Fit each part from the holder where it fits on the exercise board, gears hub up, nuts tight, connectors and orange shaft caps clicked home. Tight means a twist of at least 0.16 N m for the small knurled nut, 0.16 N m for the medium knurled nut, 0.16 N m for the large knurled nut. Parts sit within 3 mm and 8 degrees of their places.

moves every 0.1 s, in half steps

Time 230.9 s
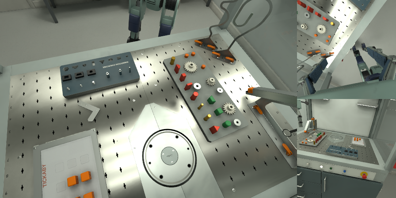C562 R538582410500600499407500537138e527467484

R500500500500500500460
R508506488500496500460
R519516469498490501460
R534528445496484500460
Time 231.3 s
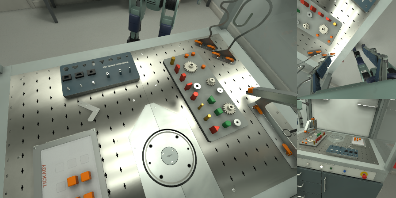C562 R541584405499600499405500532109e528468481

R547538424493478499460
R552544412493474499460
R558546405491472500460
R560546405491470500463
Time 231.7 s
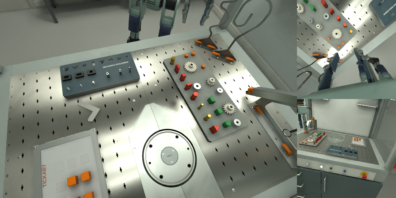C562 R553594386500600494401501512051e535477465

R560546405491470500500
R560548405490470498500
R558546405490472498500
R560546405490472498500
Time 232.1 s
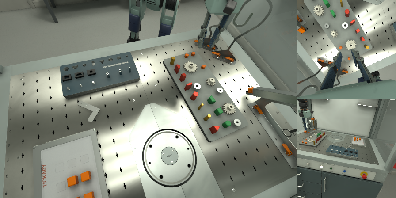C562 R566604365502599489400501490036e541491448

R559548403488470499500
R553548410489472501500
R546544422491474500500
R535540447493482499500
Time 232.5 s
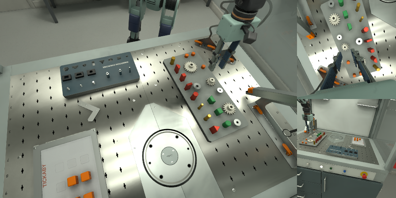C562 R576613349504599485404500472036e546510435

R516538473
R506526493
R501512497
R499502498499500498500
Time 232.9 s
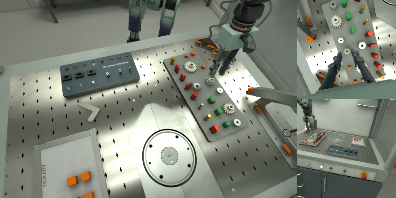C562 R578619345505599484405500469036e547516432

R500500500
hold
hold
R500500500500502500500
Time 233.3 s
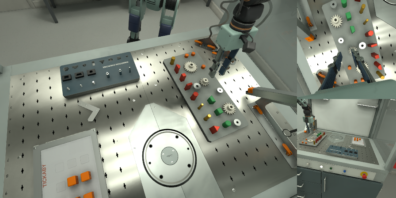C562 R578619345505599484405500469036e547516432

R493502499500518500500
R488504497500538500500
R483506497500554500500
R481508498500564500500
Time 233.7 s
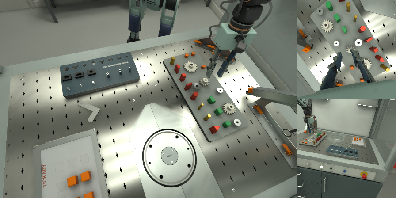C562 R576619345502598483400501495036e549517433

R479506498501564502500
R481506498501558502500
R486504498498544501500
R493504499498526501500
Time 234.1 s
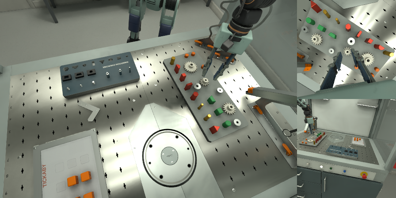C562 R572621344494598484408501538036e553519434

R496500500500514500500
hold
hold
R500500500
R500504500
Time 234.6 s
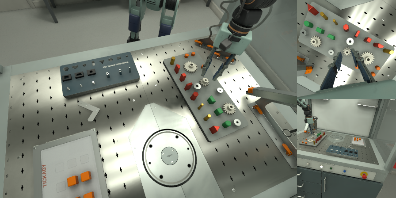C562 R572621344493598484409501542036e554520434

R500524500499498503500
R501542502497498503500
R503548501
R500540500
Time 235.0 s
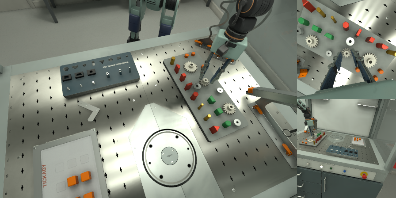C562 R572627344492598483409500541036e555523433

R500522500
hold
R501500502500500500500
R500500500500500500464
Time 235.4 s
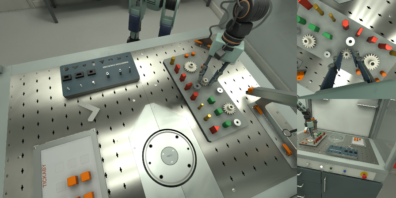C562 R572631344492598483409500541036e556525432

hold
hold
hold
hold
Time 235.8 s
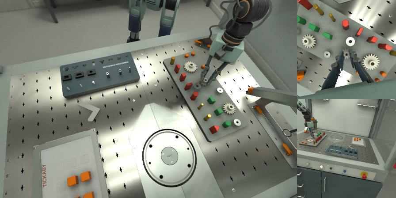C562 R572631344492598483409500541021e556525432

hold
hold
hold
R500472500
R500444500
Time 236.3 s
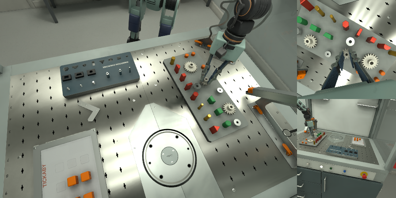C562 R572627344492598482409500541020e555524433

R500424500
R492424501
R462436504
R429456508
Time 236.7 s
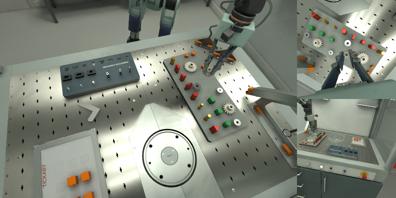C562 R568613345492598482409500541020e553514436

R402478512502502499500
R389494513
R383500514
R383500514501502502500e454472506
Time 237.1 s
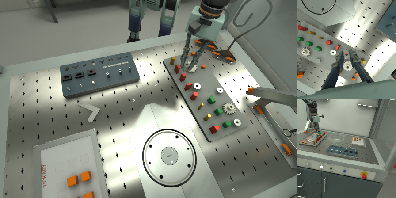C562 R542611348492598483409500542020e542504438

R381498515e453476504
R384500516502502499500e446480503
R383500514
R381500515
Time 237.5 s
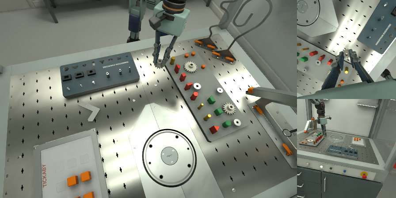C562 R516611351492598484410500543020e530499438

R385498513501502502500
R386502515
R400508513500502500500
R421516510500502500500
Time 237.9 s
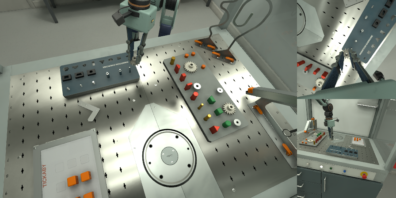C562 R493612354492598484410500544020e517498438

R457528507
R486532502
R500522500
R500506500
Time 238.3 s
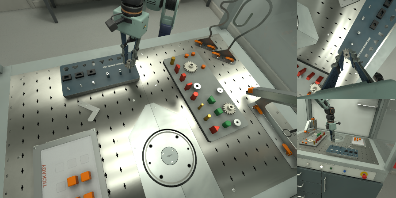C562 R489617355491598485410499544020e514501436

hold
hold
hold
R501504502
R501510502498500501500
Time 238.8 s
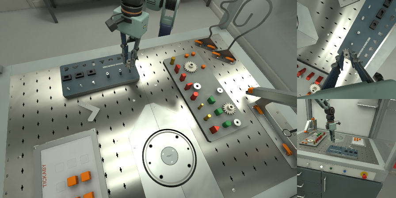C562 R489618355491598484410499544020e514501436

R499512503
R499512503498500501500
R501510502
R501510502
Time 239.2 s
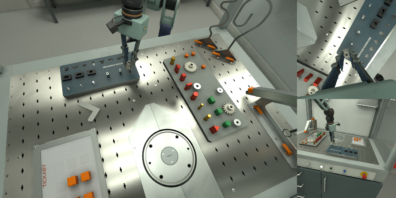C562 R489620355491598483410499544020e514501436

R500512500
R500512500
R500512500
R500512500
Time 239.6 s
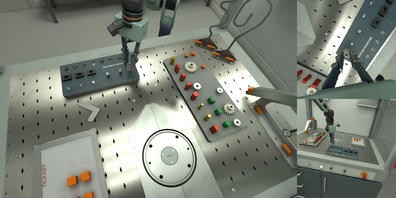C562 R489623355491598483410499544020e514503435

R500512500
R500510500
R500510500
R500512500
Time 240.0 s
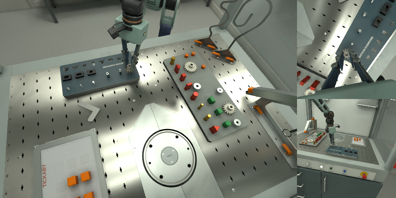C562 R489625355491598483410499544020e514504434

R500512500
R500510500
R500510500
R500510500
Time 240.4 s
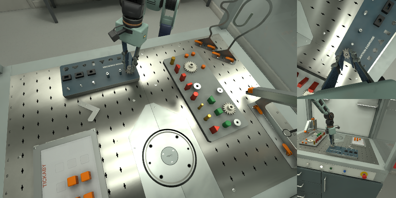C562 R489627355491598483410499544020e514505433

R500512500
R500512500
R500510500
hold
hold
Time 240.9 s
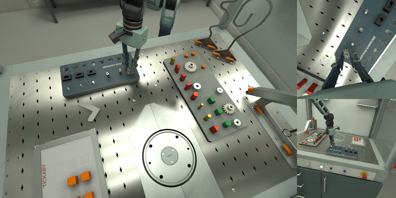C562 R489629355491598483410499544020e514506433

R500502500
R500500500500500500510
R500500500500500500509
hold
hold
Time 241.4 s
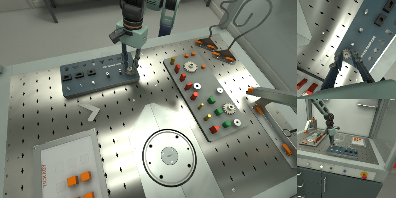C562 R489629355491598483410499544030e514506433

R500496500
R500474500
R502450499
R511432499500498500500
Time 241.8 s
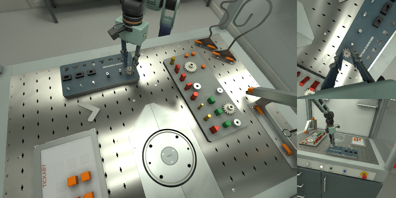C562 R489626355491598483410499544030e514503435

R527432496502492499500
R559452490506476499500
R591482487511460499500
R612496484513452499500
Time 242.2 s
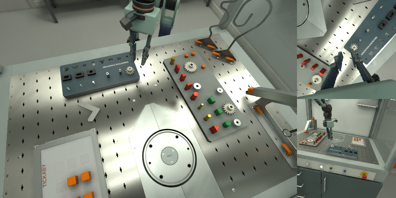C562 R501613354494599486404498528030e518499437

R616500484512452497500
R614500485510452498500
R612502486511452499500
R614502485511452499500
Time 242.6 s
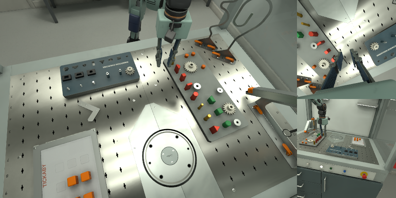C562 R523613351498600492400498496030e524505433

R605506485510456498500
R587516489507464497500
R560528492505474498500
R533534496504486498500
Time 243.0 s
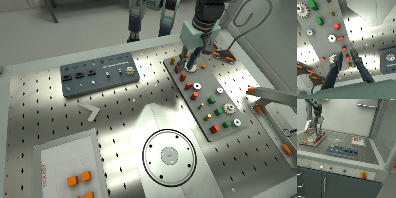C562 R546617348500600500407500464030e531516428

R511534499
R502520499
R500506500
hold
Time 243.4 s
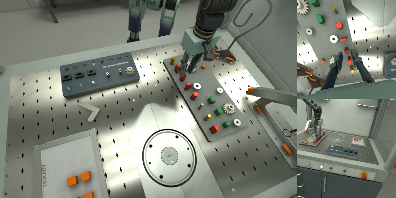C562 R547621348500600501407501463030e532519427

hold
R498514501498500501500
R497530499497500503500
R498538501497500503500
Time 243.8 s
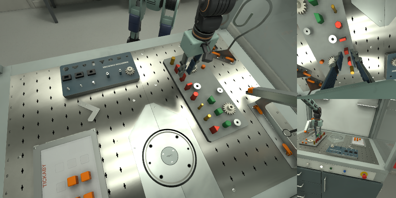C562 R547625348499600499407499463030e532520427

R500536500
R498530501
R500524500
R500512500
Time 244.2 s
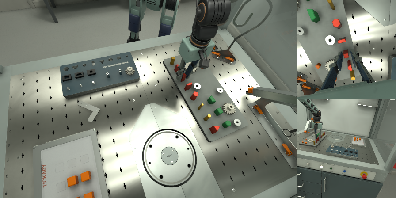C562 R547631348499600499407498463030e533523426

hold
hold
R500500500500500500470
hold
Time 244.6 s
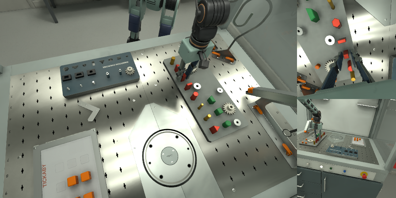C562 R547632348499600499407498463029e533523426

hold
hold
hold
hold
hold
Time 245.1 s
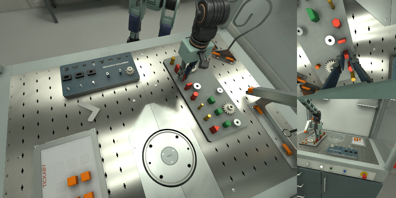C562 R547632348499600499407498463015e533523426

hold
R499470498
R499440498
R500418500
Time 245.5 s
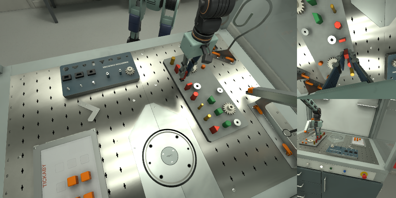C562 R547625347499600498407498463015e532520427

R496416502500502500500
R476426509502516499500
R449444519502532499500
R423468529500550500500
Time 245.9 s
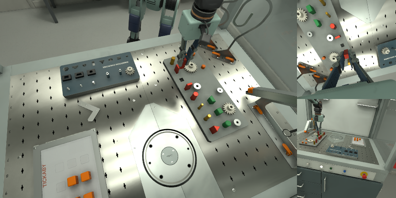C562 R539609350499600498402499479015e530509432

R402490536500564500500
R397500538502566499500
R395500539502568499500
R397498538500568500500e480470520
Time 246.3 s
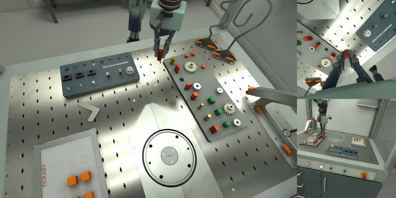C562 R519608358499600499403500524015e522500437

R395498539501568502500e481476517
R397500538501568502500
R395502539501568502500
R395500539500566500500
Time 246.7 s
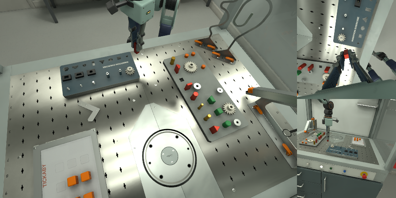C562 R493609368499600499433500574015e517495441

R397500538500566500500
R412514534500558500500
R433530526501546502500
R459550516501526502500
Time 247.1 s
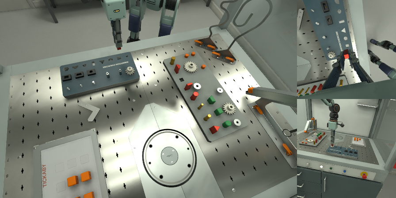C562 R476613375499600500467500594015e511495441

R485562505
R496558502
R500542500
R500522500
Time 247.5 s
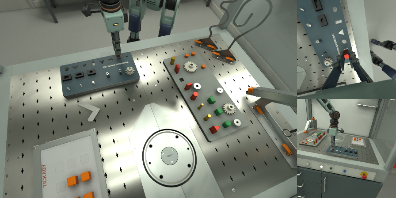C562 R475624375499600500468500595015e509501437

hold
R503500501500502500500
hold
R500498500
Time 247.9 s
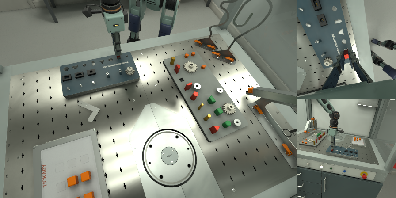C562 R475624375498600499468500595015e509501436

R500500500
R500504500
R500510500502498499500
R500512500
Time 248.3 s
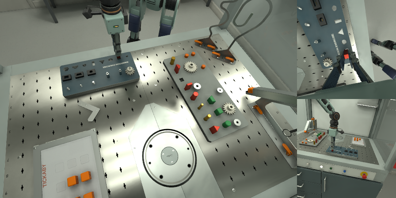C562 R475626375499600500468499595015e509502436

R503510501
R503510501500500500500
R502510499
R499512498
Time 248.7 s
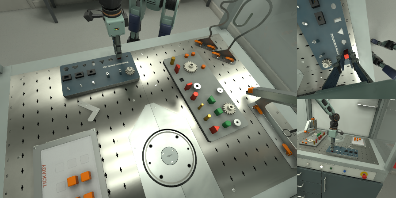C562 R475628375499600501468499595015e509504435

R500512500
R500510500
R500510500
R500510500
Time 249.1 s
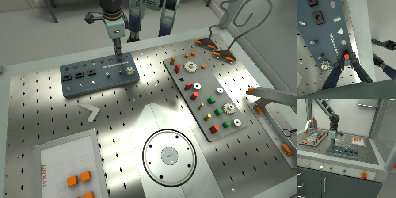C562 R475631375499600501467499595015e508505434

R500508500
hold
hold
R500502500
R500498500500500500510
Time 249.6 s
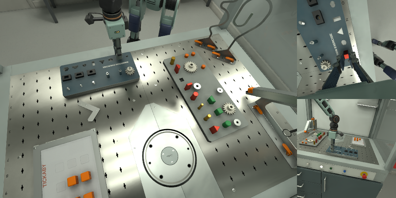C562 R475631375499600501468499595015e508505434

R500498500500500500509
hold
hold
R500494500
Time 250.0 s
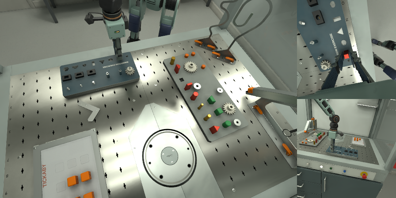C562 R475630375499600501468499595024e508505434

R500470500
R501444497500500500511
R512428488498504496500
R530430473499512492500
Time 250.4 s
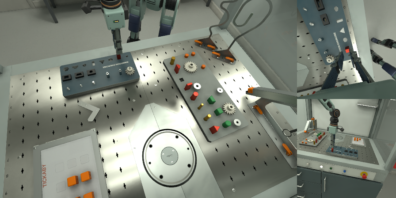C562 R477618373501600499470501595024e509500437

R558454449494524483500
R584486429489536476500
R594502417488542473500
R599502413487542471500
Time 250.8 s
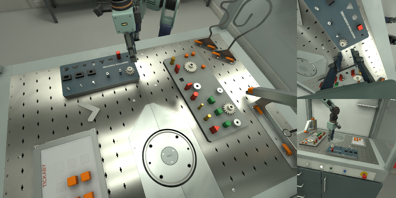C562 R493614360515599491493510599035e511502436

R596500417487540471500
R597500414485542472500
R597502414485542472500
R600500415485542472500
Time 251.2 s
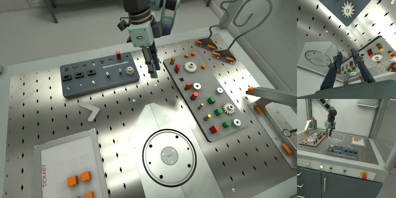C562 R514614341530592475526517595035e513507432

R597500414485542472500
R597500414485542472500e527528483
R597502414485542472500
R597502414485542472500
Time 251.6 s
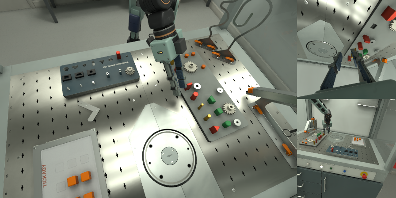C562 R538614320538580454561516578035e519513429

R594502413485544472500
R593502416486544474500
R593502416486542474500
R591502419486540474500
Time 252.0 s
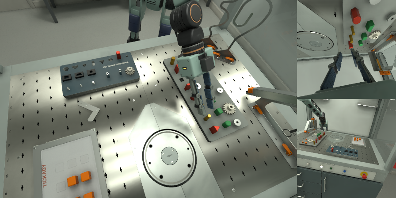C562 R556614304537569437582508557035e527524425

R577512428486536478500
R561524441487530482500
R533534467493518490500
R509536487
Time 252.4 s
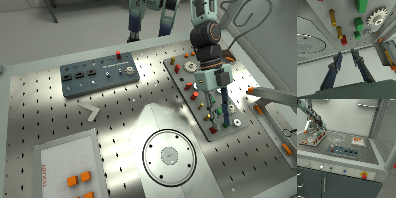C562 R570618293531560426592499538035e537538422

R500524496
R499510498
hold
hold
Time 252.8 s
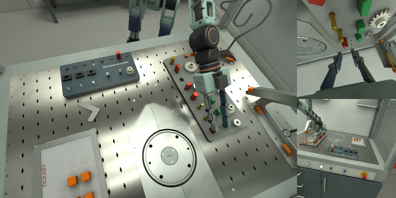C562 R570621292531559425593500538035e536541422

R503524501
R503544503498500501500
R503548501
R500538500
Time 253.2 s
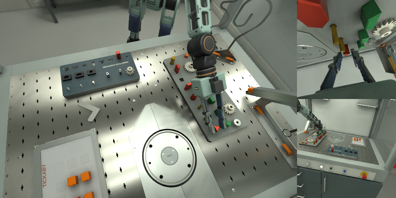C562 R570629292530558425593500538035e535547421

R502522499
R500508500
hold
R500500500500500500465
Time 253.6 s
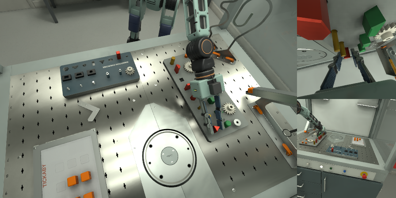C562 R571632292530558425593500538035e534549421

hold
hold
hold
hold
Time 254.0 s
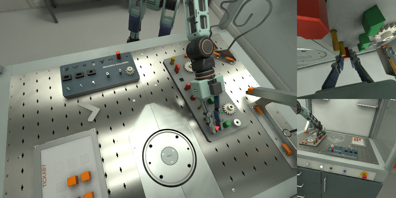C562 R571631292530558425593500538020e534550421

hold
hold
hold
R500472500
R500442500
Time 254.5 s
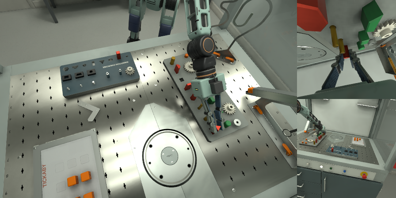C562 R571628292530558425593500537019e534548421

R498420501
R495418504
R473426517500498500500
R446446536502494499500
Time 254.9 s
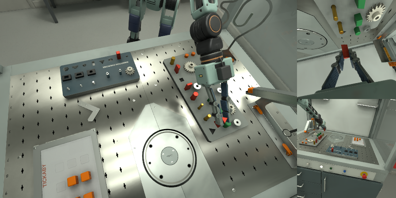C562 R567611295531558425592501538019e533532423

R422470551502490499500
R408492564502488499500
R402498569500486500500e333472528
R399496572499486498500
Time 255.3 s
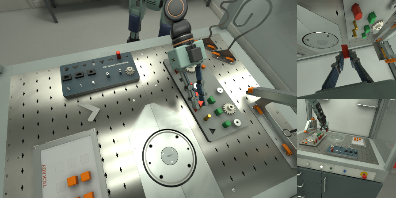C562 R546609308536559428589501545019e501521427

R402498573501486497500
R401500572501486497500
R397504573500486500500
R395504574500486500500
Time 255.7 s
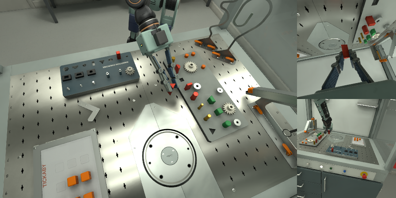C562 R524608323543558431584501554019e480515437

R396502571502486499500
R396500571502488499500
R396502571500488500500
R394502572500486500500
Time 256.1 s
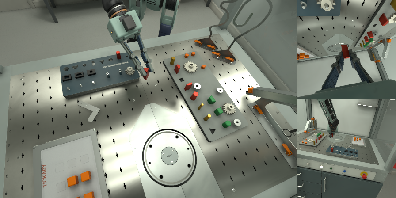C562 R502609339549558435579501561019e470509447

R395502570500486500500
R395502570500488500500
R395502570500488500500
R394500570500488500500
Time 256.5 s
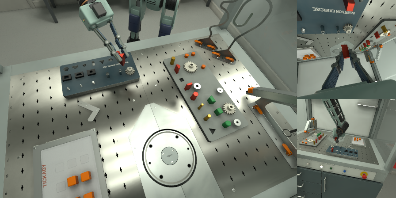C562 R480608354555559440573501568019e462508456

R397500569500486500500
R397504569500486500500
R409516561502490499500
R429530548500492500500
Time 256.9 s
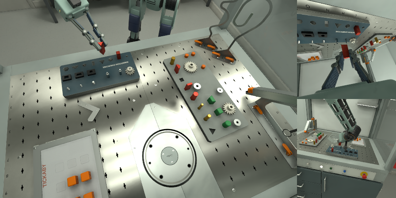C562 R459610368560559445567501574019e454511461

R461548526
R483562510500498500500
R496558502
R500544500
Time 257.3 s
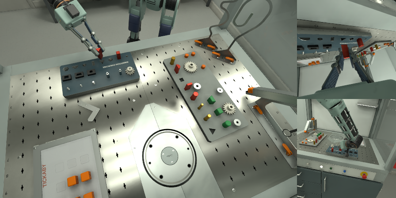C562 R456622371561558447566501575019e450521461

R500524500
hold
hold
hold
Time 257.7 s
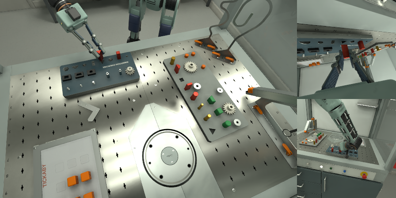C562 R455624371560559446566501575019e449523460

R500502500
R500506500
R503510501503500501500
R503512501
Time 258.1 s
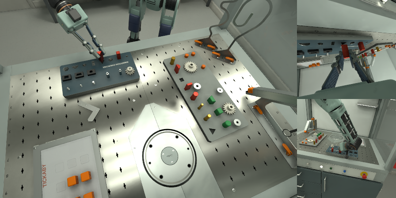C562 R456626371560560447566500575019e449524460

R501512502
R499512503
R501510502
R500510500
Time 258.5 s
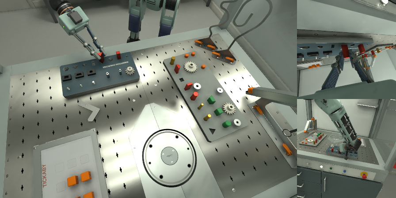C562 R456628371560560447566500575019e449525459

R500512500
R500512500
R500512500
R500512500
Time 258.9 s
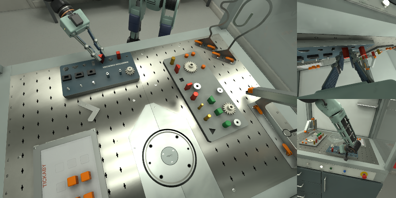C562 R456631371560560447566500575019e448527459

hold
R500504500
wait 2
R500502500
R500500500502500499510
R500498500500500500509
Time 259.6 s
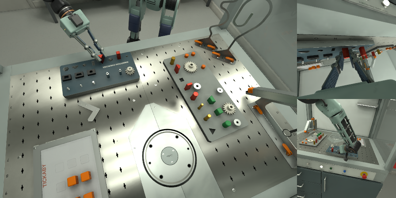C562 R456631371561560447566500575024e448528459

hold
hold
R500496500
R500474500
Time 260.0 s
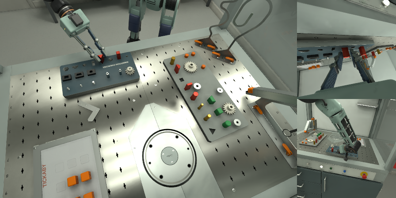C562 R456630371560559447566500575029e448527459

R502446499501498502504
R512430501502496504500
R529430502501490506500
R564454506499474516500
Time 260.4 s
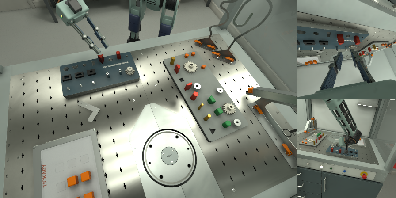C562 R459617372560562449563502577033e453515460

R597480511497456528500
R618496512498448534500
R619500514499448536500
R619500514496448535500
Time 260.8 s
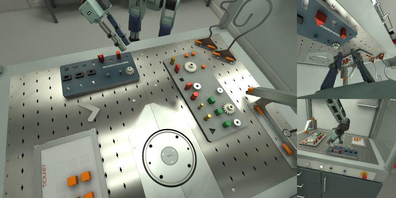C562 R485615374557577471525516595033e467503455

R617500515496450535500
R619500514498450534500
R619500514498450534500
R617500515499450536500
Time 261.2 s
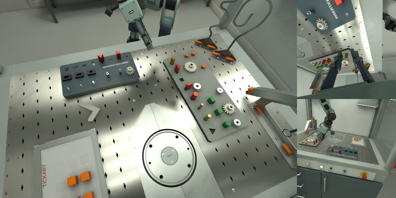C562 R511615378543590489483520596033e486494450

R616500513499450536500
R616500513498450534500
R618500512498448534500
R616500513496448535500
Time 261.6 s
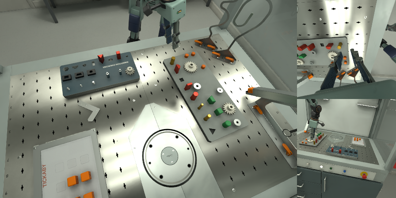C562 R533615380523597499448514584033e511490446

R613500512496452535500
R597508511498458529500
R575518510499468522500
R539528504499482512500
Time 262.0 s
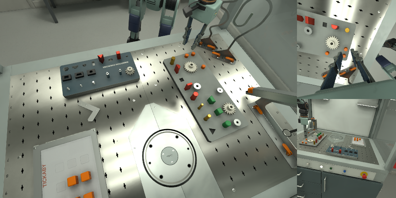C562 R554617382501600500423501564033e532491446

R514532502
R500522500
hold
hold
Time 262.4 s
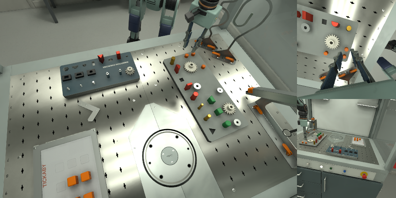C562 R556621382500600500421500561033e535494444

hold
R500518500498500501500
R500536500
R500546500498502501500
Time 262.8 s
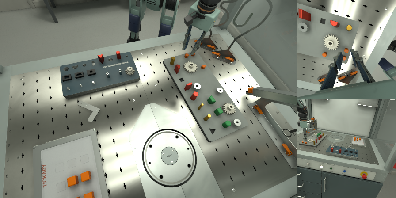C562 R556625382499600499421500561033e535495443

R498544501
R500538500
R500530500
R500516500
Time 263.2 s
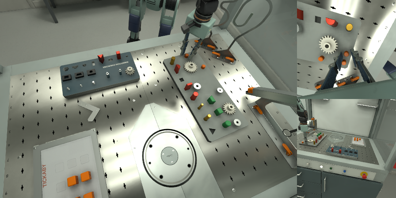C562 R556633382499600499422500562033e537500439

hold
hold
R502500499500500500467
hold
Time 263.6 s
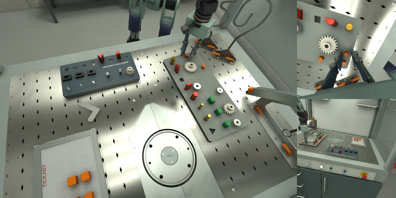C562 R556634382499600499421500562026e537500439

hold
hold
hold
hold
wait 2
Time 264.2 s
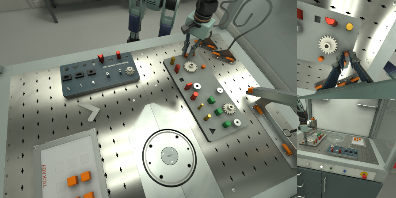C562 R556634382499600499421500562017e537500439

R500472500
R500444500
R497424499
R488422497e477462526
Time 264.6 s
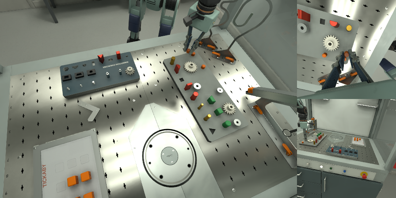C562 R556624382499600498421501562017e536494444

R457440482503496501500
R422464468502492499500
R399486458502490499500
R390498456500490500500
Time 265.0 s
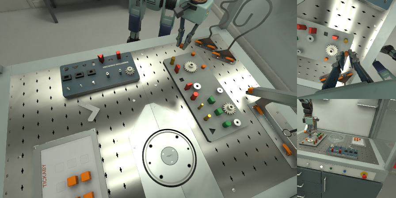C562 R544614377499600499419500559017e526492444

R387502455500490500500
R387502455500490500500
R388500457501490502500
R387500455501490502500
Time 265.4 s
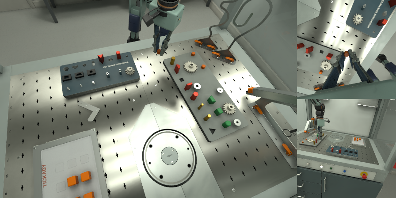C562 R516614367499600500414499551017e513497439

R390502456500490500500
R393504459498490501500
R409514465498492501500
R436526474498494501500
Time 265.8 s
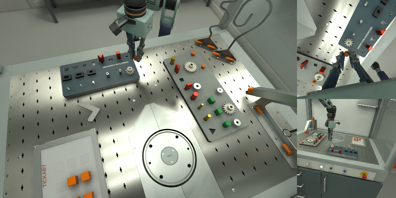C562 R493616358499600501411499545017e502506434

R467534484
R490534493
R500522500
hold
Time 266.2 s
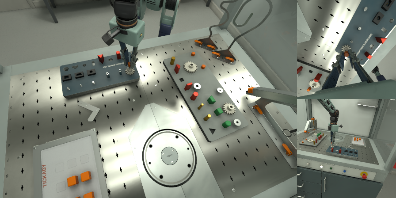C562 R489622356499600500410499544017e499511432

hold
hold
R501506497
R499512494
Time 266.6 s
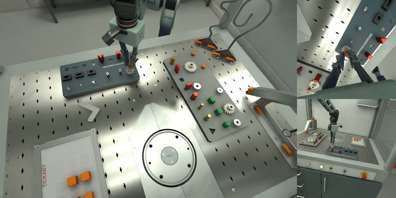C562 R489623356499600500410499544017e499511432

R498516495
R499516498
R501518502
R501518502
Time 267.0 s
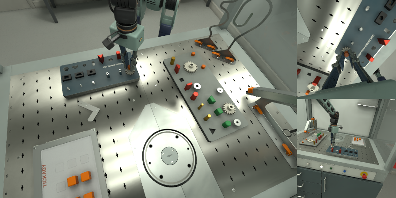C562 R489626355499600500410499544017e499514431

R501516502
R501514502500500500500
R501508502
R501502502
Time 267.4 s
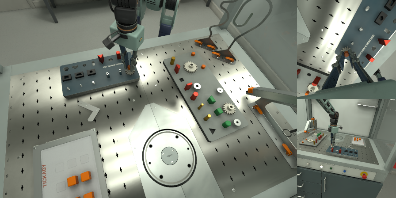C562 R489626355499600499410499544017e499513431

R501500502
R501496502
hold
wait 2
R502498499
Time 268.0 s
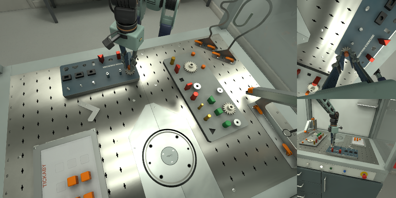C562 R489626355499600499410499544017e499513431

R502500499500500500510
R502500499500500500509
R500500500
hold
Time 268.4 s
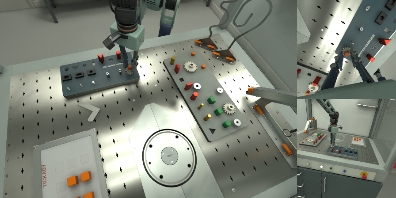C562 R489626355499600500410499544026e499513431

R498496501
R500474500
R504450500500500500506
R527442507500498500500
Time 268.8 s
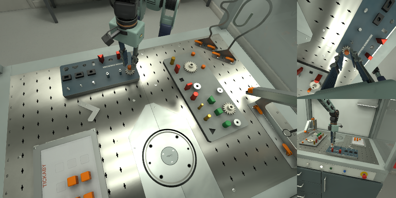C562 R489622355499600499410499544026e500510432

R554452517
R585472527502498499500
R602490535502496499500
R609500536502496499500
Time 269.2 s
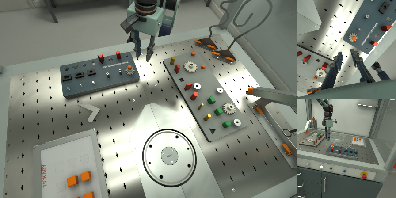C562 R503614359499600499410499543032e508501437

R611500535
R609500536502498499500
R603502534501496497500
R586514529501496497500
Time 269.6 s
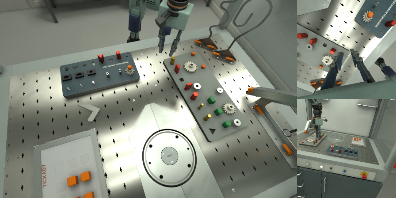C562 R530614368500600500408500540032e519496440

R559526519
R531534510
R508534503
R498522501
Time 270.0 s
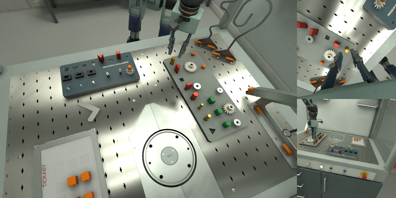C562 R538620371500600500408500539032e523498438

hold
hold
R501514502499500503500
R499530503
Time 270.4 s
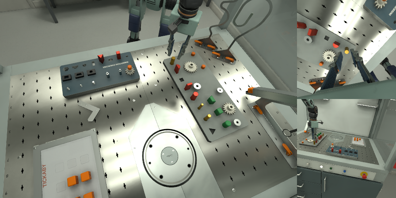C562 R538622371500600500408500539032e523499438

R499538503499498503500
R500536500
R500530500
R500524500
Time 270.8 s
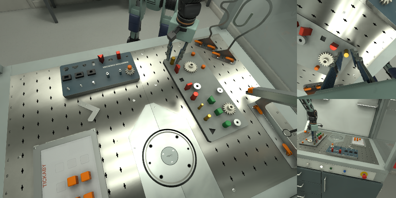C562 R538630371498600500408499538032e524503435

hold
R500502500
R500500500499502498468
hold
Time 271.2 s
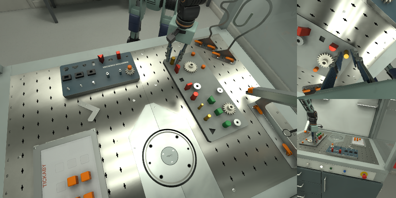C562 R538632371499600499408499539032e524503435

R500500500500500500500
hold
hold
hold
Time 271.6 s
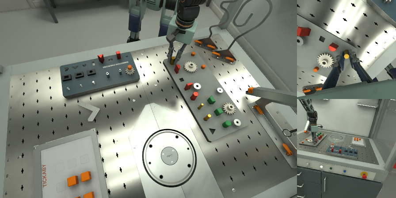C562 R538632371499600499408499539017e524503435

hold
hold
R500470500
R500440500
R500418500e489460529
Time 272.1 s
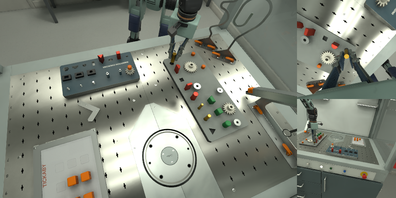C562 R538625371499600499408500539017e524500437

R496416500e485462531
R472424497500510500500
R443440500500520500500
R410468499500530500500
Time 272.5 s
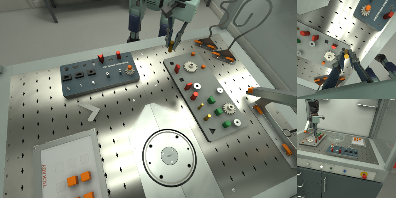C562 R529608371499600499412499548017e520492444

R384490500502538499500
R376502502502542499500
R373502501500542500500
R375500500498542501500
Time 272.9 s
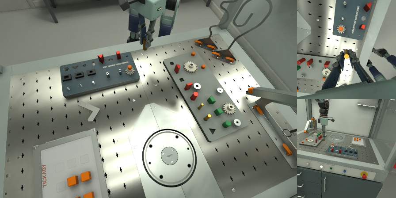C562 R502608371500600500432500573017e510491445

R375498500499542503500
R370498500499544503500
R377502501500542500500
R397516501500534500500
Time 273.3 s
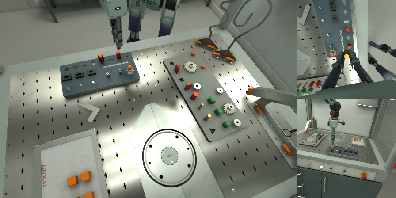C562 R477608372499600500455500589017e500494444

R421530501499528503500
R454548501499516503500
R483560501
R497556499
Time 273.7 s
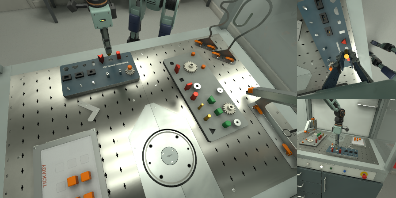C562 R466618372499600500468500595017e495501440

R502542499
R503522501
hold
hold
R500498500
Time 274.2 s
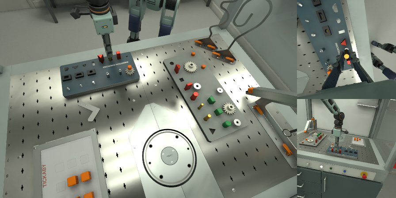C562 R466624372498600499467500594017e494504438

hold
R500504500502500499500
R500508500
R498512501501500497500
R498510501501500497500
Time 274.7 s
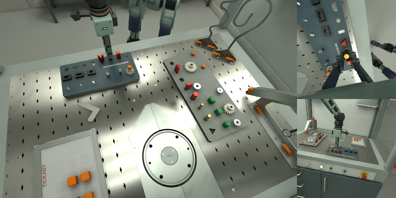C562 R466626372499600501467499594017e494505437

R498510501
R500510500
R500510500
R500510500
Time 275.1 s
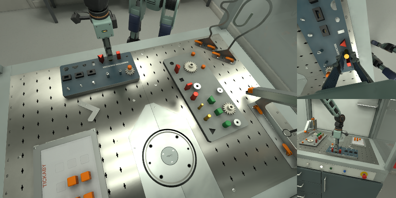C562 R466628372500600501467499594017e493507436

R500512500
R500510500
R500510500
R500508500
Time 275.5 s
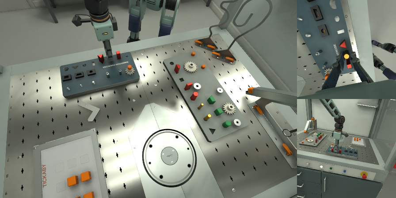C562 R466630372500600501467499594017e493508436

hold
hold
R500502500
R500500500500500500510
R500498500500500500509
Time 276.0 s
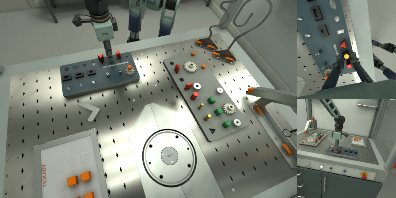C562 R466630372500600501467499594019e493508436

hold
hold
R500496500
R500478500
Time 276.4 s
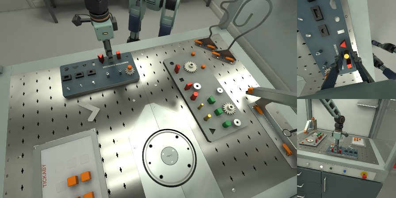C562 R466630372500600501467499594026e493508436

R500456500
R500440500
R500438500
R500450500
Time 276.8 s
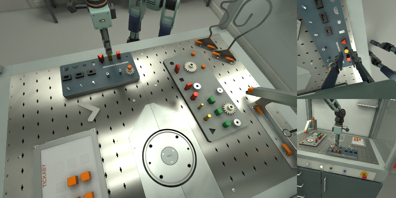C562 R466617372500600501467499594026e494502439

R500468500
R499486498
hold
R500500500
hold
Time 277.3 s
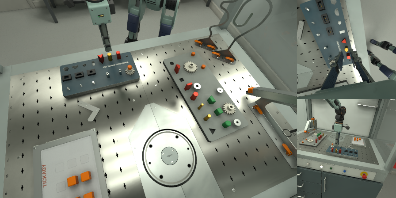C562 R466614372500600501467499594026e495500441

hold
B502497505
B504493513
B508488523
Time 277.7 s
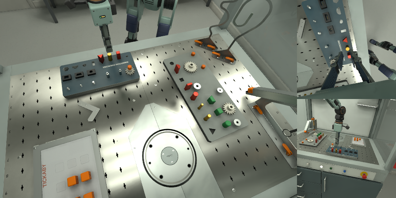C562 R467614370500600501465499594026e495500440

B511482532
B514478540
B517474548
B519471554
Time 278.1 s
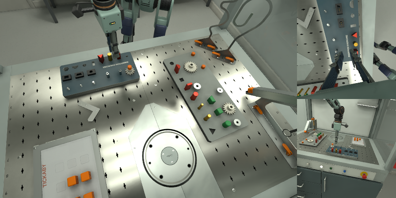C562 R475614362499600501453499588026e493500435

B521469559
B523467563
B524465566
B524465566
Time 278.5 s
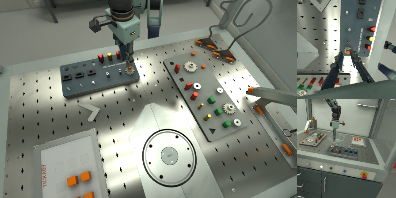C562 R487614352499600501439499579026e492500427

B523465565
B523467563
B522468561
B520471556
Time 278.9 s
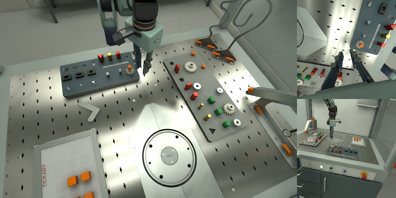C562 R504614343499600501423499564026e493500418

B517473550
B515477543
B512481535
B509486527
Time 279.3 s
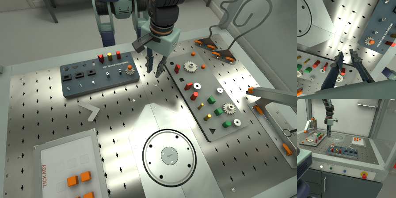C562 R514614340499600501416499554026e494500412

B506490518
B503495509
hold
hold
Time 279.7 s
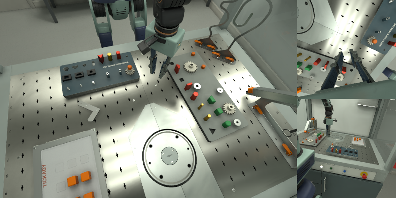C562 R517614339499600501414499552026e495500411

hold
hold
R523500492502514495510
R550500484503530488500
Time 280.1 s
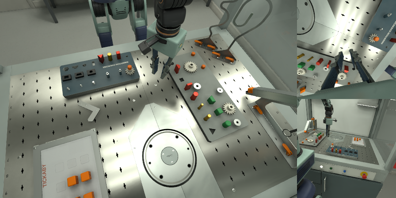C562 R518614339501600501417500555026e495501410

R572502476503542483500
R588500471504552480500
R595500468505556478500
R596500465504558476500
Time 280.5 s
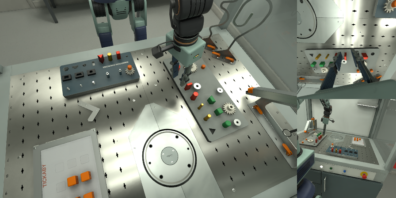C562 R539614332518598501448508585036e499509406

R596500465504560474500
R601498465504560474500
R596500465503560477500
R595500463503560477500
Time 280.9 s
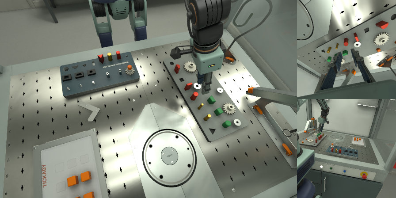C562 R558614325532595494486511598036e505516405

R597500462504560474500
R595500463502558475500
R594500466503560477500
R589502468503558477500
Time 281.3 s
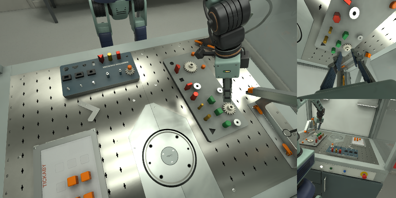C562 R582614317543587478537504593036e513524406

R572514474502546481500
R552526479500532487500
R526534486499516494500
R506534495
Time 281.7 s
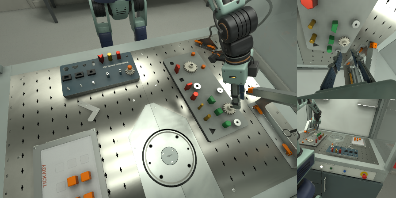C562 R591619313545584471555500583036e519533407

R499520498
R500506500
hold
hold
R502522499498500501500
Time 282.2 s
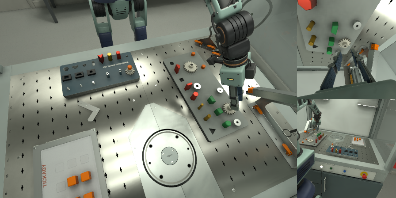C562 R591621313545584470555500583036e519534406

R502542499
R502548499
R502536499
R500520500
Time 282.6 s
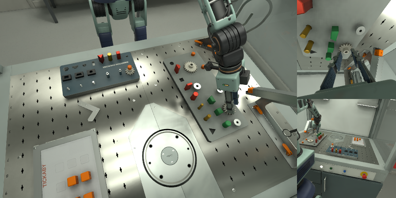C562 R591630313545584470555501584036e520540406

hold
hold
R498500501500500500464
hold
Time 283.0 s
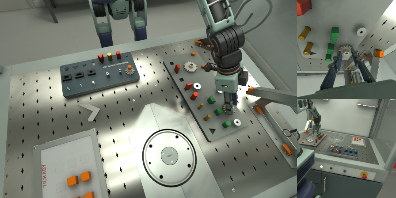C562 R591631313545584470555501584034e520540405

R500500500
hold
hold
hold
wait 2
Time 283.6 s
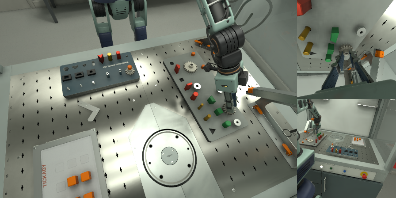C562 R591631313545584470555501584021e520540405

R500472500
R500440500
R498418501
R486420504500498500500
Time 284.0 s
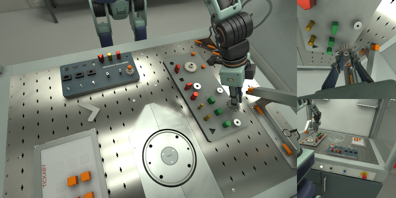C562 R591620313545584469555501583021e520533407

R454440514500484500500
R418462527500470500500
R390482535502462499500
R384494540502460499500
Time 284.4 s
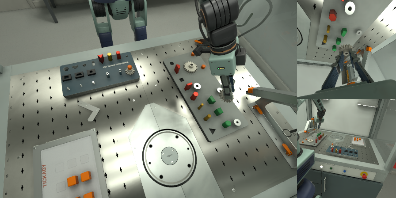C562 R575610318550584477539502592021e507516406

R380500541502460499500
R380500541503458501500
R382500541503458501500
R380500541503458501500
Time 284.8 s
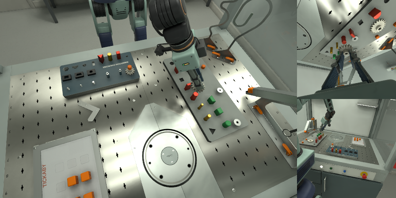C562 R549610327554584493510502599021e487508403

R378500540503458501500
R380500540502458499500
R380502541502460499500
R379502542503460501500
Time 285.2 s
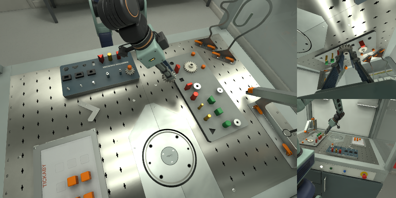C562 R526610335554584508483501599021e472506402

R380502540501458502500
R377502539501458502500
R378502540503458501500
R380504541503460501500
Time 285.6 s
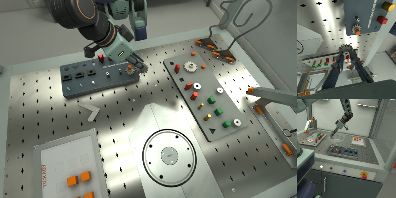C562 R497610345547584526451501587021e462507402

R391512536502464499500
R409518528500470500500
R448530517501482502500
R482536508
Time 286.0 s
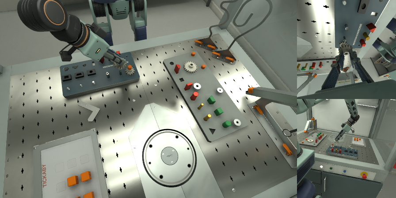C562 R478614351541584535434500575021e455510401

R498526501501498502500
hold
hold
hold
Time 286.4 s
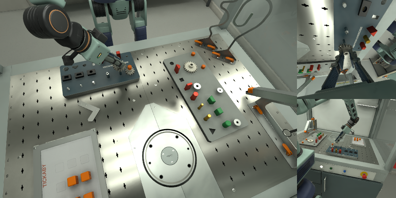C562 R478617351540584536433500575021e455512400

R500502500
R499508498
R499512498
R499512498
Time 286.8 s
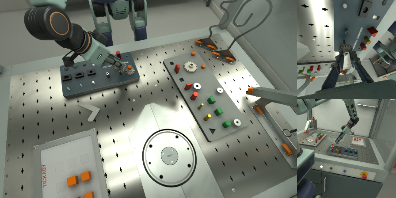C562 R478619351540584536433500575021e455513399

R499510498498500501500
R498510501
R500512500
R500512500
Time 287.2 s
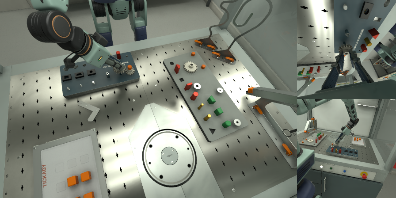C562 R478621351540585536433500575021e455514399

R500512500
R500510500
R500510500
R500510500
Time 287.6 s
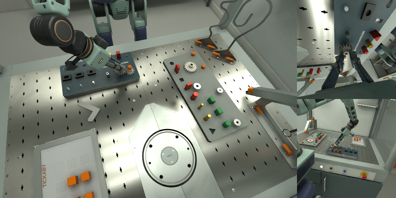C562 R478624351540585536433500575021e455516398

R500512500
R500512500
R500512500
R500512500
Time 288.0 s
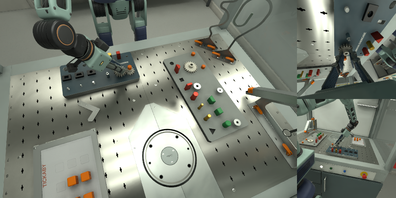C562 R478626351540585536433500575021e455517397

R500510500
R500510500
R500510500
R500512500
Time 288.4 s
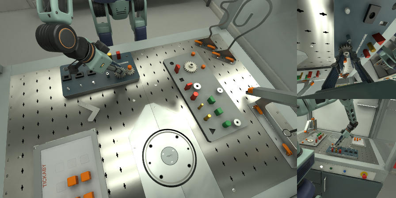C562 R478628351540585536433500575021e455519397

R500512500
hold
hold
R500502500
R500500500500500500510
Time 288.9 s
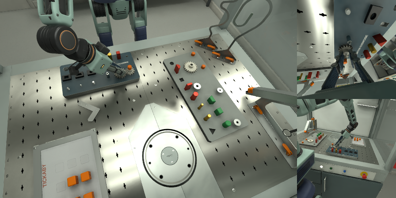C562 R478629351540585536433500575021e455519396

R500500500500500500509
hold
hold
R500494500
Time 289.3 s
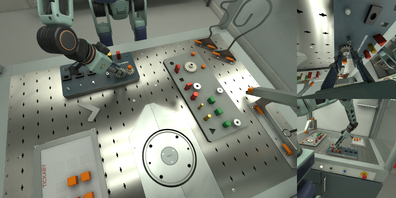C562 R478629351540585536433500575030e455519396

R500470500
R502442499500500500504
R517430494496494502500
R540432486490484502500
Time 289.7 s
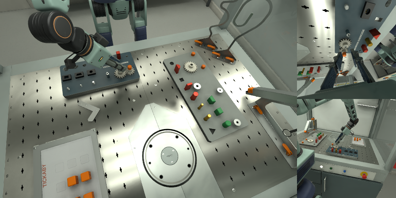C562 R479619350539585535432501573034e456513399

R574460475480468505500e544470511
R603486466470454507500
R619500461467450509500
R623502461467448509500
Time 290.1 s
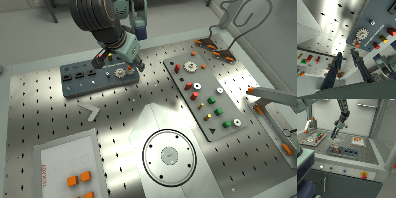C562 R496614345527592529416508553034e470508401

R621502462466448507500
R619502461466450507500
R618500459464450508500
R622500460464448508500
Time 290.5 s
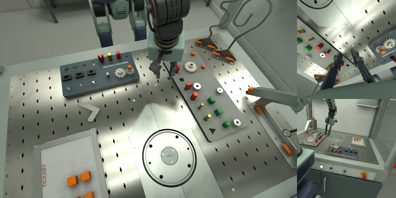C562 R526614335512599510401511508034e488510402

R619502461466450507500
R614504461466450507500
R599512466469458505500
R578522473476466504500
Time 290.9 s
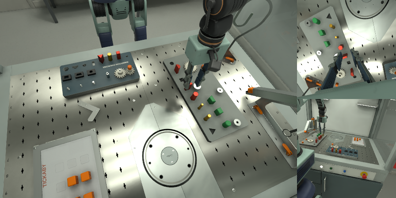C562 R551615327506599489404503471034e503516404

R541532484486482502500
R512536492
R497526499
R497508499
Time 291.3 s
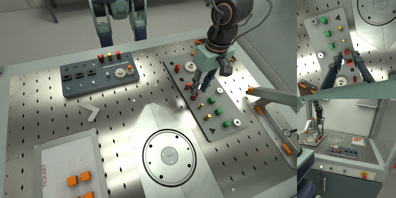C562 R556621325506598484407500463034e507520404

hold
hold
R497522499
R497544499498500501500
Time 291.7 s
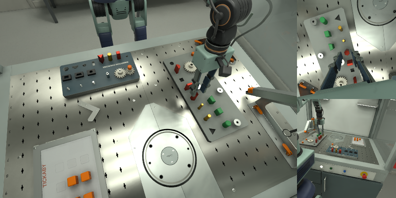C562 R556623325506598483407500463034e507521404

R500550500
R503540501
R500522500
hold
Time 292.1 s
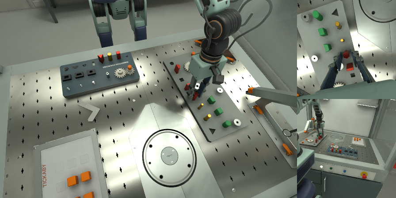C562 R556631324506598483407499463034e508526402

hold
R500500500500500500466
hold
hold
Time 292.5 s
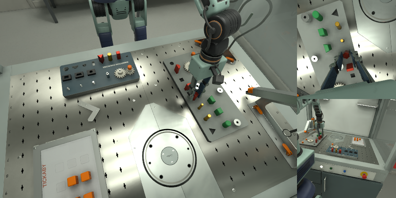C562 R556631324506598483407499463029e508526402

hold
hold
hold
hold
hold
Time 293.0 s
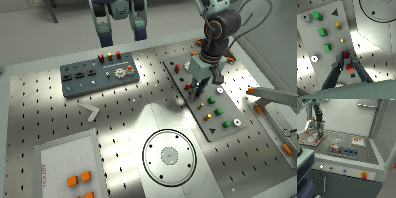C562 R556631324506598483407499463019e508526402

R500472500
R500442500
R500420500
R494418501
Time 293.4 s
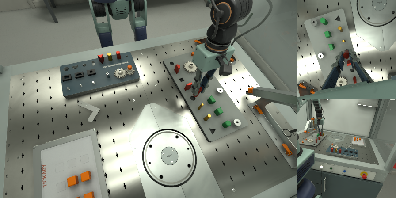C562 R556618324506598482407499463019e507520404

R470428507500502500500
R440444514500506500500
R408468520502512499500
R388490525503514501500e436438518
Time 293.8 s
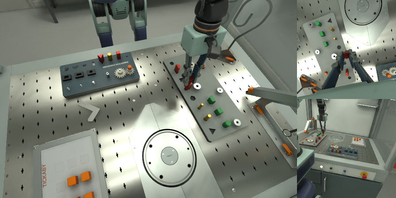C562 R541608328505598482405500469019e499505409

R381500528503514501500
R379498529501514502500
R379498529501516502500
R381500528503514501500
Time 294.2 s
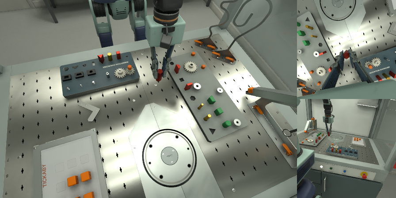C562 R518608333503598481402499478019e486493414

R380500526503514501500
R378500527500516500500
R381498528500514500500
R378498527503514501500
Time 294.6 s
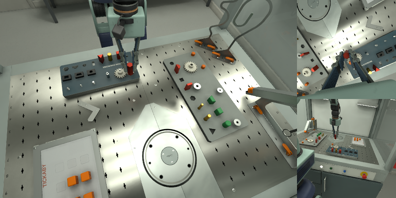C562 R488608340502598481400500490019e474486419

R380500526503516501500
R380502526501516502500
R381500528501514502500
R379498529501514502500
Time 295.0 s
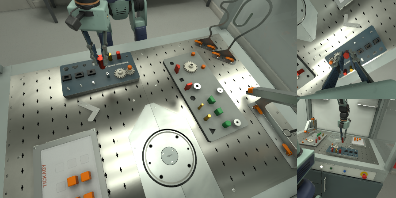C562 R461608346499598482400499502019e463482424

R381498528500514500500
R378500527500514500500
R379502529501516502500
R383502527501516502500
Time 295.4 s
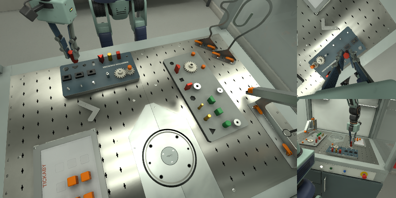C562 R435609353497598482401499513019e452481428

R399512524500512500500
R414526519500510500500
R450546510501506502500
R480560505
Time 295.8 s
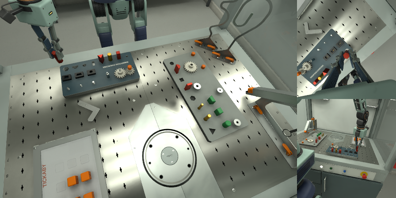C562 R420614356496598483402500519019e444484426

R496556502
R500540500
R501520502
hold
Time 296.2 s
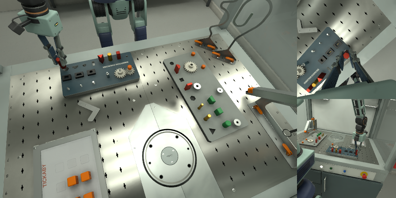C562 R419623356495598483402499519019e442489422

hold
hold
R502500499
R502504499
R503510501499502498500
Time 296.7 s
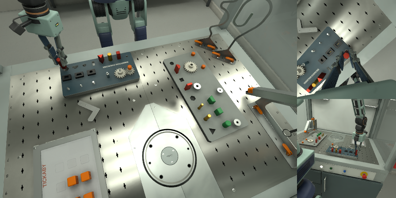C562 R420624356495598483402499519019e442489422

R503512501
R503510501
R503510501
R500510500
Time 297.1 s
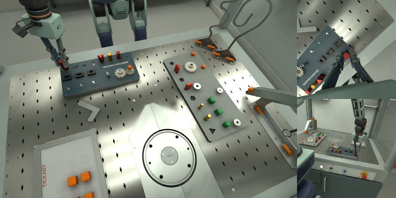C562 R420626356496598482402499520019e441490421

R500510500
R500512500
R500512500
R502512499
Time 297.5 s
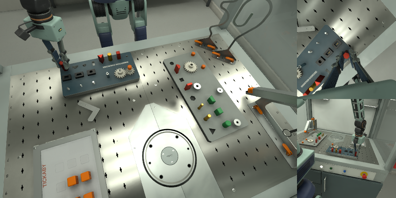C562 R420629356496598483402499520019e441492419

R500510500
R500510500
R500508500
R500500500
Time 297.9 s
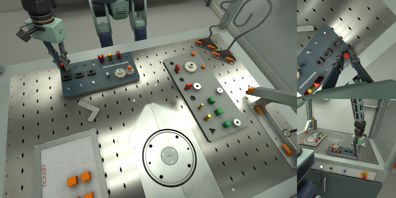C562 R420630356496598482402499520019e441493418

hold
hold
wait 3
R500500500500500500510
R500500500500500500509
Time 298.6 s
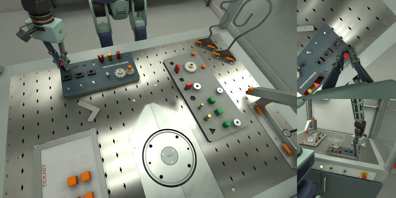C562 R420630356496598482402499520019e441493419

hold
hold
R500498500
R502476499
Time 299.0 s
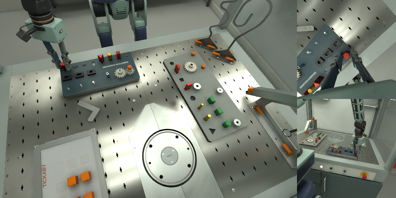C562 R420630356496598482402499520028e441492419

R502448499
R515430495
R534428487498496501500
R567452474496492500500
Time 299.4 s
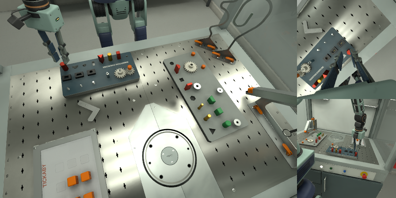C562 R424617355496598481402499519028e445485425

R600480463495488498500
R616498456493486499500
R620502454491486500500
R621500456491486500500
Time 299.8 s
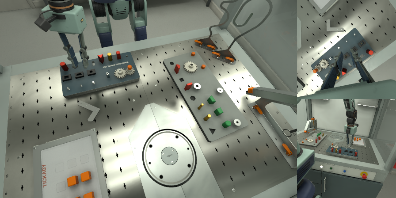C562 R444614347498597477401501510028e456484423

R621500456490486498500
R620500454490486498500
R616500456493488499500
R620500454493486499500
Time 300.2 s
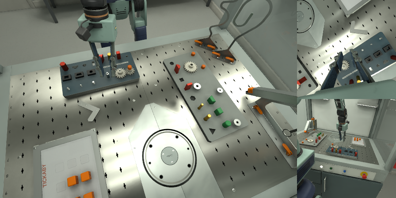C562 R473614336502595470400502499028e468486419

R622500453490486498500
R619500457490486498500
R619500457490486498500
R619500457490486498500
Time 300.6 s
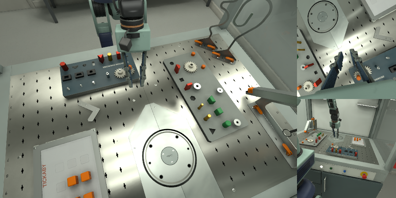C562 R500614326506593464401502488028e481491415

R618500455490486498500
R620500454488486499500
R618500455488486499500
R619500457490486498500
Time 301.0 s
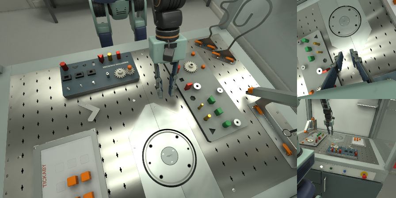C562 R526614316511591459403501478028e494499411

R621500456490486498500
R618502455490486498500
R619500457490486498500
R607508460490488498500
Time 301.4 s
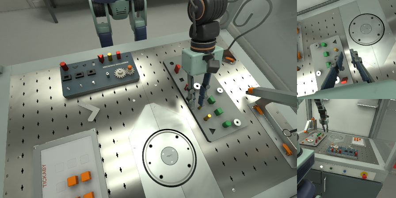C562 R553614307516588455405501468028e506513407

R588518466491490500500
R552528479495494498500
R522536490
R501526497
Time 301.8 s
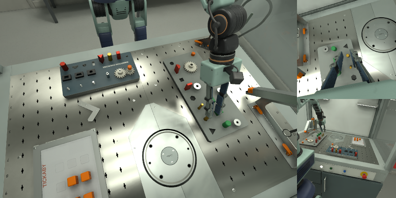C562 R566620302519586453407500463028e512526405

hold
hold
hold
R500522500498498501500
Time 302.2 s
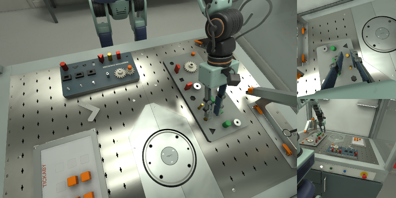C562 R566621302519586453407500463028e512526405

R500542500496498502500
R498550501
R498538501
R500522500
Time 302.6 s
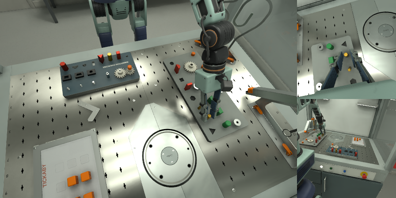C562 R565630302519585451407499462028e514531404

hold
hold
R498498501500500500472
hold
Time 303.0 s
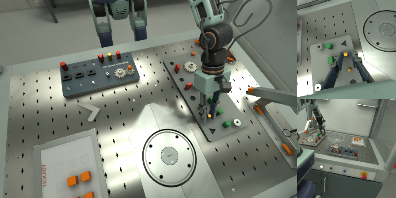C562 R566631302519585451407499462028e514531404

R500500500
hold
hold
hold
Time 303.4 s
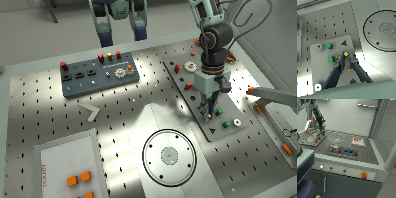C562 R566631302519585451407499462013e514531404

hold
hold
R500470500
R500440500
R500420500
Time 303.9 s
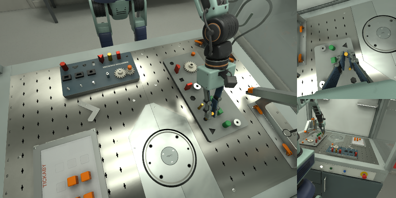C562 R565622302519585451407499462013e513527405

R495420502500500500500
R469430514
R439446530
R410472543
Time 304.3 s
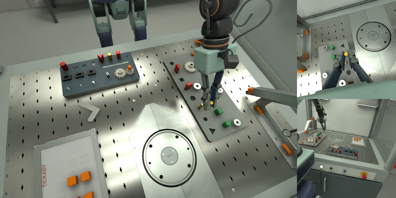C562 R556609307519585450407499462013e508512409

R393490551503502501500
R388500553
R386500554503502501500
R386500554
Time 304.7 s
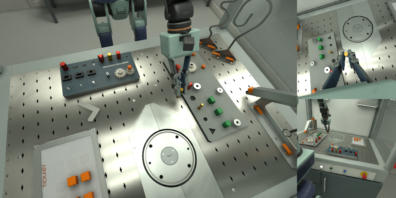C562 R532609318518585451407499464013e495496414

R386500554501502502500
R388500553
R388500553502502499500
R387500551
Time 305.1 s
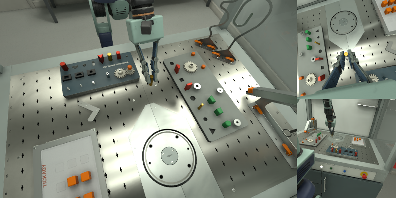C562 R510609329518585450406499465013e478486420

R389500551
R388500553
R386498554503502501500
R388498553
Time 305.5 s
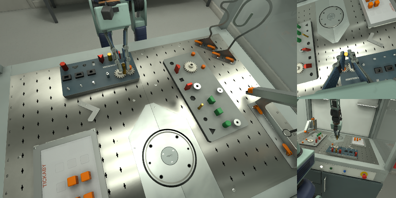C562 R485609341517585450406499465013e459480427

R390500552500502500500
R389500551
R390500552
R388500553502502499500
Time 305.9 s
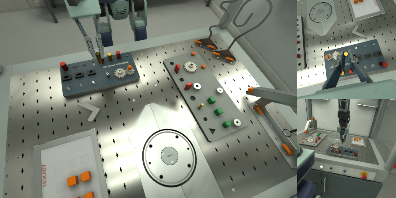C562 R458609354516585450406498466013e438479438

R391500550
R404512544
R424528535500502500500
R455550521
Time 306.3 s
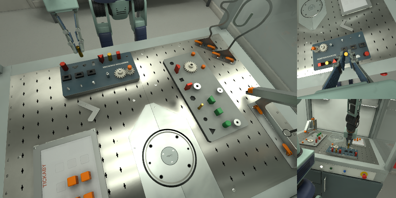C562 R439613363516585450406499467013e420483450

R480564509
R496558502
R498540501
R498520501
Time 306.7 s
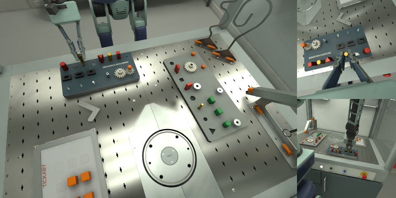C562 R438624363516585451406499467013e417489443

R500506500
hold
hold
hold
R500504500
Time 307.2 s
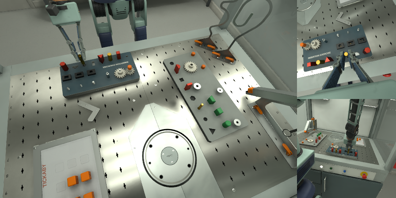C562 R438624363516586451405499467013e417490442

R501510502
R501512502501500502500
R501510502
R500510500
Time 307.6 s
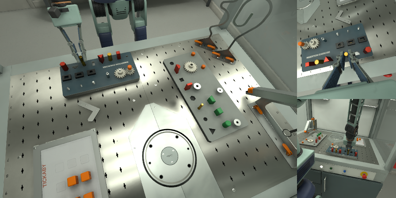C562 R438626363515586451406498467013e418490440

R498512501
R500512500
R500510500
R500510500
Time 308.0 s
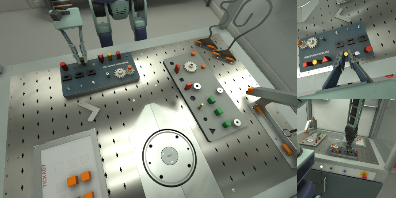C562 R438629364515586451405498467013e417492438

R500512500
R501512502
R501508502
R501506502503500501500
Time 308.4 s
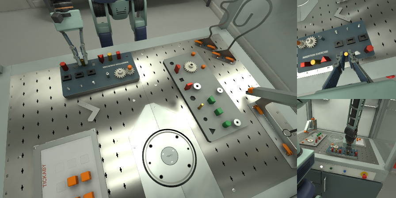C562 R438631363515586450405498467013e417493436

hold
R500500500500500500500
hold
hold
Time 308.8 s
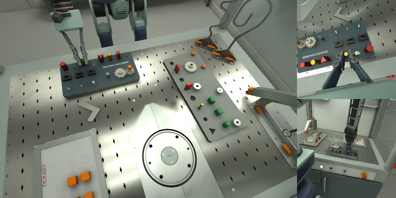C562 R438631363515586451405498467013e417493436

hold
hold
hold
R500500500502500499510
R500500500502500499509
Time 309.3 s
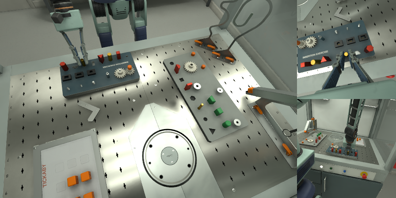C562 R438631363515586451405498467020e417493436

hold
hold
R501488502
R500462500
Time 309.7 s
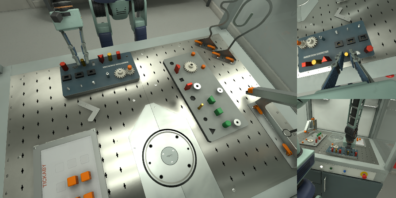C562 R438629364515586451405498467022e417492437

R504438500500500500510
R517428503501498502500
R543440507503494503500
R580466512509490505500
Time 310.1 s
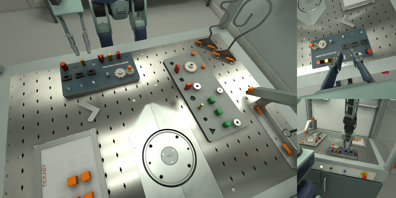C562 R445615365515587454406497465032e424483445

R609490516512486508500
R619500520514484507500
R617500521512484508500
R616502522512486508500
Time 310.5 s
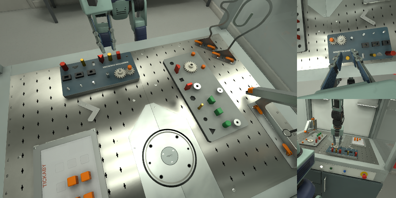C562 R470615369514592463411495454032e445476439

R619502520512486508500
R618500519512484508500
R619500520515484509500
R617500521515484509500
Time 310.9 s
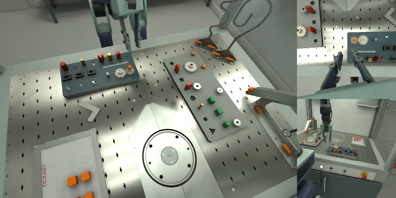C562 R493615373512595473416495446032e466474435

R622502521512484508500
R620502522512484508500
R617502521512484508500
R619500520511484506500
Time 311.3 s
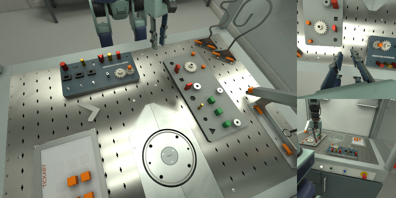C562 R522615378508598485424496435032e482477432

R617500521511486506500e549528473
R620500522512486508500
R619502520512484508500
R617502521513484505500
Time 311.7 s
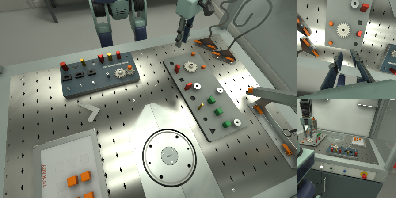C562 R545615382503600493431497427032e494484426

R608506519511486506500
R591514516509488505500
R565526512506492504500
R528532505
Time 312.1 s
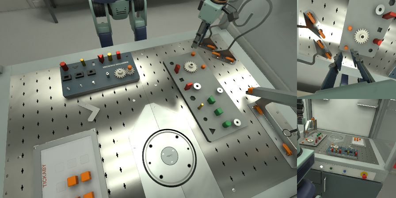C562 R565618385499600501438500422032e507495421

R507530501
hold
hold
hold
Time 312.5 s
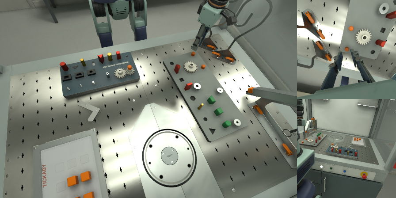C562 R566622386499600501438500422032e508497420

hold
R498518496499498498500
R498536496497498497500
R498544496
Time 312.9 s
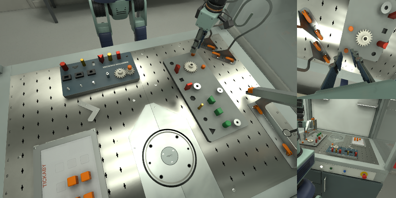C562 R565627385500600499439500421032e509499419

R502542499497500499500
R500536500
R500528500
R500516500
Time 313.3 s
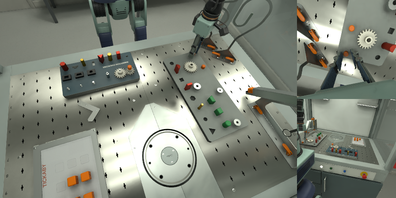C562 R565634385500600499439499421032e512503418

hold
hold
R500500500500500500468
R500500500
hold
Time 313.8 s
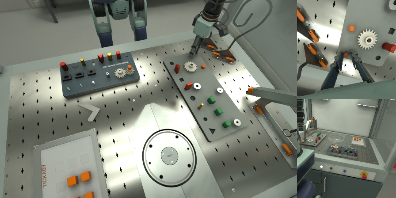C562 R565634385501600499439499421022e512503417

hold
hold
hold
hold
hold
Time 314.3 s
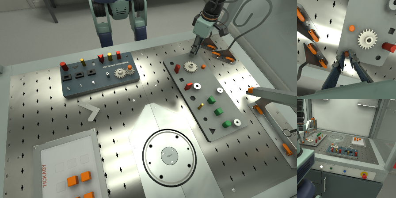C562 R565634385501600499439499421017e512503417

R500470500
R500440500
R495420498
R484422494
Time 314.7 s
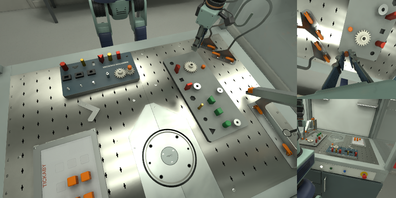C562 R565623385501600498439499421017e508497421

R451440480503496501500
R414468466503494501500
R391490458502492499500
R384496454500492500500
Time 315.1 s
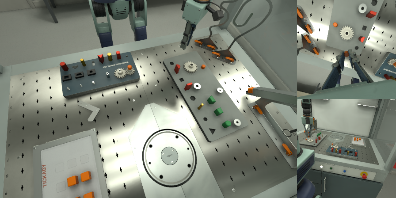C562 R545615377501600499443500418017e496489421

R383500455501492502500e430488486
R383500455501492502500
R383500455501492502500
R380500454501492502500
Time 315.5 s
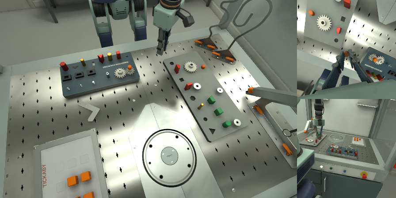C562 R519615367500600500448500415017e480487419

R383500455500492500500
R380500454500492500500
R383500455499492503500
R387502455499492503500
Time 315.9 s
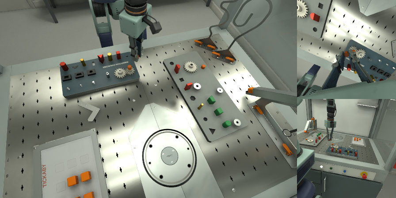C562 R493615357500600500453500411017e467487417

R400512460500494500500
R422524469500496500500
R458534484
R488536497
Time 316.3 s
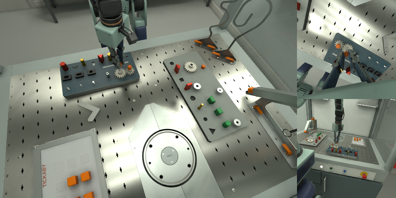C562 R479619352500600501456501410017e458492414

R500524500
hold
R500500500
hold
hold
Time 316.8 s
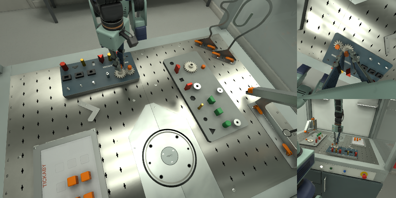C562 R479622352500600500456500410017e458493412

R499506498
R498514496497498499500
R498518496
R500518500
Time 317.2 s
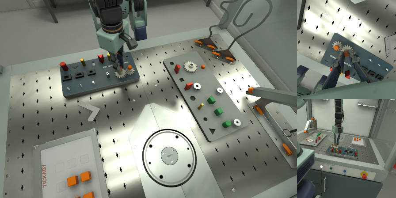C562 R479625351500600499457499410017e458494411

R501518502
R500518500
R501514502
hold
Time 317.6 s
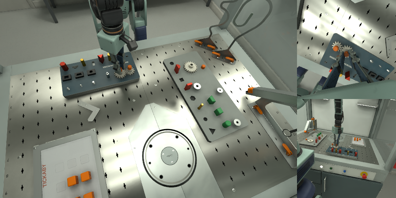C562 R479626351500600498456498410017e458495410

R501508502
R501502502
R501498502
R501496502
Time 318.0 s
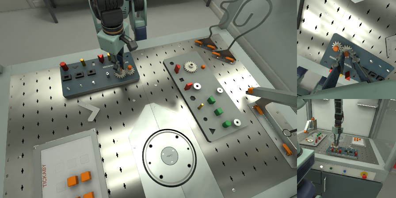C562 R479626351500600498457499410017e458495411

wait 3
R500498500
R500500500500500500510
R500500500500500500509
hold
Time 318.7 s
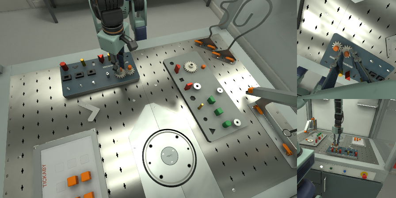C562 R479626351500600499457499410026e459495411

hold
R500496500
R500474500
R504452500500502500503
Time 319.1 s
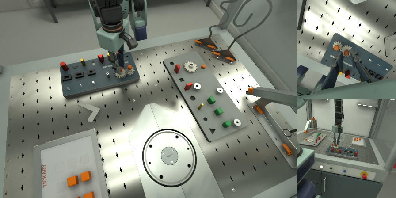C562 R479623351500600499456499410026e458494412

R528444503500510500500
R555454506503518501500e527480516
R586474509503528501500e544492504
R604492512503534501500
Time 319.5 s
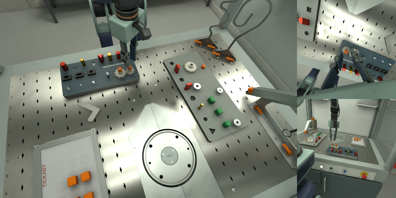C562 R493614353500600499442499419029e464490415

R614500514501536502500
R614500514500538500500
R612500515502538499500
R611500513502538499500
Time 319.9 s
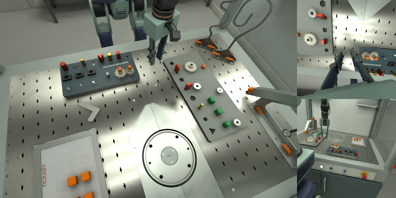C562 R518614356499600500421500438029e480491414

R611502511500538500500
R607504513500536500500
R589512512500530500500
R568522509499522498500
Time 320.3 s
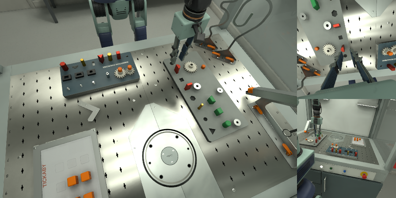C562 R540616358499600501408500460029e495496414

R535530504499512498500
R512530501
R502518499
hold
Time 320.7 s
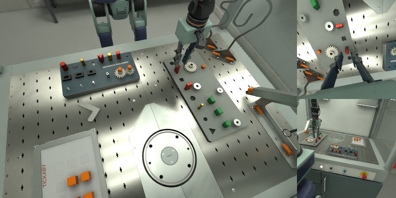C562 R543621359500600500407500463029e499500413

hold
hold
R498516501498498501500
R496534502496498502500
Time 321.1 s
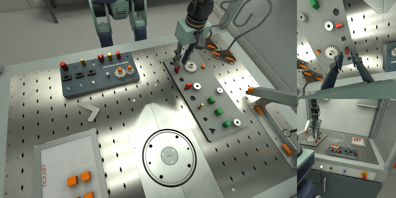C562 R543623359500600500407500462029e499500413

R496540502
R498536501
R500532500
R502524499
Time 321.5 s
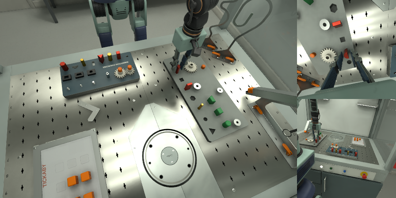C562 R542631359499600499407499462029e501504411

R500514500
hold
hold
R500500500500500500471
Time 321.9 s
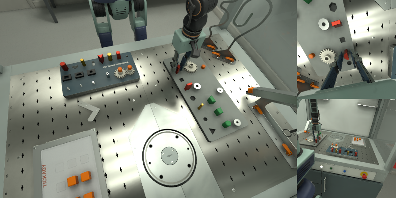C562 R542632359499600499407499462029e501505410

hold
hold
hold
hold
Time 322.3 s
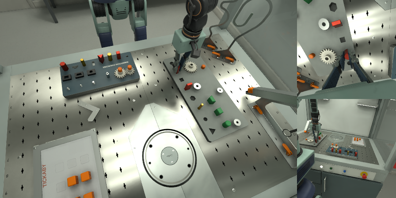C562 R542632359500600499407499462014e501505410

hold
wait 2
R500470500
R500440500
R500420500
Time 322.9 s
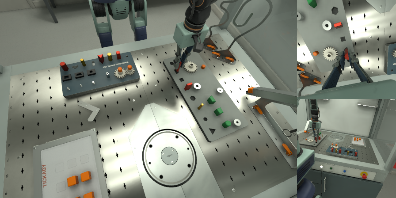C562 R542626359500600499407499462014e500501412

R496416500500502500500
R471428498500512500500e466458522
R438444500502526499500
R405470499502538499500
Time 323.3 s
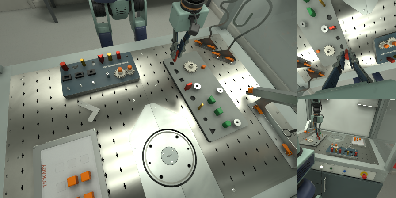C562 R533609359500600498403500475014e493491418

R383490498500548500500
R377500499500550500500
R374500498503552501500
R375500500503552501500
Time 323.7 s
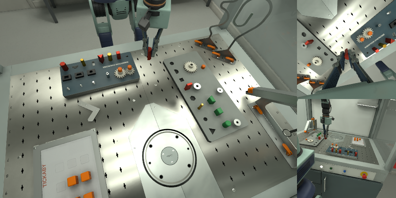C562 R506609359500600499401500514014e482484422

R375500500501552502500
R375500500501550502500
R377500499500550500500
R374500498500552500500
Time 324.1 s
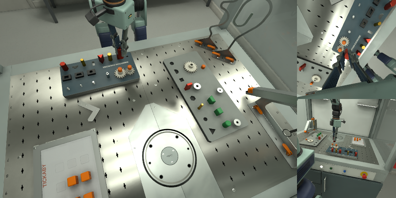C562 R478609359500600499414501551014e473482424

R377498499501550502500
R377500499501550502500
R374500498498552501500
R377500499498552501500
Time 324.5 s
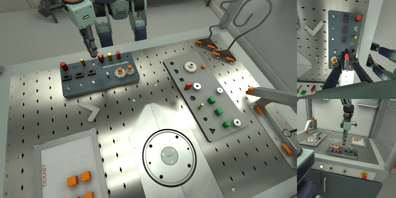C562 R451609358500600499440501580014e465482424

R377502499500550500500
R394514500500542500500
R416528499499536503500
R452548500499522503500
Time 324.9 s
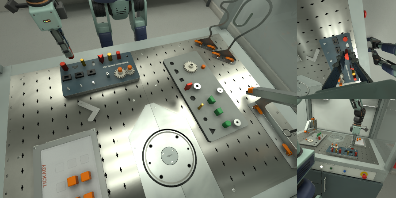C562 R430613358500600499467501594014e457486420

R483562501
R498558501
R500542500
R500520500e489510494
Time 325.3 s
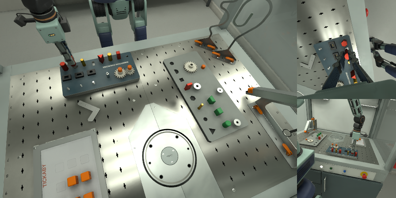C562 R429624358499600499468501595014e455492414

R500506500
hold
hold
hold
R503504501502500499500
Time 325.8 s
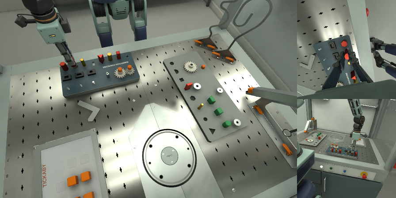C562 R429625359499600499468501595014e454492415

R503508503503500501500
R503512503503500501500
R503512503504500500500
R501510502
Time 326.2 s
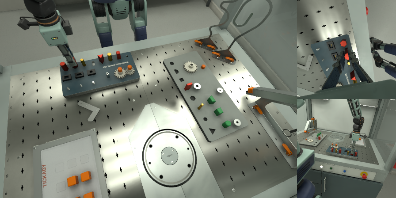C562 R429627359499600501468498595014e454494413

R499510498
R499510498
R500512500
R501514502
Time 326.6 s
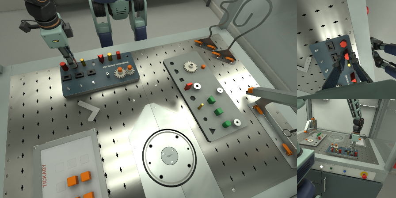C562 R429629359499600502468498595014e454495412

R501512502
R503510501
R503508501
hold
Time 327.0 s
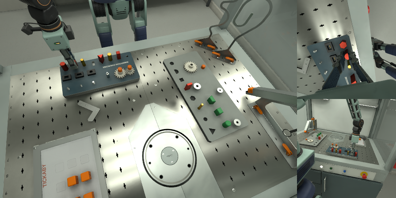C562 R429631359499600501468498595014e454496411

hold
R502502499
R500500500500500500510
hold
R500498500
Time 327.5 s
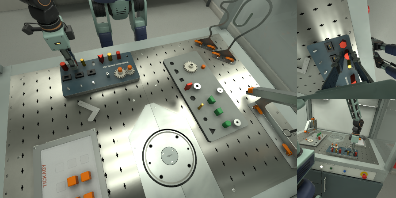C562 R429631359499600501468498595024e454496411

hold
R500494500
R500472500
R502444499500498500522
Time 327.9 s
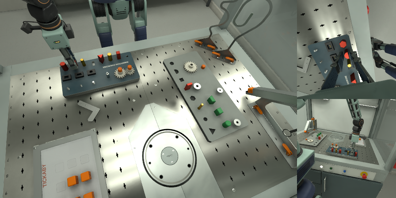C562 R429630359499600501468498595024e454494412

R514430498500494500500
R532432494502486499500
R569454488502464499500
R602482482500444500500
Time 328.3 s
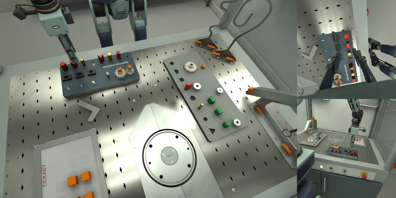C562 R437615358499600501455498589046e459487418

R621496480500436500500
R622500479502436499500
R624500479501434497500
R621502482501436497500
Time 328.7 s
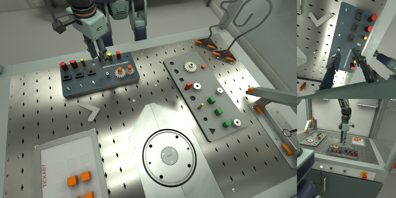C562 R464615353498600501418498557046e468487418

R623500481499436498500
R625500480499436498500
R621500480499436498500
R622502479501434497500
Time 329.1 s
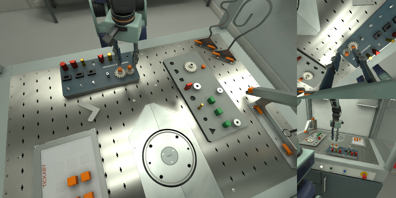C562 R487615350498600501402498518046e476490415

R622500479501436497500
R621500480499438498500
R622500479499436498500
R625500480499434498500
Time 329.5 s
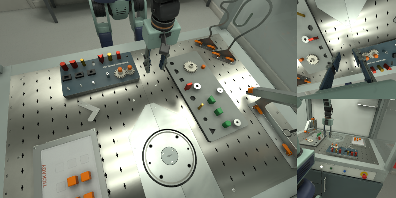C562 R514614345499600501405499468046e486498410

R622502479499436498500
R623502481498436496500
R622502479498434496500
R616502480499438498500
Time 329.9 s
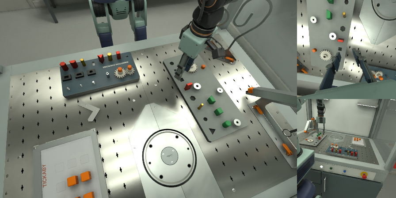C562 R545614340499600500437500423046e497511404

R601510485499446498500
R577520487499460498500
R544530491499478498500
R516536497
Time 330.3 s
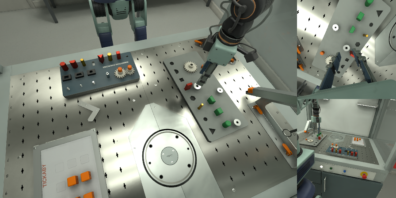C562 R562618337499600501463500407046e509527402

R502524499
hold
hold
R499516498497500499500
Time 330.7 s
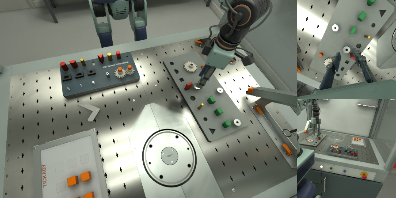C562 R562621337499600500463500407046e509528402

R499534498495500498500
R497542499
R499540498
R500536500
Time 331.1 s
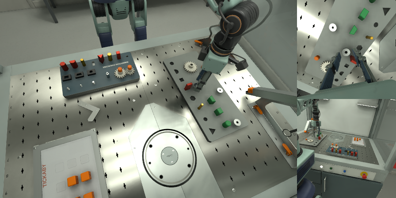C562 R562628337500600498463498407046e509530401

R501530502
R500514500
hold
R500500500
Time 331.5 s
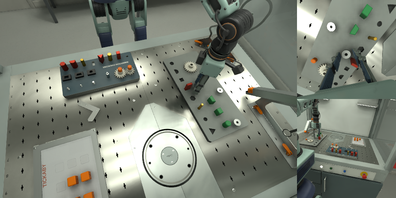C562 R562633337500600498463498407046e509532401

R500500500500500500460
R500500500500500500460
R500500500500500500460
R500500500500500500460
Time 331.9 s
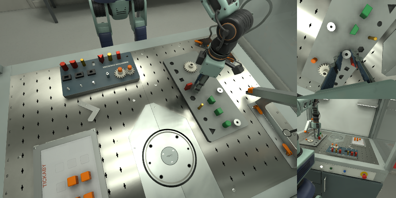C562 R562633337500600498463498407032e509532401

hold
hold
hold
hold
R500472500
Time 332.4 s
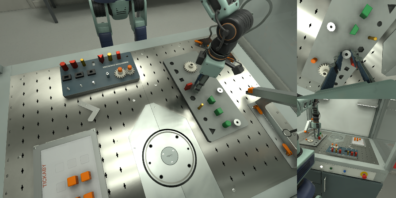C562 R562633337500600498463498407032e509532401

R500440500e488468503
R496420500
R485420500
R449440499500498500500
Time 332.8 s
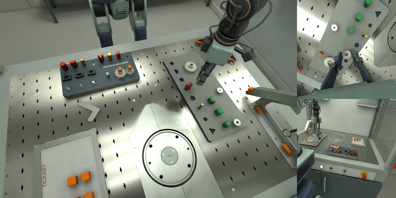C562 R560617337501600497464498407032e506523402

R410466501500494500500
R384484502502494499500
R380494502503494501500
R376500502503494501500
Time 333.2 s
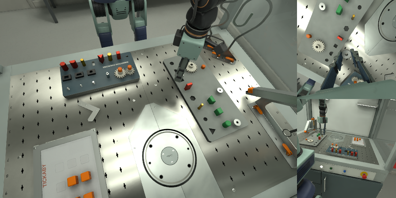C562 R534614337501600498468498405032e490509403

R377498501503494501500
R376498502501494502500
R376500504501496502500
R374500503501496502500
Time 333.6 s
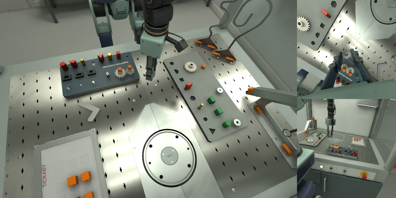C562 R507614338500600498472498404032e474501405

R376498502501494502500e426484512
R377498501500494500500e427488513
R377500501500494500500
R378500503501494502500
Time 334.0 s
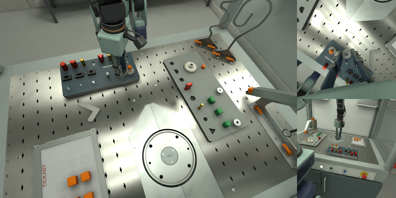C562 R483614338500600498476498403032e458498409

R380500502501494502500
R382502501501494502500
R393510501
R426532501501498502500
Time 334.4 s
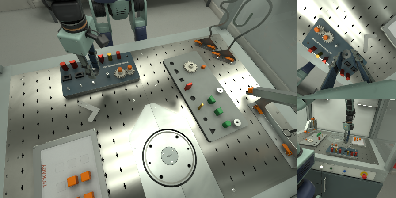C562 R455616339499600499480499402032e446498412

R463552501
R487554500
R498542501
R500522500
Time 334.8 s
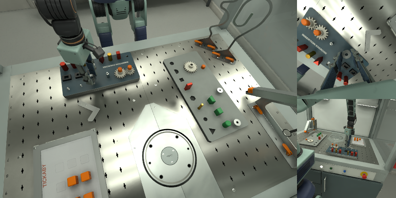C562 R452626339499600500480499402032e444503408

hold
R500500500
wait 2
R500504500499500498500
R500508500
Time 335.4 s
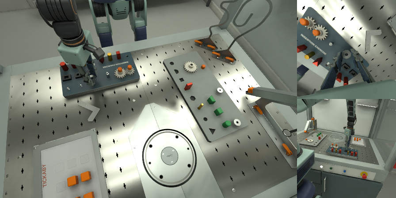C562 R452627339499600499480499402032e444504408

R498512501499500498500
R498512501
R500510500
R500510500
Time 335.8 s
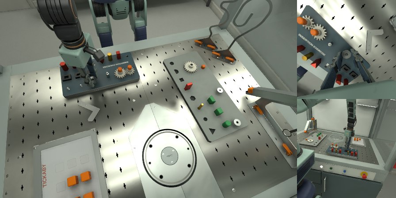C562 R452629338500600499480499402032e443505407

R500510500
R500512500
R500508500
R500500500
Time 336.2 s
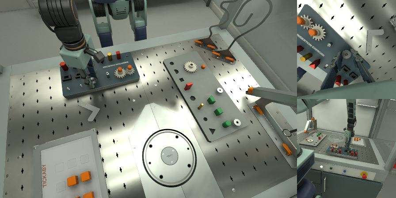C562 R452630338500600498480498402032e443506407

hold
hold
hold
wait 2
R501500502499546498500
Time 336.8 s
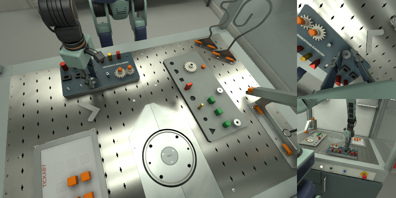C562 R452630338500600498476498403032e443506407

R501502502501594497500
R501502502502612499500
R500502500503612501500
R500502500502614499500
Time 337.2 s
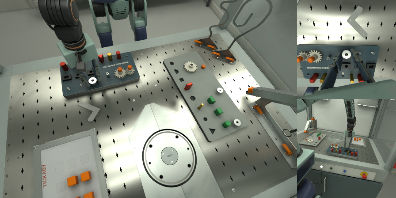C562 R452630338500600498412499452032e451504406

R500502500502614499500
R500502500502614499500
R500502500502612499500
R500502500502612499500
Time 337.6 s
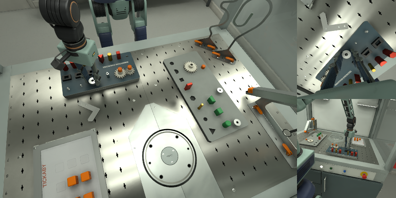C562 R452631339500600498407500536032e460503405

R500502500502614499500
R497502499500614500500
R497502499500612500500
R497502499500612500500
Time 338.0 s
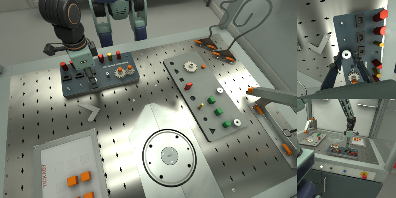C562 R452631338500600499466501594032e469504403

R497500499500612500500
R497500499500612500500
R497500499500612500500e531508497
R497500499500612500500
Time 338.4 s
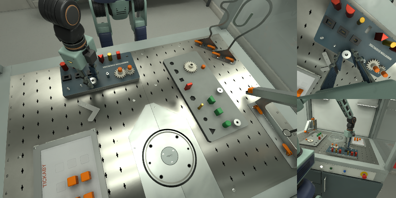C562 R453631338500600499548501588032e476506403

R497500499500614500500
R497500499502614499500
R497500499502604499500
R497500499501564502500
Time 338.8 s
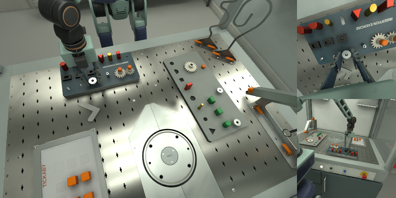C562 R453631338500600499596500527032e484509402

hold
R497500499500502500500
hold
hold
R497500499498500501510
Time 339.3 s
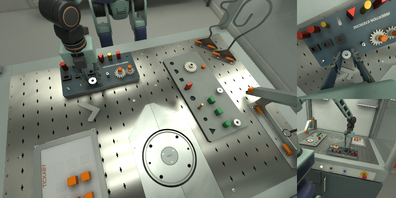C562 R453631338500600499597500522032e485509402

R497500499498492501508
R497500499498452501500
R500500500501408502500
R501500502501390502500
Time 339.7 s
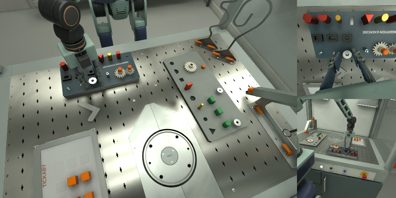C562 R452631338500600498577501564040e482508402

R503500501500388500500
R501500502498388501500
R500500500498386501500
R500500500500388500500
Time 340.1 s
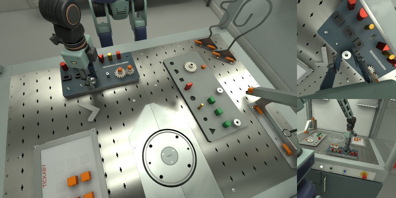C562 R452631339500600498513502599040e474505403

R500500500500386500500
R501500502500386500500
R501500502500386500500
R500500500498388501500
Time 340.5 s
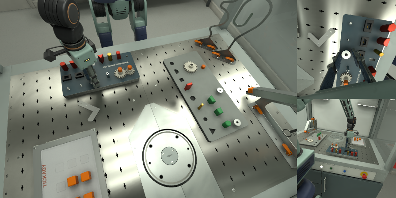C562 R452631339501600499433501574040e465503404

R500500500498388501500
R500500500500388500500
R500500500500388500500
R500500500498388501500
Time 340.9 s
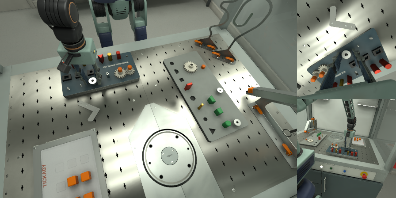C562 R452631339501600499401500487040e457503405

R502500499498388501500
R500500500498388501500
R500500500501388502500e456510505
R501500502501388502500
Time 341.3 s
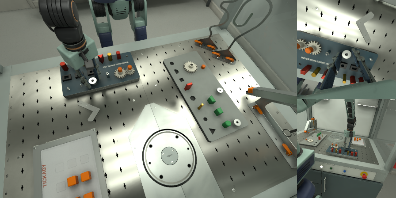C562 R452631338500600499445499416040e448505406

R500500500498388501500
R501500502498388501500
R501500502500388500500
R500502500500388500500
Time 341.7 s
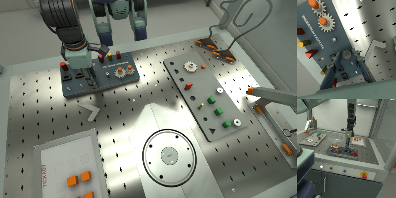C562 R452631339500600499527499404040e440507407

R499500498498388501500
R500500500498386501500
R500500500500396500500
R500500500500434500500
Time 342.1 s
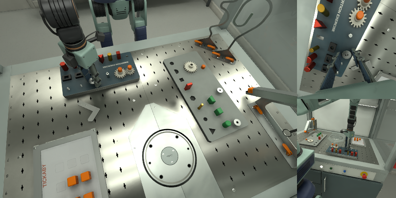C562 R452631338499600499587500451040e433511408

R500500500500478500460
R500500500500498500500
hold
R500500500
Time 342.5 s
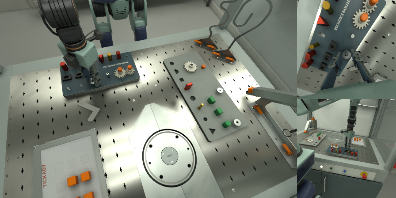C562 R452631338500600499589500455031e432511408

hold
hold
R500502500499548498500
R499502498499596498500
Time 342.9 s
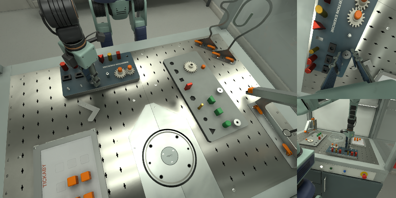C562 R452631338500600498575499434031e433511408

R499502498502614499500
R499502498502614499500
R500502500500612500500
R500502500500610500500
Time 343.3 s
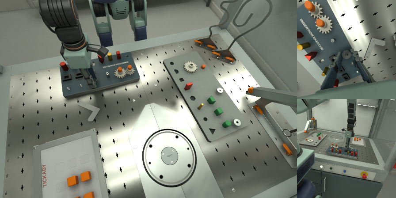C562 R452631338500600498500498400031e441507407

R498502501502612499500
R498502501502614499500e532492494
R498502501502612499500
R498502501502612499500
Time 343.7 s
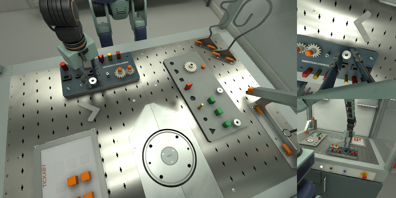C562 R452631338500600497424498435031e448504406

R498502501504614498500
R498502501504612498500
R498502501502612499500
R498502501502612499500
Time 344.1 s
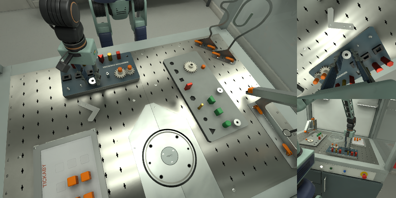C562 R452631338500600498401500515031e457503405

R498502501502612499500
R498502501502614499500
R498502501501612497500
R498502501501614497500
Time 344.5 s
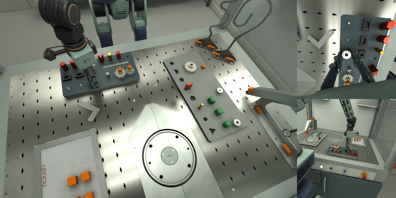C562 R452631338500600499447501585031e466504403

R497502499501614497500
R497502499500612500500
R499502498500612500500
R499502498500614500500
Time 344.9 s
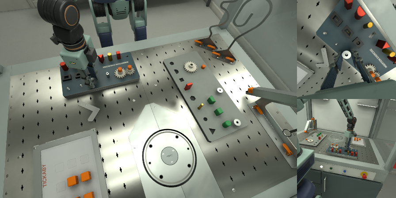C562 R452631339501600499530501595031e474505403

R499502498500614500500e534510498
R499502498502612499500
R497502497502612499500
R498500496502604499500
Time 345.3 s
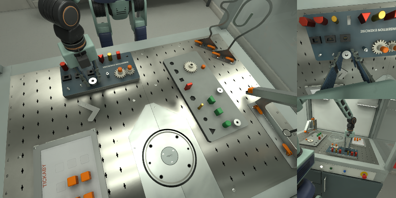C562 R452631339501600498587500549031e482508402

R498500496500566500500
hold
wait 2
R500500500500500500500
hold
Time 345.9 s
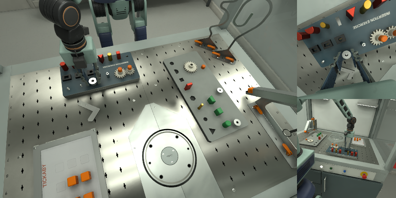C562 R452631339501600498598500521031e485509402

hold
hold
R499500498500498500510
R497500497501490502509
R497500497499450503500
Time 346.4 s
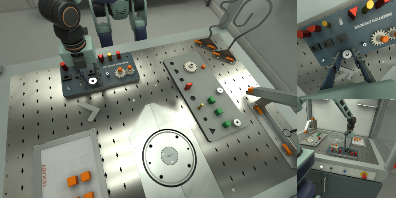C562 R452631338500600498596501529040e484509402

R500502500501408502500
R501500502500390500500
R503500501500386500500
R502500499498388501500
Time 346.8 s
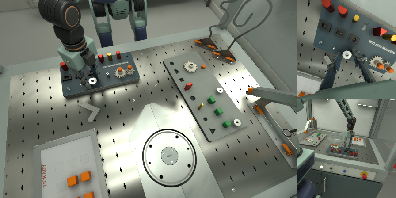C562 R452631338500600498543502590040e478506402

R500500500498388501500
R498500501500388500500
R500500500501386502500
R502500499499388503500
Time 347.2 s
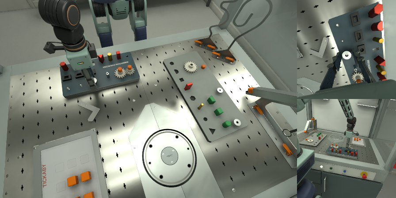C562 R452631338500600498461501592040e469504403

R501500502500388500500
R499500503500386500500
R500500500500388500500
R502500499500388500500
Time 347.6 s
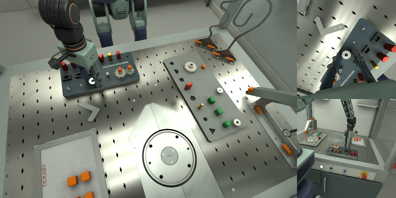C562 R452631338500600498408501540040e461503404

R500500500498388501500
R500500500498386501500
R500500500500390500500
R500500500500388500500
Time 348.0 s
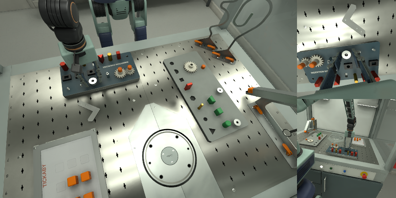C562 R452631338500600498410499456040e453504405

R500500500500388500500
R501500502498388501500
R500500500498388501500
R500500500498386501500
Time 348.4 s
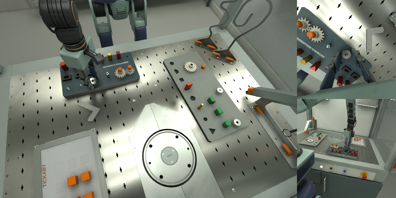C562 R452631338500600499475499403040e444506406

R500500500498388501500
R501500502500388500500e459518506
R502500499500390500500
R500502500498388501500
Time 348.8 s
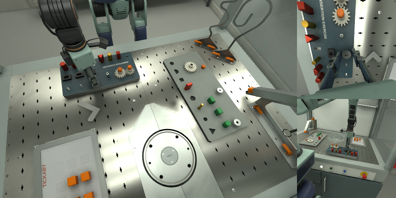C562 R452631338500600499565499424040e436510407

R500500500498394501500
R501500502498434501500
R500500500500478500460
hold
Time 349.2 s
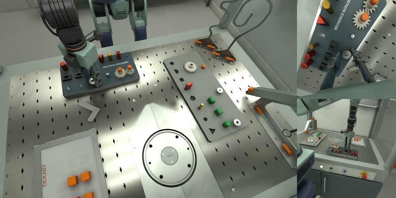C562 R452631338500600499590500456038e432512408

hold
hold
hold
hold
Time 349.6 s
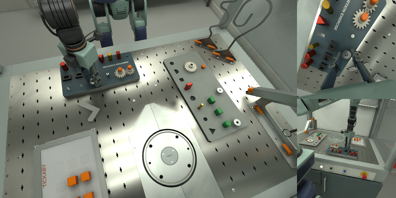C562 R452631338500600499589500455031e432512408

R500500500499550498500
R500500500499598498500
R500500500500614500500
R500500500502614499500
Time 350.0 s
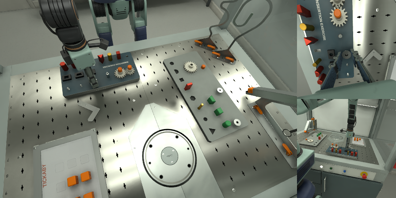C562 R452631338500600498541498409031e437509407

R500500500502614499500
R500500500502614499500e532488494
R500500500502612499500
R500500500502612499500
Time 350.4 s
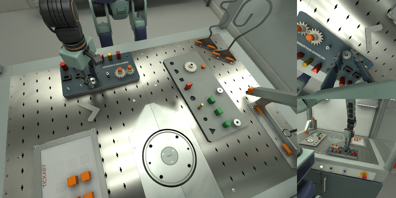C562 R452631338500600498458498409031e444506406

R500500500502614499500
R498500501503612501500
R498500501502614499500
R498500501502612499500
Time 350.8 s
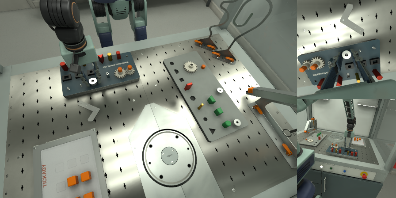C562 R452631338500600498404499474031e454504405

R498500501502612499500
R498500501502612499500
R498500501501614497500
R498500501501614497500
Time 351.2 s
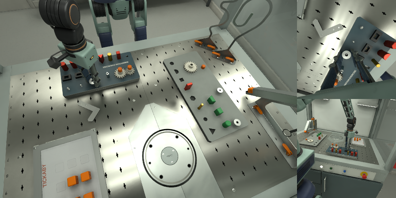C562 R452631338500600499411501546031e462504404

R498500501502612499500
R499500498500614500500
R499500498500612500500e531504497
R499500498500612500500
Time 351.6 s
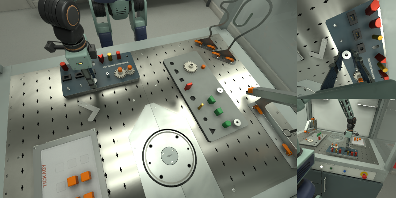C562 R452631338501600499488501599031e470505403

R499500498500612500500
R499500498500612500500
R499500498502612499500
R499500498502612499500
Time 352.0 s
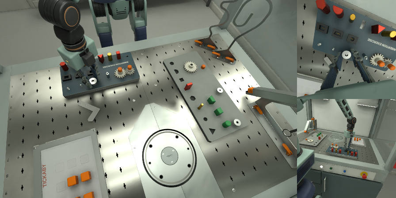C562 R452632339501600499567500574031e478506402

R498500496500612500500
R498500496500604500500
R498500496500566500500
hold
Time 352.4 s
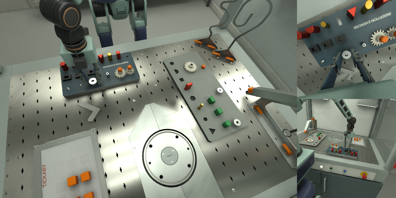C562 R452632339500600498597500523031e485509402

hold
hold
R500500500500500500500
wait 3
R499500498500498500510
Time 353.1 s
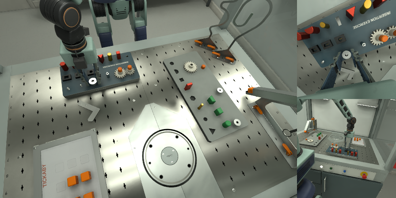C562 R452632339500600498598500521031e485509402

R497500497500490500508
R497500499498450501500
R500500500499410503500
R501500502501390502500
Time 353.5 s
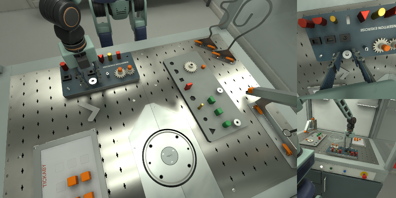C562 R452632338500600498584501554039e482508402

R502500499500386500500
R500500500500388500500
R500500500498388501500
R500500500498388501500
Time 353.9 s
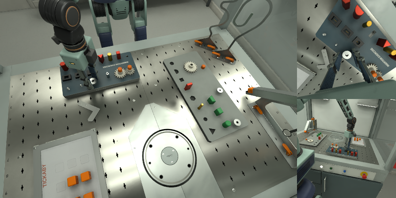C562 R452632338500600498524502597039e474505403

R501500502501386502500
R501500502501388502500
R500500500500388500500
R500500500500388500500
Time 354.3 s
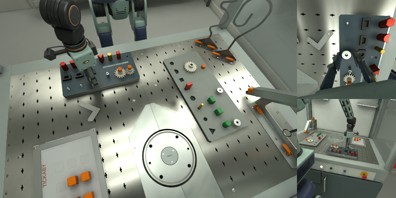C562 R452632338500600499442501581039e466504403

R500500500500388500500
R500500500500386500500
R500500500498388501500
R500500500498388501500
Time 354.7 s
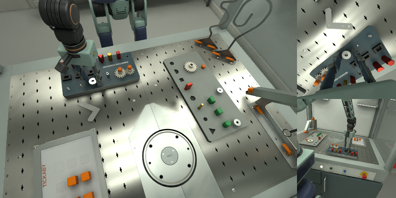C562 R452632338500600499400500498039e457504404

R500500500500388500500
R500500500500386500500
R500500500498386501500
R501500502498386501500
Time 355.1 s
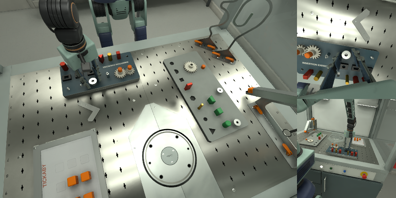C562 R452632338500600499428499430039e449505405

R501500502500388500500
R500500500500386500500
R500500500498388501500
R500500500498388501500
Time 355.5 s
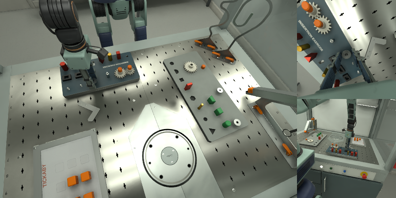C562 R452632338500600499517499401039e441507406

R502500499498388501500e459518506
R500500500498386501500
R500500500498396501500
R501500502500434500500
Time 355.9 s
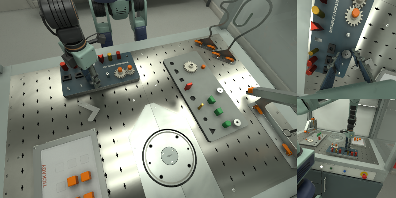C562 R452631338500600498584499446039e433511408

R502500499500476500461
hold
hold
hold
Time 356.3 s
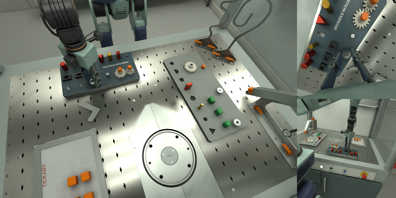C562 R452631338500600498589500455032e432512408

hold
hold
R501502502501550497500
R501502502501598497500
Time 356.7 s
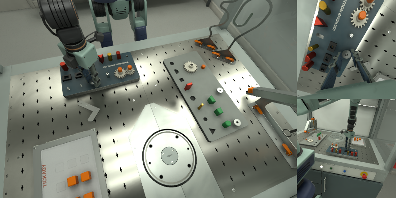C562 R452631338500600498581499442032e433511408

R501502502502612499500
R501502502502612499500
R503502501502612499500
R503502501502614499500
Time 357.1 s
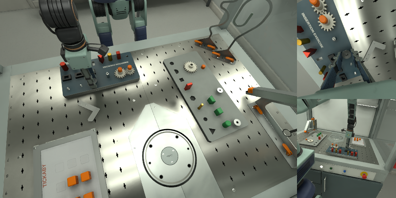C562 R452632338500600498509498400032e441507407

R500502500502612499500
R500502500502612499500
R500502500502612499500
R500502500502614499500
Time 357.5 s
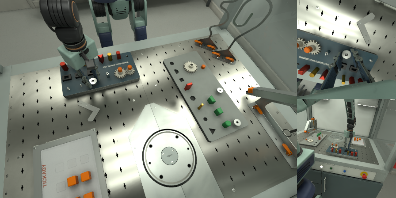C562 R452632338500600498431498428032e450504405

R500502500502612499500e532498494
R500502500502612499500
R500502500502612499500
R500502500501612497500
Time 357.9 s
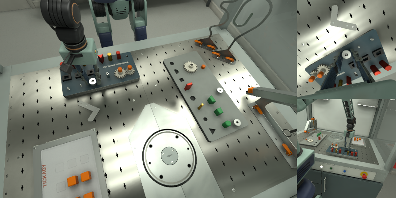C562 R452632338499600498400500505032e458503404

R499502498501614497500
R499502498502614499500
R499502498502612499500
R497502499500614500500
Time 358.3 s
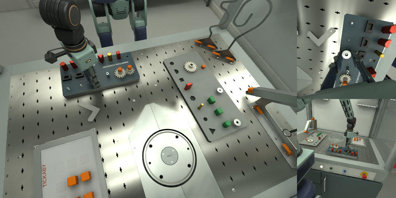C562 R452632338500600499439501579032e466504403

R497502499500612500500
R497502499500612500500
R497502499500612500500
R497502499500612500500
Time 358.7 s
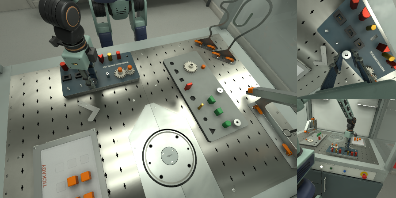C562 R452632338501600499519501598032e474506402

R497500499500614500500
R497500499502614499500
R497500499502612499500
R497500499503604501500
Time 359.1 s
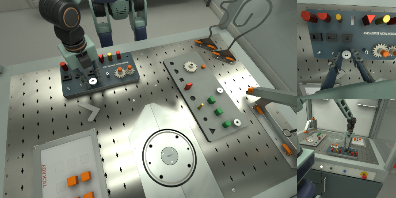C562 R452632338501600498587500549032e483508402

R497500499501566502500
R497500499500522500500
hold
hold
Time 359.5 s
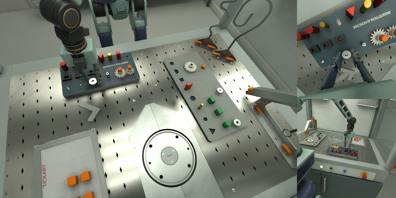C562 R453632338501600499598500521032e486510401

R500500500
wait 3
R497500499500498500510
R497500499498490501508
R497500499499450503500
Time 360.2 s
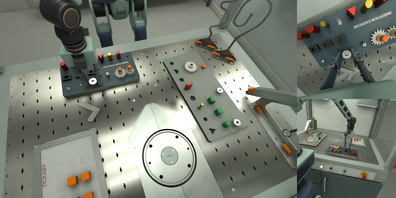C562 R452632338500600499597500523034e485510401

R501500502501408502500
R500500500500390500500
R500500500498386501500
R500500500498386501500
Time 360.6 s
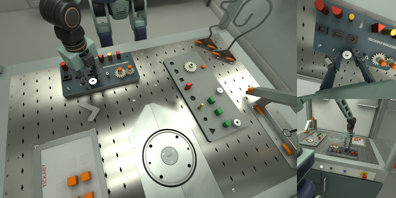C562 R452632338500600498553502585040e479507402

R501500502500386500500
R500500500501390502500
R500500500500386500500
R502500499500386500500
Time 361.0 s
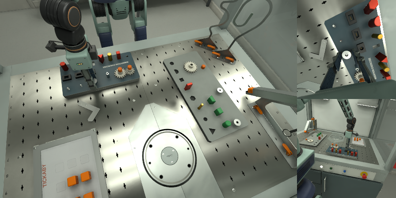C562 R452632338500600498470501595040e470505403

R500500500498388501500
R500500500498388501500
R501500502500388500500
R500500500500388500500
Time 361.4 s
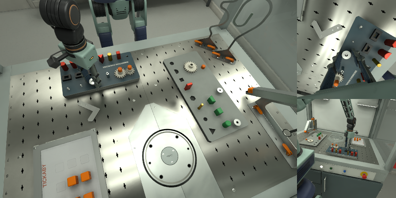C562 R452632338500600498408501540040e462504404

R500500500500386500500
R501500502498386501500
R501500502498388501500
R500500500498388501500
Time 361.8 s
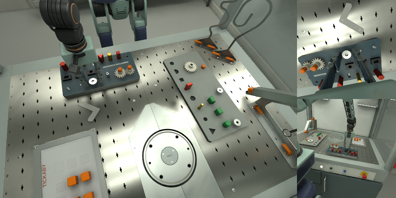C562 R452632338500600498406500466040e453504405

R500500500501388502500
R500500500501388502500
R500500500498388501500
R500500500497388499500
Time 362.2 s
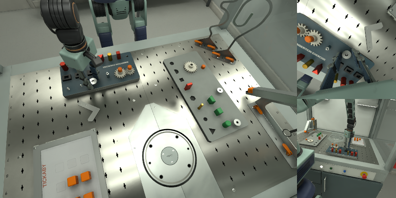C562 R452632338500600499474499403040e446506406

R500500500500386500500
R500500500500386500500
R500500500498388501500
R501500502498390501500
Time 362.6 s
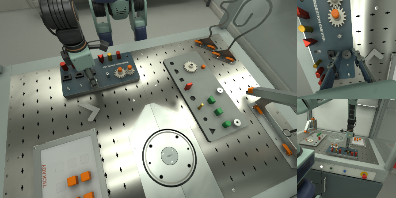C562 R452632338500600499556499417040e437509407

R500500500498394501500
R500500500500436500500
R500502500500478500460
hold
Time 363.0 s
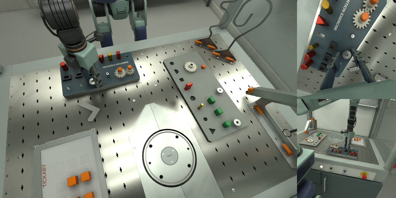C562 R452632338500600499589500455038e433511407

hold
R500500500500500500500
hold
hold
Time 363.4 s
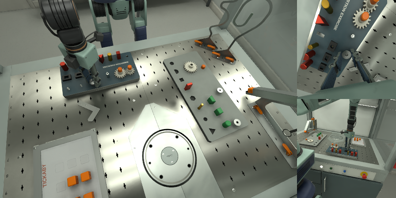C562 R452632338499600499589500455031e433511407

R500498500499544498500e504496500
R500498500501590497500
R500498500501604497500
R500498500499606498500
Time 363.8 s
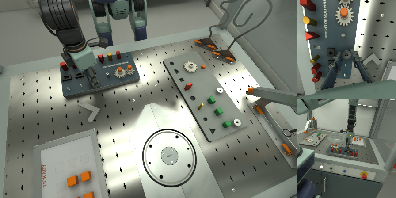C562 R452632338500600499554499416031e437509407

R500498500500602500500
R500498500500602500500
R500498500500604500500
R500498500502604499500
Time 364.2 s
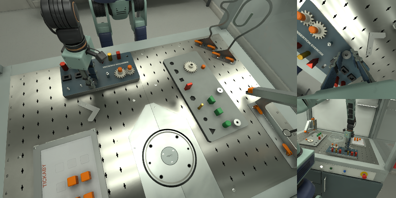C562 R452632338500600498488498401031e445506406

R500498500502604499500
R500498500502604499500
R500498500502604499500
R500498500502604499500
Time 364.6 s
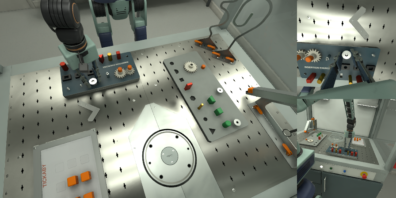C562 R452632338500600498421499439031e453504405

R500500500502604499500
R500500500502602499500
R498500501501602497500
R498500501501602497500
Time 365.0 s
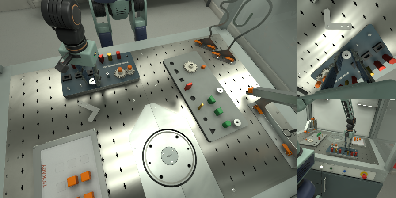C562 R452632338499600498403500523031e461504404

R500500500501604497500
R500500500501602497500e527502496
R500500500500582500500
R500500500500562500500
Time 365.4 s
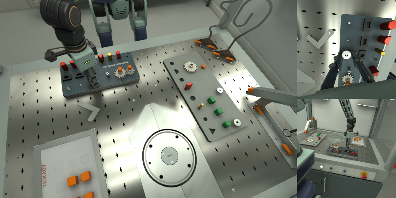C562 R452632338500600499442501582031e468504403

R500500500500554500500
R500500500500554500500
R500500500499554498500
R500498500499550498500
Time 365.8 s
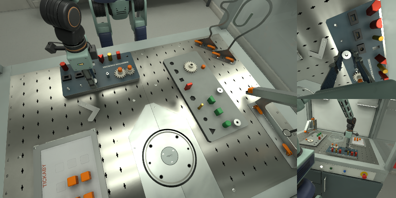C562 R452632338500600499480501598031e472505402

R500498500500532500500
hold
hold
hold
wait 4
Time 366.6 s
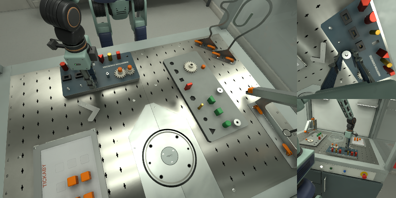C562 R452632338500600499493501600031e473505402

R500498500500512500500
R500498500500524500500
R499498498500530500500
R500498500500530500500
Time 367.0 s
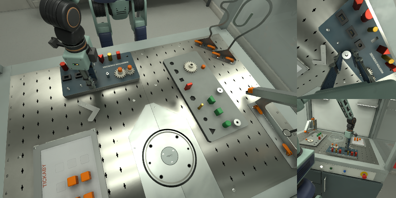C562 R452632338500600499506501600032e474506402

hold
R502498499500506500500
hold
hold
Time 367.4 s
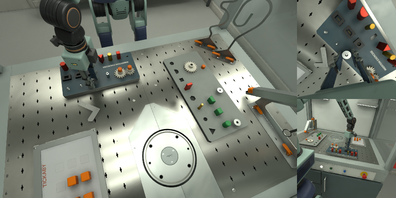C562 R452632338500600499513501599032e475506402

R499498498500502500510
R499498498500502500509
R500498500
R501500502
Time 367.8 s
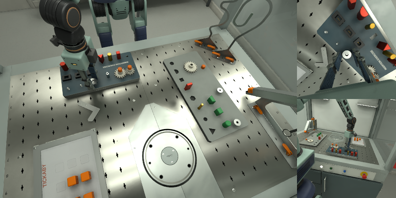C562 R452632338500600499514501599041e475506402

R500486500
R500460500
R503436501500500500497
R511424499
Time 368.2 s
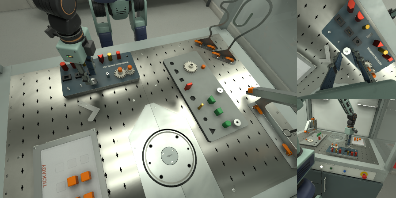C562 R452624338500600499514501599038e476501405

R533438500500486500500
R563464498500460500500
R589484497502442499500
R602494497502436499500
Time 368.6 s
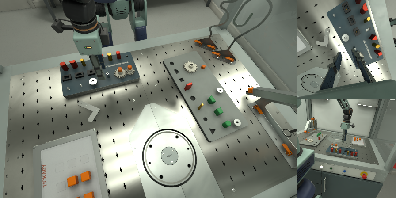C562 R468614338500600499483501598038e480496410

R607500498500436500500
R608500497500436500500
R607500498500436500500
R607500498500436500500
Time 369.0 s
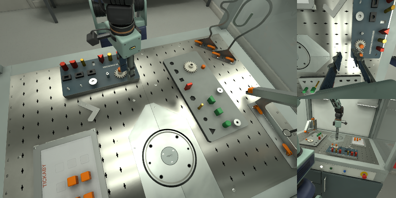C562 R488614337500600499443501582038e487496411

R607502498500436500500
R608502495501436497500
R608500497501436497500
R604500497500438500500
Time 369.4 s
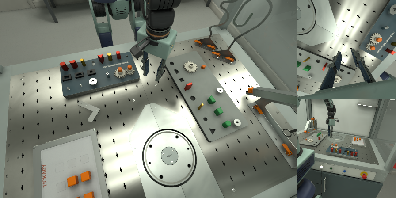C562 R512614336500600500411500546038e494500410

R607500498500436500500
R607502498499436498500
R604502497499438498500
R604500497499436498500
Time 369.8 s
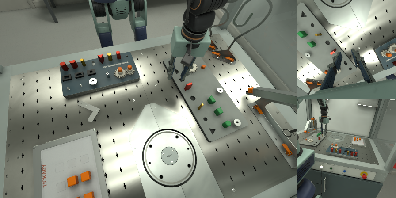C562 R538614336500600500400500493038e502508408

R593506497499442498500
R576518498499456498500
R546528499500474500500
R522534499500488500500
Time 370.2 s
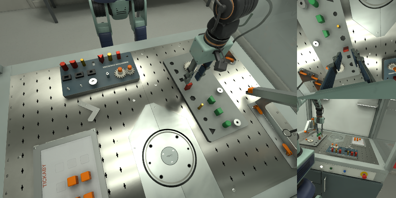C562 R552619335499600501407500464038e509519406

R504528498
hold
hold
hold
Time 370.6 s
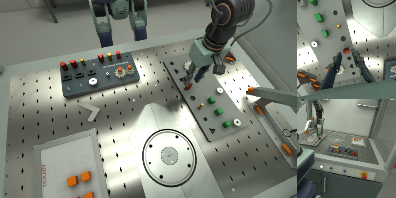C562 R552621335500600500407500464038e509521405

R500500500
hold
hold
R500502500
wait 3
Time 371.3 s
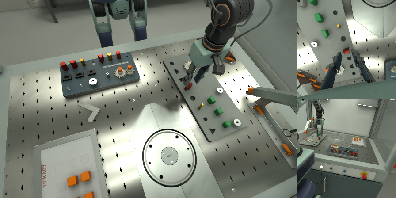C562 R552621335500600500407500464038e509521405

R501522502497498499500
R499544503497496499500
R499550503498498501500
R500540500
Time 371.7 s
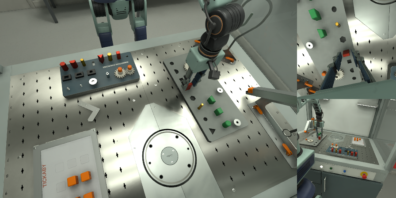C562 R552630336500600499407500463038e510523404

R500522500
hold
hold
R501500502500500500462
hold
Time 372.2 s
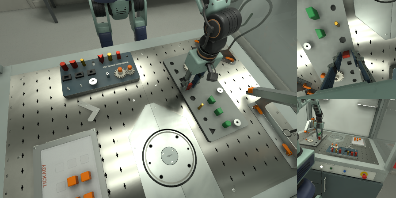C562 R552632336500600499407499463035e510525404

R500500500
hold
hold
hold
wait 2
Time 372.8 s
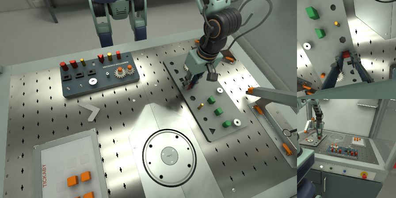C562 R552632336500600499407499463023e510525404

R500472500
R502442499
R500422500
R496418502500502500500
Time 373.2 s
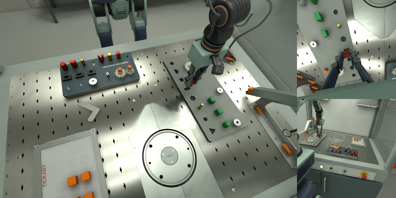C562 R552621336500600498407499463023e509519406

R473428508500512500500
R443444515500524500500
R414468524502538499500
R394488528503548501500
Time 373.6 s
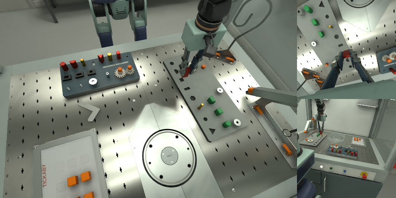C562 R543609338500600497403500475023e503504411

R385500533503550501500
R383500533501552502500
R383498532500552500500
R383498532500552500500
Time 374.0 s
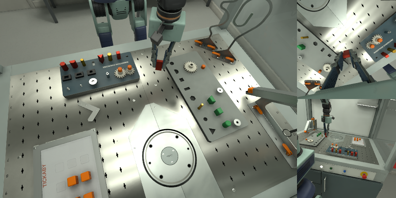C562 R515609346500600498402501519023e493491417

R383500533503552501500
R382500534503552501500
R385498533501552502500e456474520
R384498531501552502500e457478517
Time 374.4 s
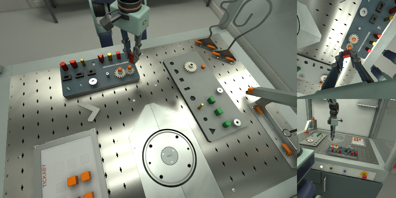C562 R489609353500600498417501556023e483484422

R381500532500552500500e463480515
R383500532500552500500e465484514
R385500533500550500500
R389502531501550502500
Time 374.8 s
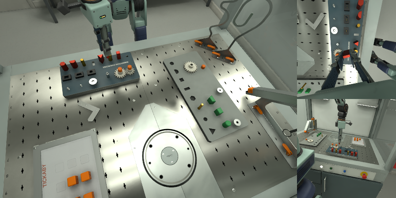C562 R466609360500600498441502581023e475480426

R407514527503542501500
R428532520500532500500
R461550511500518500500
R485560505501506502500
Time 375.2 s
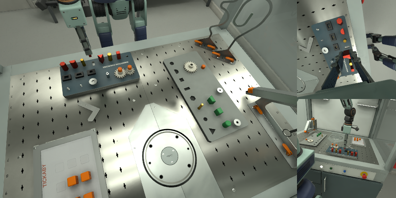C562 R447615365500600498467502595023e469483423

R498556501
R502540499
R500520500
hold
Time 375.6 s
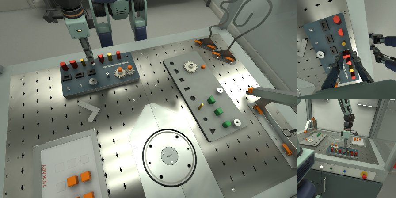C562 R447625365499600499468501595023e469487417

hold
hold
R502502499
R503506501
R503510501
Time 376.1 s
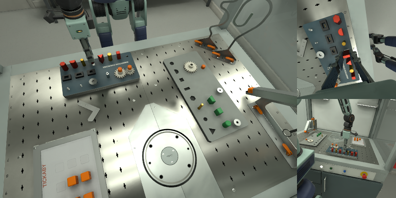C562 R447625365499600499468501595023e469487417

R503510501502500499500
R503510501
R503512501
R500512500
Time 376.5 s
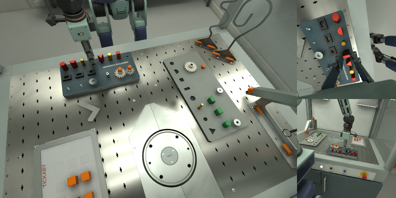C562 R448628365499600499468500595023e469489415

R500512500
R500512500
R500510500
R500512500
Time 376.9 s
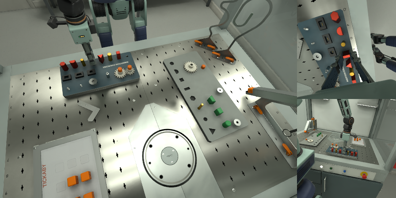C562 R448630365499600499468500595023e468490414

R500510500
hold
R500500500
hold
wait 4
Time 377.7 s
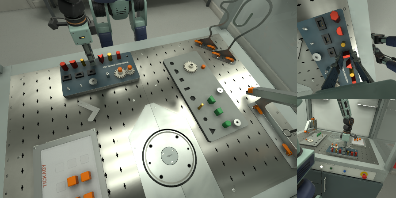C562 R448631365499600499468500595023e468491414

R500500500500500500510
R500500500500500500509
hold
hold
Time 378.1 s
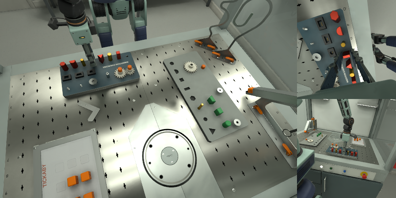C562 R448631365499600499468500595032e468491414

R500488500
R502460499
R507436497500498500492
R520426491499492503500
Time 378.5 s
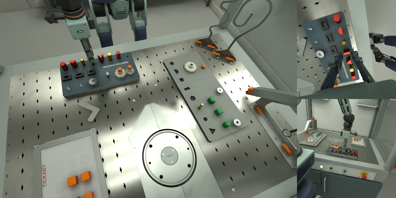C562 R448623365500600499467501594026e469486418

R547438478497482503500
R584466462495468502500
R605492450493456503500
R614502446491452504500
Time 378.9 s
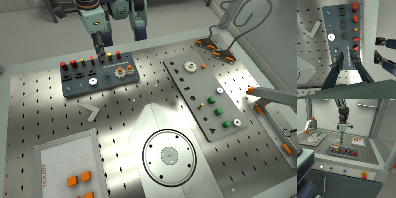C562 R464614358498600495447503584024e477483422

R615502448491454504500
R616498447491454504500
R615500448491454504500
R614500446490452502500
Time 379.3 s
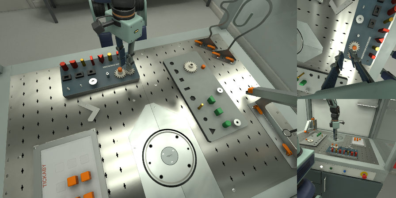C562 R490614346497599487420505560024e487487420

R613500449490452502500
R613500449490454502500
R616500447490454502500
R614500446488454503500
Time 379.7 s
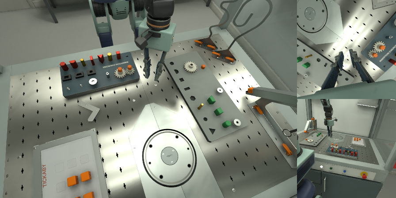C562 R512614336500598481405506532024e495494416

R614500446488452503500
R615500448490452502500
R615500448490454502500
R616502445489452501500
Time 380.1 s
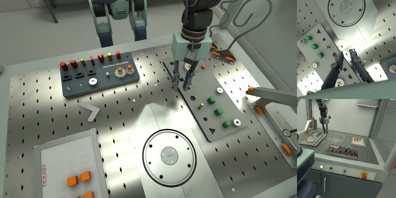C562 R537614324504597475400504496024e504506410

R607506449489456501500
R590514457490462502500
R564524471492474501500
R530536484496488500500
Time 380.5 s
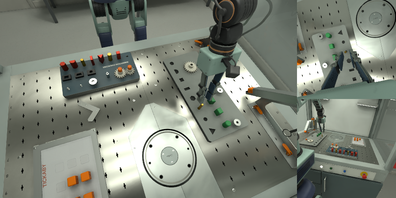C562 R559616314510595472406500466024e510522405

R506532495
R500516500
R500502500499500498500
hold
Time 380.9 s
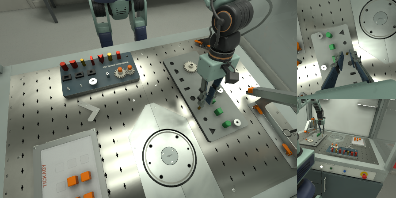C562 R561621313511595471407500463024e511525404

hold
R498522501
R498544501497500499500
R498550501
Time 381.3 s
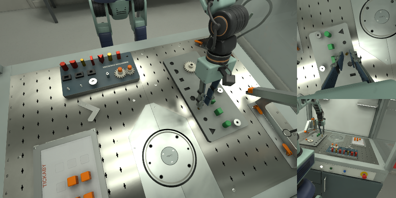C562 R561626313512595471407500463024e511527403

R500540500498500501500
R498522501
hold
hold
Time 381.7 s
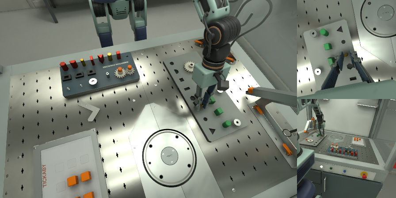C562 R561631313511595470407499463024e512530403

R500500500500500500476
hold
hold
hold
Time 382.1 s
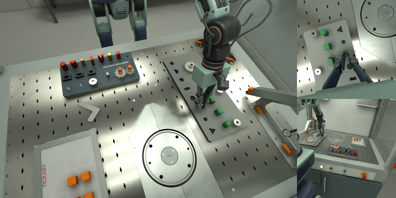C562 R561631313511595470407499463012e512530403

hold
hold
hold
hold
R500470500
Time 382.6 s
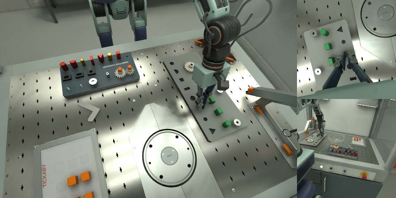C562 R561631313511595470407500463009e512530403

R500440500
R500418500
R495418504
R474430521502510499500
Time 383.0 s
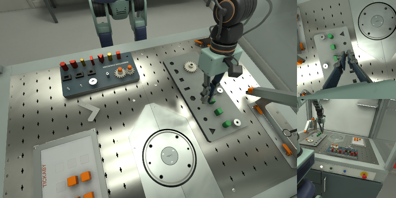C562 R560614314511595469407499464009e510521405

R449448543500522500500
R428472564501532502500
R412488577501538502500
R405498581503540501500
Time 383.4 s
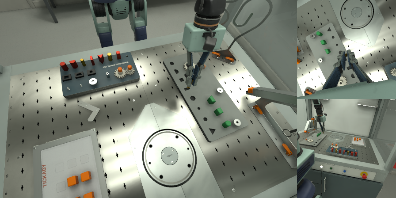C562 R543609328504594467401500488009e507500416

R403500582503540501500
R403500582503540503500
R403500582503542503500
R405500581501540502500
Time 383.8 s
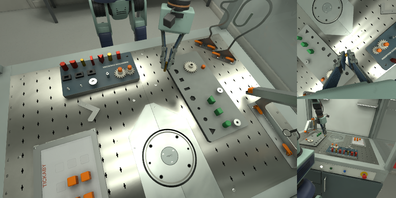C562 R525609344496595468401501515009e504487429

R405500581501540502500
R405500581502540504500
R403500582503540503500
R407498580503540501500
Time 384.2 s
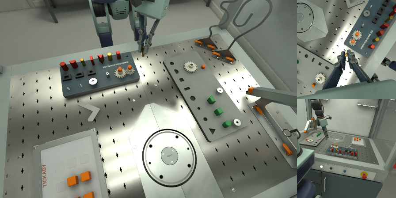C562 R504609362487595471410501543009e502478441

R408502577501540502500
R422514566502534504500
R439530550501526502500
R464550527501516502500
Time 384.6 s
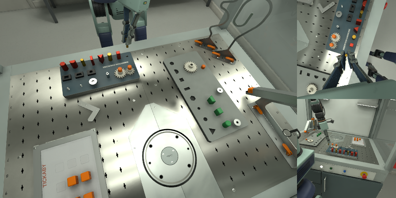C562 R486613378480595475424501565009e501475446

R487562510
R498558501
R500540500
R500520500
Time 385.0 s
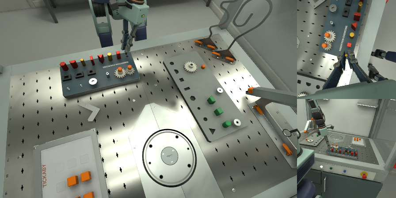C562 R485624378478595476425500566009e507482438

R500506500
hold
hold
hold
R503504501
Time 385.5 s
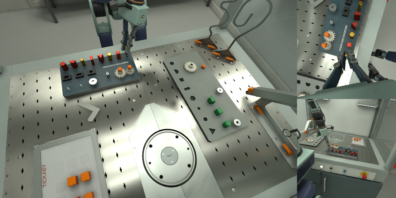C562 R485625378479595476425500566009e507482438

R503510501
R502512499502500499500
R502510499
R500510500
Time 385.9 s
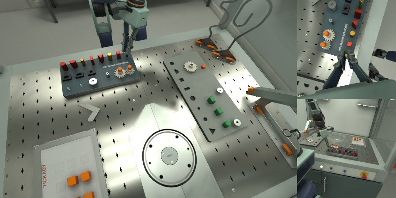C562 R485627378479595477425500566009e507484436

R501512502
R501512502
R500512500
R500510500
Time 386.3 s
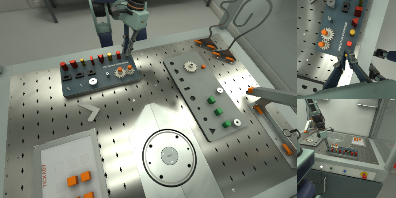C562 R485630378479595477425500566009e508486434

R500510500
R500510500
R500508500
R500500500
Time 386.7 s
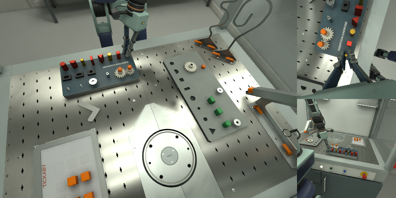C562 R486631378479595477425500566009e509487433

hold
hold
hold
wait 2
R500500500500500500510
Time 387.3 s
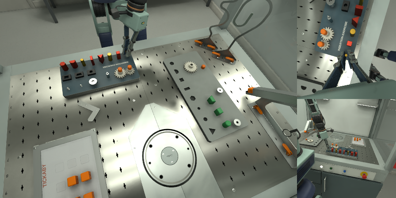C562 R486631378479595477425500566009e509486433

R500500500501500502509
hold
R500500500500500500500
R500494500
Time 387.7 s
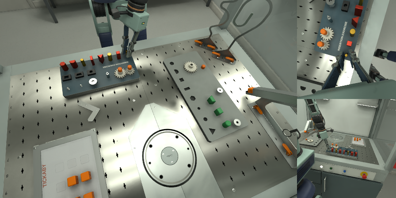C562 R485631378479595477425499566018e509487433

R500470500
R504446498500500500518
R510432493501502497500
R522432481501508493500
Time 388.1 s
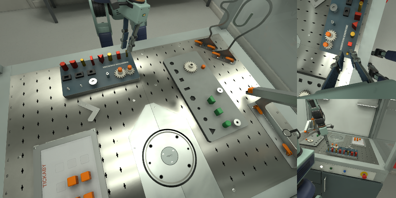C562 R486621378480595477425500567028e505480440

R551454457501520484500
R577484437502532475500
R589498424504536470500
R594500422503538468500
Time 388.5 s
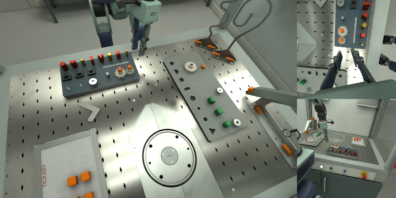C562 R501614365491598482442510581036e501481436

R592502423503538468500
R592502423501536469500
R591502421501536469500
R593502420501538469500
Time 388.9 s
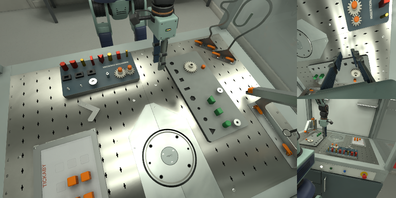C562 R518614351506599484466517592036e502489425

R594502422500538467500
R592502423500536467500
R593502420500536467500
R591502421501538469500
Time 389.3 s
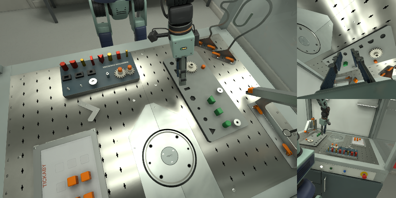C562 R541614332526595481501519598036e504500415

R593502420501538469500
R593502420500538467500
R590502422500538467500
R589500420499538470500
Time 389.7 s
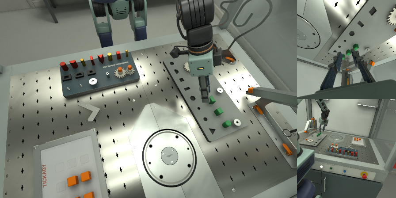C562 R561614315541587474532513594036e508514407

R591502419499538470500
R589506424499538470500
R572516436499532474500
R556524450499524478500
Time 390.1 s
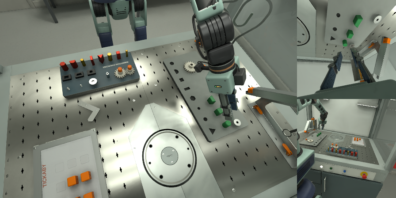C562 R580615299550579463557502582036e513534402

R530534473499512487500
R508536490
R500522496
hold
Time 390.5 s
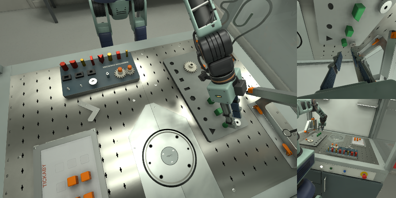C562 R583621296552576461561499579036e513544401

hold
hold
R499516503498502501500
R499532503
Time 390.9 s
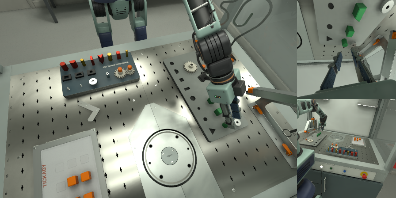C562 R583622296552575460562500579036e514544401

R501540502
R499538498
R500534500
R500526500
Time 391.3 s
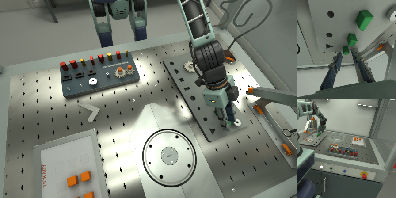C562 R583630296551575459562500579036e514550400

R500514500
hold
hold
R500500500500500500464
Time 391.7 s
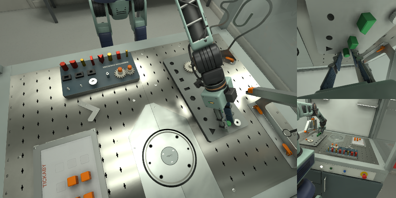C562 R583632296551575459562500579036e513552400

hold
hold
hold
hold
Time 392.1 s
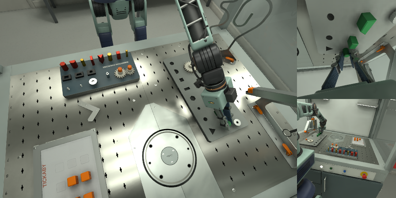C562 R583632296552575459562500579021e513552400

hold
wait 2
R500472500
R500442500
R498418501
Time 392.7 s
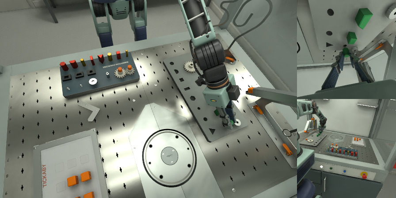C562 R584628295552575459562500579020e514546401

R493418503501498502500
R466432513502490505500
R435450525501480508500
R407474538503470507500
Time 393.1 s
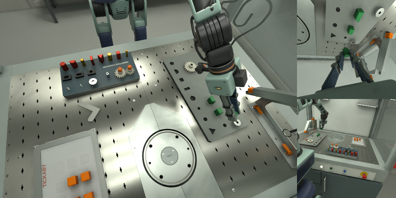C562 R576612299552577463556503583020e510529402

R391490545504464509500
R381498548505462511500
R381500548505462511500
R381502548506460508500
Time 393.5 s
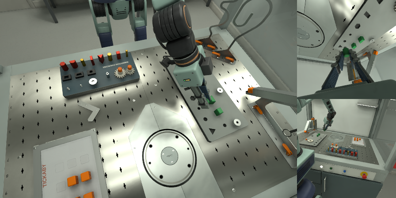C562 R552610309554582478532504595020e495516401

R384500549505460506500
R383500547504462505500
R384500549505462502500
R383502547505460502500
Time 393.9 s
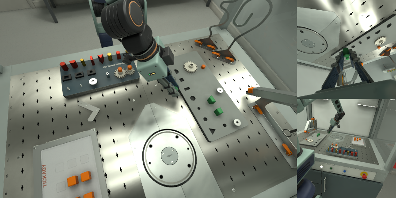C562 R526610319554584496504502600020e480512399

R383502547505460502500
R381502548504460500500
R383502547504462498500
R381502548505462498500
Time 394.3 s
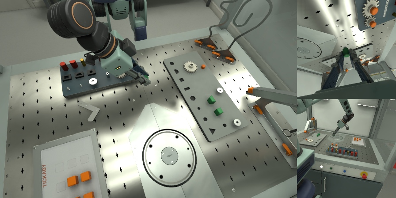C562 R501610330553584514475500597020e468513398

R383502547505460496500
R381502548504460494500
R381504548506462493500
R381504548506462493500
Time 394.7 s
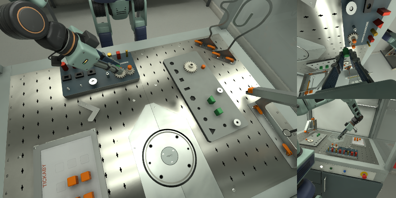C562 R475610340550581531449499586020e456518397

R383504547507462490500
R391508545507464490500
R405518541505466491500
R439538526504478494500
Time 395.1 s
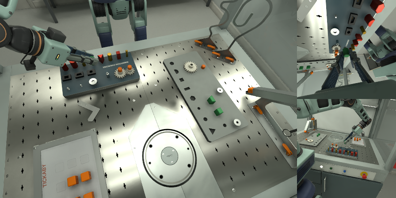C562 R452612349545576546428500569020e445528395

R469556514
R489558505
R498544501
R500524500
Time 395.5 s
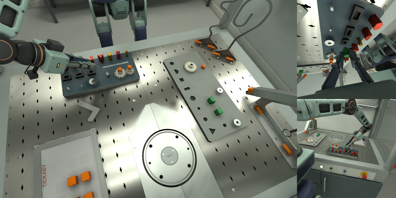C562 R448622351544575549425500566020e443538394

hold
hold
hold
R497508497501500502500
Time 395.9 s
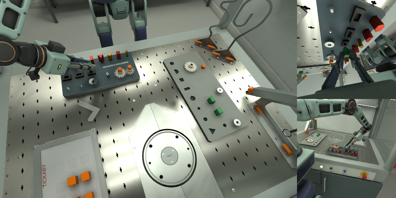C562 R448624351544576549425500566020e443538394

R495516498502498504500
R496520500
R499518498
R500520500
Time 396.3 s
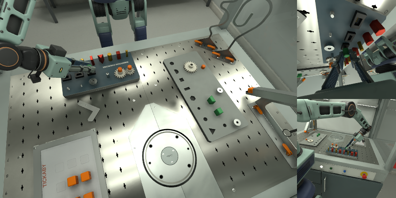C562 R447627351542576550425499566020e443542393

R500522500498500501500
R500522500
R500518500
R500506500
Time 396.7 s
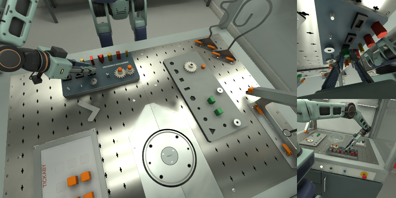C562 R447629351542576550425499566020e443543393

R500502500
R500498500
R500496500
hold
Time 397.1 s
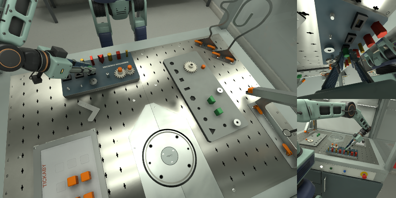C562 R447629351542576549425499566020e443542393

hold
hold
hold
R500498500500500500510
hold
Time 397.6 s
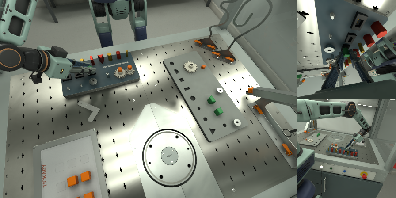C562 R447628351542576549425499566022e443541393

R499500498
hold
R500498500
R500472500
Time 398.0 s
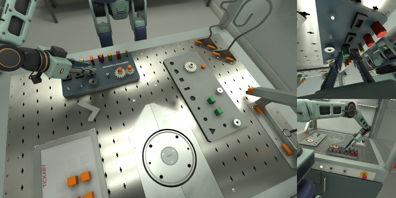C562 R447628351542576549425499566031e443542393

R504444498500502500511
R524434491500508500500
R552438483498514501500
R583464471496524502500
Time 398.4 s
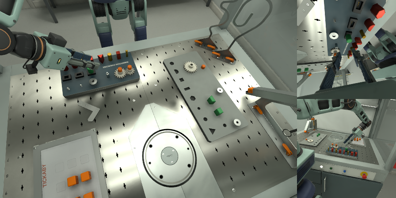C562 R455614348545577545430499572042e446531395

R609488459495532502500
R619500457495536504500
R621500456495538502500
R621498456494538501500
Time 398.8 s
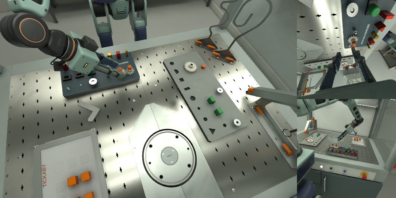C562 R481614339554580528452501588042e455520396

R619498457496538500500
R621498456495538498500
R620500454495536498500
R618500455497536497500e555484506
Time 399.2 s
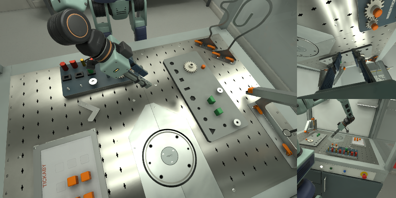C562 R507614329560580510478504597042e465515397

R620500454496538495500
R619500457495538494500
R621500456496538491500
R618502455498536490500
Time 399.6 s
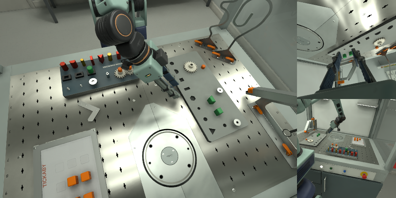C562 R530614321564577494502507600042e477513398

R622502455498536490500
R621502456498538490500
R618500455495536489500
R618502455496536486500
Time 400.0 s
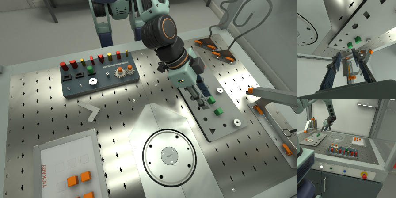C562 R560614310566571473532506595042e489517398

R618504455497534484500
R620504454496534482500
R616504456495534485500
R602512462496530486500
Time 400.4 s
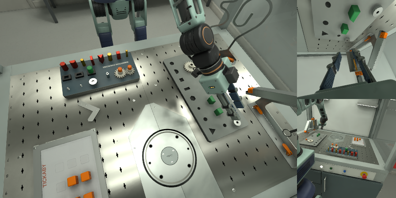C562 R586614301565562456555502584042e503528399

R581520470497524488500
R545532479497514493500
R515536489
R500524496
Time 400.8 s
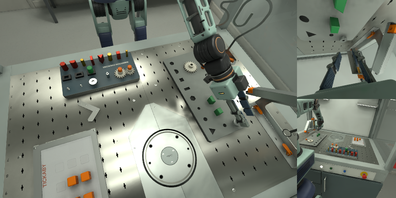C562 R594621298563559450562500579042e511540400

hold
hold
hold
R501520502
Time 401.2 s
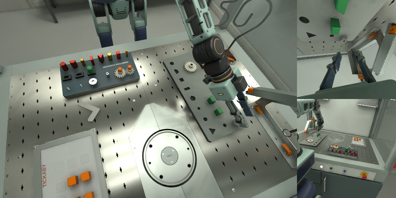C562 R594621297564559450562500579042e510540399

R501536502
R501546502
R500540500
R500536500
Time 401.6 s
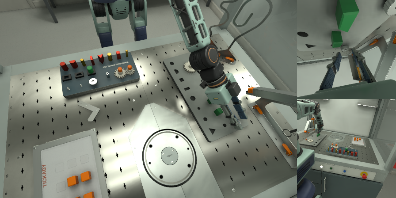C562 R595631298564559450562500579042e510547398

R499528498
R500516500
hold
hold
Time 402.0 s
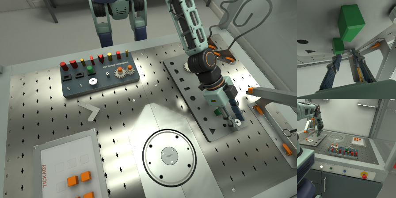C562 R595634298564559450562500579042e510551398

R500500500500500500460
R500500500500500500460
R500500500500500500461
hold
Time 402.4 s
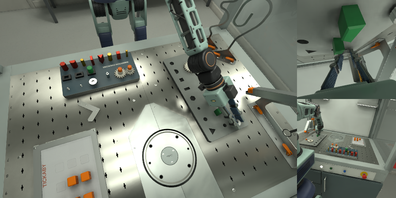C562 R594634298564559450562501579027e510551398

hold
hold
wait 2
R502470499
R500438500
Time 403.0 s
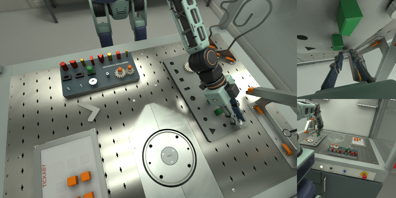C562 R595629297564558450562501579027e509549398

R494418501
R482420504
R443444510
R405470517
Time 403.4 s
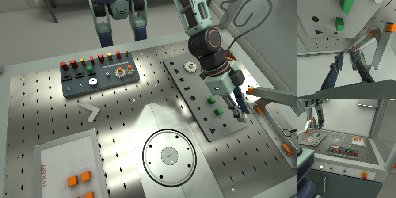C562 R586615299563559449562501578027e504532398

R383486523502500499500
R376496526e352462479
R377502530502500499500e345484487
R373500529e338500497
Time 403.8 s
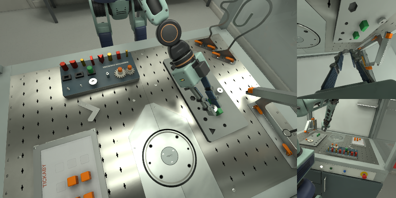C562 R559614304562559449563501577027e472523394

R375500529e351508511
R376500528e372500523
R377502530e400482532
R376502528502500499500e429464537
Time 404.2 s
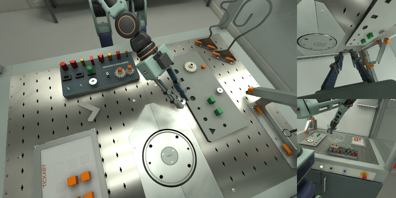C562 R532614310562559449563501578027e443524398

R374502527500502500500e446454540
R374502527e457452541
R375502524
R375502524
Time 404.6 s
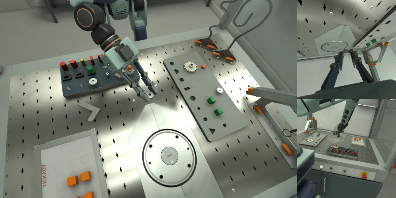C562 R505614316562559448564501577027e431515407

R373502525500502500500
R373502525
R375502524
R372500523
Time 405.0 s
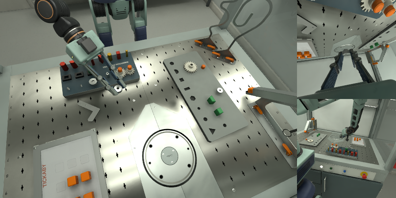C562 R477614321561559448564501576027e423509415

R374500522500502500500
R373500525
R373502525
R377502523
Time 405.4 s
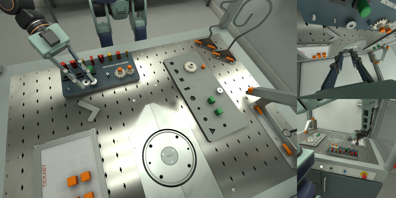C562 R449614327561559447565501576027e416508422

R381504523
R389508522501502502500
R422530516
R458550508
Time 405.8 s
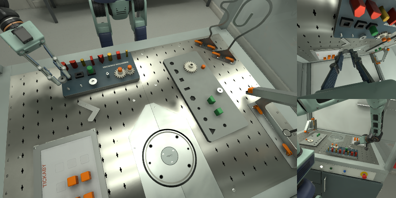C562 R430617331560560447565501576027e410512424

R483554501
R494544501
R500524500
hold
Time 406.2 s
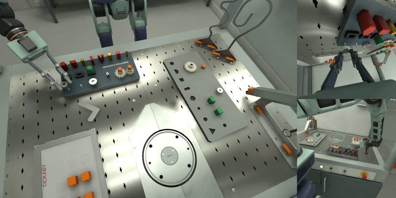C562 R428626331560560447566501575027e407520423

hold
hold
hold
R501504502
R502508504
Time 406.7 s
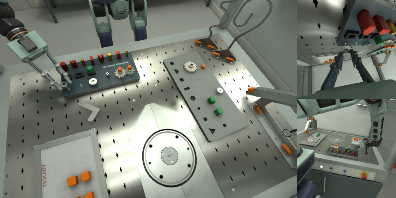C562 R428626331560560447566501575027e407520423

R502512504499500498500
R501512502
R500510500
R503510501
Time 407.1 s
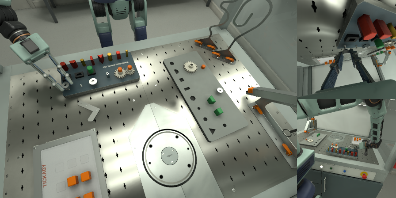C562 R428629332561559447566501575027e406522422

R503512501
R500512500
R500512500
R502510499
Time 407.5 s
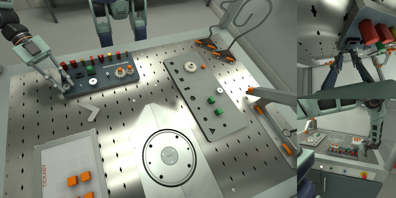C562 R428631332560559447566501575027e405524422

hold
R500500500
hold
hold
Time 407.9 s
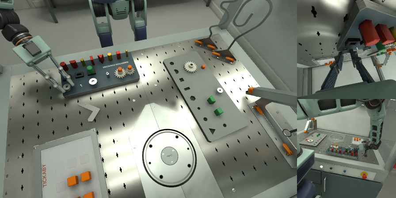C562 R428631332560559447566501575027e405524422

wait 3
R500500500500500500510
R500500500500500500509
hold
hold
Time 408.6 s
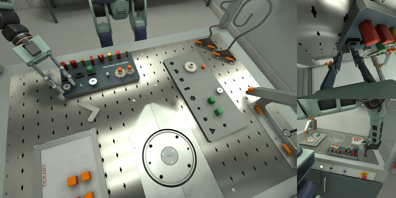C562 R428631332561559447566501575036e405524422

R500484500
R500456500
R500440500497494508500
R502446499491482519500
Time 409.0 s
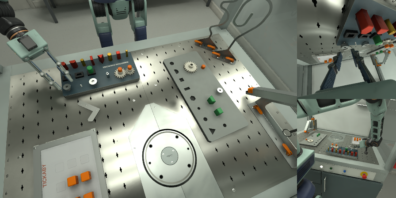C562 R428624332560560447564503576036e407517423

R504462498485470531500
R502478499482462541500
R500488500479458545500
R502492499479456545500
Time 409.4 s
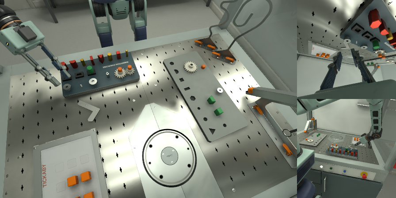C562 R428618332554570454537529588036e413509423

R501496497481454544500
R502498499484452542500
R500498500486450542500
R502500499487448539500
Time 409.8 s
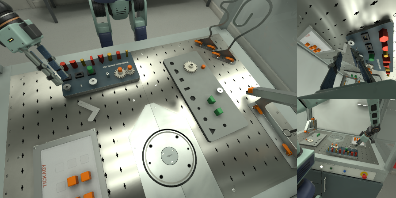C562 R428617332545581462492546588036e420505421

R502500499487446539500
R502502499487448539500
R502502499490446535500
R502502499493444534500
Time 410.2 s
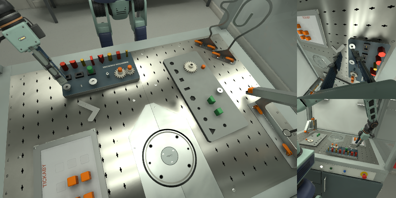C562 R429617331536588469450546574036e426503418

R500504500494442531500
R501504502496440530500
R501504502498440529500
R502504499498442529500
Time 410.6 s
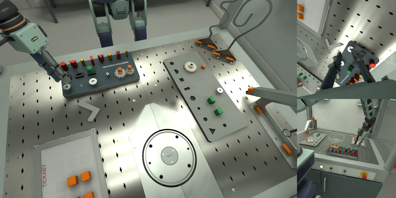C562 R429618331524595481411529535036e431503414

R502504499499442527500
R502502499504438523500
R502504499507438521500
R502506499507438521500
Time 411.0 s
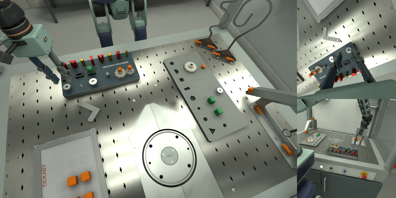C562 R429618331513599492401512491036e436505410

R500506500507440521500
R500508500506444519500
R500520500506458513500
R500530500502480505500
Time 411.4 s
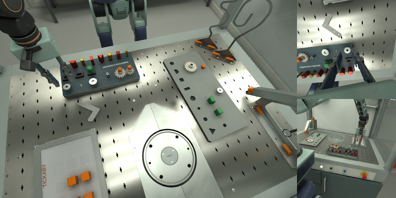C562 R429621331501600500412501453036e440508406

R501530502
R501516502
hold
hold
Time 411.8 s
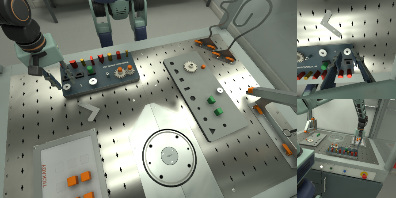C562 R429625331501600500413500451036e440510405

R497512497499502503500e495506498
R496524495497504503500
R498530496
R500526500
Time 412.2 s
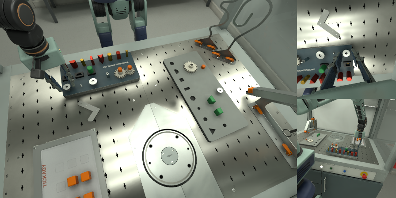C562 R428629331499600499412499453036e439512404

R499514498
hold
hold
R501500502500500500464
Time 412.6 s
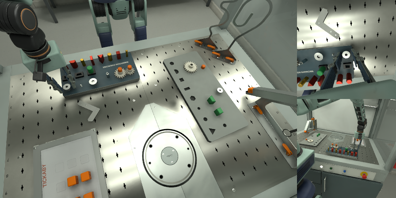C562 R428631330499600499412498453036e439513404

hold
R500500500
hold
hold
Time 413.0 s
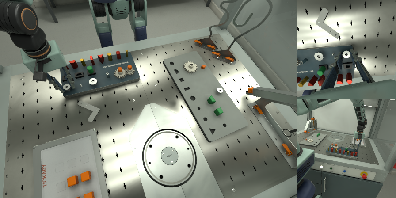C562 R428631331499600499412499453028e439513404

hold
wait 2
R499500498500544500500
R499502498500588500500
R499502498500602500500
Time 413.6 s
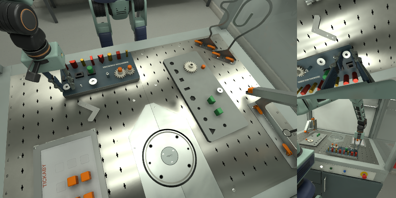C562 R428631331499600499404499473027e441513403

R499502498500604500500
R499502498500604500500
R499502498500606500500
R498502496500606500500
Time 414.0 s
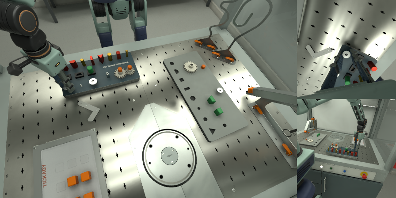C562 R429631331499600499418500557027e448512401

R498502496500604500500
R497502497500604500500
R497502497500606500500
R497502497498604501500
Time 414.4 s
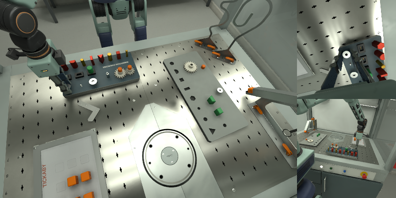C562 R429631330500600500482500598027e454513399

R497502497498606501500
R497502497500606500500
R497502497500606500500
R497502497498604501500
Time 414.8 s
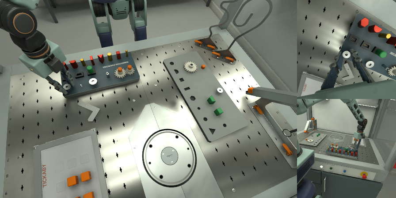C562 R429631330501600499550500587027e461515398

R495502498499602503500
R495502498501602502500
R495502498500596500500
R497502499498560501500
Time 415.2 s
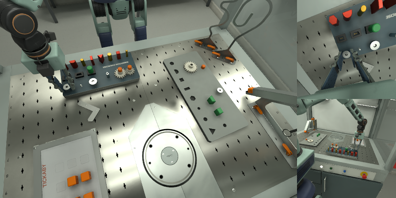C562 R429631330500600499598500519027e467517396

R497500499498524501500
hold
hold
R495500498501500502510
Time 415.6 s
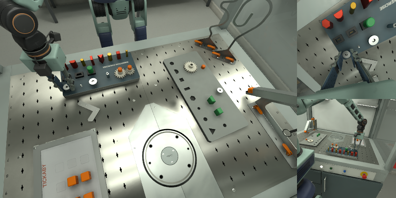C562 R429631330500600498600500509027e468517396

R496500500502492504508
R498502501502452504500e484494503
R503502501501410502500
R499498498500390500500
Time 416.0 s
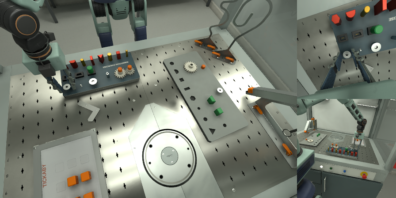C562 R428631330498600499591502542036e465516397

R500500500500386500500
R500500500500388500500
R501500502501386502500
R501500502501386502500
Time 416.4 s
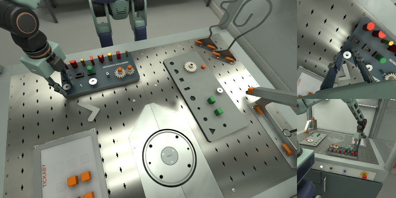C562 R428631330498600498526502597036e458513399

R502500499500388500500
R499500498500388500500
R500500500500388500500
R501500502500386500500
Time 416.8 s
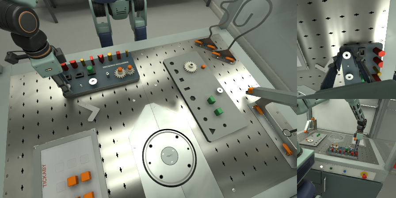C562 R428631330499600498454501589036e451512400

R500498500500388500500
R500500500501388502500
R500500500501388502500
R500500500500388500500
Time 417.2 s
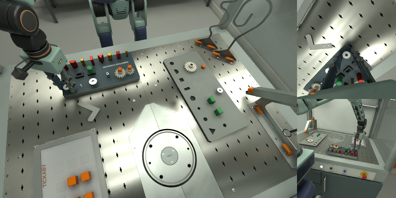C562 R429631330499600498402500522036e444512402

R500500500500388500500
R501502502500388500500
R501500502500388500500
R500500500500390500500
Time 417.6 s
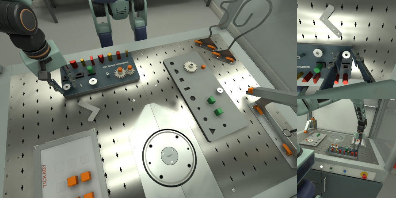C562 R428631330500600499420499440036e437514404

R500500500501388502500
R500500500501386502500e467516509
R500500500500386500500
R498502501500388500500
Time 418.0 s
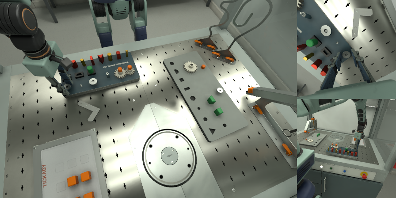C562 R428631330499600500502500400036e430517406

R500500500498386501500
R503500501500386500500
R500500500500396500500
R499500498500438500500
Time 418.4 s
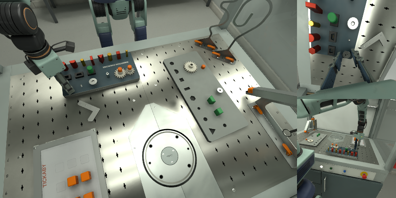C562 R428631330499600499577501436036e425520407

R500500500500480500464
hold
hold
R501500502500500500500
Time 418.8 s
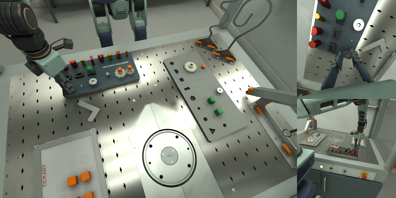C562 R428631330499600500582501443027e425520407

hold
hold
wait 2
R501500502499548498500
R502502504499596498500
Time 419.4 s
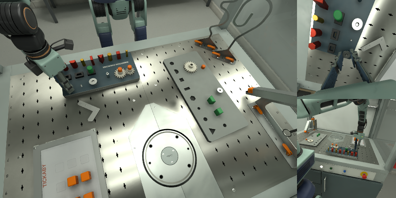C562 R428631330499600499579501439027e425520407

R502502504499612498500
R501502502499614498500
R501502502499614498500
R501502502500614500500e523488494
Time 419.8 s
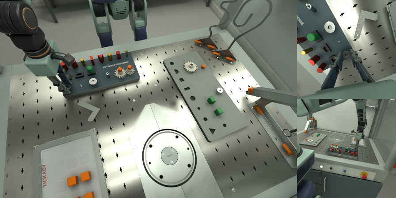C562 R428631330499600498507499400027e431516406

R501502502500614500500
R501502502499614498500
R501502502500612500500
R500502500502614499500
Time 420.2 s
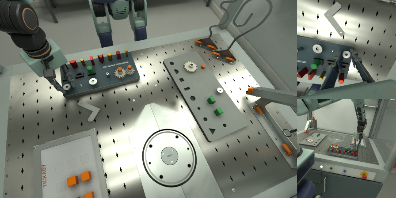C562 R428631331499600498429498429027e437513404

R500502500502614499500
R500502500500614500500
R500502500500614500500
R498502501499614498500
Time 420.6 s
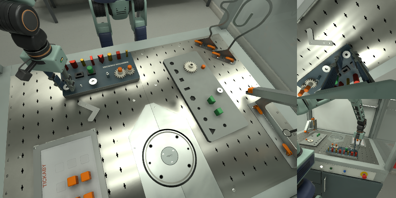C562 R429631331499600499402499519027e445512402

R498502501499612498500
R498502501500614500500
R498502501500612500500
R498502501499612498500
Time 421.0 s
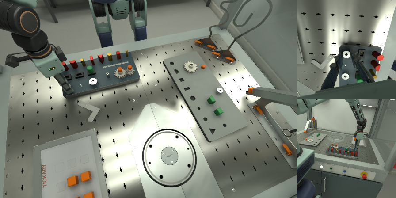C562 R429631331499600499441500580027e452512400

R496502502499614498500
R496502502500612500500
R496502502500614500500
R496502502500612500500e523508494
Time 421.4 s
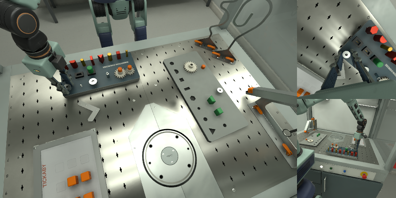C562 R429631330499600499532501595027e459514398

R496502502500614500500
R496502502500612500500
R496502502500614500500
R496502502500604500500
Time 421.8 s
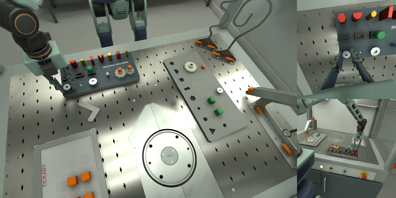C562 R429631330499600498593501537027e465516397

R496502502502566499500
hold
R496500502500504500500
R496500502500500500500
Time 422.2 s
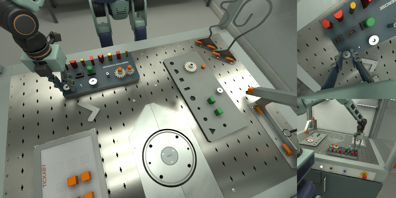C562 R429631330499600499600501508027e467517396

R496500502500498500510
R496500502500498500509
R498500501500490500500
R502500499501450502500
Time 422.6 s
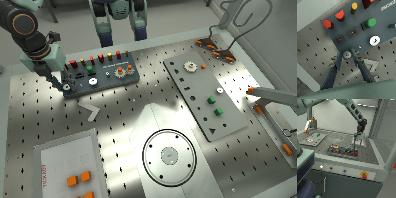C562 R428631331499600499599501511036e467517396

R502500499501410502500
R500500500500390500500
R498500501500386500500
R500500500500386500500
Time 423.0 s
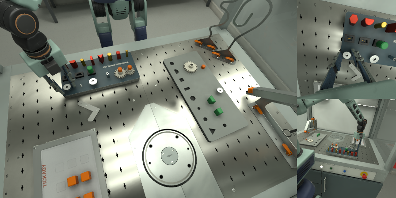C562 R428631331499600499565502576036e462515398

R502500499500386500500
R500500500501386502500
R500500500501386502500
R500500500500388500500
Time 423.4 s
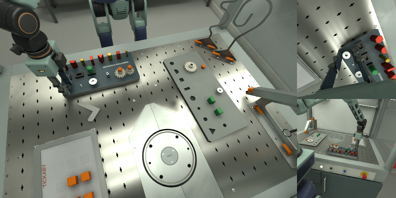C562 R428631331498600499484501599036e455513399

R500500500500386500500
R500500500500388500500
R500500500500388500500
R500500500500386500500
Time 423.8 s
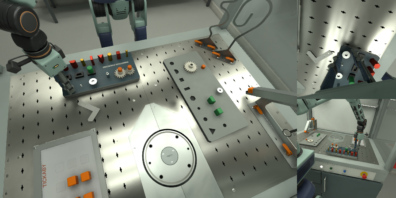C562 R428631331499600498415500552036e448512401

R500500500500388500500e461502511
R502500499501386502500
R500500500501388502500
R501500502500388500500
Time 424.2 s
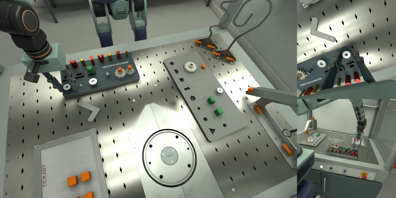C562 R428631330499600499405498469036e441513403

R501500502500388500500
R500500500500388500500
R500500500500388500500
R500500500500388500500
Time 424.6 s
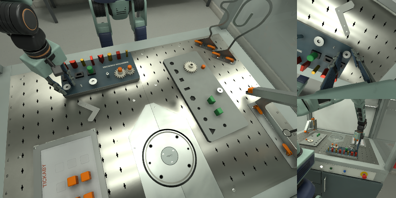C562 R428631331499600499461498408036e434515405

R501500502500386500500
R500500500500388500500
R500502500500386500500
R500500500498388501500e467516510
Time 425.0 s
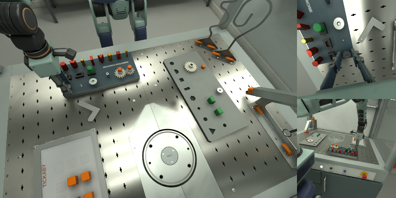C562 R428631331499600499545500411036e428518407

R500500500498396501500
R500500500500434500500
R502500499500478500464
hold
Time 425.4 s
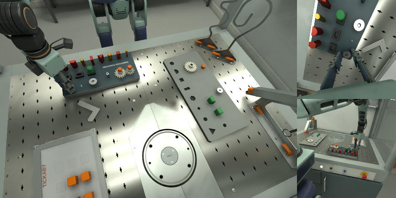C562 R428631330499600499582500443036e424520408

hold
hold
hold
hold
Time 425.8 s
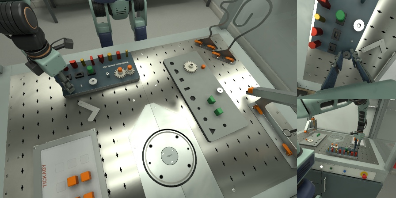C562 R429631330499600499582500443027e424520408

hold
hold
R498502501500548500500
R498502501500596500500
R498502501500612500500
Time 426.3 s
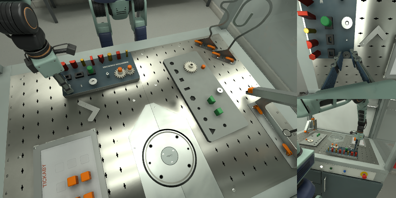C562 R429631330499600498548499412027e426518407

R498502501500612500500
R498502501502614499500
R498502501502614499500
R496502502500614500500
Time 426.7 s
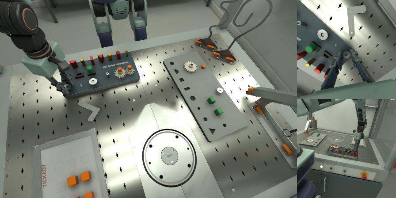C562 R429631330500600498465498406027e433515405

R496502502500614500500e524492491
R496502502502612499500
R496502502502614499500
R496502502502614499500
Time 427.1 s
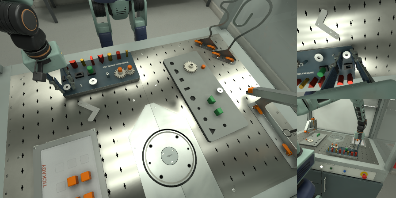C562 R429631330500600498406499465027e439513404

R496502502502614499500
R496502502502614499500
R499502503503612501500
R499502503502612499500
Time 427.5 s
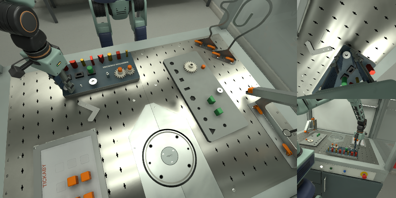C562 R428631330499600499412500548027e446513401

R499502503500614500500
R498502501500614500500
R498502501502612499500
R498502501502612499500
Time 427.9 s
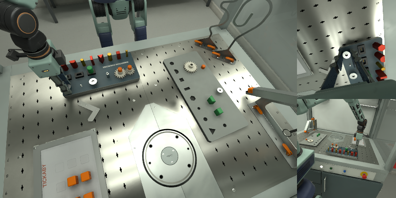C562 R428631330500600499479501598027e453513399

R498502501500612500500
R498502501500614500500
R498502501500612500500e527508492
R497502499500612500500
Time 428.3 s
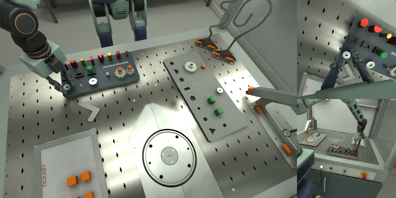C562 R428631331500600499552501586027e460514398

R497502499500614500500
R497502499500614500500
R497502499500604500500
R497502499501564502500
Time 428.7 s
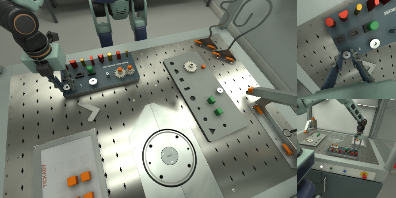C562 R429632331500600498599501513027e467516396

R497502497501522502500
hold
hold
R500500500500500500500
hold
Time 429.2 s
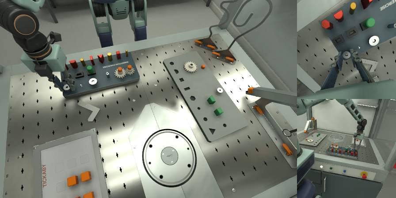C562 R429632331500600499600501508027e468517396

hold
hold
R497502499500498500510
R497502497501490502508
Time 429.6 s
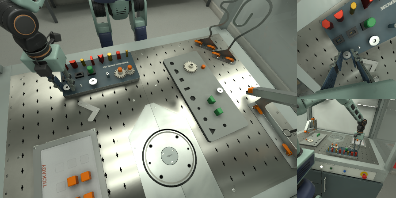C562 R428632331499600499600501509034e467517396

R497500499501452502500
R502500499500410500500
R500500500500390500500
R500500500500386500500
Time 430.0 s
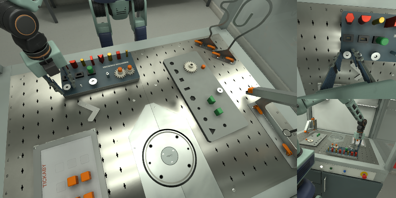C562 R428632330499600499572502569036e463516397

R501500502500386500500
R500500500500388500500
R500500500501388502500
R502500499500388500500
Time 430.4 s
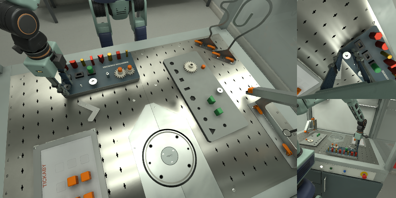C562 R428632330499600499506501600036e457514399

R501500502500386500500
R498500501500388500500
R500500500500386500500
R500500500500388500500
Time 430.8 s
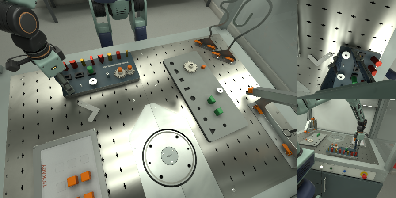C562 R428632331499600499420500561036e450513400

R500500500500388500500
R500500500500388500500
R502500499500386500500
R500500500500386500500
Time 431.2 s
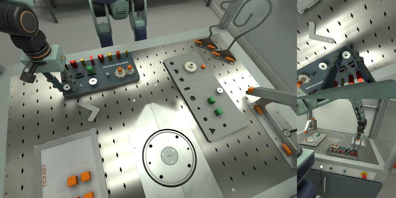C562 R428632330500600499402499480036e443513402

R500500500498386501500e463506510
R501500502498388501500
R501500502501388502500
R500500500501386502500
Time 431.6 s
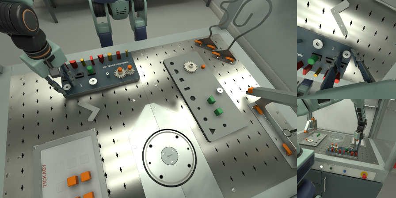C562 R428632331499600499451499413036e436515404

R499500498500388500500
R500500500500386500500
R501500502500388500500
R501500502500390500500
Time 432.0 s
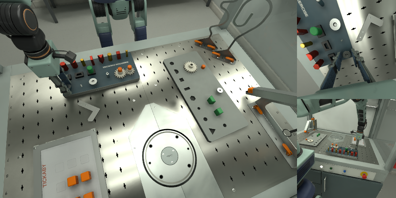C562 R428632330499600499525499403036e429517406

R500500500500388500500
R500502500498394501500
R500500500498436501500
R500500500500478500464
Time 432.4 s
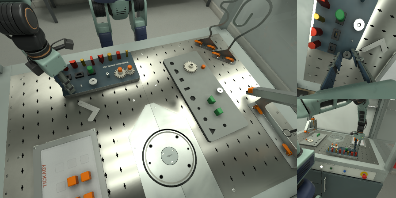C562 R428632331499600499582500443036e425519408

R500500500
hold
hold
hold
hold
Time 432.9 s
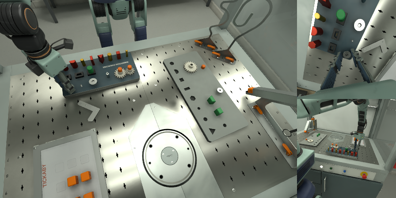C562 R428632331499600499582500443034e425520408

hold
hold
hold
hold
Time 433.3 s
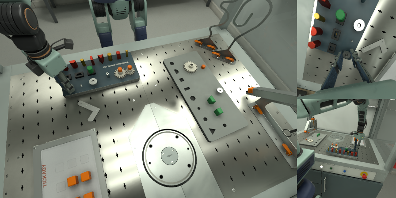C562 R428632330499600499582500443027e425520408

R498500501500550500500e504496498
R498498501500598500500
R498498501500612500500
R498500501500614500500
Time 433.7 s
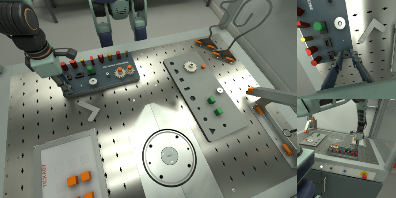C562 R429632330499600499529499404027e428518407

R498500501500616500500
R498500501499614498500
R498500501500612500500
R498500501502612499500
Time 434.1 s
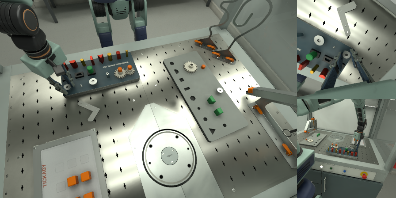C562 R429632330499600498446498416027e434515405

R498500501502614499500
R498500501500616500500
R498500501500614500500
R498500501502612499500
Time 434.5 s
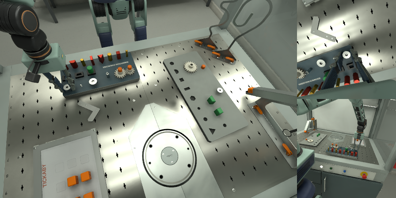C562 R429632330499600498401499487027e441513403

R498500501502612499500e527500492
R498500501502612499500
R498500501500614500500
R498500501500612500500
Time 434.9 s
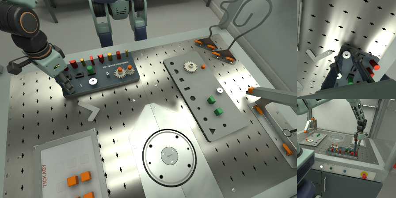C562 R429632330499600499425500566027e448513401

R498500501500614500500
R498500501500612500500
R498500501500612500500
R498500501500614500500
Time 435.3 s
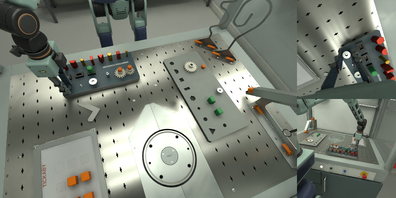C562 R429632330499600499501501600027e456514399

R497500499500614500500
R497500499500612500500
R497500499500612500500
R497500499500612500500
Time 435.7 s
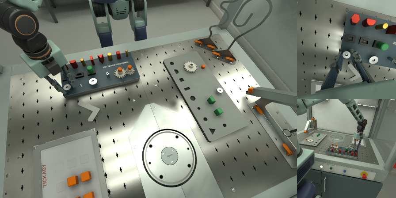C562 R429632331500600499569501572027e462516397

R497500499500612500500
R497500499500604500500
R497498499501564502500
R497498499501522502500
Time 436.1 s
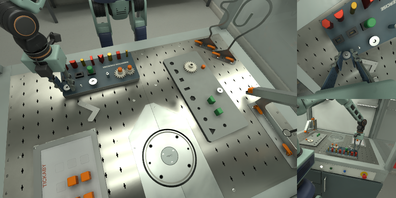C562 R429632331499600499600501509027e468518396

hold
hold
R496498500498498501510
R496498500498488501508
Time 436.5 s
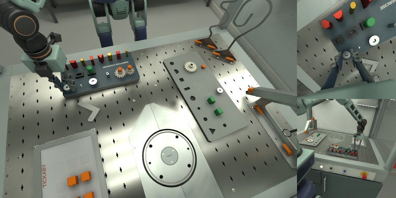C562 R428632331499600499600501509031e468518396

R496498500499450503500
R502502499499408503500
R502502499500390500500
R500500500500386500500e460486509
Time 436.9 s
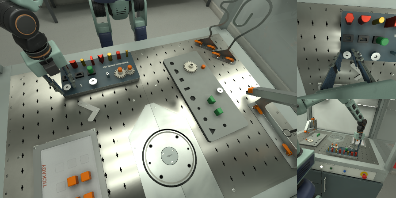C562 R428632331499600498579502561036e464516397

R500500500500386500500
R502498499501386502500
R502498499501386502500
R500500500500388500500
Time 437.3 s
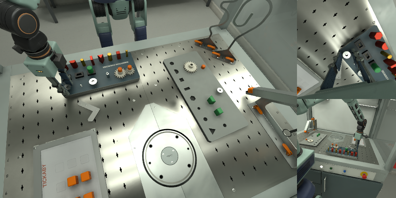C562 R428632330499600498494502600036e457513399

R498502501500386500500
R500500500500386500500
R502500499500388500500
R500500500500388500500
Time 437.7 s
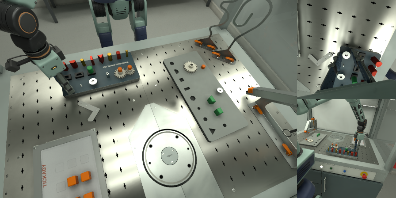C562 R428632330500600498427501568036e449513401

R501500502500388500500
R501500502501390502500
R500500500501388502500
R500500500500388500500
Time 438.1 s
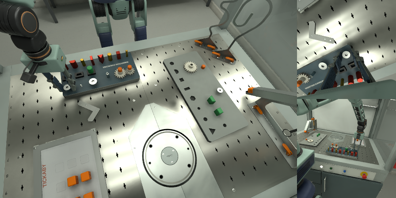C562 R428632330499600499402499479036e443513402

R500500500500388500500e461508511
R501500502500388500500
R500500500500388500500
R500500500500388500500
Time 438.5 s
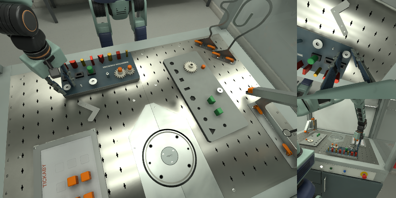C562 R428632330499600499452499412036e435515404

R500500500500388500500
R500500500500388500500
R500500500498386501500
R500500500498386501500
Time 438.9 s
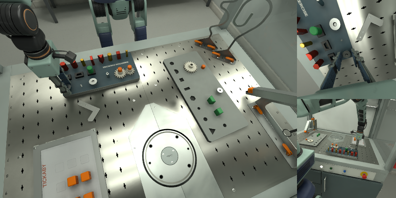C562 R428632330499600499535499406036e429517406

R501500502501388502500
R500502500500396500500
R500500500500436500500
R500500500500478500464
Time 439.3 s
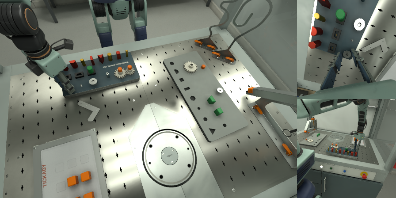C562 R428632331498600499582501442036e425520407

hold
hold
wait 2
R498500501500500500500
hold
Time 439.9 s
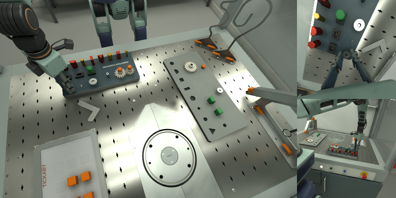C562 R428632330499600499582501443027e425520407

hold
R498500501500548500500
R498500501499596498500
R498500501500614500500e522486495
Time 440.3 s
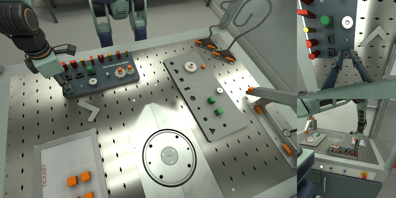C562 R428632330499600499558500419027e427518407

R498500501500616500500
R498500501500614500500
R498500501500614500500
R498500501500614500500
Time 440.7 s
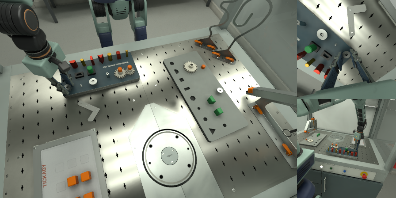C562 R428632330499600499476498403027e433516405

R498500501502614499500
R498500501502616499500
R498500501500614500500
R498500501500612500500
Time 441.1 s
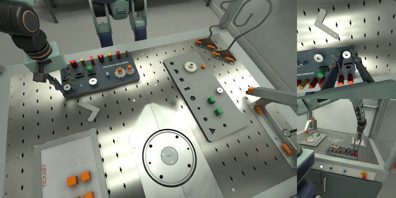C562 R429632330499600499406499466027e440514403

R498500501502614499500
R498500501502614499500
R498500501500612500500
R498500501499614498500
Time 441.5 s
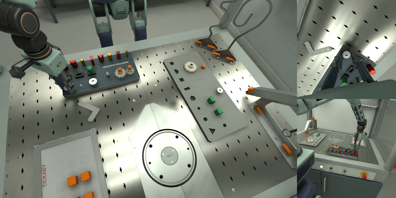C562 R429632330499600499408499539027e447513401

R498500501499614498500e523500494
R498500501500614500500
R498500501500612500500
R498500501499614498500
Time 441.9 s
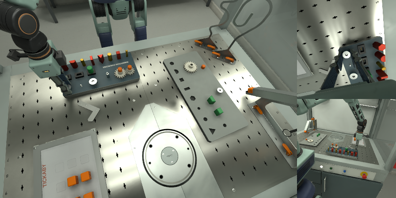C562 R429632330499600499481501598027e454513399

R497500499499608498500
R497500499500588500500
R497500499501564502500
R497500499500554500500
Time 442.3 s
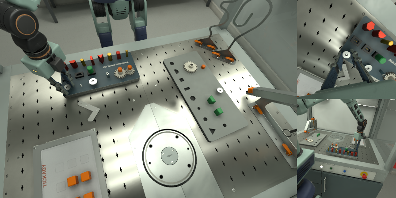C562 R429632330500600499541501591027e459515398

R497500499498554501500
R497500499501554502500
R497500499500550500500
R497500499498530501500
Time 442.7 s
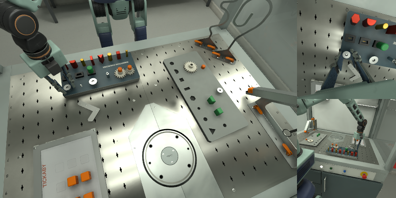C562 R429632331500600499569501572027e462515397

R497500499499512503500
hold
hold
hold
R498500501500502500510
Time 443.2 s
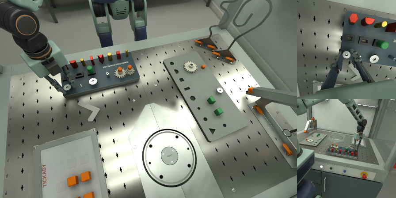C562 R429632331500600499572501569027e463516397

R498500501500502500509
hold
hold
hold
hold
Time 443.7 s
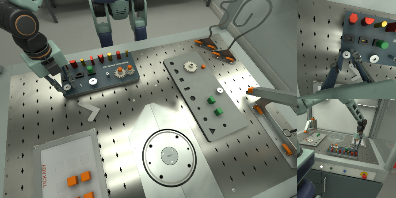C562 R428632331500600499573501569030e463516397

hold
hold
R502496499
R502472499
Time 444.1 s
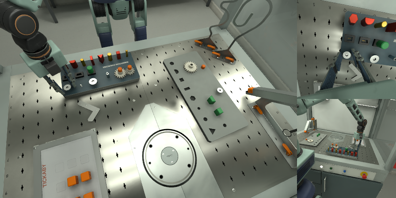C562 R428632331499600499573501568036e463515397

R502446499500498500496
R508428499
R521428497498494501500
R553448491496474500500
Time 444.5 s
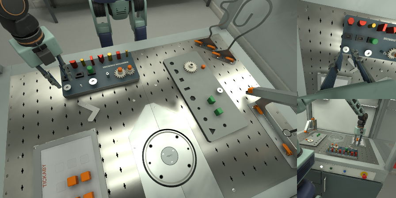C562 R430618330499600498572502570032e465507401

R586472487494450501500
R609490483492440501500
R618496484491438500500
R618498484491438500500
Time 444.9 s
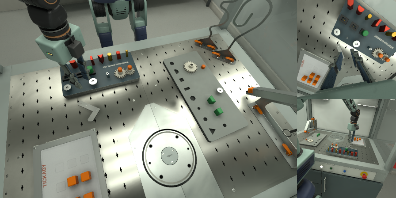C562 R452614327501600492537507593032e473501406

R620498483491436500500
R621498482490436502500
R620498483488438503500e526492508
R618500484487438506500
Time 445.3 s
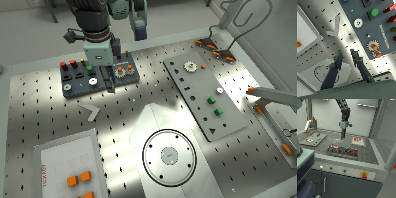C562 R479614323504599486490515598032e479499408

R617500482487438506500
R618500484487440506500
R615498483487440506500
R616498484486440508500
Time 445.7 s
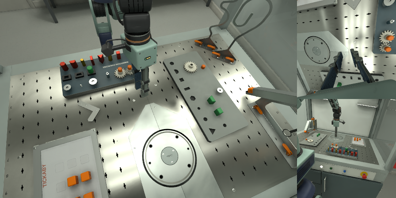C562 R505614319507598479445521581032e487501408

R617498482484442509500
R618500484484442509500
R618500484485440511500
R618500484486440513500
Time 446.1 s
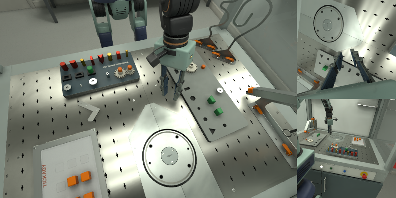C562 R530613316510596473414522546032e496506407

R620500483484440514500
R620502483482440515500
R615502483482442515500
R615504483482444515500
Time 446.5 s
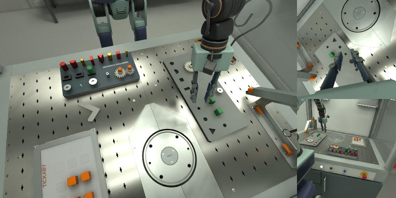C562 R554613312512594468401515506032e507517406

R611506482482444515500
R593512486483454512500
R570520490486466508500
R539530493494482505500
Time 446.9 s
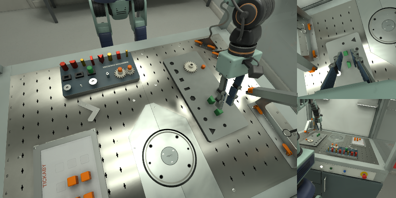C562 R577616309515591462406501465032e517532405

R514534496498494501500
R501522497
hold
hold
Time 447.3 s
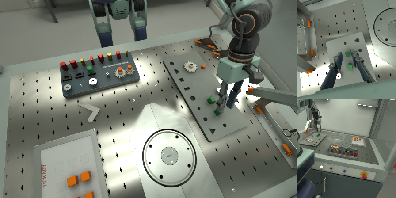C562 R579621309516591461407500463032e518537405

R500516500497500499500
R499532498496500500500
R500540500496500502500
R500538500
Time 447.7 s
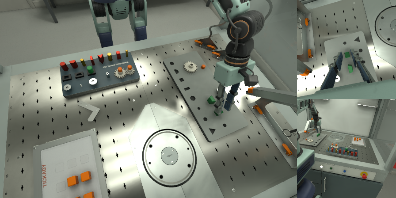C562 R579626308516590459407499463032e519539405

R500534500
R499526498
R500516500
hold
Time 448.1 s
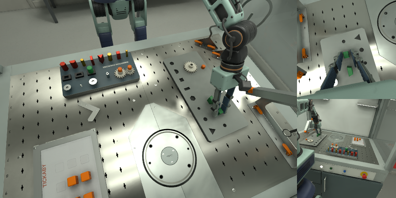C562 R579632308516590459407499463032e519543405

hold
R500498500500500500468
hold
R500500500
hold
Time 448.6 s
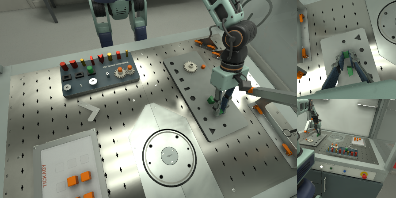C562 R579632308516590459407499463017e519543405

hold
hold
hold
hold
R500472500
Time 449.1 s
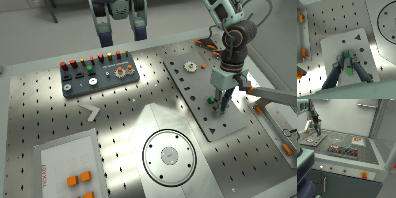C562 R579632308516590459407499463017e519543405

R500444500
R500420500
R492420501500502500500
R464430508500512500500
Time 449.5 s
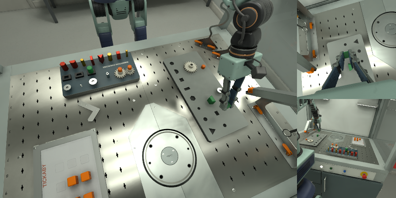C562 R578615309515590458407499464017e518532406

R431450516500522500500
R402474521500528500500
R385492524503534501500
R380500526503536501500e473436523
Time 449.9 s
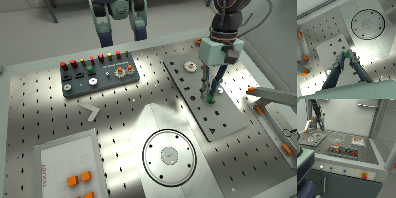C562 R556611313507590456401500486017e513512411

R379500529501538502500e477442526
R379500529501538502500e483450525
R379500529503538503500e487460524
R381500528503536501500
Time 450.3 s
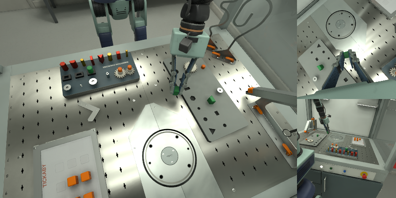C562 R529611320494590456401500514017e508500417

R380500526501536502500
R382500525501536502500
R381500528501538502500
R381500528501538502500
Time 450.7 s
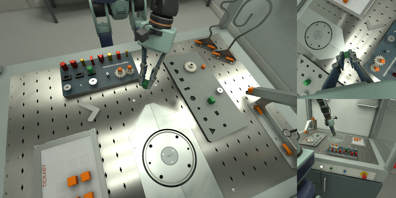C562 R503611326483590460409501541017e504494421

R379500529501538502500
R380498526501536502500
R380500526501536502500
R382500525500536500500
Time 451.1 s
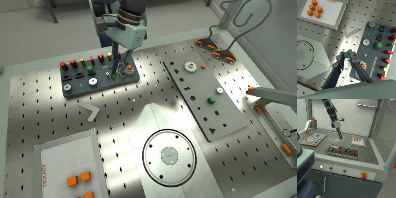C562 R476611332472590466423500564017e500491422

R381500528500536500500
R381500528501536502500
R379500529501536502500
R383500527500536500500
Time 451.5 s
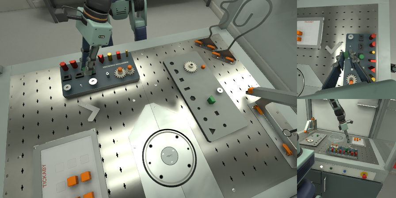C562 R450611338464590475443501582017e494490419

R384500529500536500500
R387504527501536502500
R401514523501534502500
R434534515500520500500
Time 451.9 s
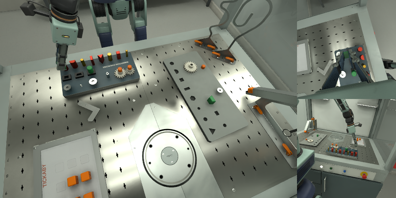C562 R427613343459590485467500594017e487493414

R468552508500508500500
R488554503
R498540501
R500520500
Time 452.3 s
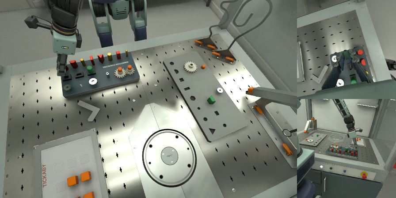C562 R424623344459590486468500595017e485499408

R502506499
hold
hold
R503508501
R503516503
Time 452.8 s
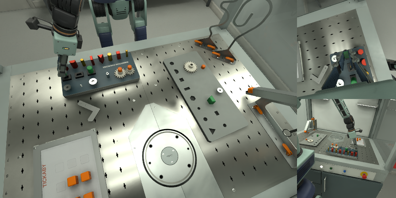C562 R425624344459590486468500595017e485500408

R503520501
R503520501
R501522502
R501526502
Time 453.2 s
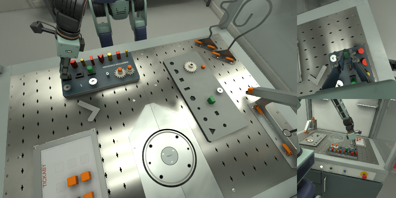C562 R425627344459590485468501595017e486502406

hold
hold
R501508502
R501502502
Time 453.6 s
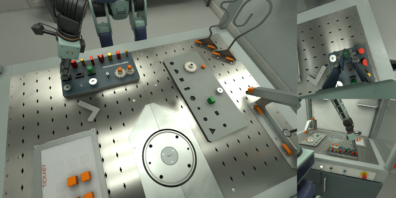C562 R425628344459590485468501595017e486503406

R501498502
R501496502
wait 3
R500498500
R500498500500500500510
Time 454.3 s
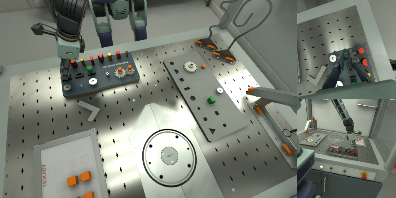C562 R425628344459590486468500595017e486503406

R500500500500500500509
hold
hold
R500496500
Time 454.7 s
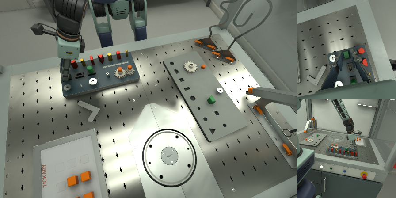C562 R425628344459590486468500595026e486503406

R500472500
R504446500500498500510e493462527
R523434503501494497500
R548440509505488496500
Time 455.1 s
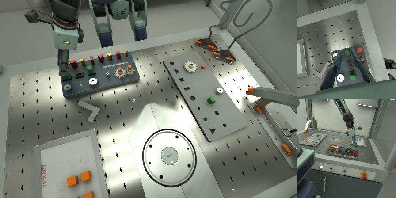C562 R429617344460591485465500594036e485496411

R584464510507480497500
R610488516509472496500
R620502518510470493500
R621502520511470491500
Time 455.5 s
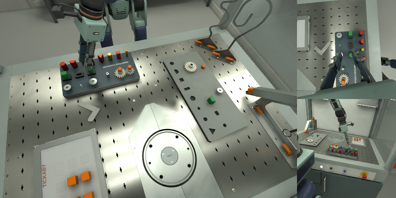C562 R452614348467593483446496584036e490489420

R621500520512468492500
R623500519512468492500
R622502517511470491500
R622502517511470491500
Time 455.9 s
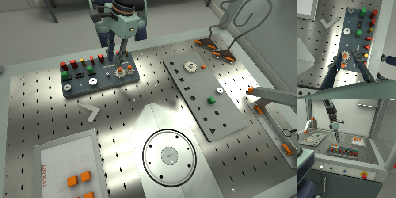C562 R479614352477596484428494569036e495486425

R621500520511468491500
R621500520509468491500
R618502519509470491500
R623502519512470492500
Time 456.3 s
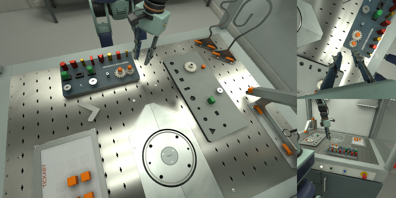C562 R506614356485598487413493549036e499486427

R623502519512470492500
R621502520511470491500
R621500520511468491500
R620500518511468491500
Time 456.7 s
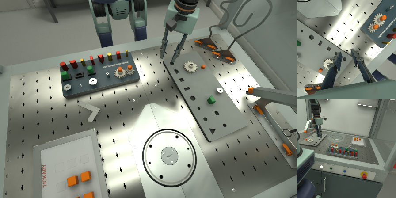C562 R529614360492599492405495530036e504490426

R623502519509470491500
R616504518509470491500
R600512516509474491500
R576522512506480493500
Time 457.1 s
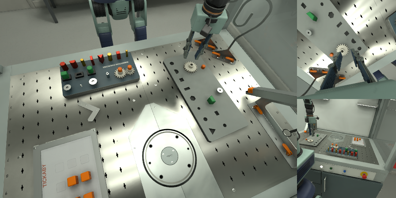C562 R556616364499600499400499506036e511497422

R545532508502488495500
R514534502
R500524500
hold
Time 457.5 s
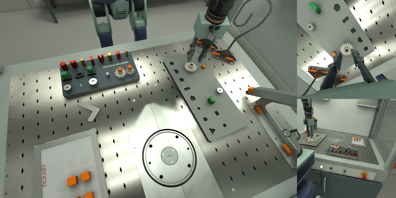C562 R560622365500600500400500502036e514502420

hold
hold
R497522499
R496542500499500503500
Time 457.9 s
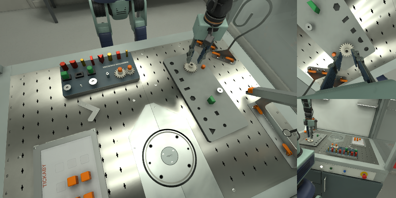C562 R559623365501600499400501502036e514503420

R496546500
R500536500
R500522500
hold
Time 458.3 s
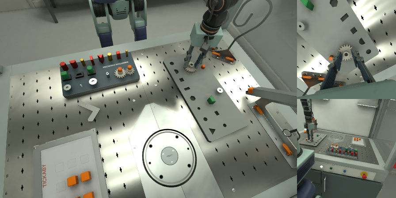C562 R559631365499600499400499502036e516507418

hold
R500500500500500500464
hold
hold
hold
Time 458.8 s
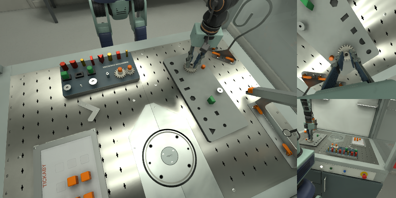C562 R559631365499600499400499502022e517507418

hold
hold
hold
hold
R500474500e487484501
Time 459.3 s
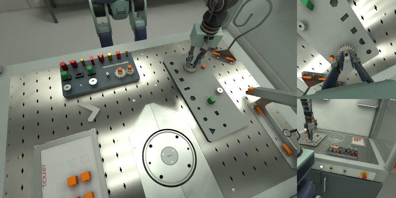C562 R559631365499600499400499502020e516507418

R500446500
R497424499
R490422498500502500500
R464436492500508500500
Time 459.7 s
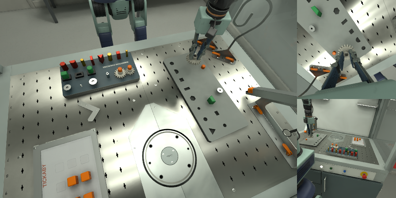C562 R558615364500600498400500503020e512499421

R430458486502516499500
R401480481502522499500
R389494478503524501500
R386498477501526502500
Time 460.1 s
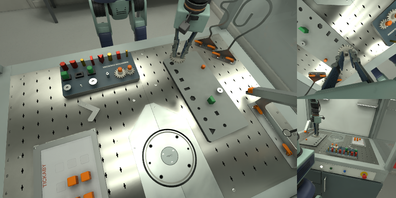C562 R536612360500600499402500520020e502491422

R386500477500526500500
R384500478500524500500
R384500478501524502500
R384500478501526502500
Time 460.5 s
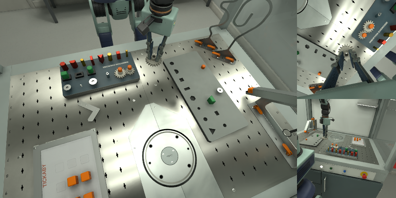C562 R514612356500600500407500536020e492488421

R384500478500526500500
R386498477500524500500
R384500478501526502500
R387500479501524502500
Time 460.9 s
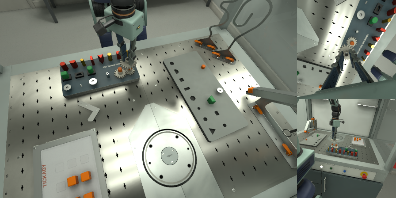C562 R488611351500600500416500554020e482487419

R390502480500524500500
R406512481498520501500
R432526485498514501500
R466534493501508502500
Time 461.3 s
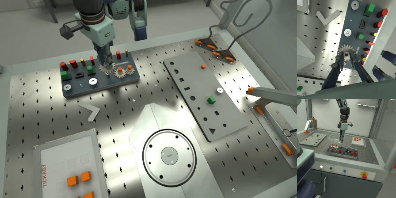C562 R467615347500600500425500566020e474490415

R488534499
R498520501
R501506502498500501500
hold
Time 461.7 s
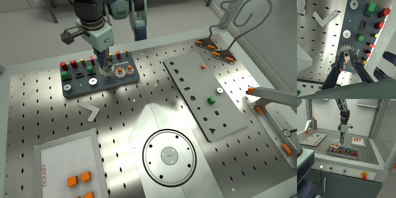C562 R467619347499600500425500567020e474492413

hold
hold
R499504498
R499508498
R500512500
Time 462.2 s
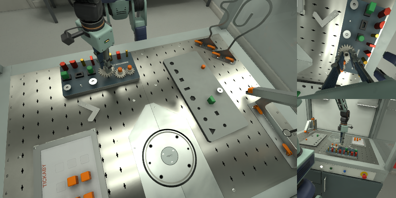C562 R466620347499600500425500567020e474492412

R500512500499498498500
R500512500
R500512500
R500512500
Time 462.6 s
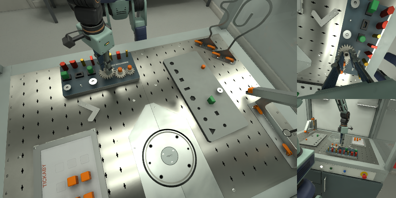C562 R466622347500600500425500566020e473494411

R500510500
R500510500
R500510500
R500512500
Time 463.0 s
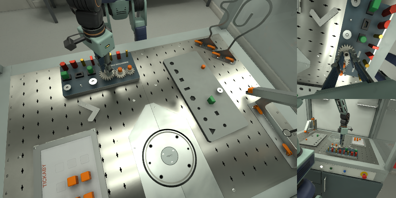C562 R466625347500600500425500566020e473495410

R500512500
R500510500
R500510500
R500510500
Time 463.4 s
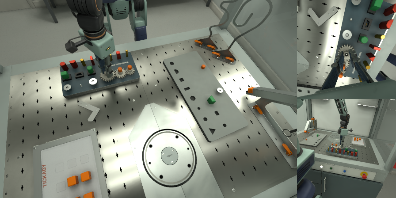C562 R466627347500600500425500566020e473496409

R500512500
R500512500
R500512500
hold
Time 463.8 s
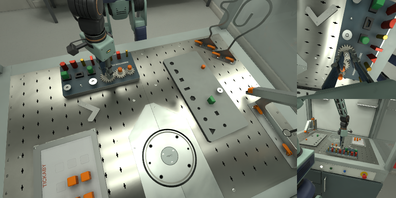C562 R466630347500600500425500566020e473498408

R500500500
hold
hold
hold
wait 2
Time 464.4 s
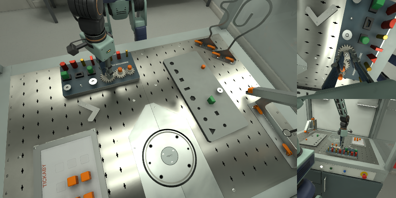C562 R466630347500600500425500566020e473498408

R500500500500500500510
R500500500500500500509
hold
hold
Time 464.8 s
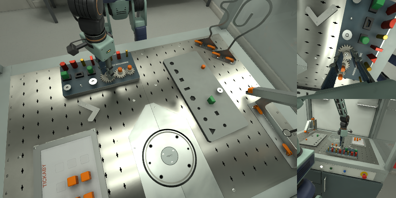C562 R466630347500600500425500566030e473498408

R500496500
R500472500
R504446500500500500509
R517432499500496500500
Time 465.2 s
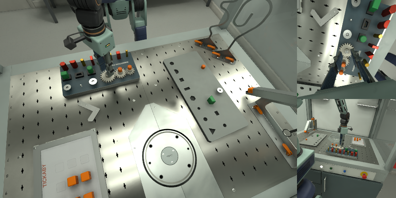C562 R467622347500600499424501566037e473494411

R538432496498490501500
R573458491495482502500
R606484487492472501500
R620500485492468501500
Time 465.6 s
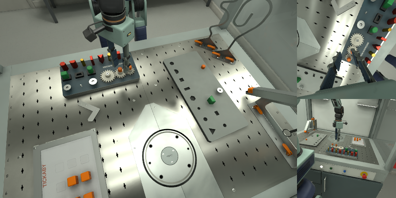C562 R485614345500600495415502552039e480489416

R620500485492468501500
R621500486490468502500
R621500486489468501500
R624500487491468500500
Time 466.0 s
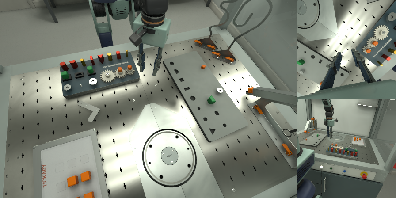C562 R512614342500599488405504529039e491491417

R622500484489468501500
R619500485489468501500
R619500487489468501500
R621500486489468501500
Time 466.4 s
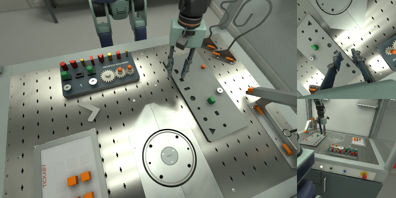C562 R539614338503598481400504505039e502497417

R623500486489468501500
R621500486491468500500
R619500487491468500500
R620500485489468501500
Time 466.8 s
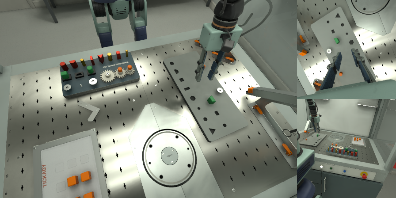C562 R562614336507597476401503484039e513506416

R619502485489468501500
R601512489491472500500
R577522491493478499500
R541530494496488500500
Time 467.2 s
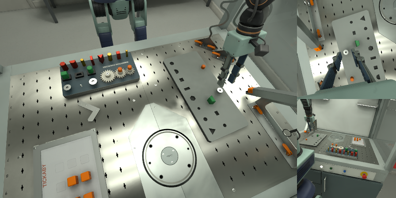C562 R585617333511595472407500463039e523519415

R514534498
R502522499
hold
hold
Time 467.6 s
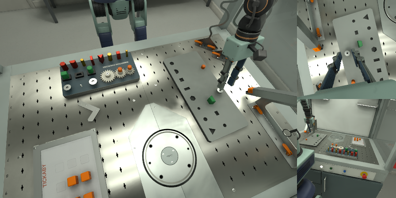C562 R586621333511595472408500462039e524523414

hold
R499518498497500499500
R499536498495500498500
R500546500
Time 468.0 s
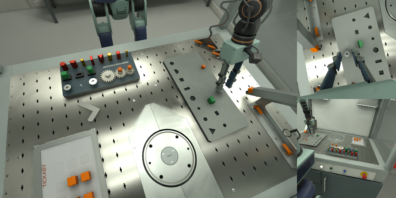C562 R586626333512595470408500462039e525524414

R500542500
R498536501
R500526500
R500516500
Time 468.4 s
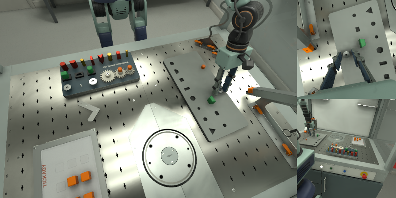C562 R586633333512595470408500462039e526528413

R500506500
R500500500
R500498500500500500461
hold
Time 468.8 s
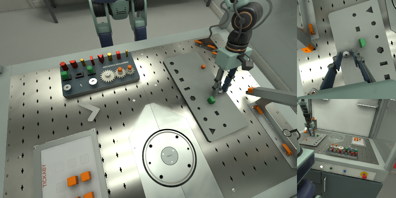C562 R586633333512595470408500462035e526529413

R500500500
hold
hold
hold
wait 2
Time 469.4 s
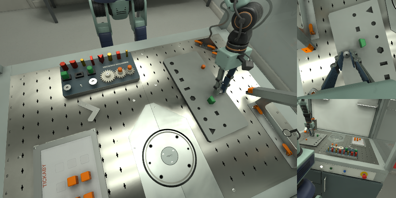C562 R586633333512594470408500462025e526528413

R500472500
R500444500
R497422499
R488422499500502500500
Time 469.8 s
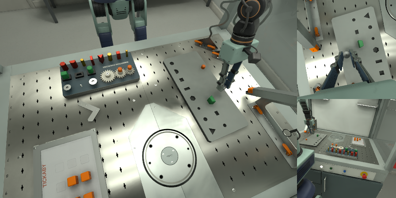C562 R586623333512594469408500462025e524522415

R456438500500510500500
R419460500501520502500
R393482501503524501500
R384494500502526499500
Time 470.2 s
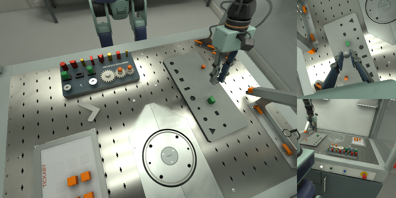C562 R570613333509594468404500474025e517508418

R380500502500526500500
R380500502501528502500
R377500501501528502500
R379500500501526502500
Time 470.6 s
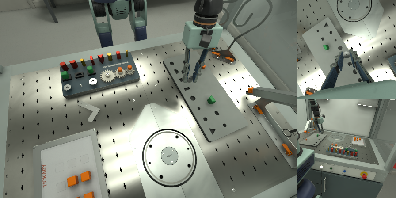C562 R544613333503594467400501494025e509498420

R377498501501526502500
R378498503503528501500
R380500502503528501500
R379500500501526502500e459482497
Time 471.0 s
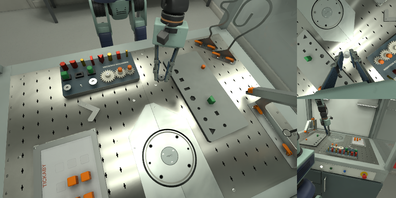C562 R517613334496595468401501514025e501492421

R377500501501526502500
R378498503500528500500
R382500501500528500500
R377500501501526502500
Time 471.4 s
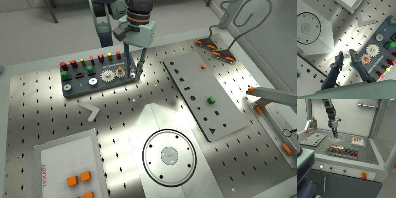C562 R490613334489595469406501534025e491489420

R377500501500526500500
R380500502500526500500
R378500503501528502500
R380500502501528502500
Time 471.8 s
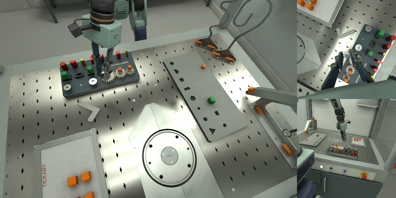C562 R467613334484595472413500550025e482488418

R386504501498526501500
R400512502498524501500
R433532502500516500500
R467550500501506502500
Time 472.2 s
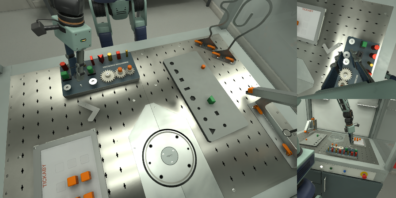C562 R442617335480595476425501566025e474491413

R487552500
R496540502
R501520502
hold
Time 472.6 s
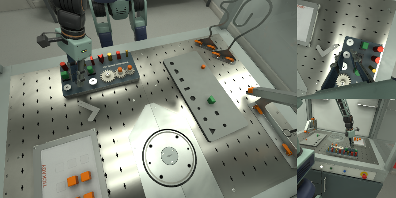C562 R441625335478595476425500566025e475496409

hold
hold
hold
R500504500
R500510500
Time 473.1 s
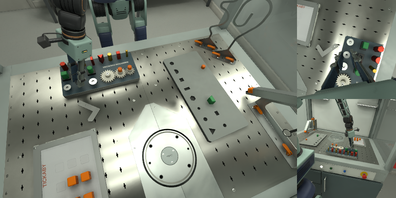C562 R441626335478595476425500566025e475496409

R503512501499500498500
R503512501
R500510500
R500510500
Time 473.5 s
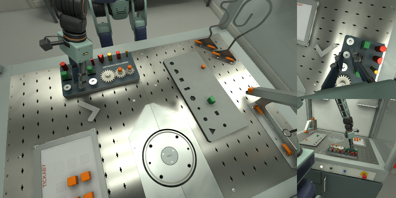C562 R441629335479595476425501566025e474498408

R500510500
R500512500
R500510500
hold
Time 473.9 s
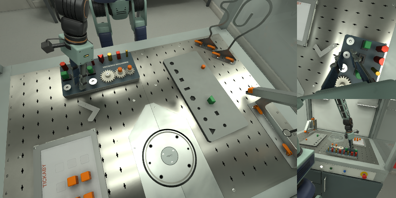C562 R441630335479595475425501566025e474499407

hold
R500504500500500500510
R500504500500500500509
R500502500
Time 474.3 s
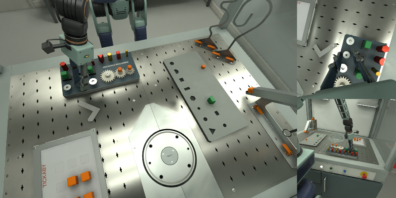C562 R441631335479595476425501566034e474499407

hold
R500490500
R500468500
R500450500500496500500
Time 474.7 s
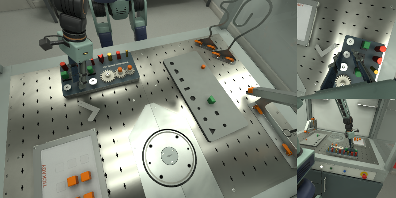C562 R441626335479595475425501566034e474497408

R500448500504482500500
R499460498511466499500
R498478496514452498500
R501492497516444497500
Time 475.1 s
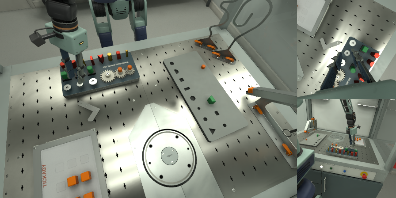C562 R441619335485596477412497547034e466492412

R500498500516442497500
R500500500518440496500
R500502500516442497500
R499502498516440497500
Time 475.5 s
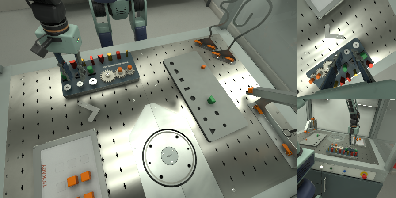C562 R441619335495599487400495498034e454495411

R500504500516440497500
R500504500516442497500
R500508500514450498500
R500514500511460499500
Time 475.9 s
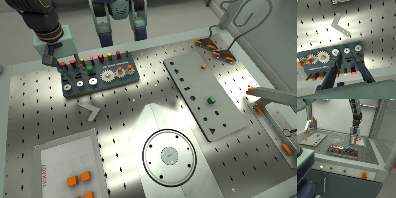C562 R441620335500600498410499457034e447501408

R502526499506478499500
R500528500
R500518500
hold
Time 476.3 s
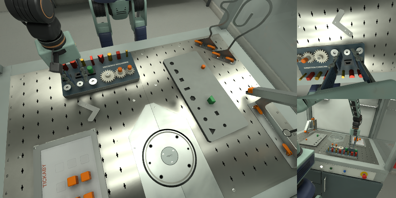C562 R441625334500600500412500452034e446505406

hold
hold
R497512499498500501500
R496524500496500502500
R496530502
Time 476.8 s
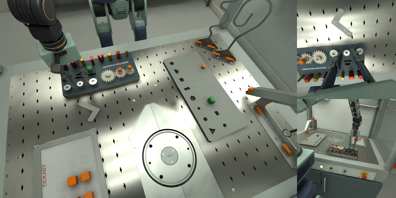C562 R440627334499600499412499452034e446506405

R500526500
R500514500
hold
hold
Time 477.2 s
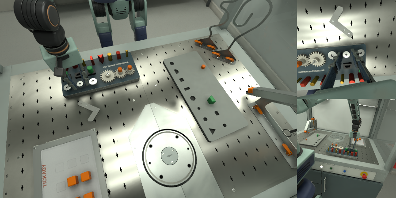C562 R440631334499600499412499452034e446508404

R500500500500500500466
hold
hold
hold
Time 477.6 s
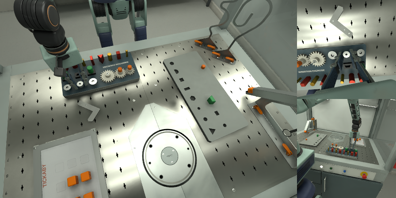C562 R440631335499600499412499452025e446508404

hold
hold
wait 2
R499500498500548500500
R499502498500596500500
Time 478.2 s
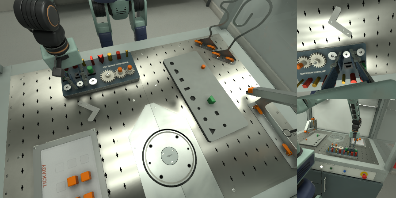C562 R440631335499600499406499466024e447508404

R499502498500612500500
R499502498500614500500e532500492
R499502498500612500500
R498502496500616500500
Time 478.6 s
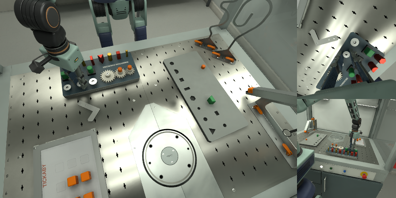C562 R441631335499600499408500539024e455507402

R498502496500614500500
R498502496500614500500
R498502496500614500500
R497502497500614500500
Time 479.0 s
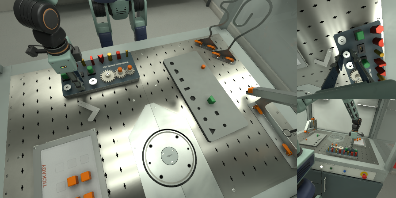C562 R441631334500600499471501596024e463508401

R497502497500614500500
R497502497500614500500
R497502497501614502500
R497502497501614502500
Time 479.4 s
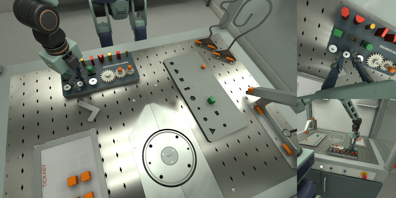C562 R441631334501600499554500584024e470511399

R495502498498616501500
R495502498498606501500
R495500498501566502500
R497500497501524502500
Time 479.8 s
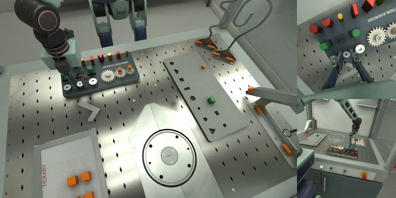C562 R441631334500600499598500520024e477513398

hold
hold
R500500500500500500500
hold
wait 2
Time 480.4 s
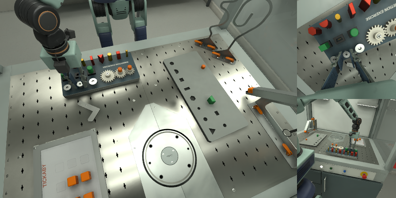C562 R441631334500600499599500515024e477513398

R497500499498498501510
R497500497499488503509
R497500499499450503500
R500502500501410502500
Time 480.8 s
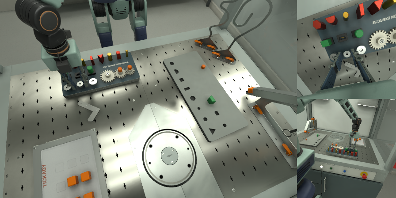C562 R440631334499600498592502540033e476512399

R500500500500390500500
R502500499500386500500
R501500502500386500500
R501500502500386500500
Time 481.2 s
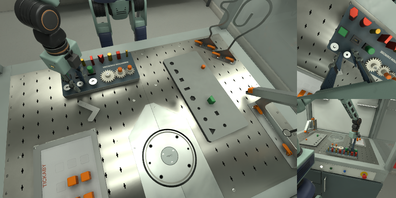C562 R440631334500600498529502596033e469510400

R500500500500388500500
R501500502500388500500
R501500502500388500500
R500500500500388500500
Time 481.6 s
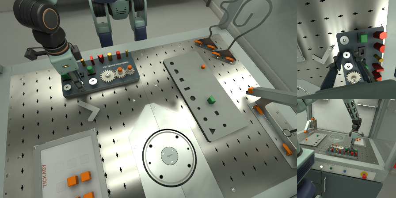C562 R440631334500600499447501585033e461508401

R500500500500386500500
R500500500500388500500
R500500500498388501500
R498500501498388501500
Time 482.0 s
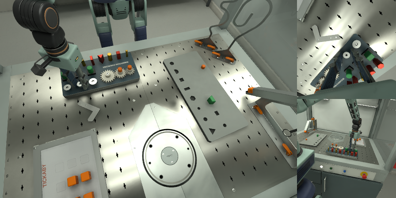C562 R440631334500600499403500526033e453508402

R501500502501386502500
R501500502501388502500
R500500500500388500500
R498500501500388500500
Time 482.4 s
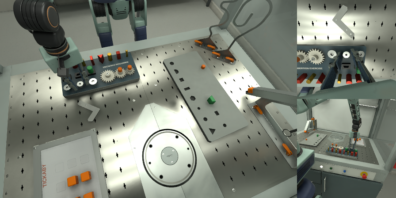C562 R440631334499600499417499444033e446508404

R500500500500388500500
R503500501500386500500
R500500500500388500500e460512509
R500500500500388500500
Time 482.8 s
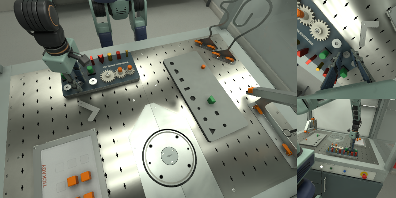C562 R440631334499600499489499401033e438511405

R500502500498388501500
R500500500498388501500
R500500500500386500500
R500500500500396500500
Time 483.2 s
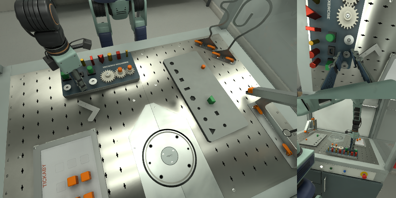C562 R440631334499600499568500427033e431514407

R500500500500436500500
R500500500500476500467
hold
hold
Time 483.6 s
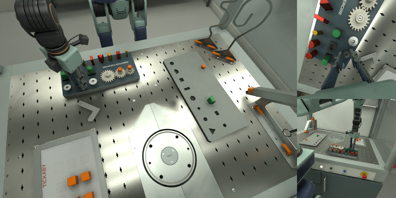C562 R440631334499600499587500450025e429515408

R500500500
hold
hold
R501500502500550500500
R501500502499600498500
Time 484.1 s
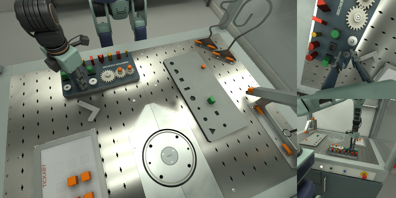C562 R440631334499600499578500437025e430514407

R501500502499614498500
R501500502500612500500
R501500502502612499500
R501502502502614499500e530492493
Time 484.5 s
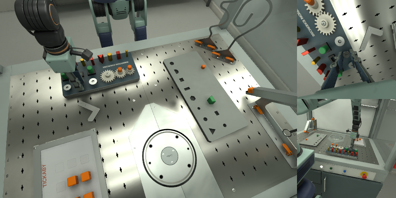C562 R440631334499600498503498400025e437510406

R501502502502614499500
R500502500502614499500
R500502500502612499500
R500502500500614500500
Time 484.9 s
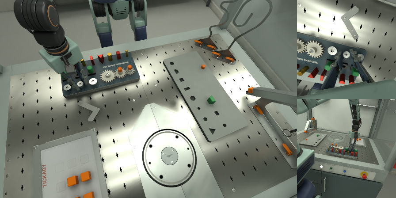C562 R440631334500600499426499432024e444509404

R500502500500614500500
R500502500502612499500
R500502500502612499500
R500500500500614500500
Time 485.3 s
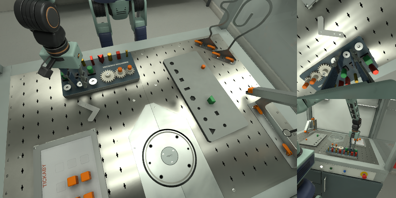C562 R440631335500600499401500511024e452508403

R497500499500614500500
R497502499500612500500
R497502499500612500500
R497502499500610500500
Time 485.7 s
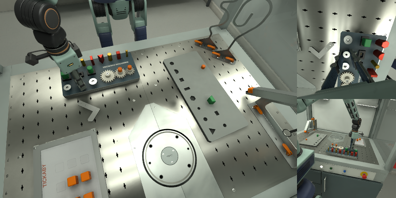C562 R441631335500600499444501583024e460508401

R497500499500612500500
R497500499500614500500e528504494
R497500499500614500500
R496500500500612500500
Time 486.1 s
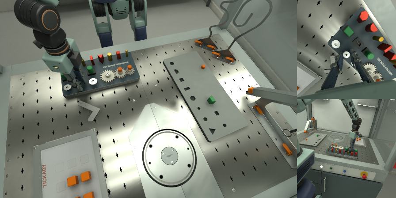C562 R441631334500600499527501596024e467509400

R496500500500610500500
R496500500500612500500
R496500500500614500500
R497500499501606502500
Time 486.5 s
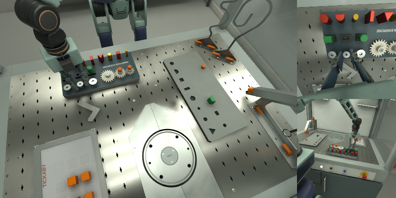C562 R441631334500600498590500543024e475512399

R497500499501566502500
hold
hold
hold
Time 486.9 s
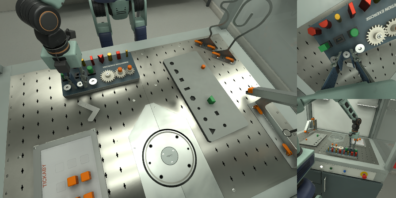C562 R441632334500600498599500515024e478513398

R496500500501498502510
R496500500501488502508
R498500501501448502500
R503500501500408500500
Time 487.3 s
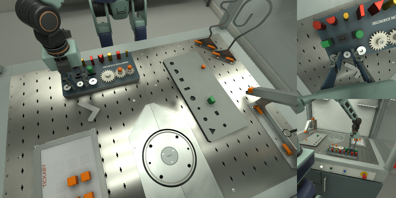C562 R440631334499600499595501531033e476513398

R501500502500390500500
R500500500501388502500
R500500500501388502500
R500500500500388500500
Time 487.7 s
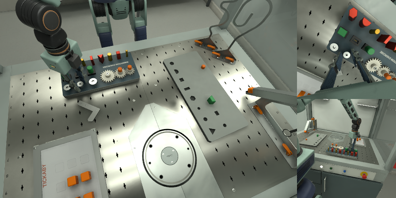C562 R440632334499600499540502592033e469510400

R500500500500388500500
R500500500500386500500
R501500502500386500500
R500500500500388500500
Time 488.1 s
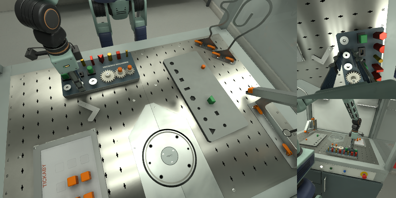C562 R440632335499600498456501590033e461508401

R500500500500388500500
R502500499500386500500
R500500500500388500500
R500500500500388500500
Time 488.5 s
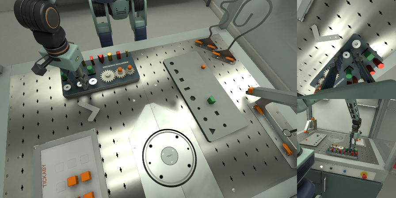C562 R440632334500600499401500515033e453507402

R501500502500386500500
R500500500500388500500
R500500500500388500500
R500500500498388501500
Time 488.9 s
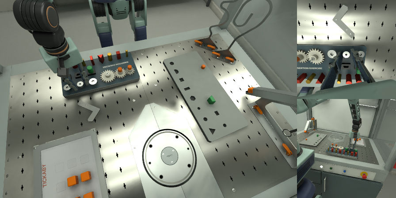C562 R440631334500600499424499435033e445508404

R501500502498388501500e460510509
R501500502501388502500
R500500500501390502500
R501500497500388500500
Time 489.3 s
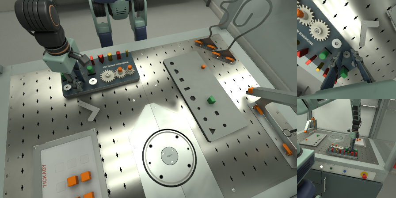C562 R440631334499600499499499400033e438511406

R500500500500388500500
R500500500500386500500
R501500502500386500500
R500502500499396498500
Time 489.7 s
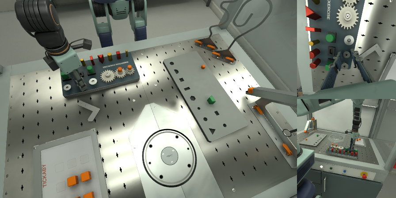C562 R440631334499600499575500434033e431514407

R500500500499434498500
R500500500498476501467
hold
R500500500500502500500
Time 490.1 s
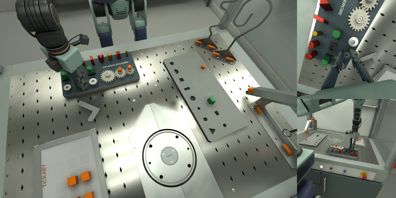C562 R440632334499600499586500450025e429515408

hold
hold
hold
R500500500500548500500
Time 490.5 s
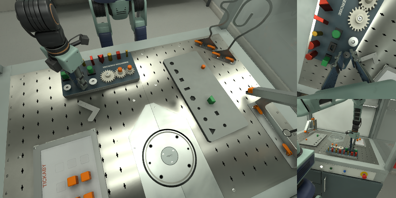C562 R440632334499600499586500449024e429515408

R497500499500598500500
R497500499500614500500
R497500499500612500500
R497500499500614500500e526488495
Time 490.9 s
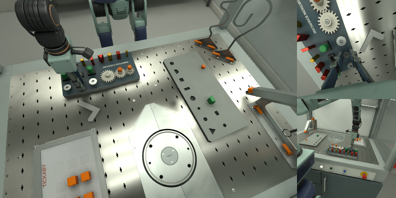C562 R441632334499600499514499401024e435511406

R497500499500612500500
R496500500500614500500
R496500502500614500500
R496500502502614499500
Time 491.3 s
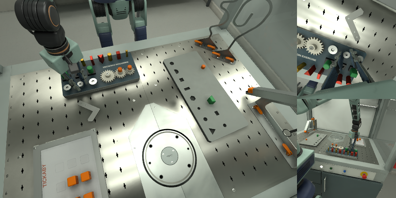C562 R440632334500600498434498425024e441509405

R496500502502614499500
R496500502503612501500
R498500501501612502500
R498500501500612500500
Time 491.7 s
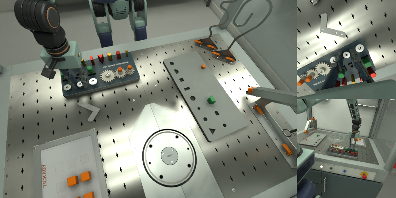C562 R440632334500600498400500500024e450508403

R498500501500614500500
R498500501502614499500
R498500501502614499500
R498500501500612500500
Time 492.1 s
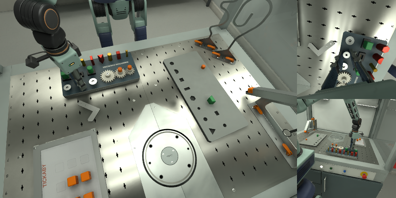C562 R440632334500600499435501576024e458508402

R498500501500614500500
R498500501500612500500
R497500499500612500500
R497500499500614500500
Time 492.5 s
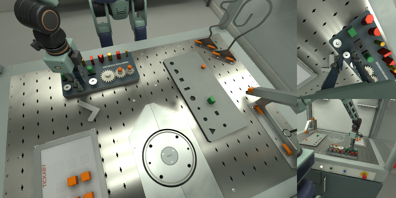C562 R440632334500600499516501599024e466509400

R497500499500614500500
R497500499500612500500
R497500499500612500500
R497500499501614502500
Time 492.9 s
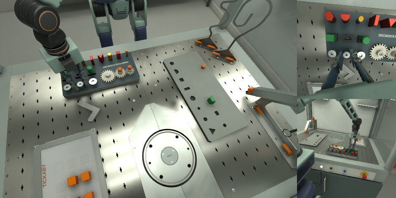C562 R440632335501600499579500562024e473512399

R497500497501606502500
R497500497500564500500
R497500497498524501500
hold
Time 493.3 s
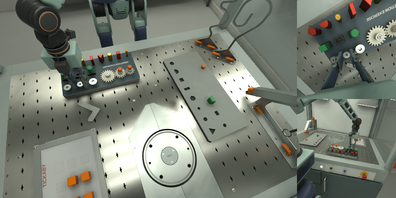C562 R441632335500600499599500515024e478514398

hold
R500500500500500500500
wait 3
R497500499501496502510
R497500497499488503509
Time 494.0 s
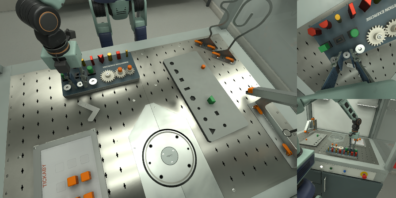C562 R441632335500600499599500515024e478514398

R497500497499450503500
R500500500501408502500
R500500500500390500500
R500500500500386500500
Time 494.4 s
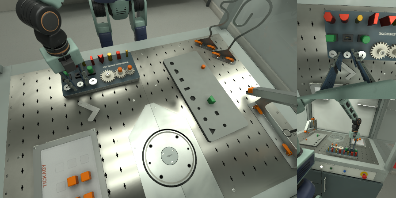C562 R440632334499600498574502567033e473511399

R501500502500388500500
R501500502500388500500
R500500500500388500500
R500500500500388500500
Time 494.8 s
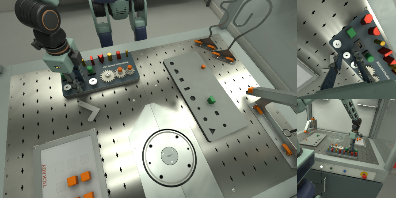C562 R440632334500600498497502600033e465509400

R500500500500390500500
R502500499500388500500
R500500500500388500500
R500500500500388500500
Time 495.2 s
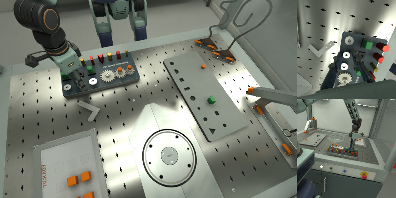C562 R440632334500600499423501563033e457508402

R500500500498388501500
R502500499498388501500
R501498502501388502500
R501500502501388502500
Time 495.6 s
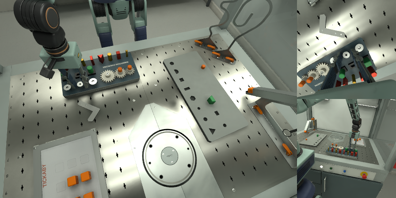C562 R440632334500600499402499482033e450508403

R500500500500388500500
R500500500500386500500
R500500500500390500500
R501502502500390500500
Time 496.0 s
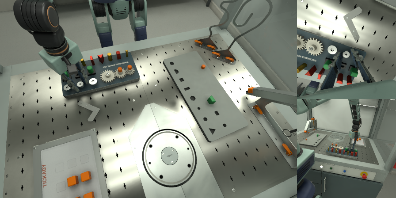C562 R440632334500600499449499414033e442509405

R500500500500388500500
R500500500500388500500
R500500500498388501500
R500500500498388501500
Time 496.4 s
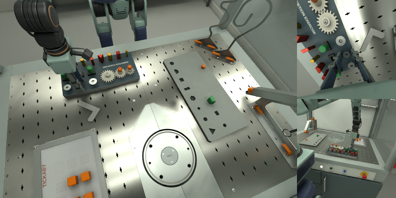C562 R440632334499600499531500405033e435512406

R500500500500388500500
R500500500500394500500e466518507
R500500500500434500500
R500500500500478500467
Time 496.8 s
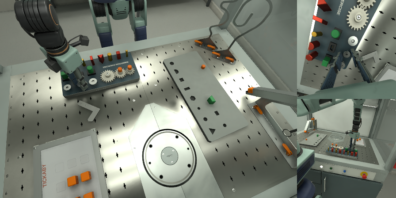C562 R440632334499600499585501448033e429515407

hold
hold
hold
hold
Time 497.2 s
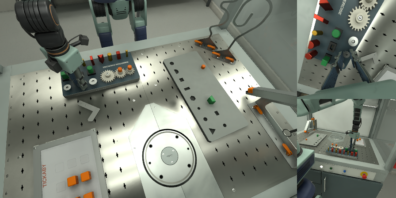C562 R440632334499600499586501450024e429515407

hold
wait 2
R499500503500550500500
R499502503497598499500
R499502503500614500500
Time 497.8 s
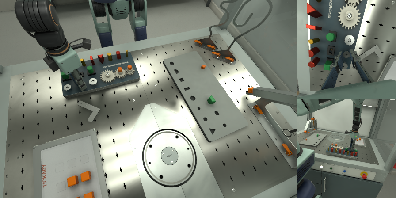C562 R440632334499600498563499423024e432513407

R499502503500616500500
R499502503500614500500
R499502503502612499500
R499502503502612499500
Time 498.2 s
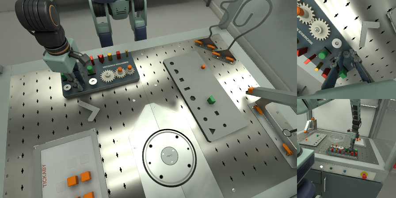C562 R440632334499600498482498402024e439510405

R499502503502612499500
R499502503502614499500
R498502501502614499500e532498492
R498502501502614499500
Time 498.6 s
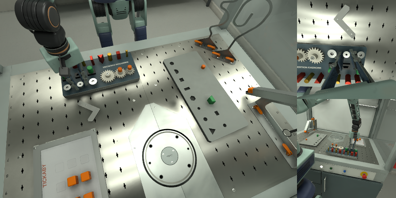C562 R440632334499600498414499449024e447508404

R498502501502614499500
R498502501502612499500
R498502501502614499500
R498502501502612499500
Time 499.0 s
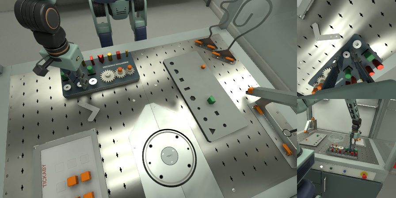C562 R440632335500600499405500532024e455508402

R498502501500614500500
R498502501500614500500
R496502502500614500500
R496502502500614500500
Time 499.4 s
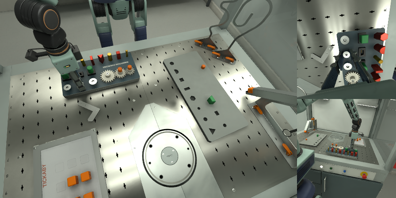C562 R441632334500600499462501593024e463508401

R496502502500614500500
R496502502500612500500
R496502502502614499500
R496502502502612499500
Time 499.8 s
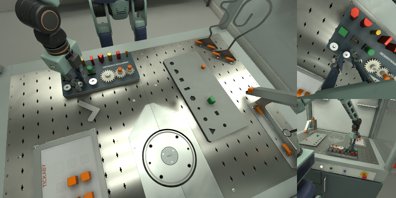C562 R441632334500600498536502593024e470510400

R496502502500614500500
R496502502501612502500
R496502500502604499500
R496500500502564499500
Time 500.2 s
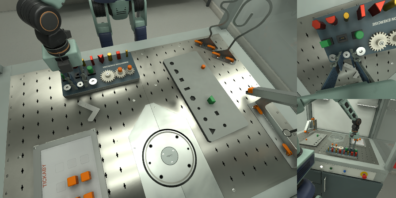C562 R441632334500600498594501534024e478513398

R496500502501522502500
hold
hold
R496500502501498502510
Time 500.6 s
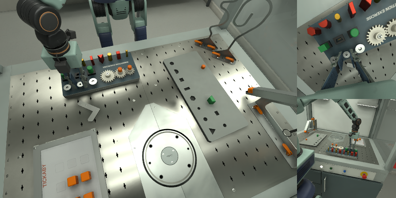C562 R441632334500600498599501515024e479514398

R496500502501488502509
R496500502501448502500
R500500500501408502500
R502500499501392502500
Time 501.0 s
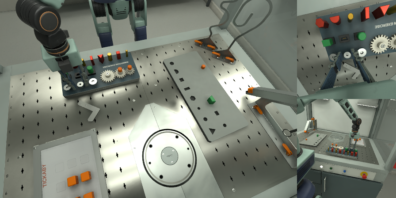C562 R440632335499600498587502549033e476513399

R502502499501386502500e461484507
R500500500500388500500
R500498500500388500500
R501500502501388502500
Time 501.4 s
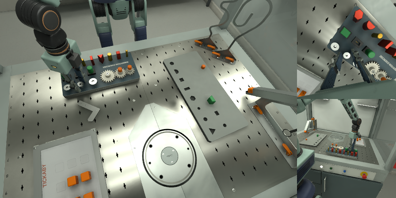C562 R440632335499600498529502596033e468509400

R502500499501388502500
R500500500500388500500
R500500500500388500500
R501500502500388500500
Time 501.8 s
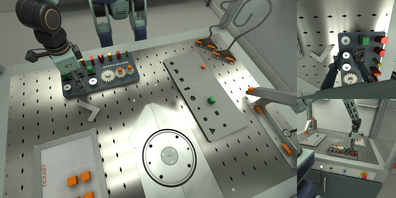C562 R440632335499600498438501578033e460508401

R500500500500388500500
R500500500500388500500
R500500500501388502500
R500500500501388502500
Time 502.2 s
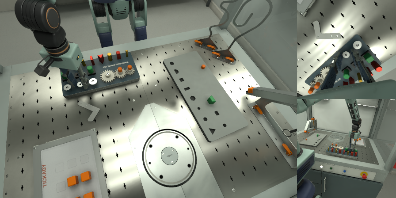C562 R440632335499600498400499505033e452508403

R502500499500386500500
R500500500500388500500
R500500500500390500500
R500500500500386500500
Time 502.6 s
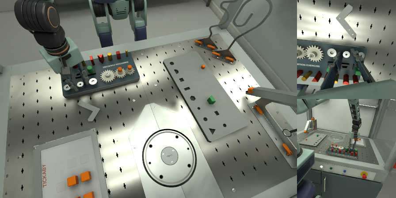C562 R440632335500600499424499435033e444509404

R500500500500388500500
R501500502500388500500
R500500500498386501500
R500502500498388501500
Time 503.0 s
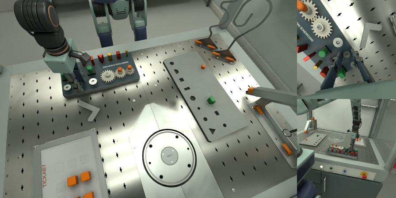C562 R440632335500600499510499401033e437511406

R500500500500388500500
R500500500500388500500
R500500500500394500500
R500500500498434501500
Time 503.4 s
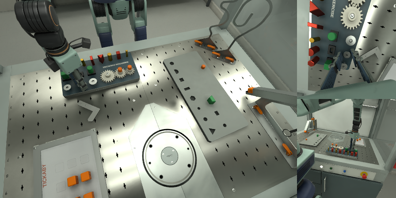C562 R440632335499600499580500441033e430515407

R500500500498476501467
hold
hold
hold
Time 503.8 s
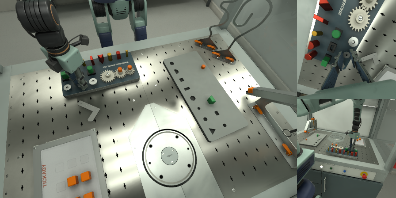C562 R440632334499600499586500450025e429515408

hold
hold
hold
hold
R498500501502550499500e505498498
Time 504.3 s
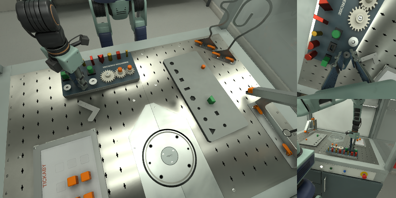C562 R440632334499600499583500445024e429514408

R498500501502600499500
R498500501502614499500
R498500501500616500500
R498500501500616500500
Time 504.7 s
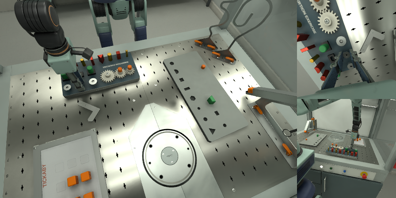C562 R440632334500600499524499403024e435512406

R496500502500618500500
R496500502502616499500
R496500502502618499500
R496500502503616501500
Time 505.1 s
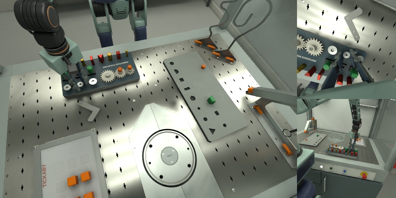C562 R440632334500600498433499426024e442509405

R496500502503616501500
R497500503502618499500
R497500503502616499500
R497500503502616499500
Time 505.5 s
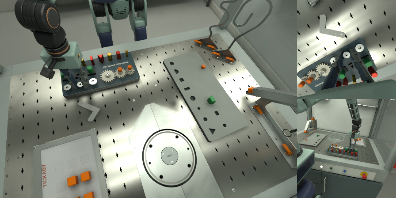C562 R440632334500600498400500505024e451508403

R497500503502618499500
R496500502502616499500
R496500502502616499500
R496500502500618500500e532504494
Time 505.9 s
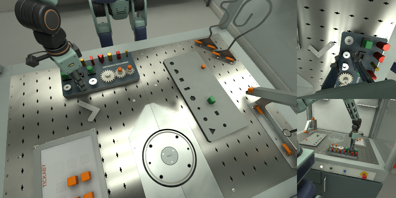C562 R440632334500600498432501573024e459508401

R496500502500616500500
R496500502500616500500
R498500501500610500500
R498500501500590500500
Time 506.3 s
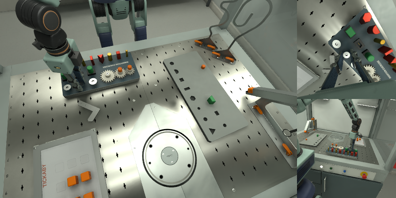C562 R440632335500600498519502598024e467509400

R498500501500566500500
R498500501500556500500
R497500499501556502500
R497500499501554502500
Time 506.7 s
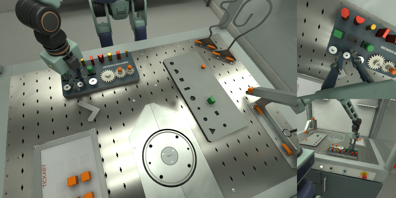C562 R440632335499600499554501584025e471511399

R499500498498550501500
R499500498498530501500
hold
R500500496500502500500
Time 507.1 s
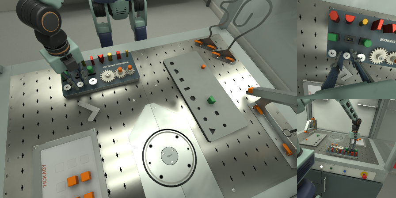C562 R440632335499600499572501569024e473512399

hold
hold
R500500496498508501500
R500500496498518501500
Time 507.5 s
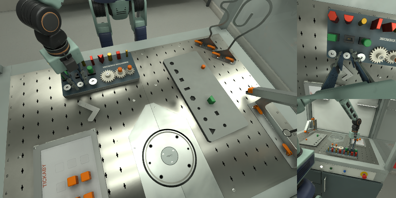C562 R440632335499600499575501566024e474512399

R500500496498522501500
R500500496498520501500
hold
hold
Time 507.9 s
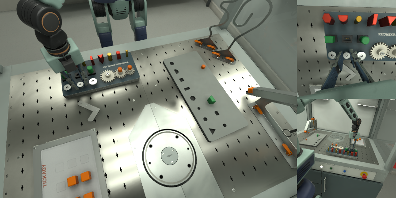C562 R440632335499600499582501558024e475512399

R499500498498502501500
R498500501498502501510
R498500501500502500509
hold
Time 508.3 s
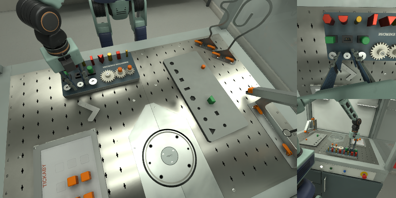C562 R440632335499600499582501557033e475512399

hold
R502496499
R502472499
R502444499498498501496
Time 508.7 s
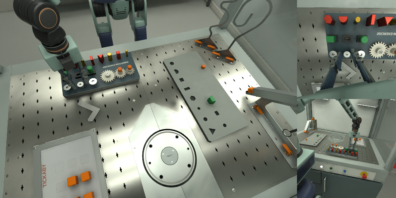C562 R440630335499600499582501557033e475511399

R509428500
R520426500500494500500
R549448493499470498500
R577474491496446500500
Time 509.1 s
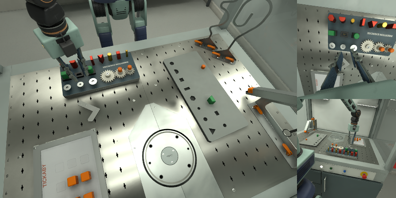C562 R448615334499600497572502569029e478502405

R596492489494436501500
R602496488494436501500
R605498489493434499500
R606500491495434498500
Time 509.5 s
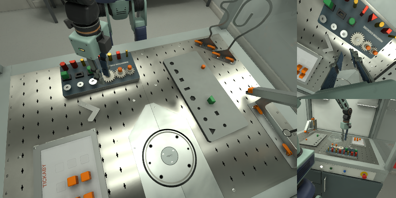C562 R470614332502600492531507595029e484498409

R605498489494434501500
R606498487491434504500
R604500488491436504500
R605500489493436503500
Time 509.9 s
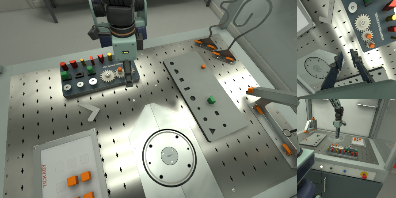C562 R490614330503599488487512598029e489497411

R605500489493436503500
R604500488491436504500
R607500489489436505500
R603500490488436508500
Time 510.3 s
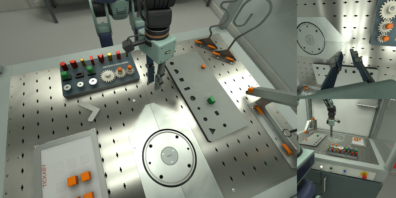C562 R513614327506599484442516580029e496499411

R605500489488436508500
R602498488490438507500
R602500488489436509500
R605500489489436509500
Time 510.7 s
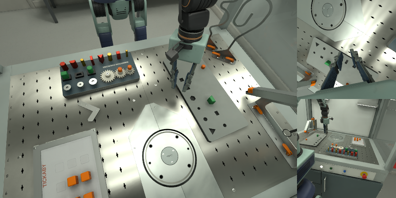C562 R539614324508597479408515535029e503505411

R606502491487436510500
R605502489487436510500
R605502489486438513500
R600504487486440513500
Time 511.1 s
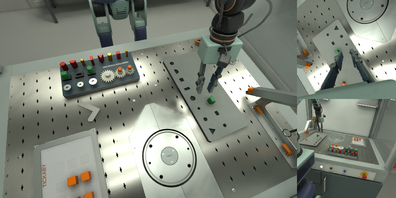C562 R559614322509596475401508493029e511514410

R584512490489450509500
R563520493492460506500
R533530496495478502500
R513534499
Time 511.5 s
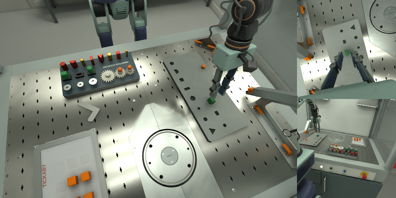C562 R573619321511595472407500463029e517525408

R502522499
hold
R500498500
hold
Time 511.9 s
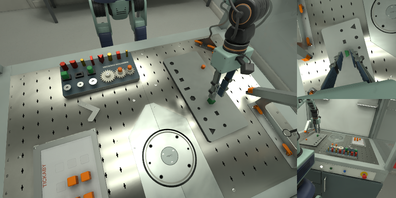C562 R574621321512595472407501463029e518526408

R500504500
R500518500498500501500
R501532502496500502500
R503540501
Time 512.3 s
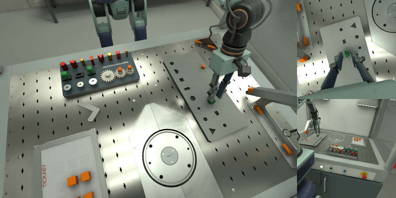C562 R574625321511595471407500463029e518527408

R500540500
R499534498
R498528501
R500514500
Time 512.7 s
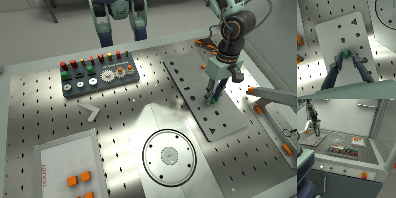C562 R574632321511595471407499463029e519532407

hold
hold
R500500500500500500471
hold
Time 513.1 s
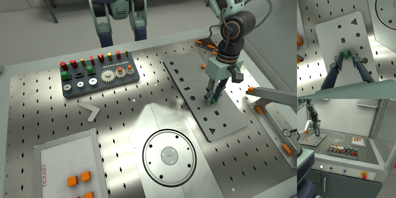C562 R574632321511595470407499463025e520532407

hold
hold
hold
hold
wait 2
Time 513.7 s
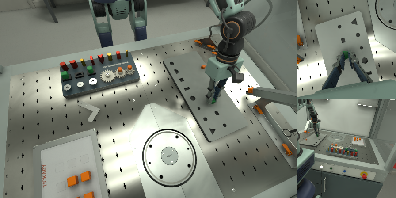C562 R574632321511595471407499463014e520532407

R500474500
R500444500
R498422501
R494420501500500500500
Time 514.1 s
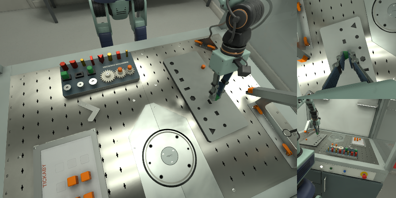C562 R574622321511595470407500463014e518526409

R469432505500510500500
R438450513500522500500
R407472518500532500500
R388490520501538502500
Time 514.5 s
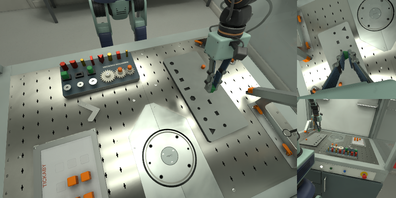C562 R561611323507594468403500477014e513510413

R383500523503540501500
R383500523503540501500
R383500523501540502500
R381500523501540502500
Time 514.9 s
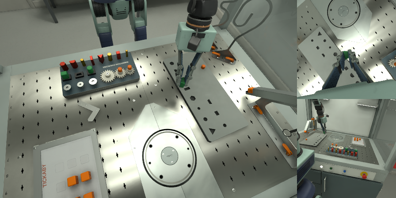C562 R535611328498595468400501508014e508498419

R383498523501540502500
R380498522501540502500
R381500523501540502500
R383500523501540502500
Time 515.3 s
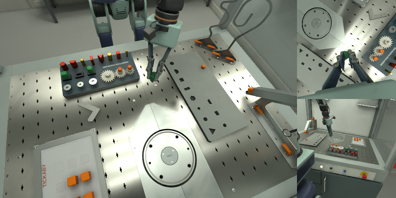C562 R509611333489595470407501537014e503492422

R383500523501540502500
R383500523500540500500
R381500523500542500500e468488497
R381498523500540500500e469492494
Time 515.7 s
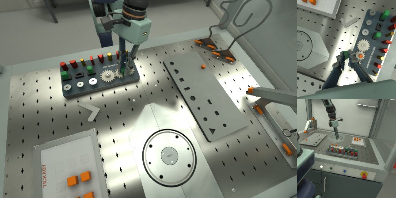C562 R486611338481595474420501561014e497488423

R381500523501540502500e473496493
R383500523501540502500e473498488
R383500523501540502500e472502486
R385502522500540500500e471504485
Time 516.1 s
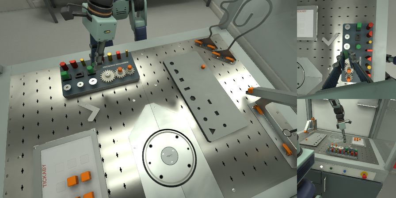C562 R457611344473595482446501584014e490488421

R391506521500538500500
R404514520500536500500
R438536513500522500500
R472554506
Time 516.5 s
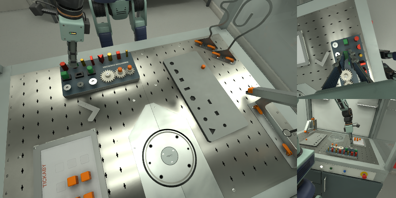C562 R437615348471595489468501595014e484491415

R492552501
R498540501
R500520500
R501506502500500500500
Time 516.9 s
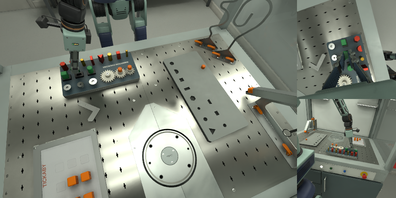C562 R436624348470595489468501595014e484496411

hold
hold
R504508498
R506518499502500499500
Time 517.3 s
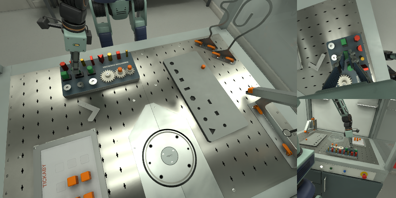C562 R437625348470595489468501595014e484496411

R504522500
R500520500
R500522500
R500526500
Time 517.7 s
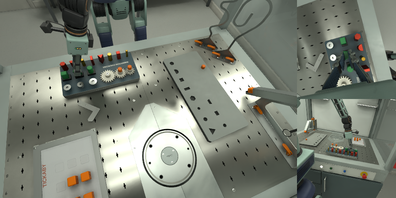C562 R437628348470595489468501595014e484498409

hold
hold
R500508500
R500502500
R500498500
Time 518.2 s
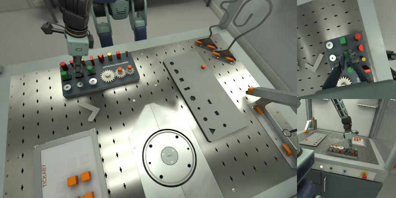C562 R437629348470595490468500595014e485499409

R500496500
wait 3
R500498500
R502498499500500500510
R502500499500500500509
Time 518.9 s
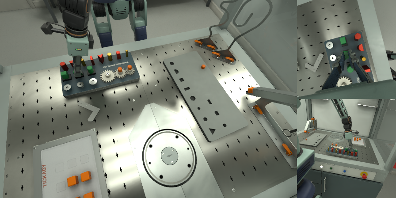C562 R437628348470595490468500595019e485499409

hold
hold
R498496501
R500470500
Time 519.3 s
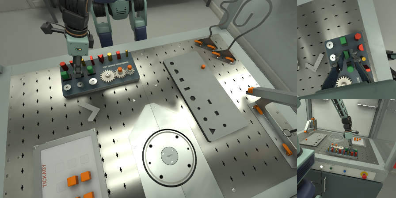C562 R437628348470595490468500595023e484498409

R504444500500500500509
R525434502502492499500
R552442507504482498500
R585464512505472498500
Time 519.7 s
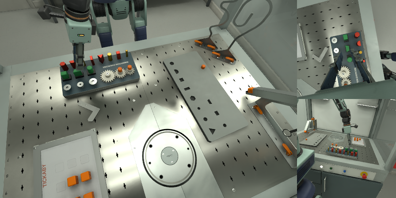C562 R445615349472595488459499591032e486490416

R611486513509464496500
R621500515510460498500
R626502515509458496500
R624502516509460496500
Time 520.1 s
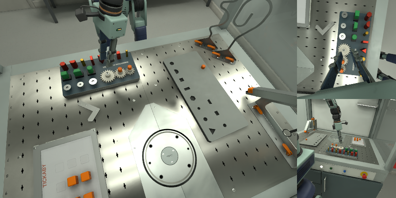C562 R472614352478597487433495574032e492486423

R624502516509458496500
R626502515509458496500
R626500515508458494500
R626500515510458493500
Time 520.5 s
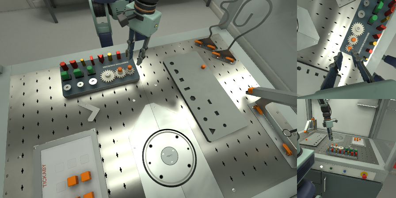C562 R499614356485598487413493549032e498486427

R624500516511458495500
R622502517509460496500
R624502516508460494500
R624500516508460494500
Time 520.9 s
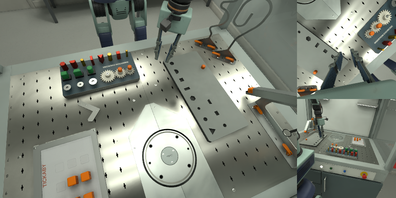C562 R523614359491599490403493523032e504488427

R622500517508458494500
R621502515508458494500
R624502516508458494500
R621502515508460494500
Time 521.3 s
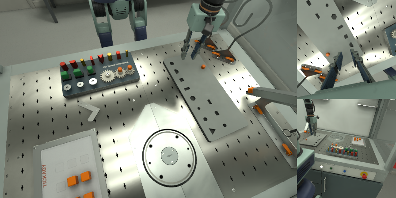C562 R553614363497600495401496487032e511495424

R619502516508460494500
R606510515506464495500
R584522510505472496500
R546532505503484497500
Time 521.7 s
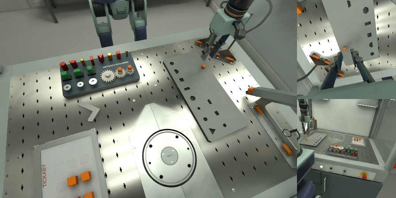C562 R574617365499600500407499464032e519506421

R516536501
R502522499
hold
hold
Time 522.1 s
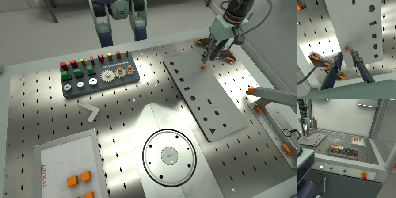C562 R575621365500600500407500463032e521509420

R498518501
R496536502498500501500
R496544500
R498542501498500501500
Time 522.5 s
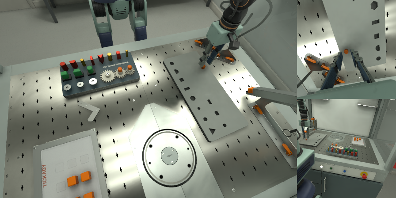C562 R574629365500600499407499463032e522512419

R500536500
R500530500
R500516500
hold
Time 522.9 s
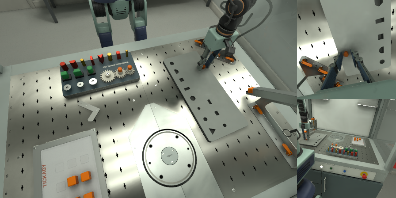C562 R574634365500600499407499463032e524516418

hold
R500500500500500500468
hold
hold
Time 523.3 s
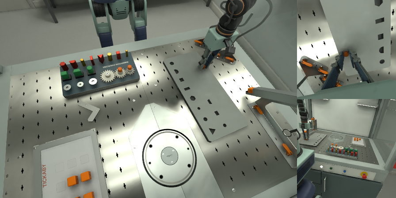C562 R574634365500600499407499463017e524515418

hold
hold
hold
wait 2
R500474500
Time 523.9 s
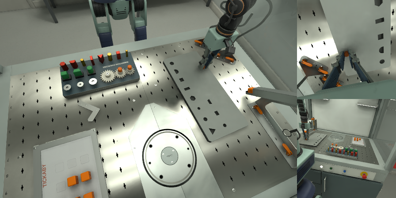C562 R574634365500600499407499463017e524515418

R500444500
R498424501
R490424498
R461438491500502500500
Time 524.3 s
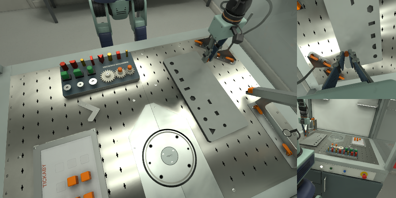C562 R574619365500600498407499463017e520507421

R426460488
R400480482502502499500
R385494480
R385500480
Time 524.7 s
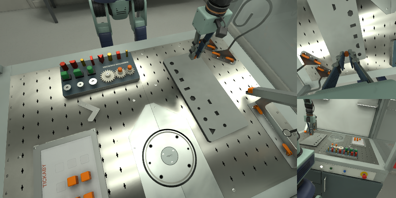C562 R557614362500600498407500464017e508497421

R383500481501502502500
R385500480
R383500479501502502500
R381500480
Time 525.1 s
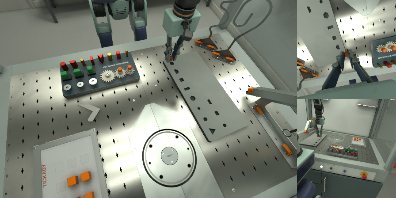C562 R528614357500600499406500465017e496491419

R383498481500502500500
R383500481500502500500
R383500479501502502500
R383500479501502502500
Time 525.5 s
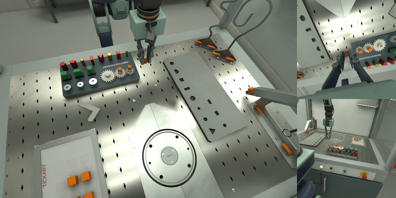C562 R502614353500600499406500466017e483488418

R383500481
R383500481500502500500
R388502481
R405512484500502500500
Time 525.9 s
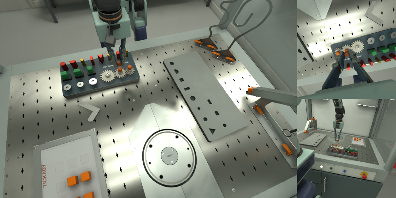C562 R476614349500600500405500467017e471489416

R429524488e460516485
R462534493499502503500
R488534497
R502522499
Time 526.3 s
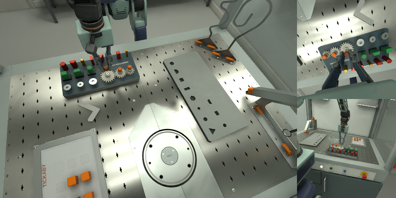C562 R466620347500600500405500469017e466492412

hold
hold
hold
R498508501
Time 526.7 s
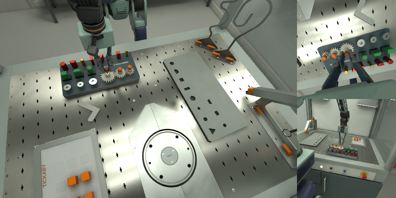C562 R467622347499600499405499469017e466493412

R496518502
R498520501
R500518500
R500518500
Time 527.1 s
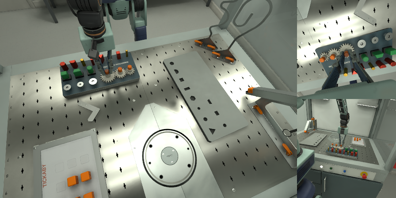C562 R466625347499600499405499469017e466495410

R500522500
hold
hold
R501508502
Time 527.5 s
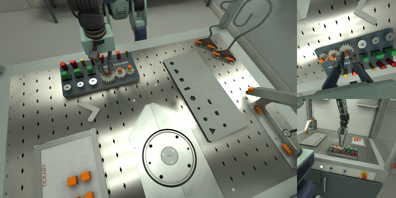C562 R466626347499600499405499469017e466495410

R501502502
R501498502
R501496502
hold
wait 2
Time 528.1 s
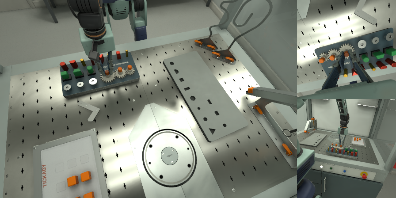C562 R466626347499600499405499469017e466495410

R500498500
R500500500500500500510
R500500500500500500509
hold
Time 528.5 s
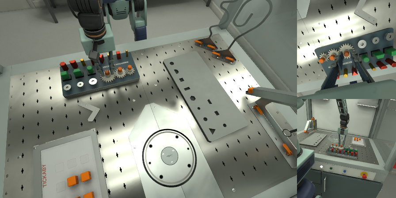C562 R466626347499600499405499468026e466495410

hold
R500496500
R500478500
R500456500500500500540
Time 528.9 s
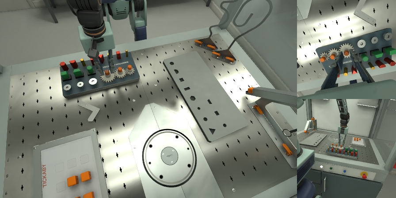C562 R466623347499600499405499469026e466494411

R500440500500500500540
R500436500502500499540
R500448500501500497540
R500466500501500497540
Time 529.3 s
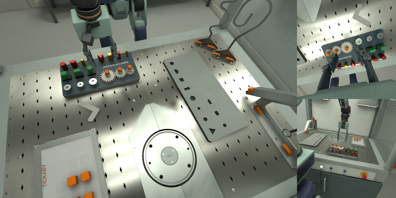C562 R466611347500600499405500469073e465488416

R500484500502500499540
R502496499500500500540
R500500500500500500540
R500500500500500500530
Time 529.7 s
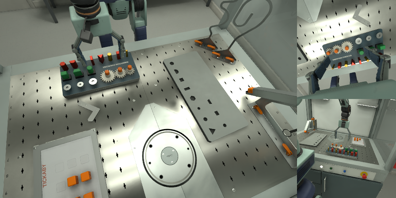C562 R466609347501600500405500469129e465487417

R499500498
hold
hold
hold
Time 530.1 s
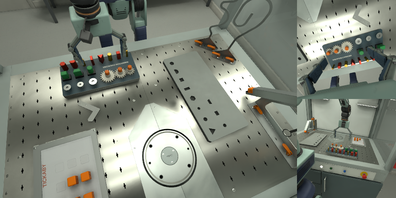C562 R466610347501600500405500469138e465488417

hold
hold
hold
hold
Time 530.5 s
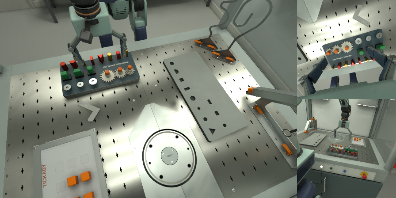C562 R466610347501600500405500469138e465488417

done
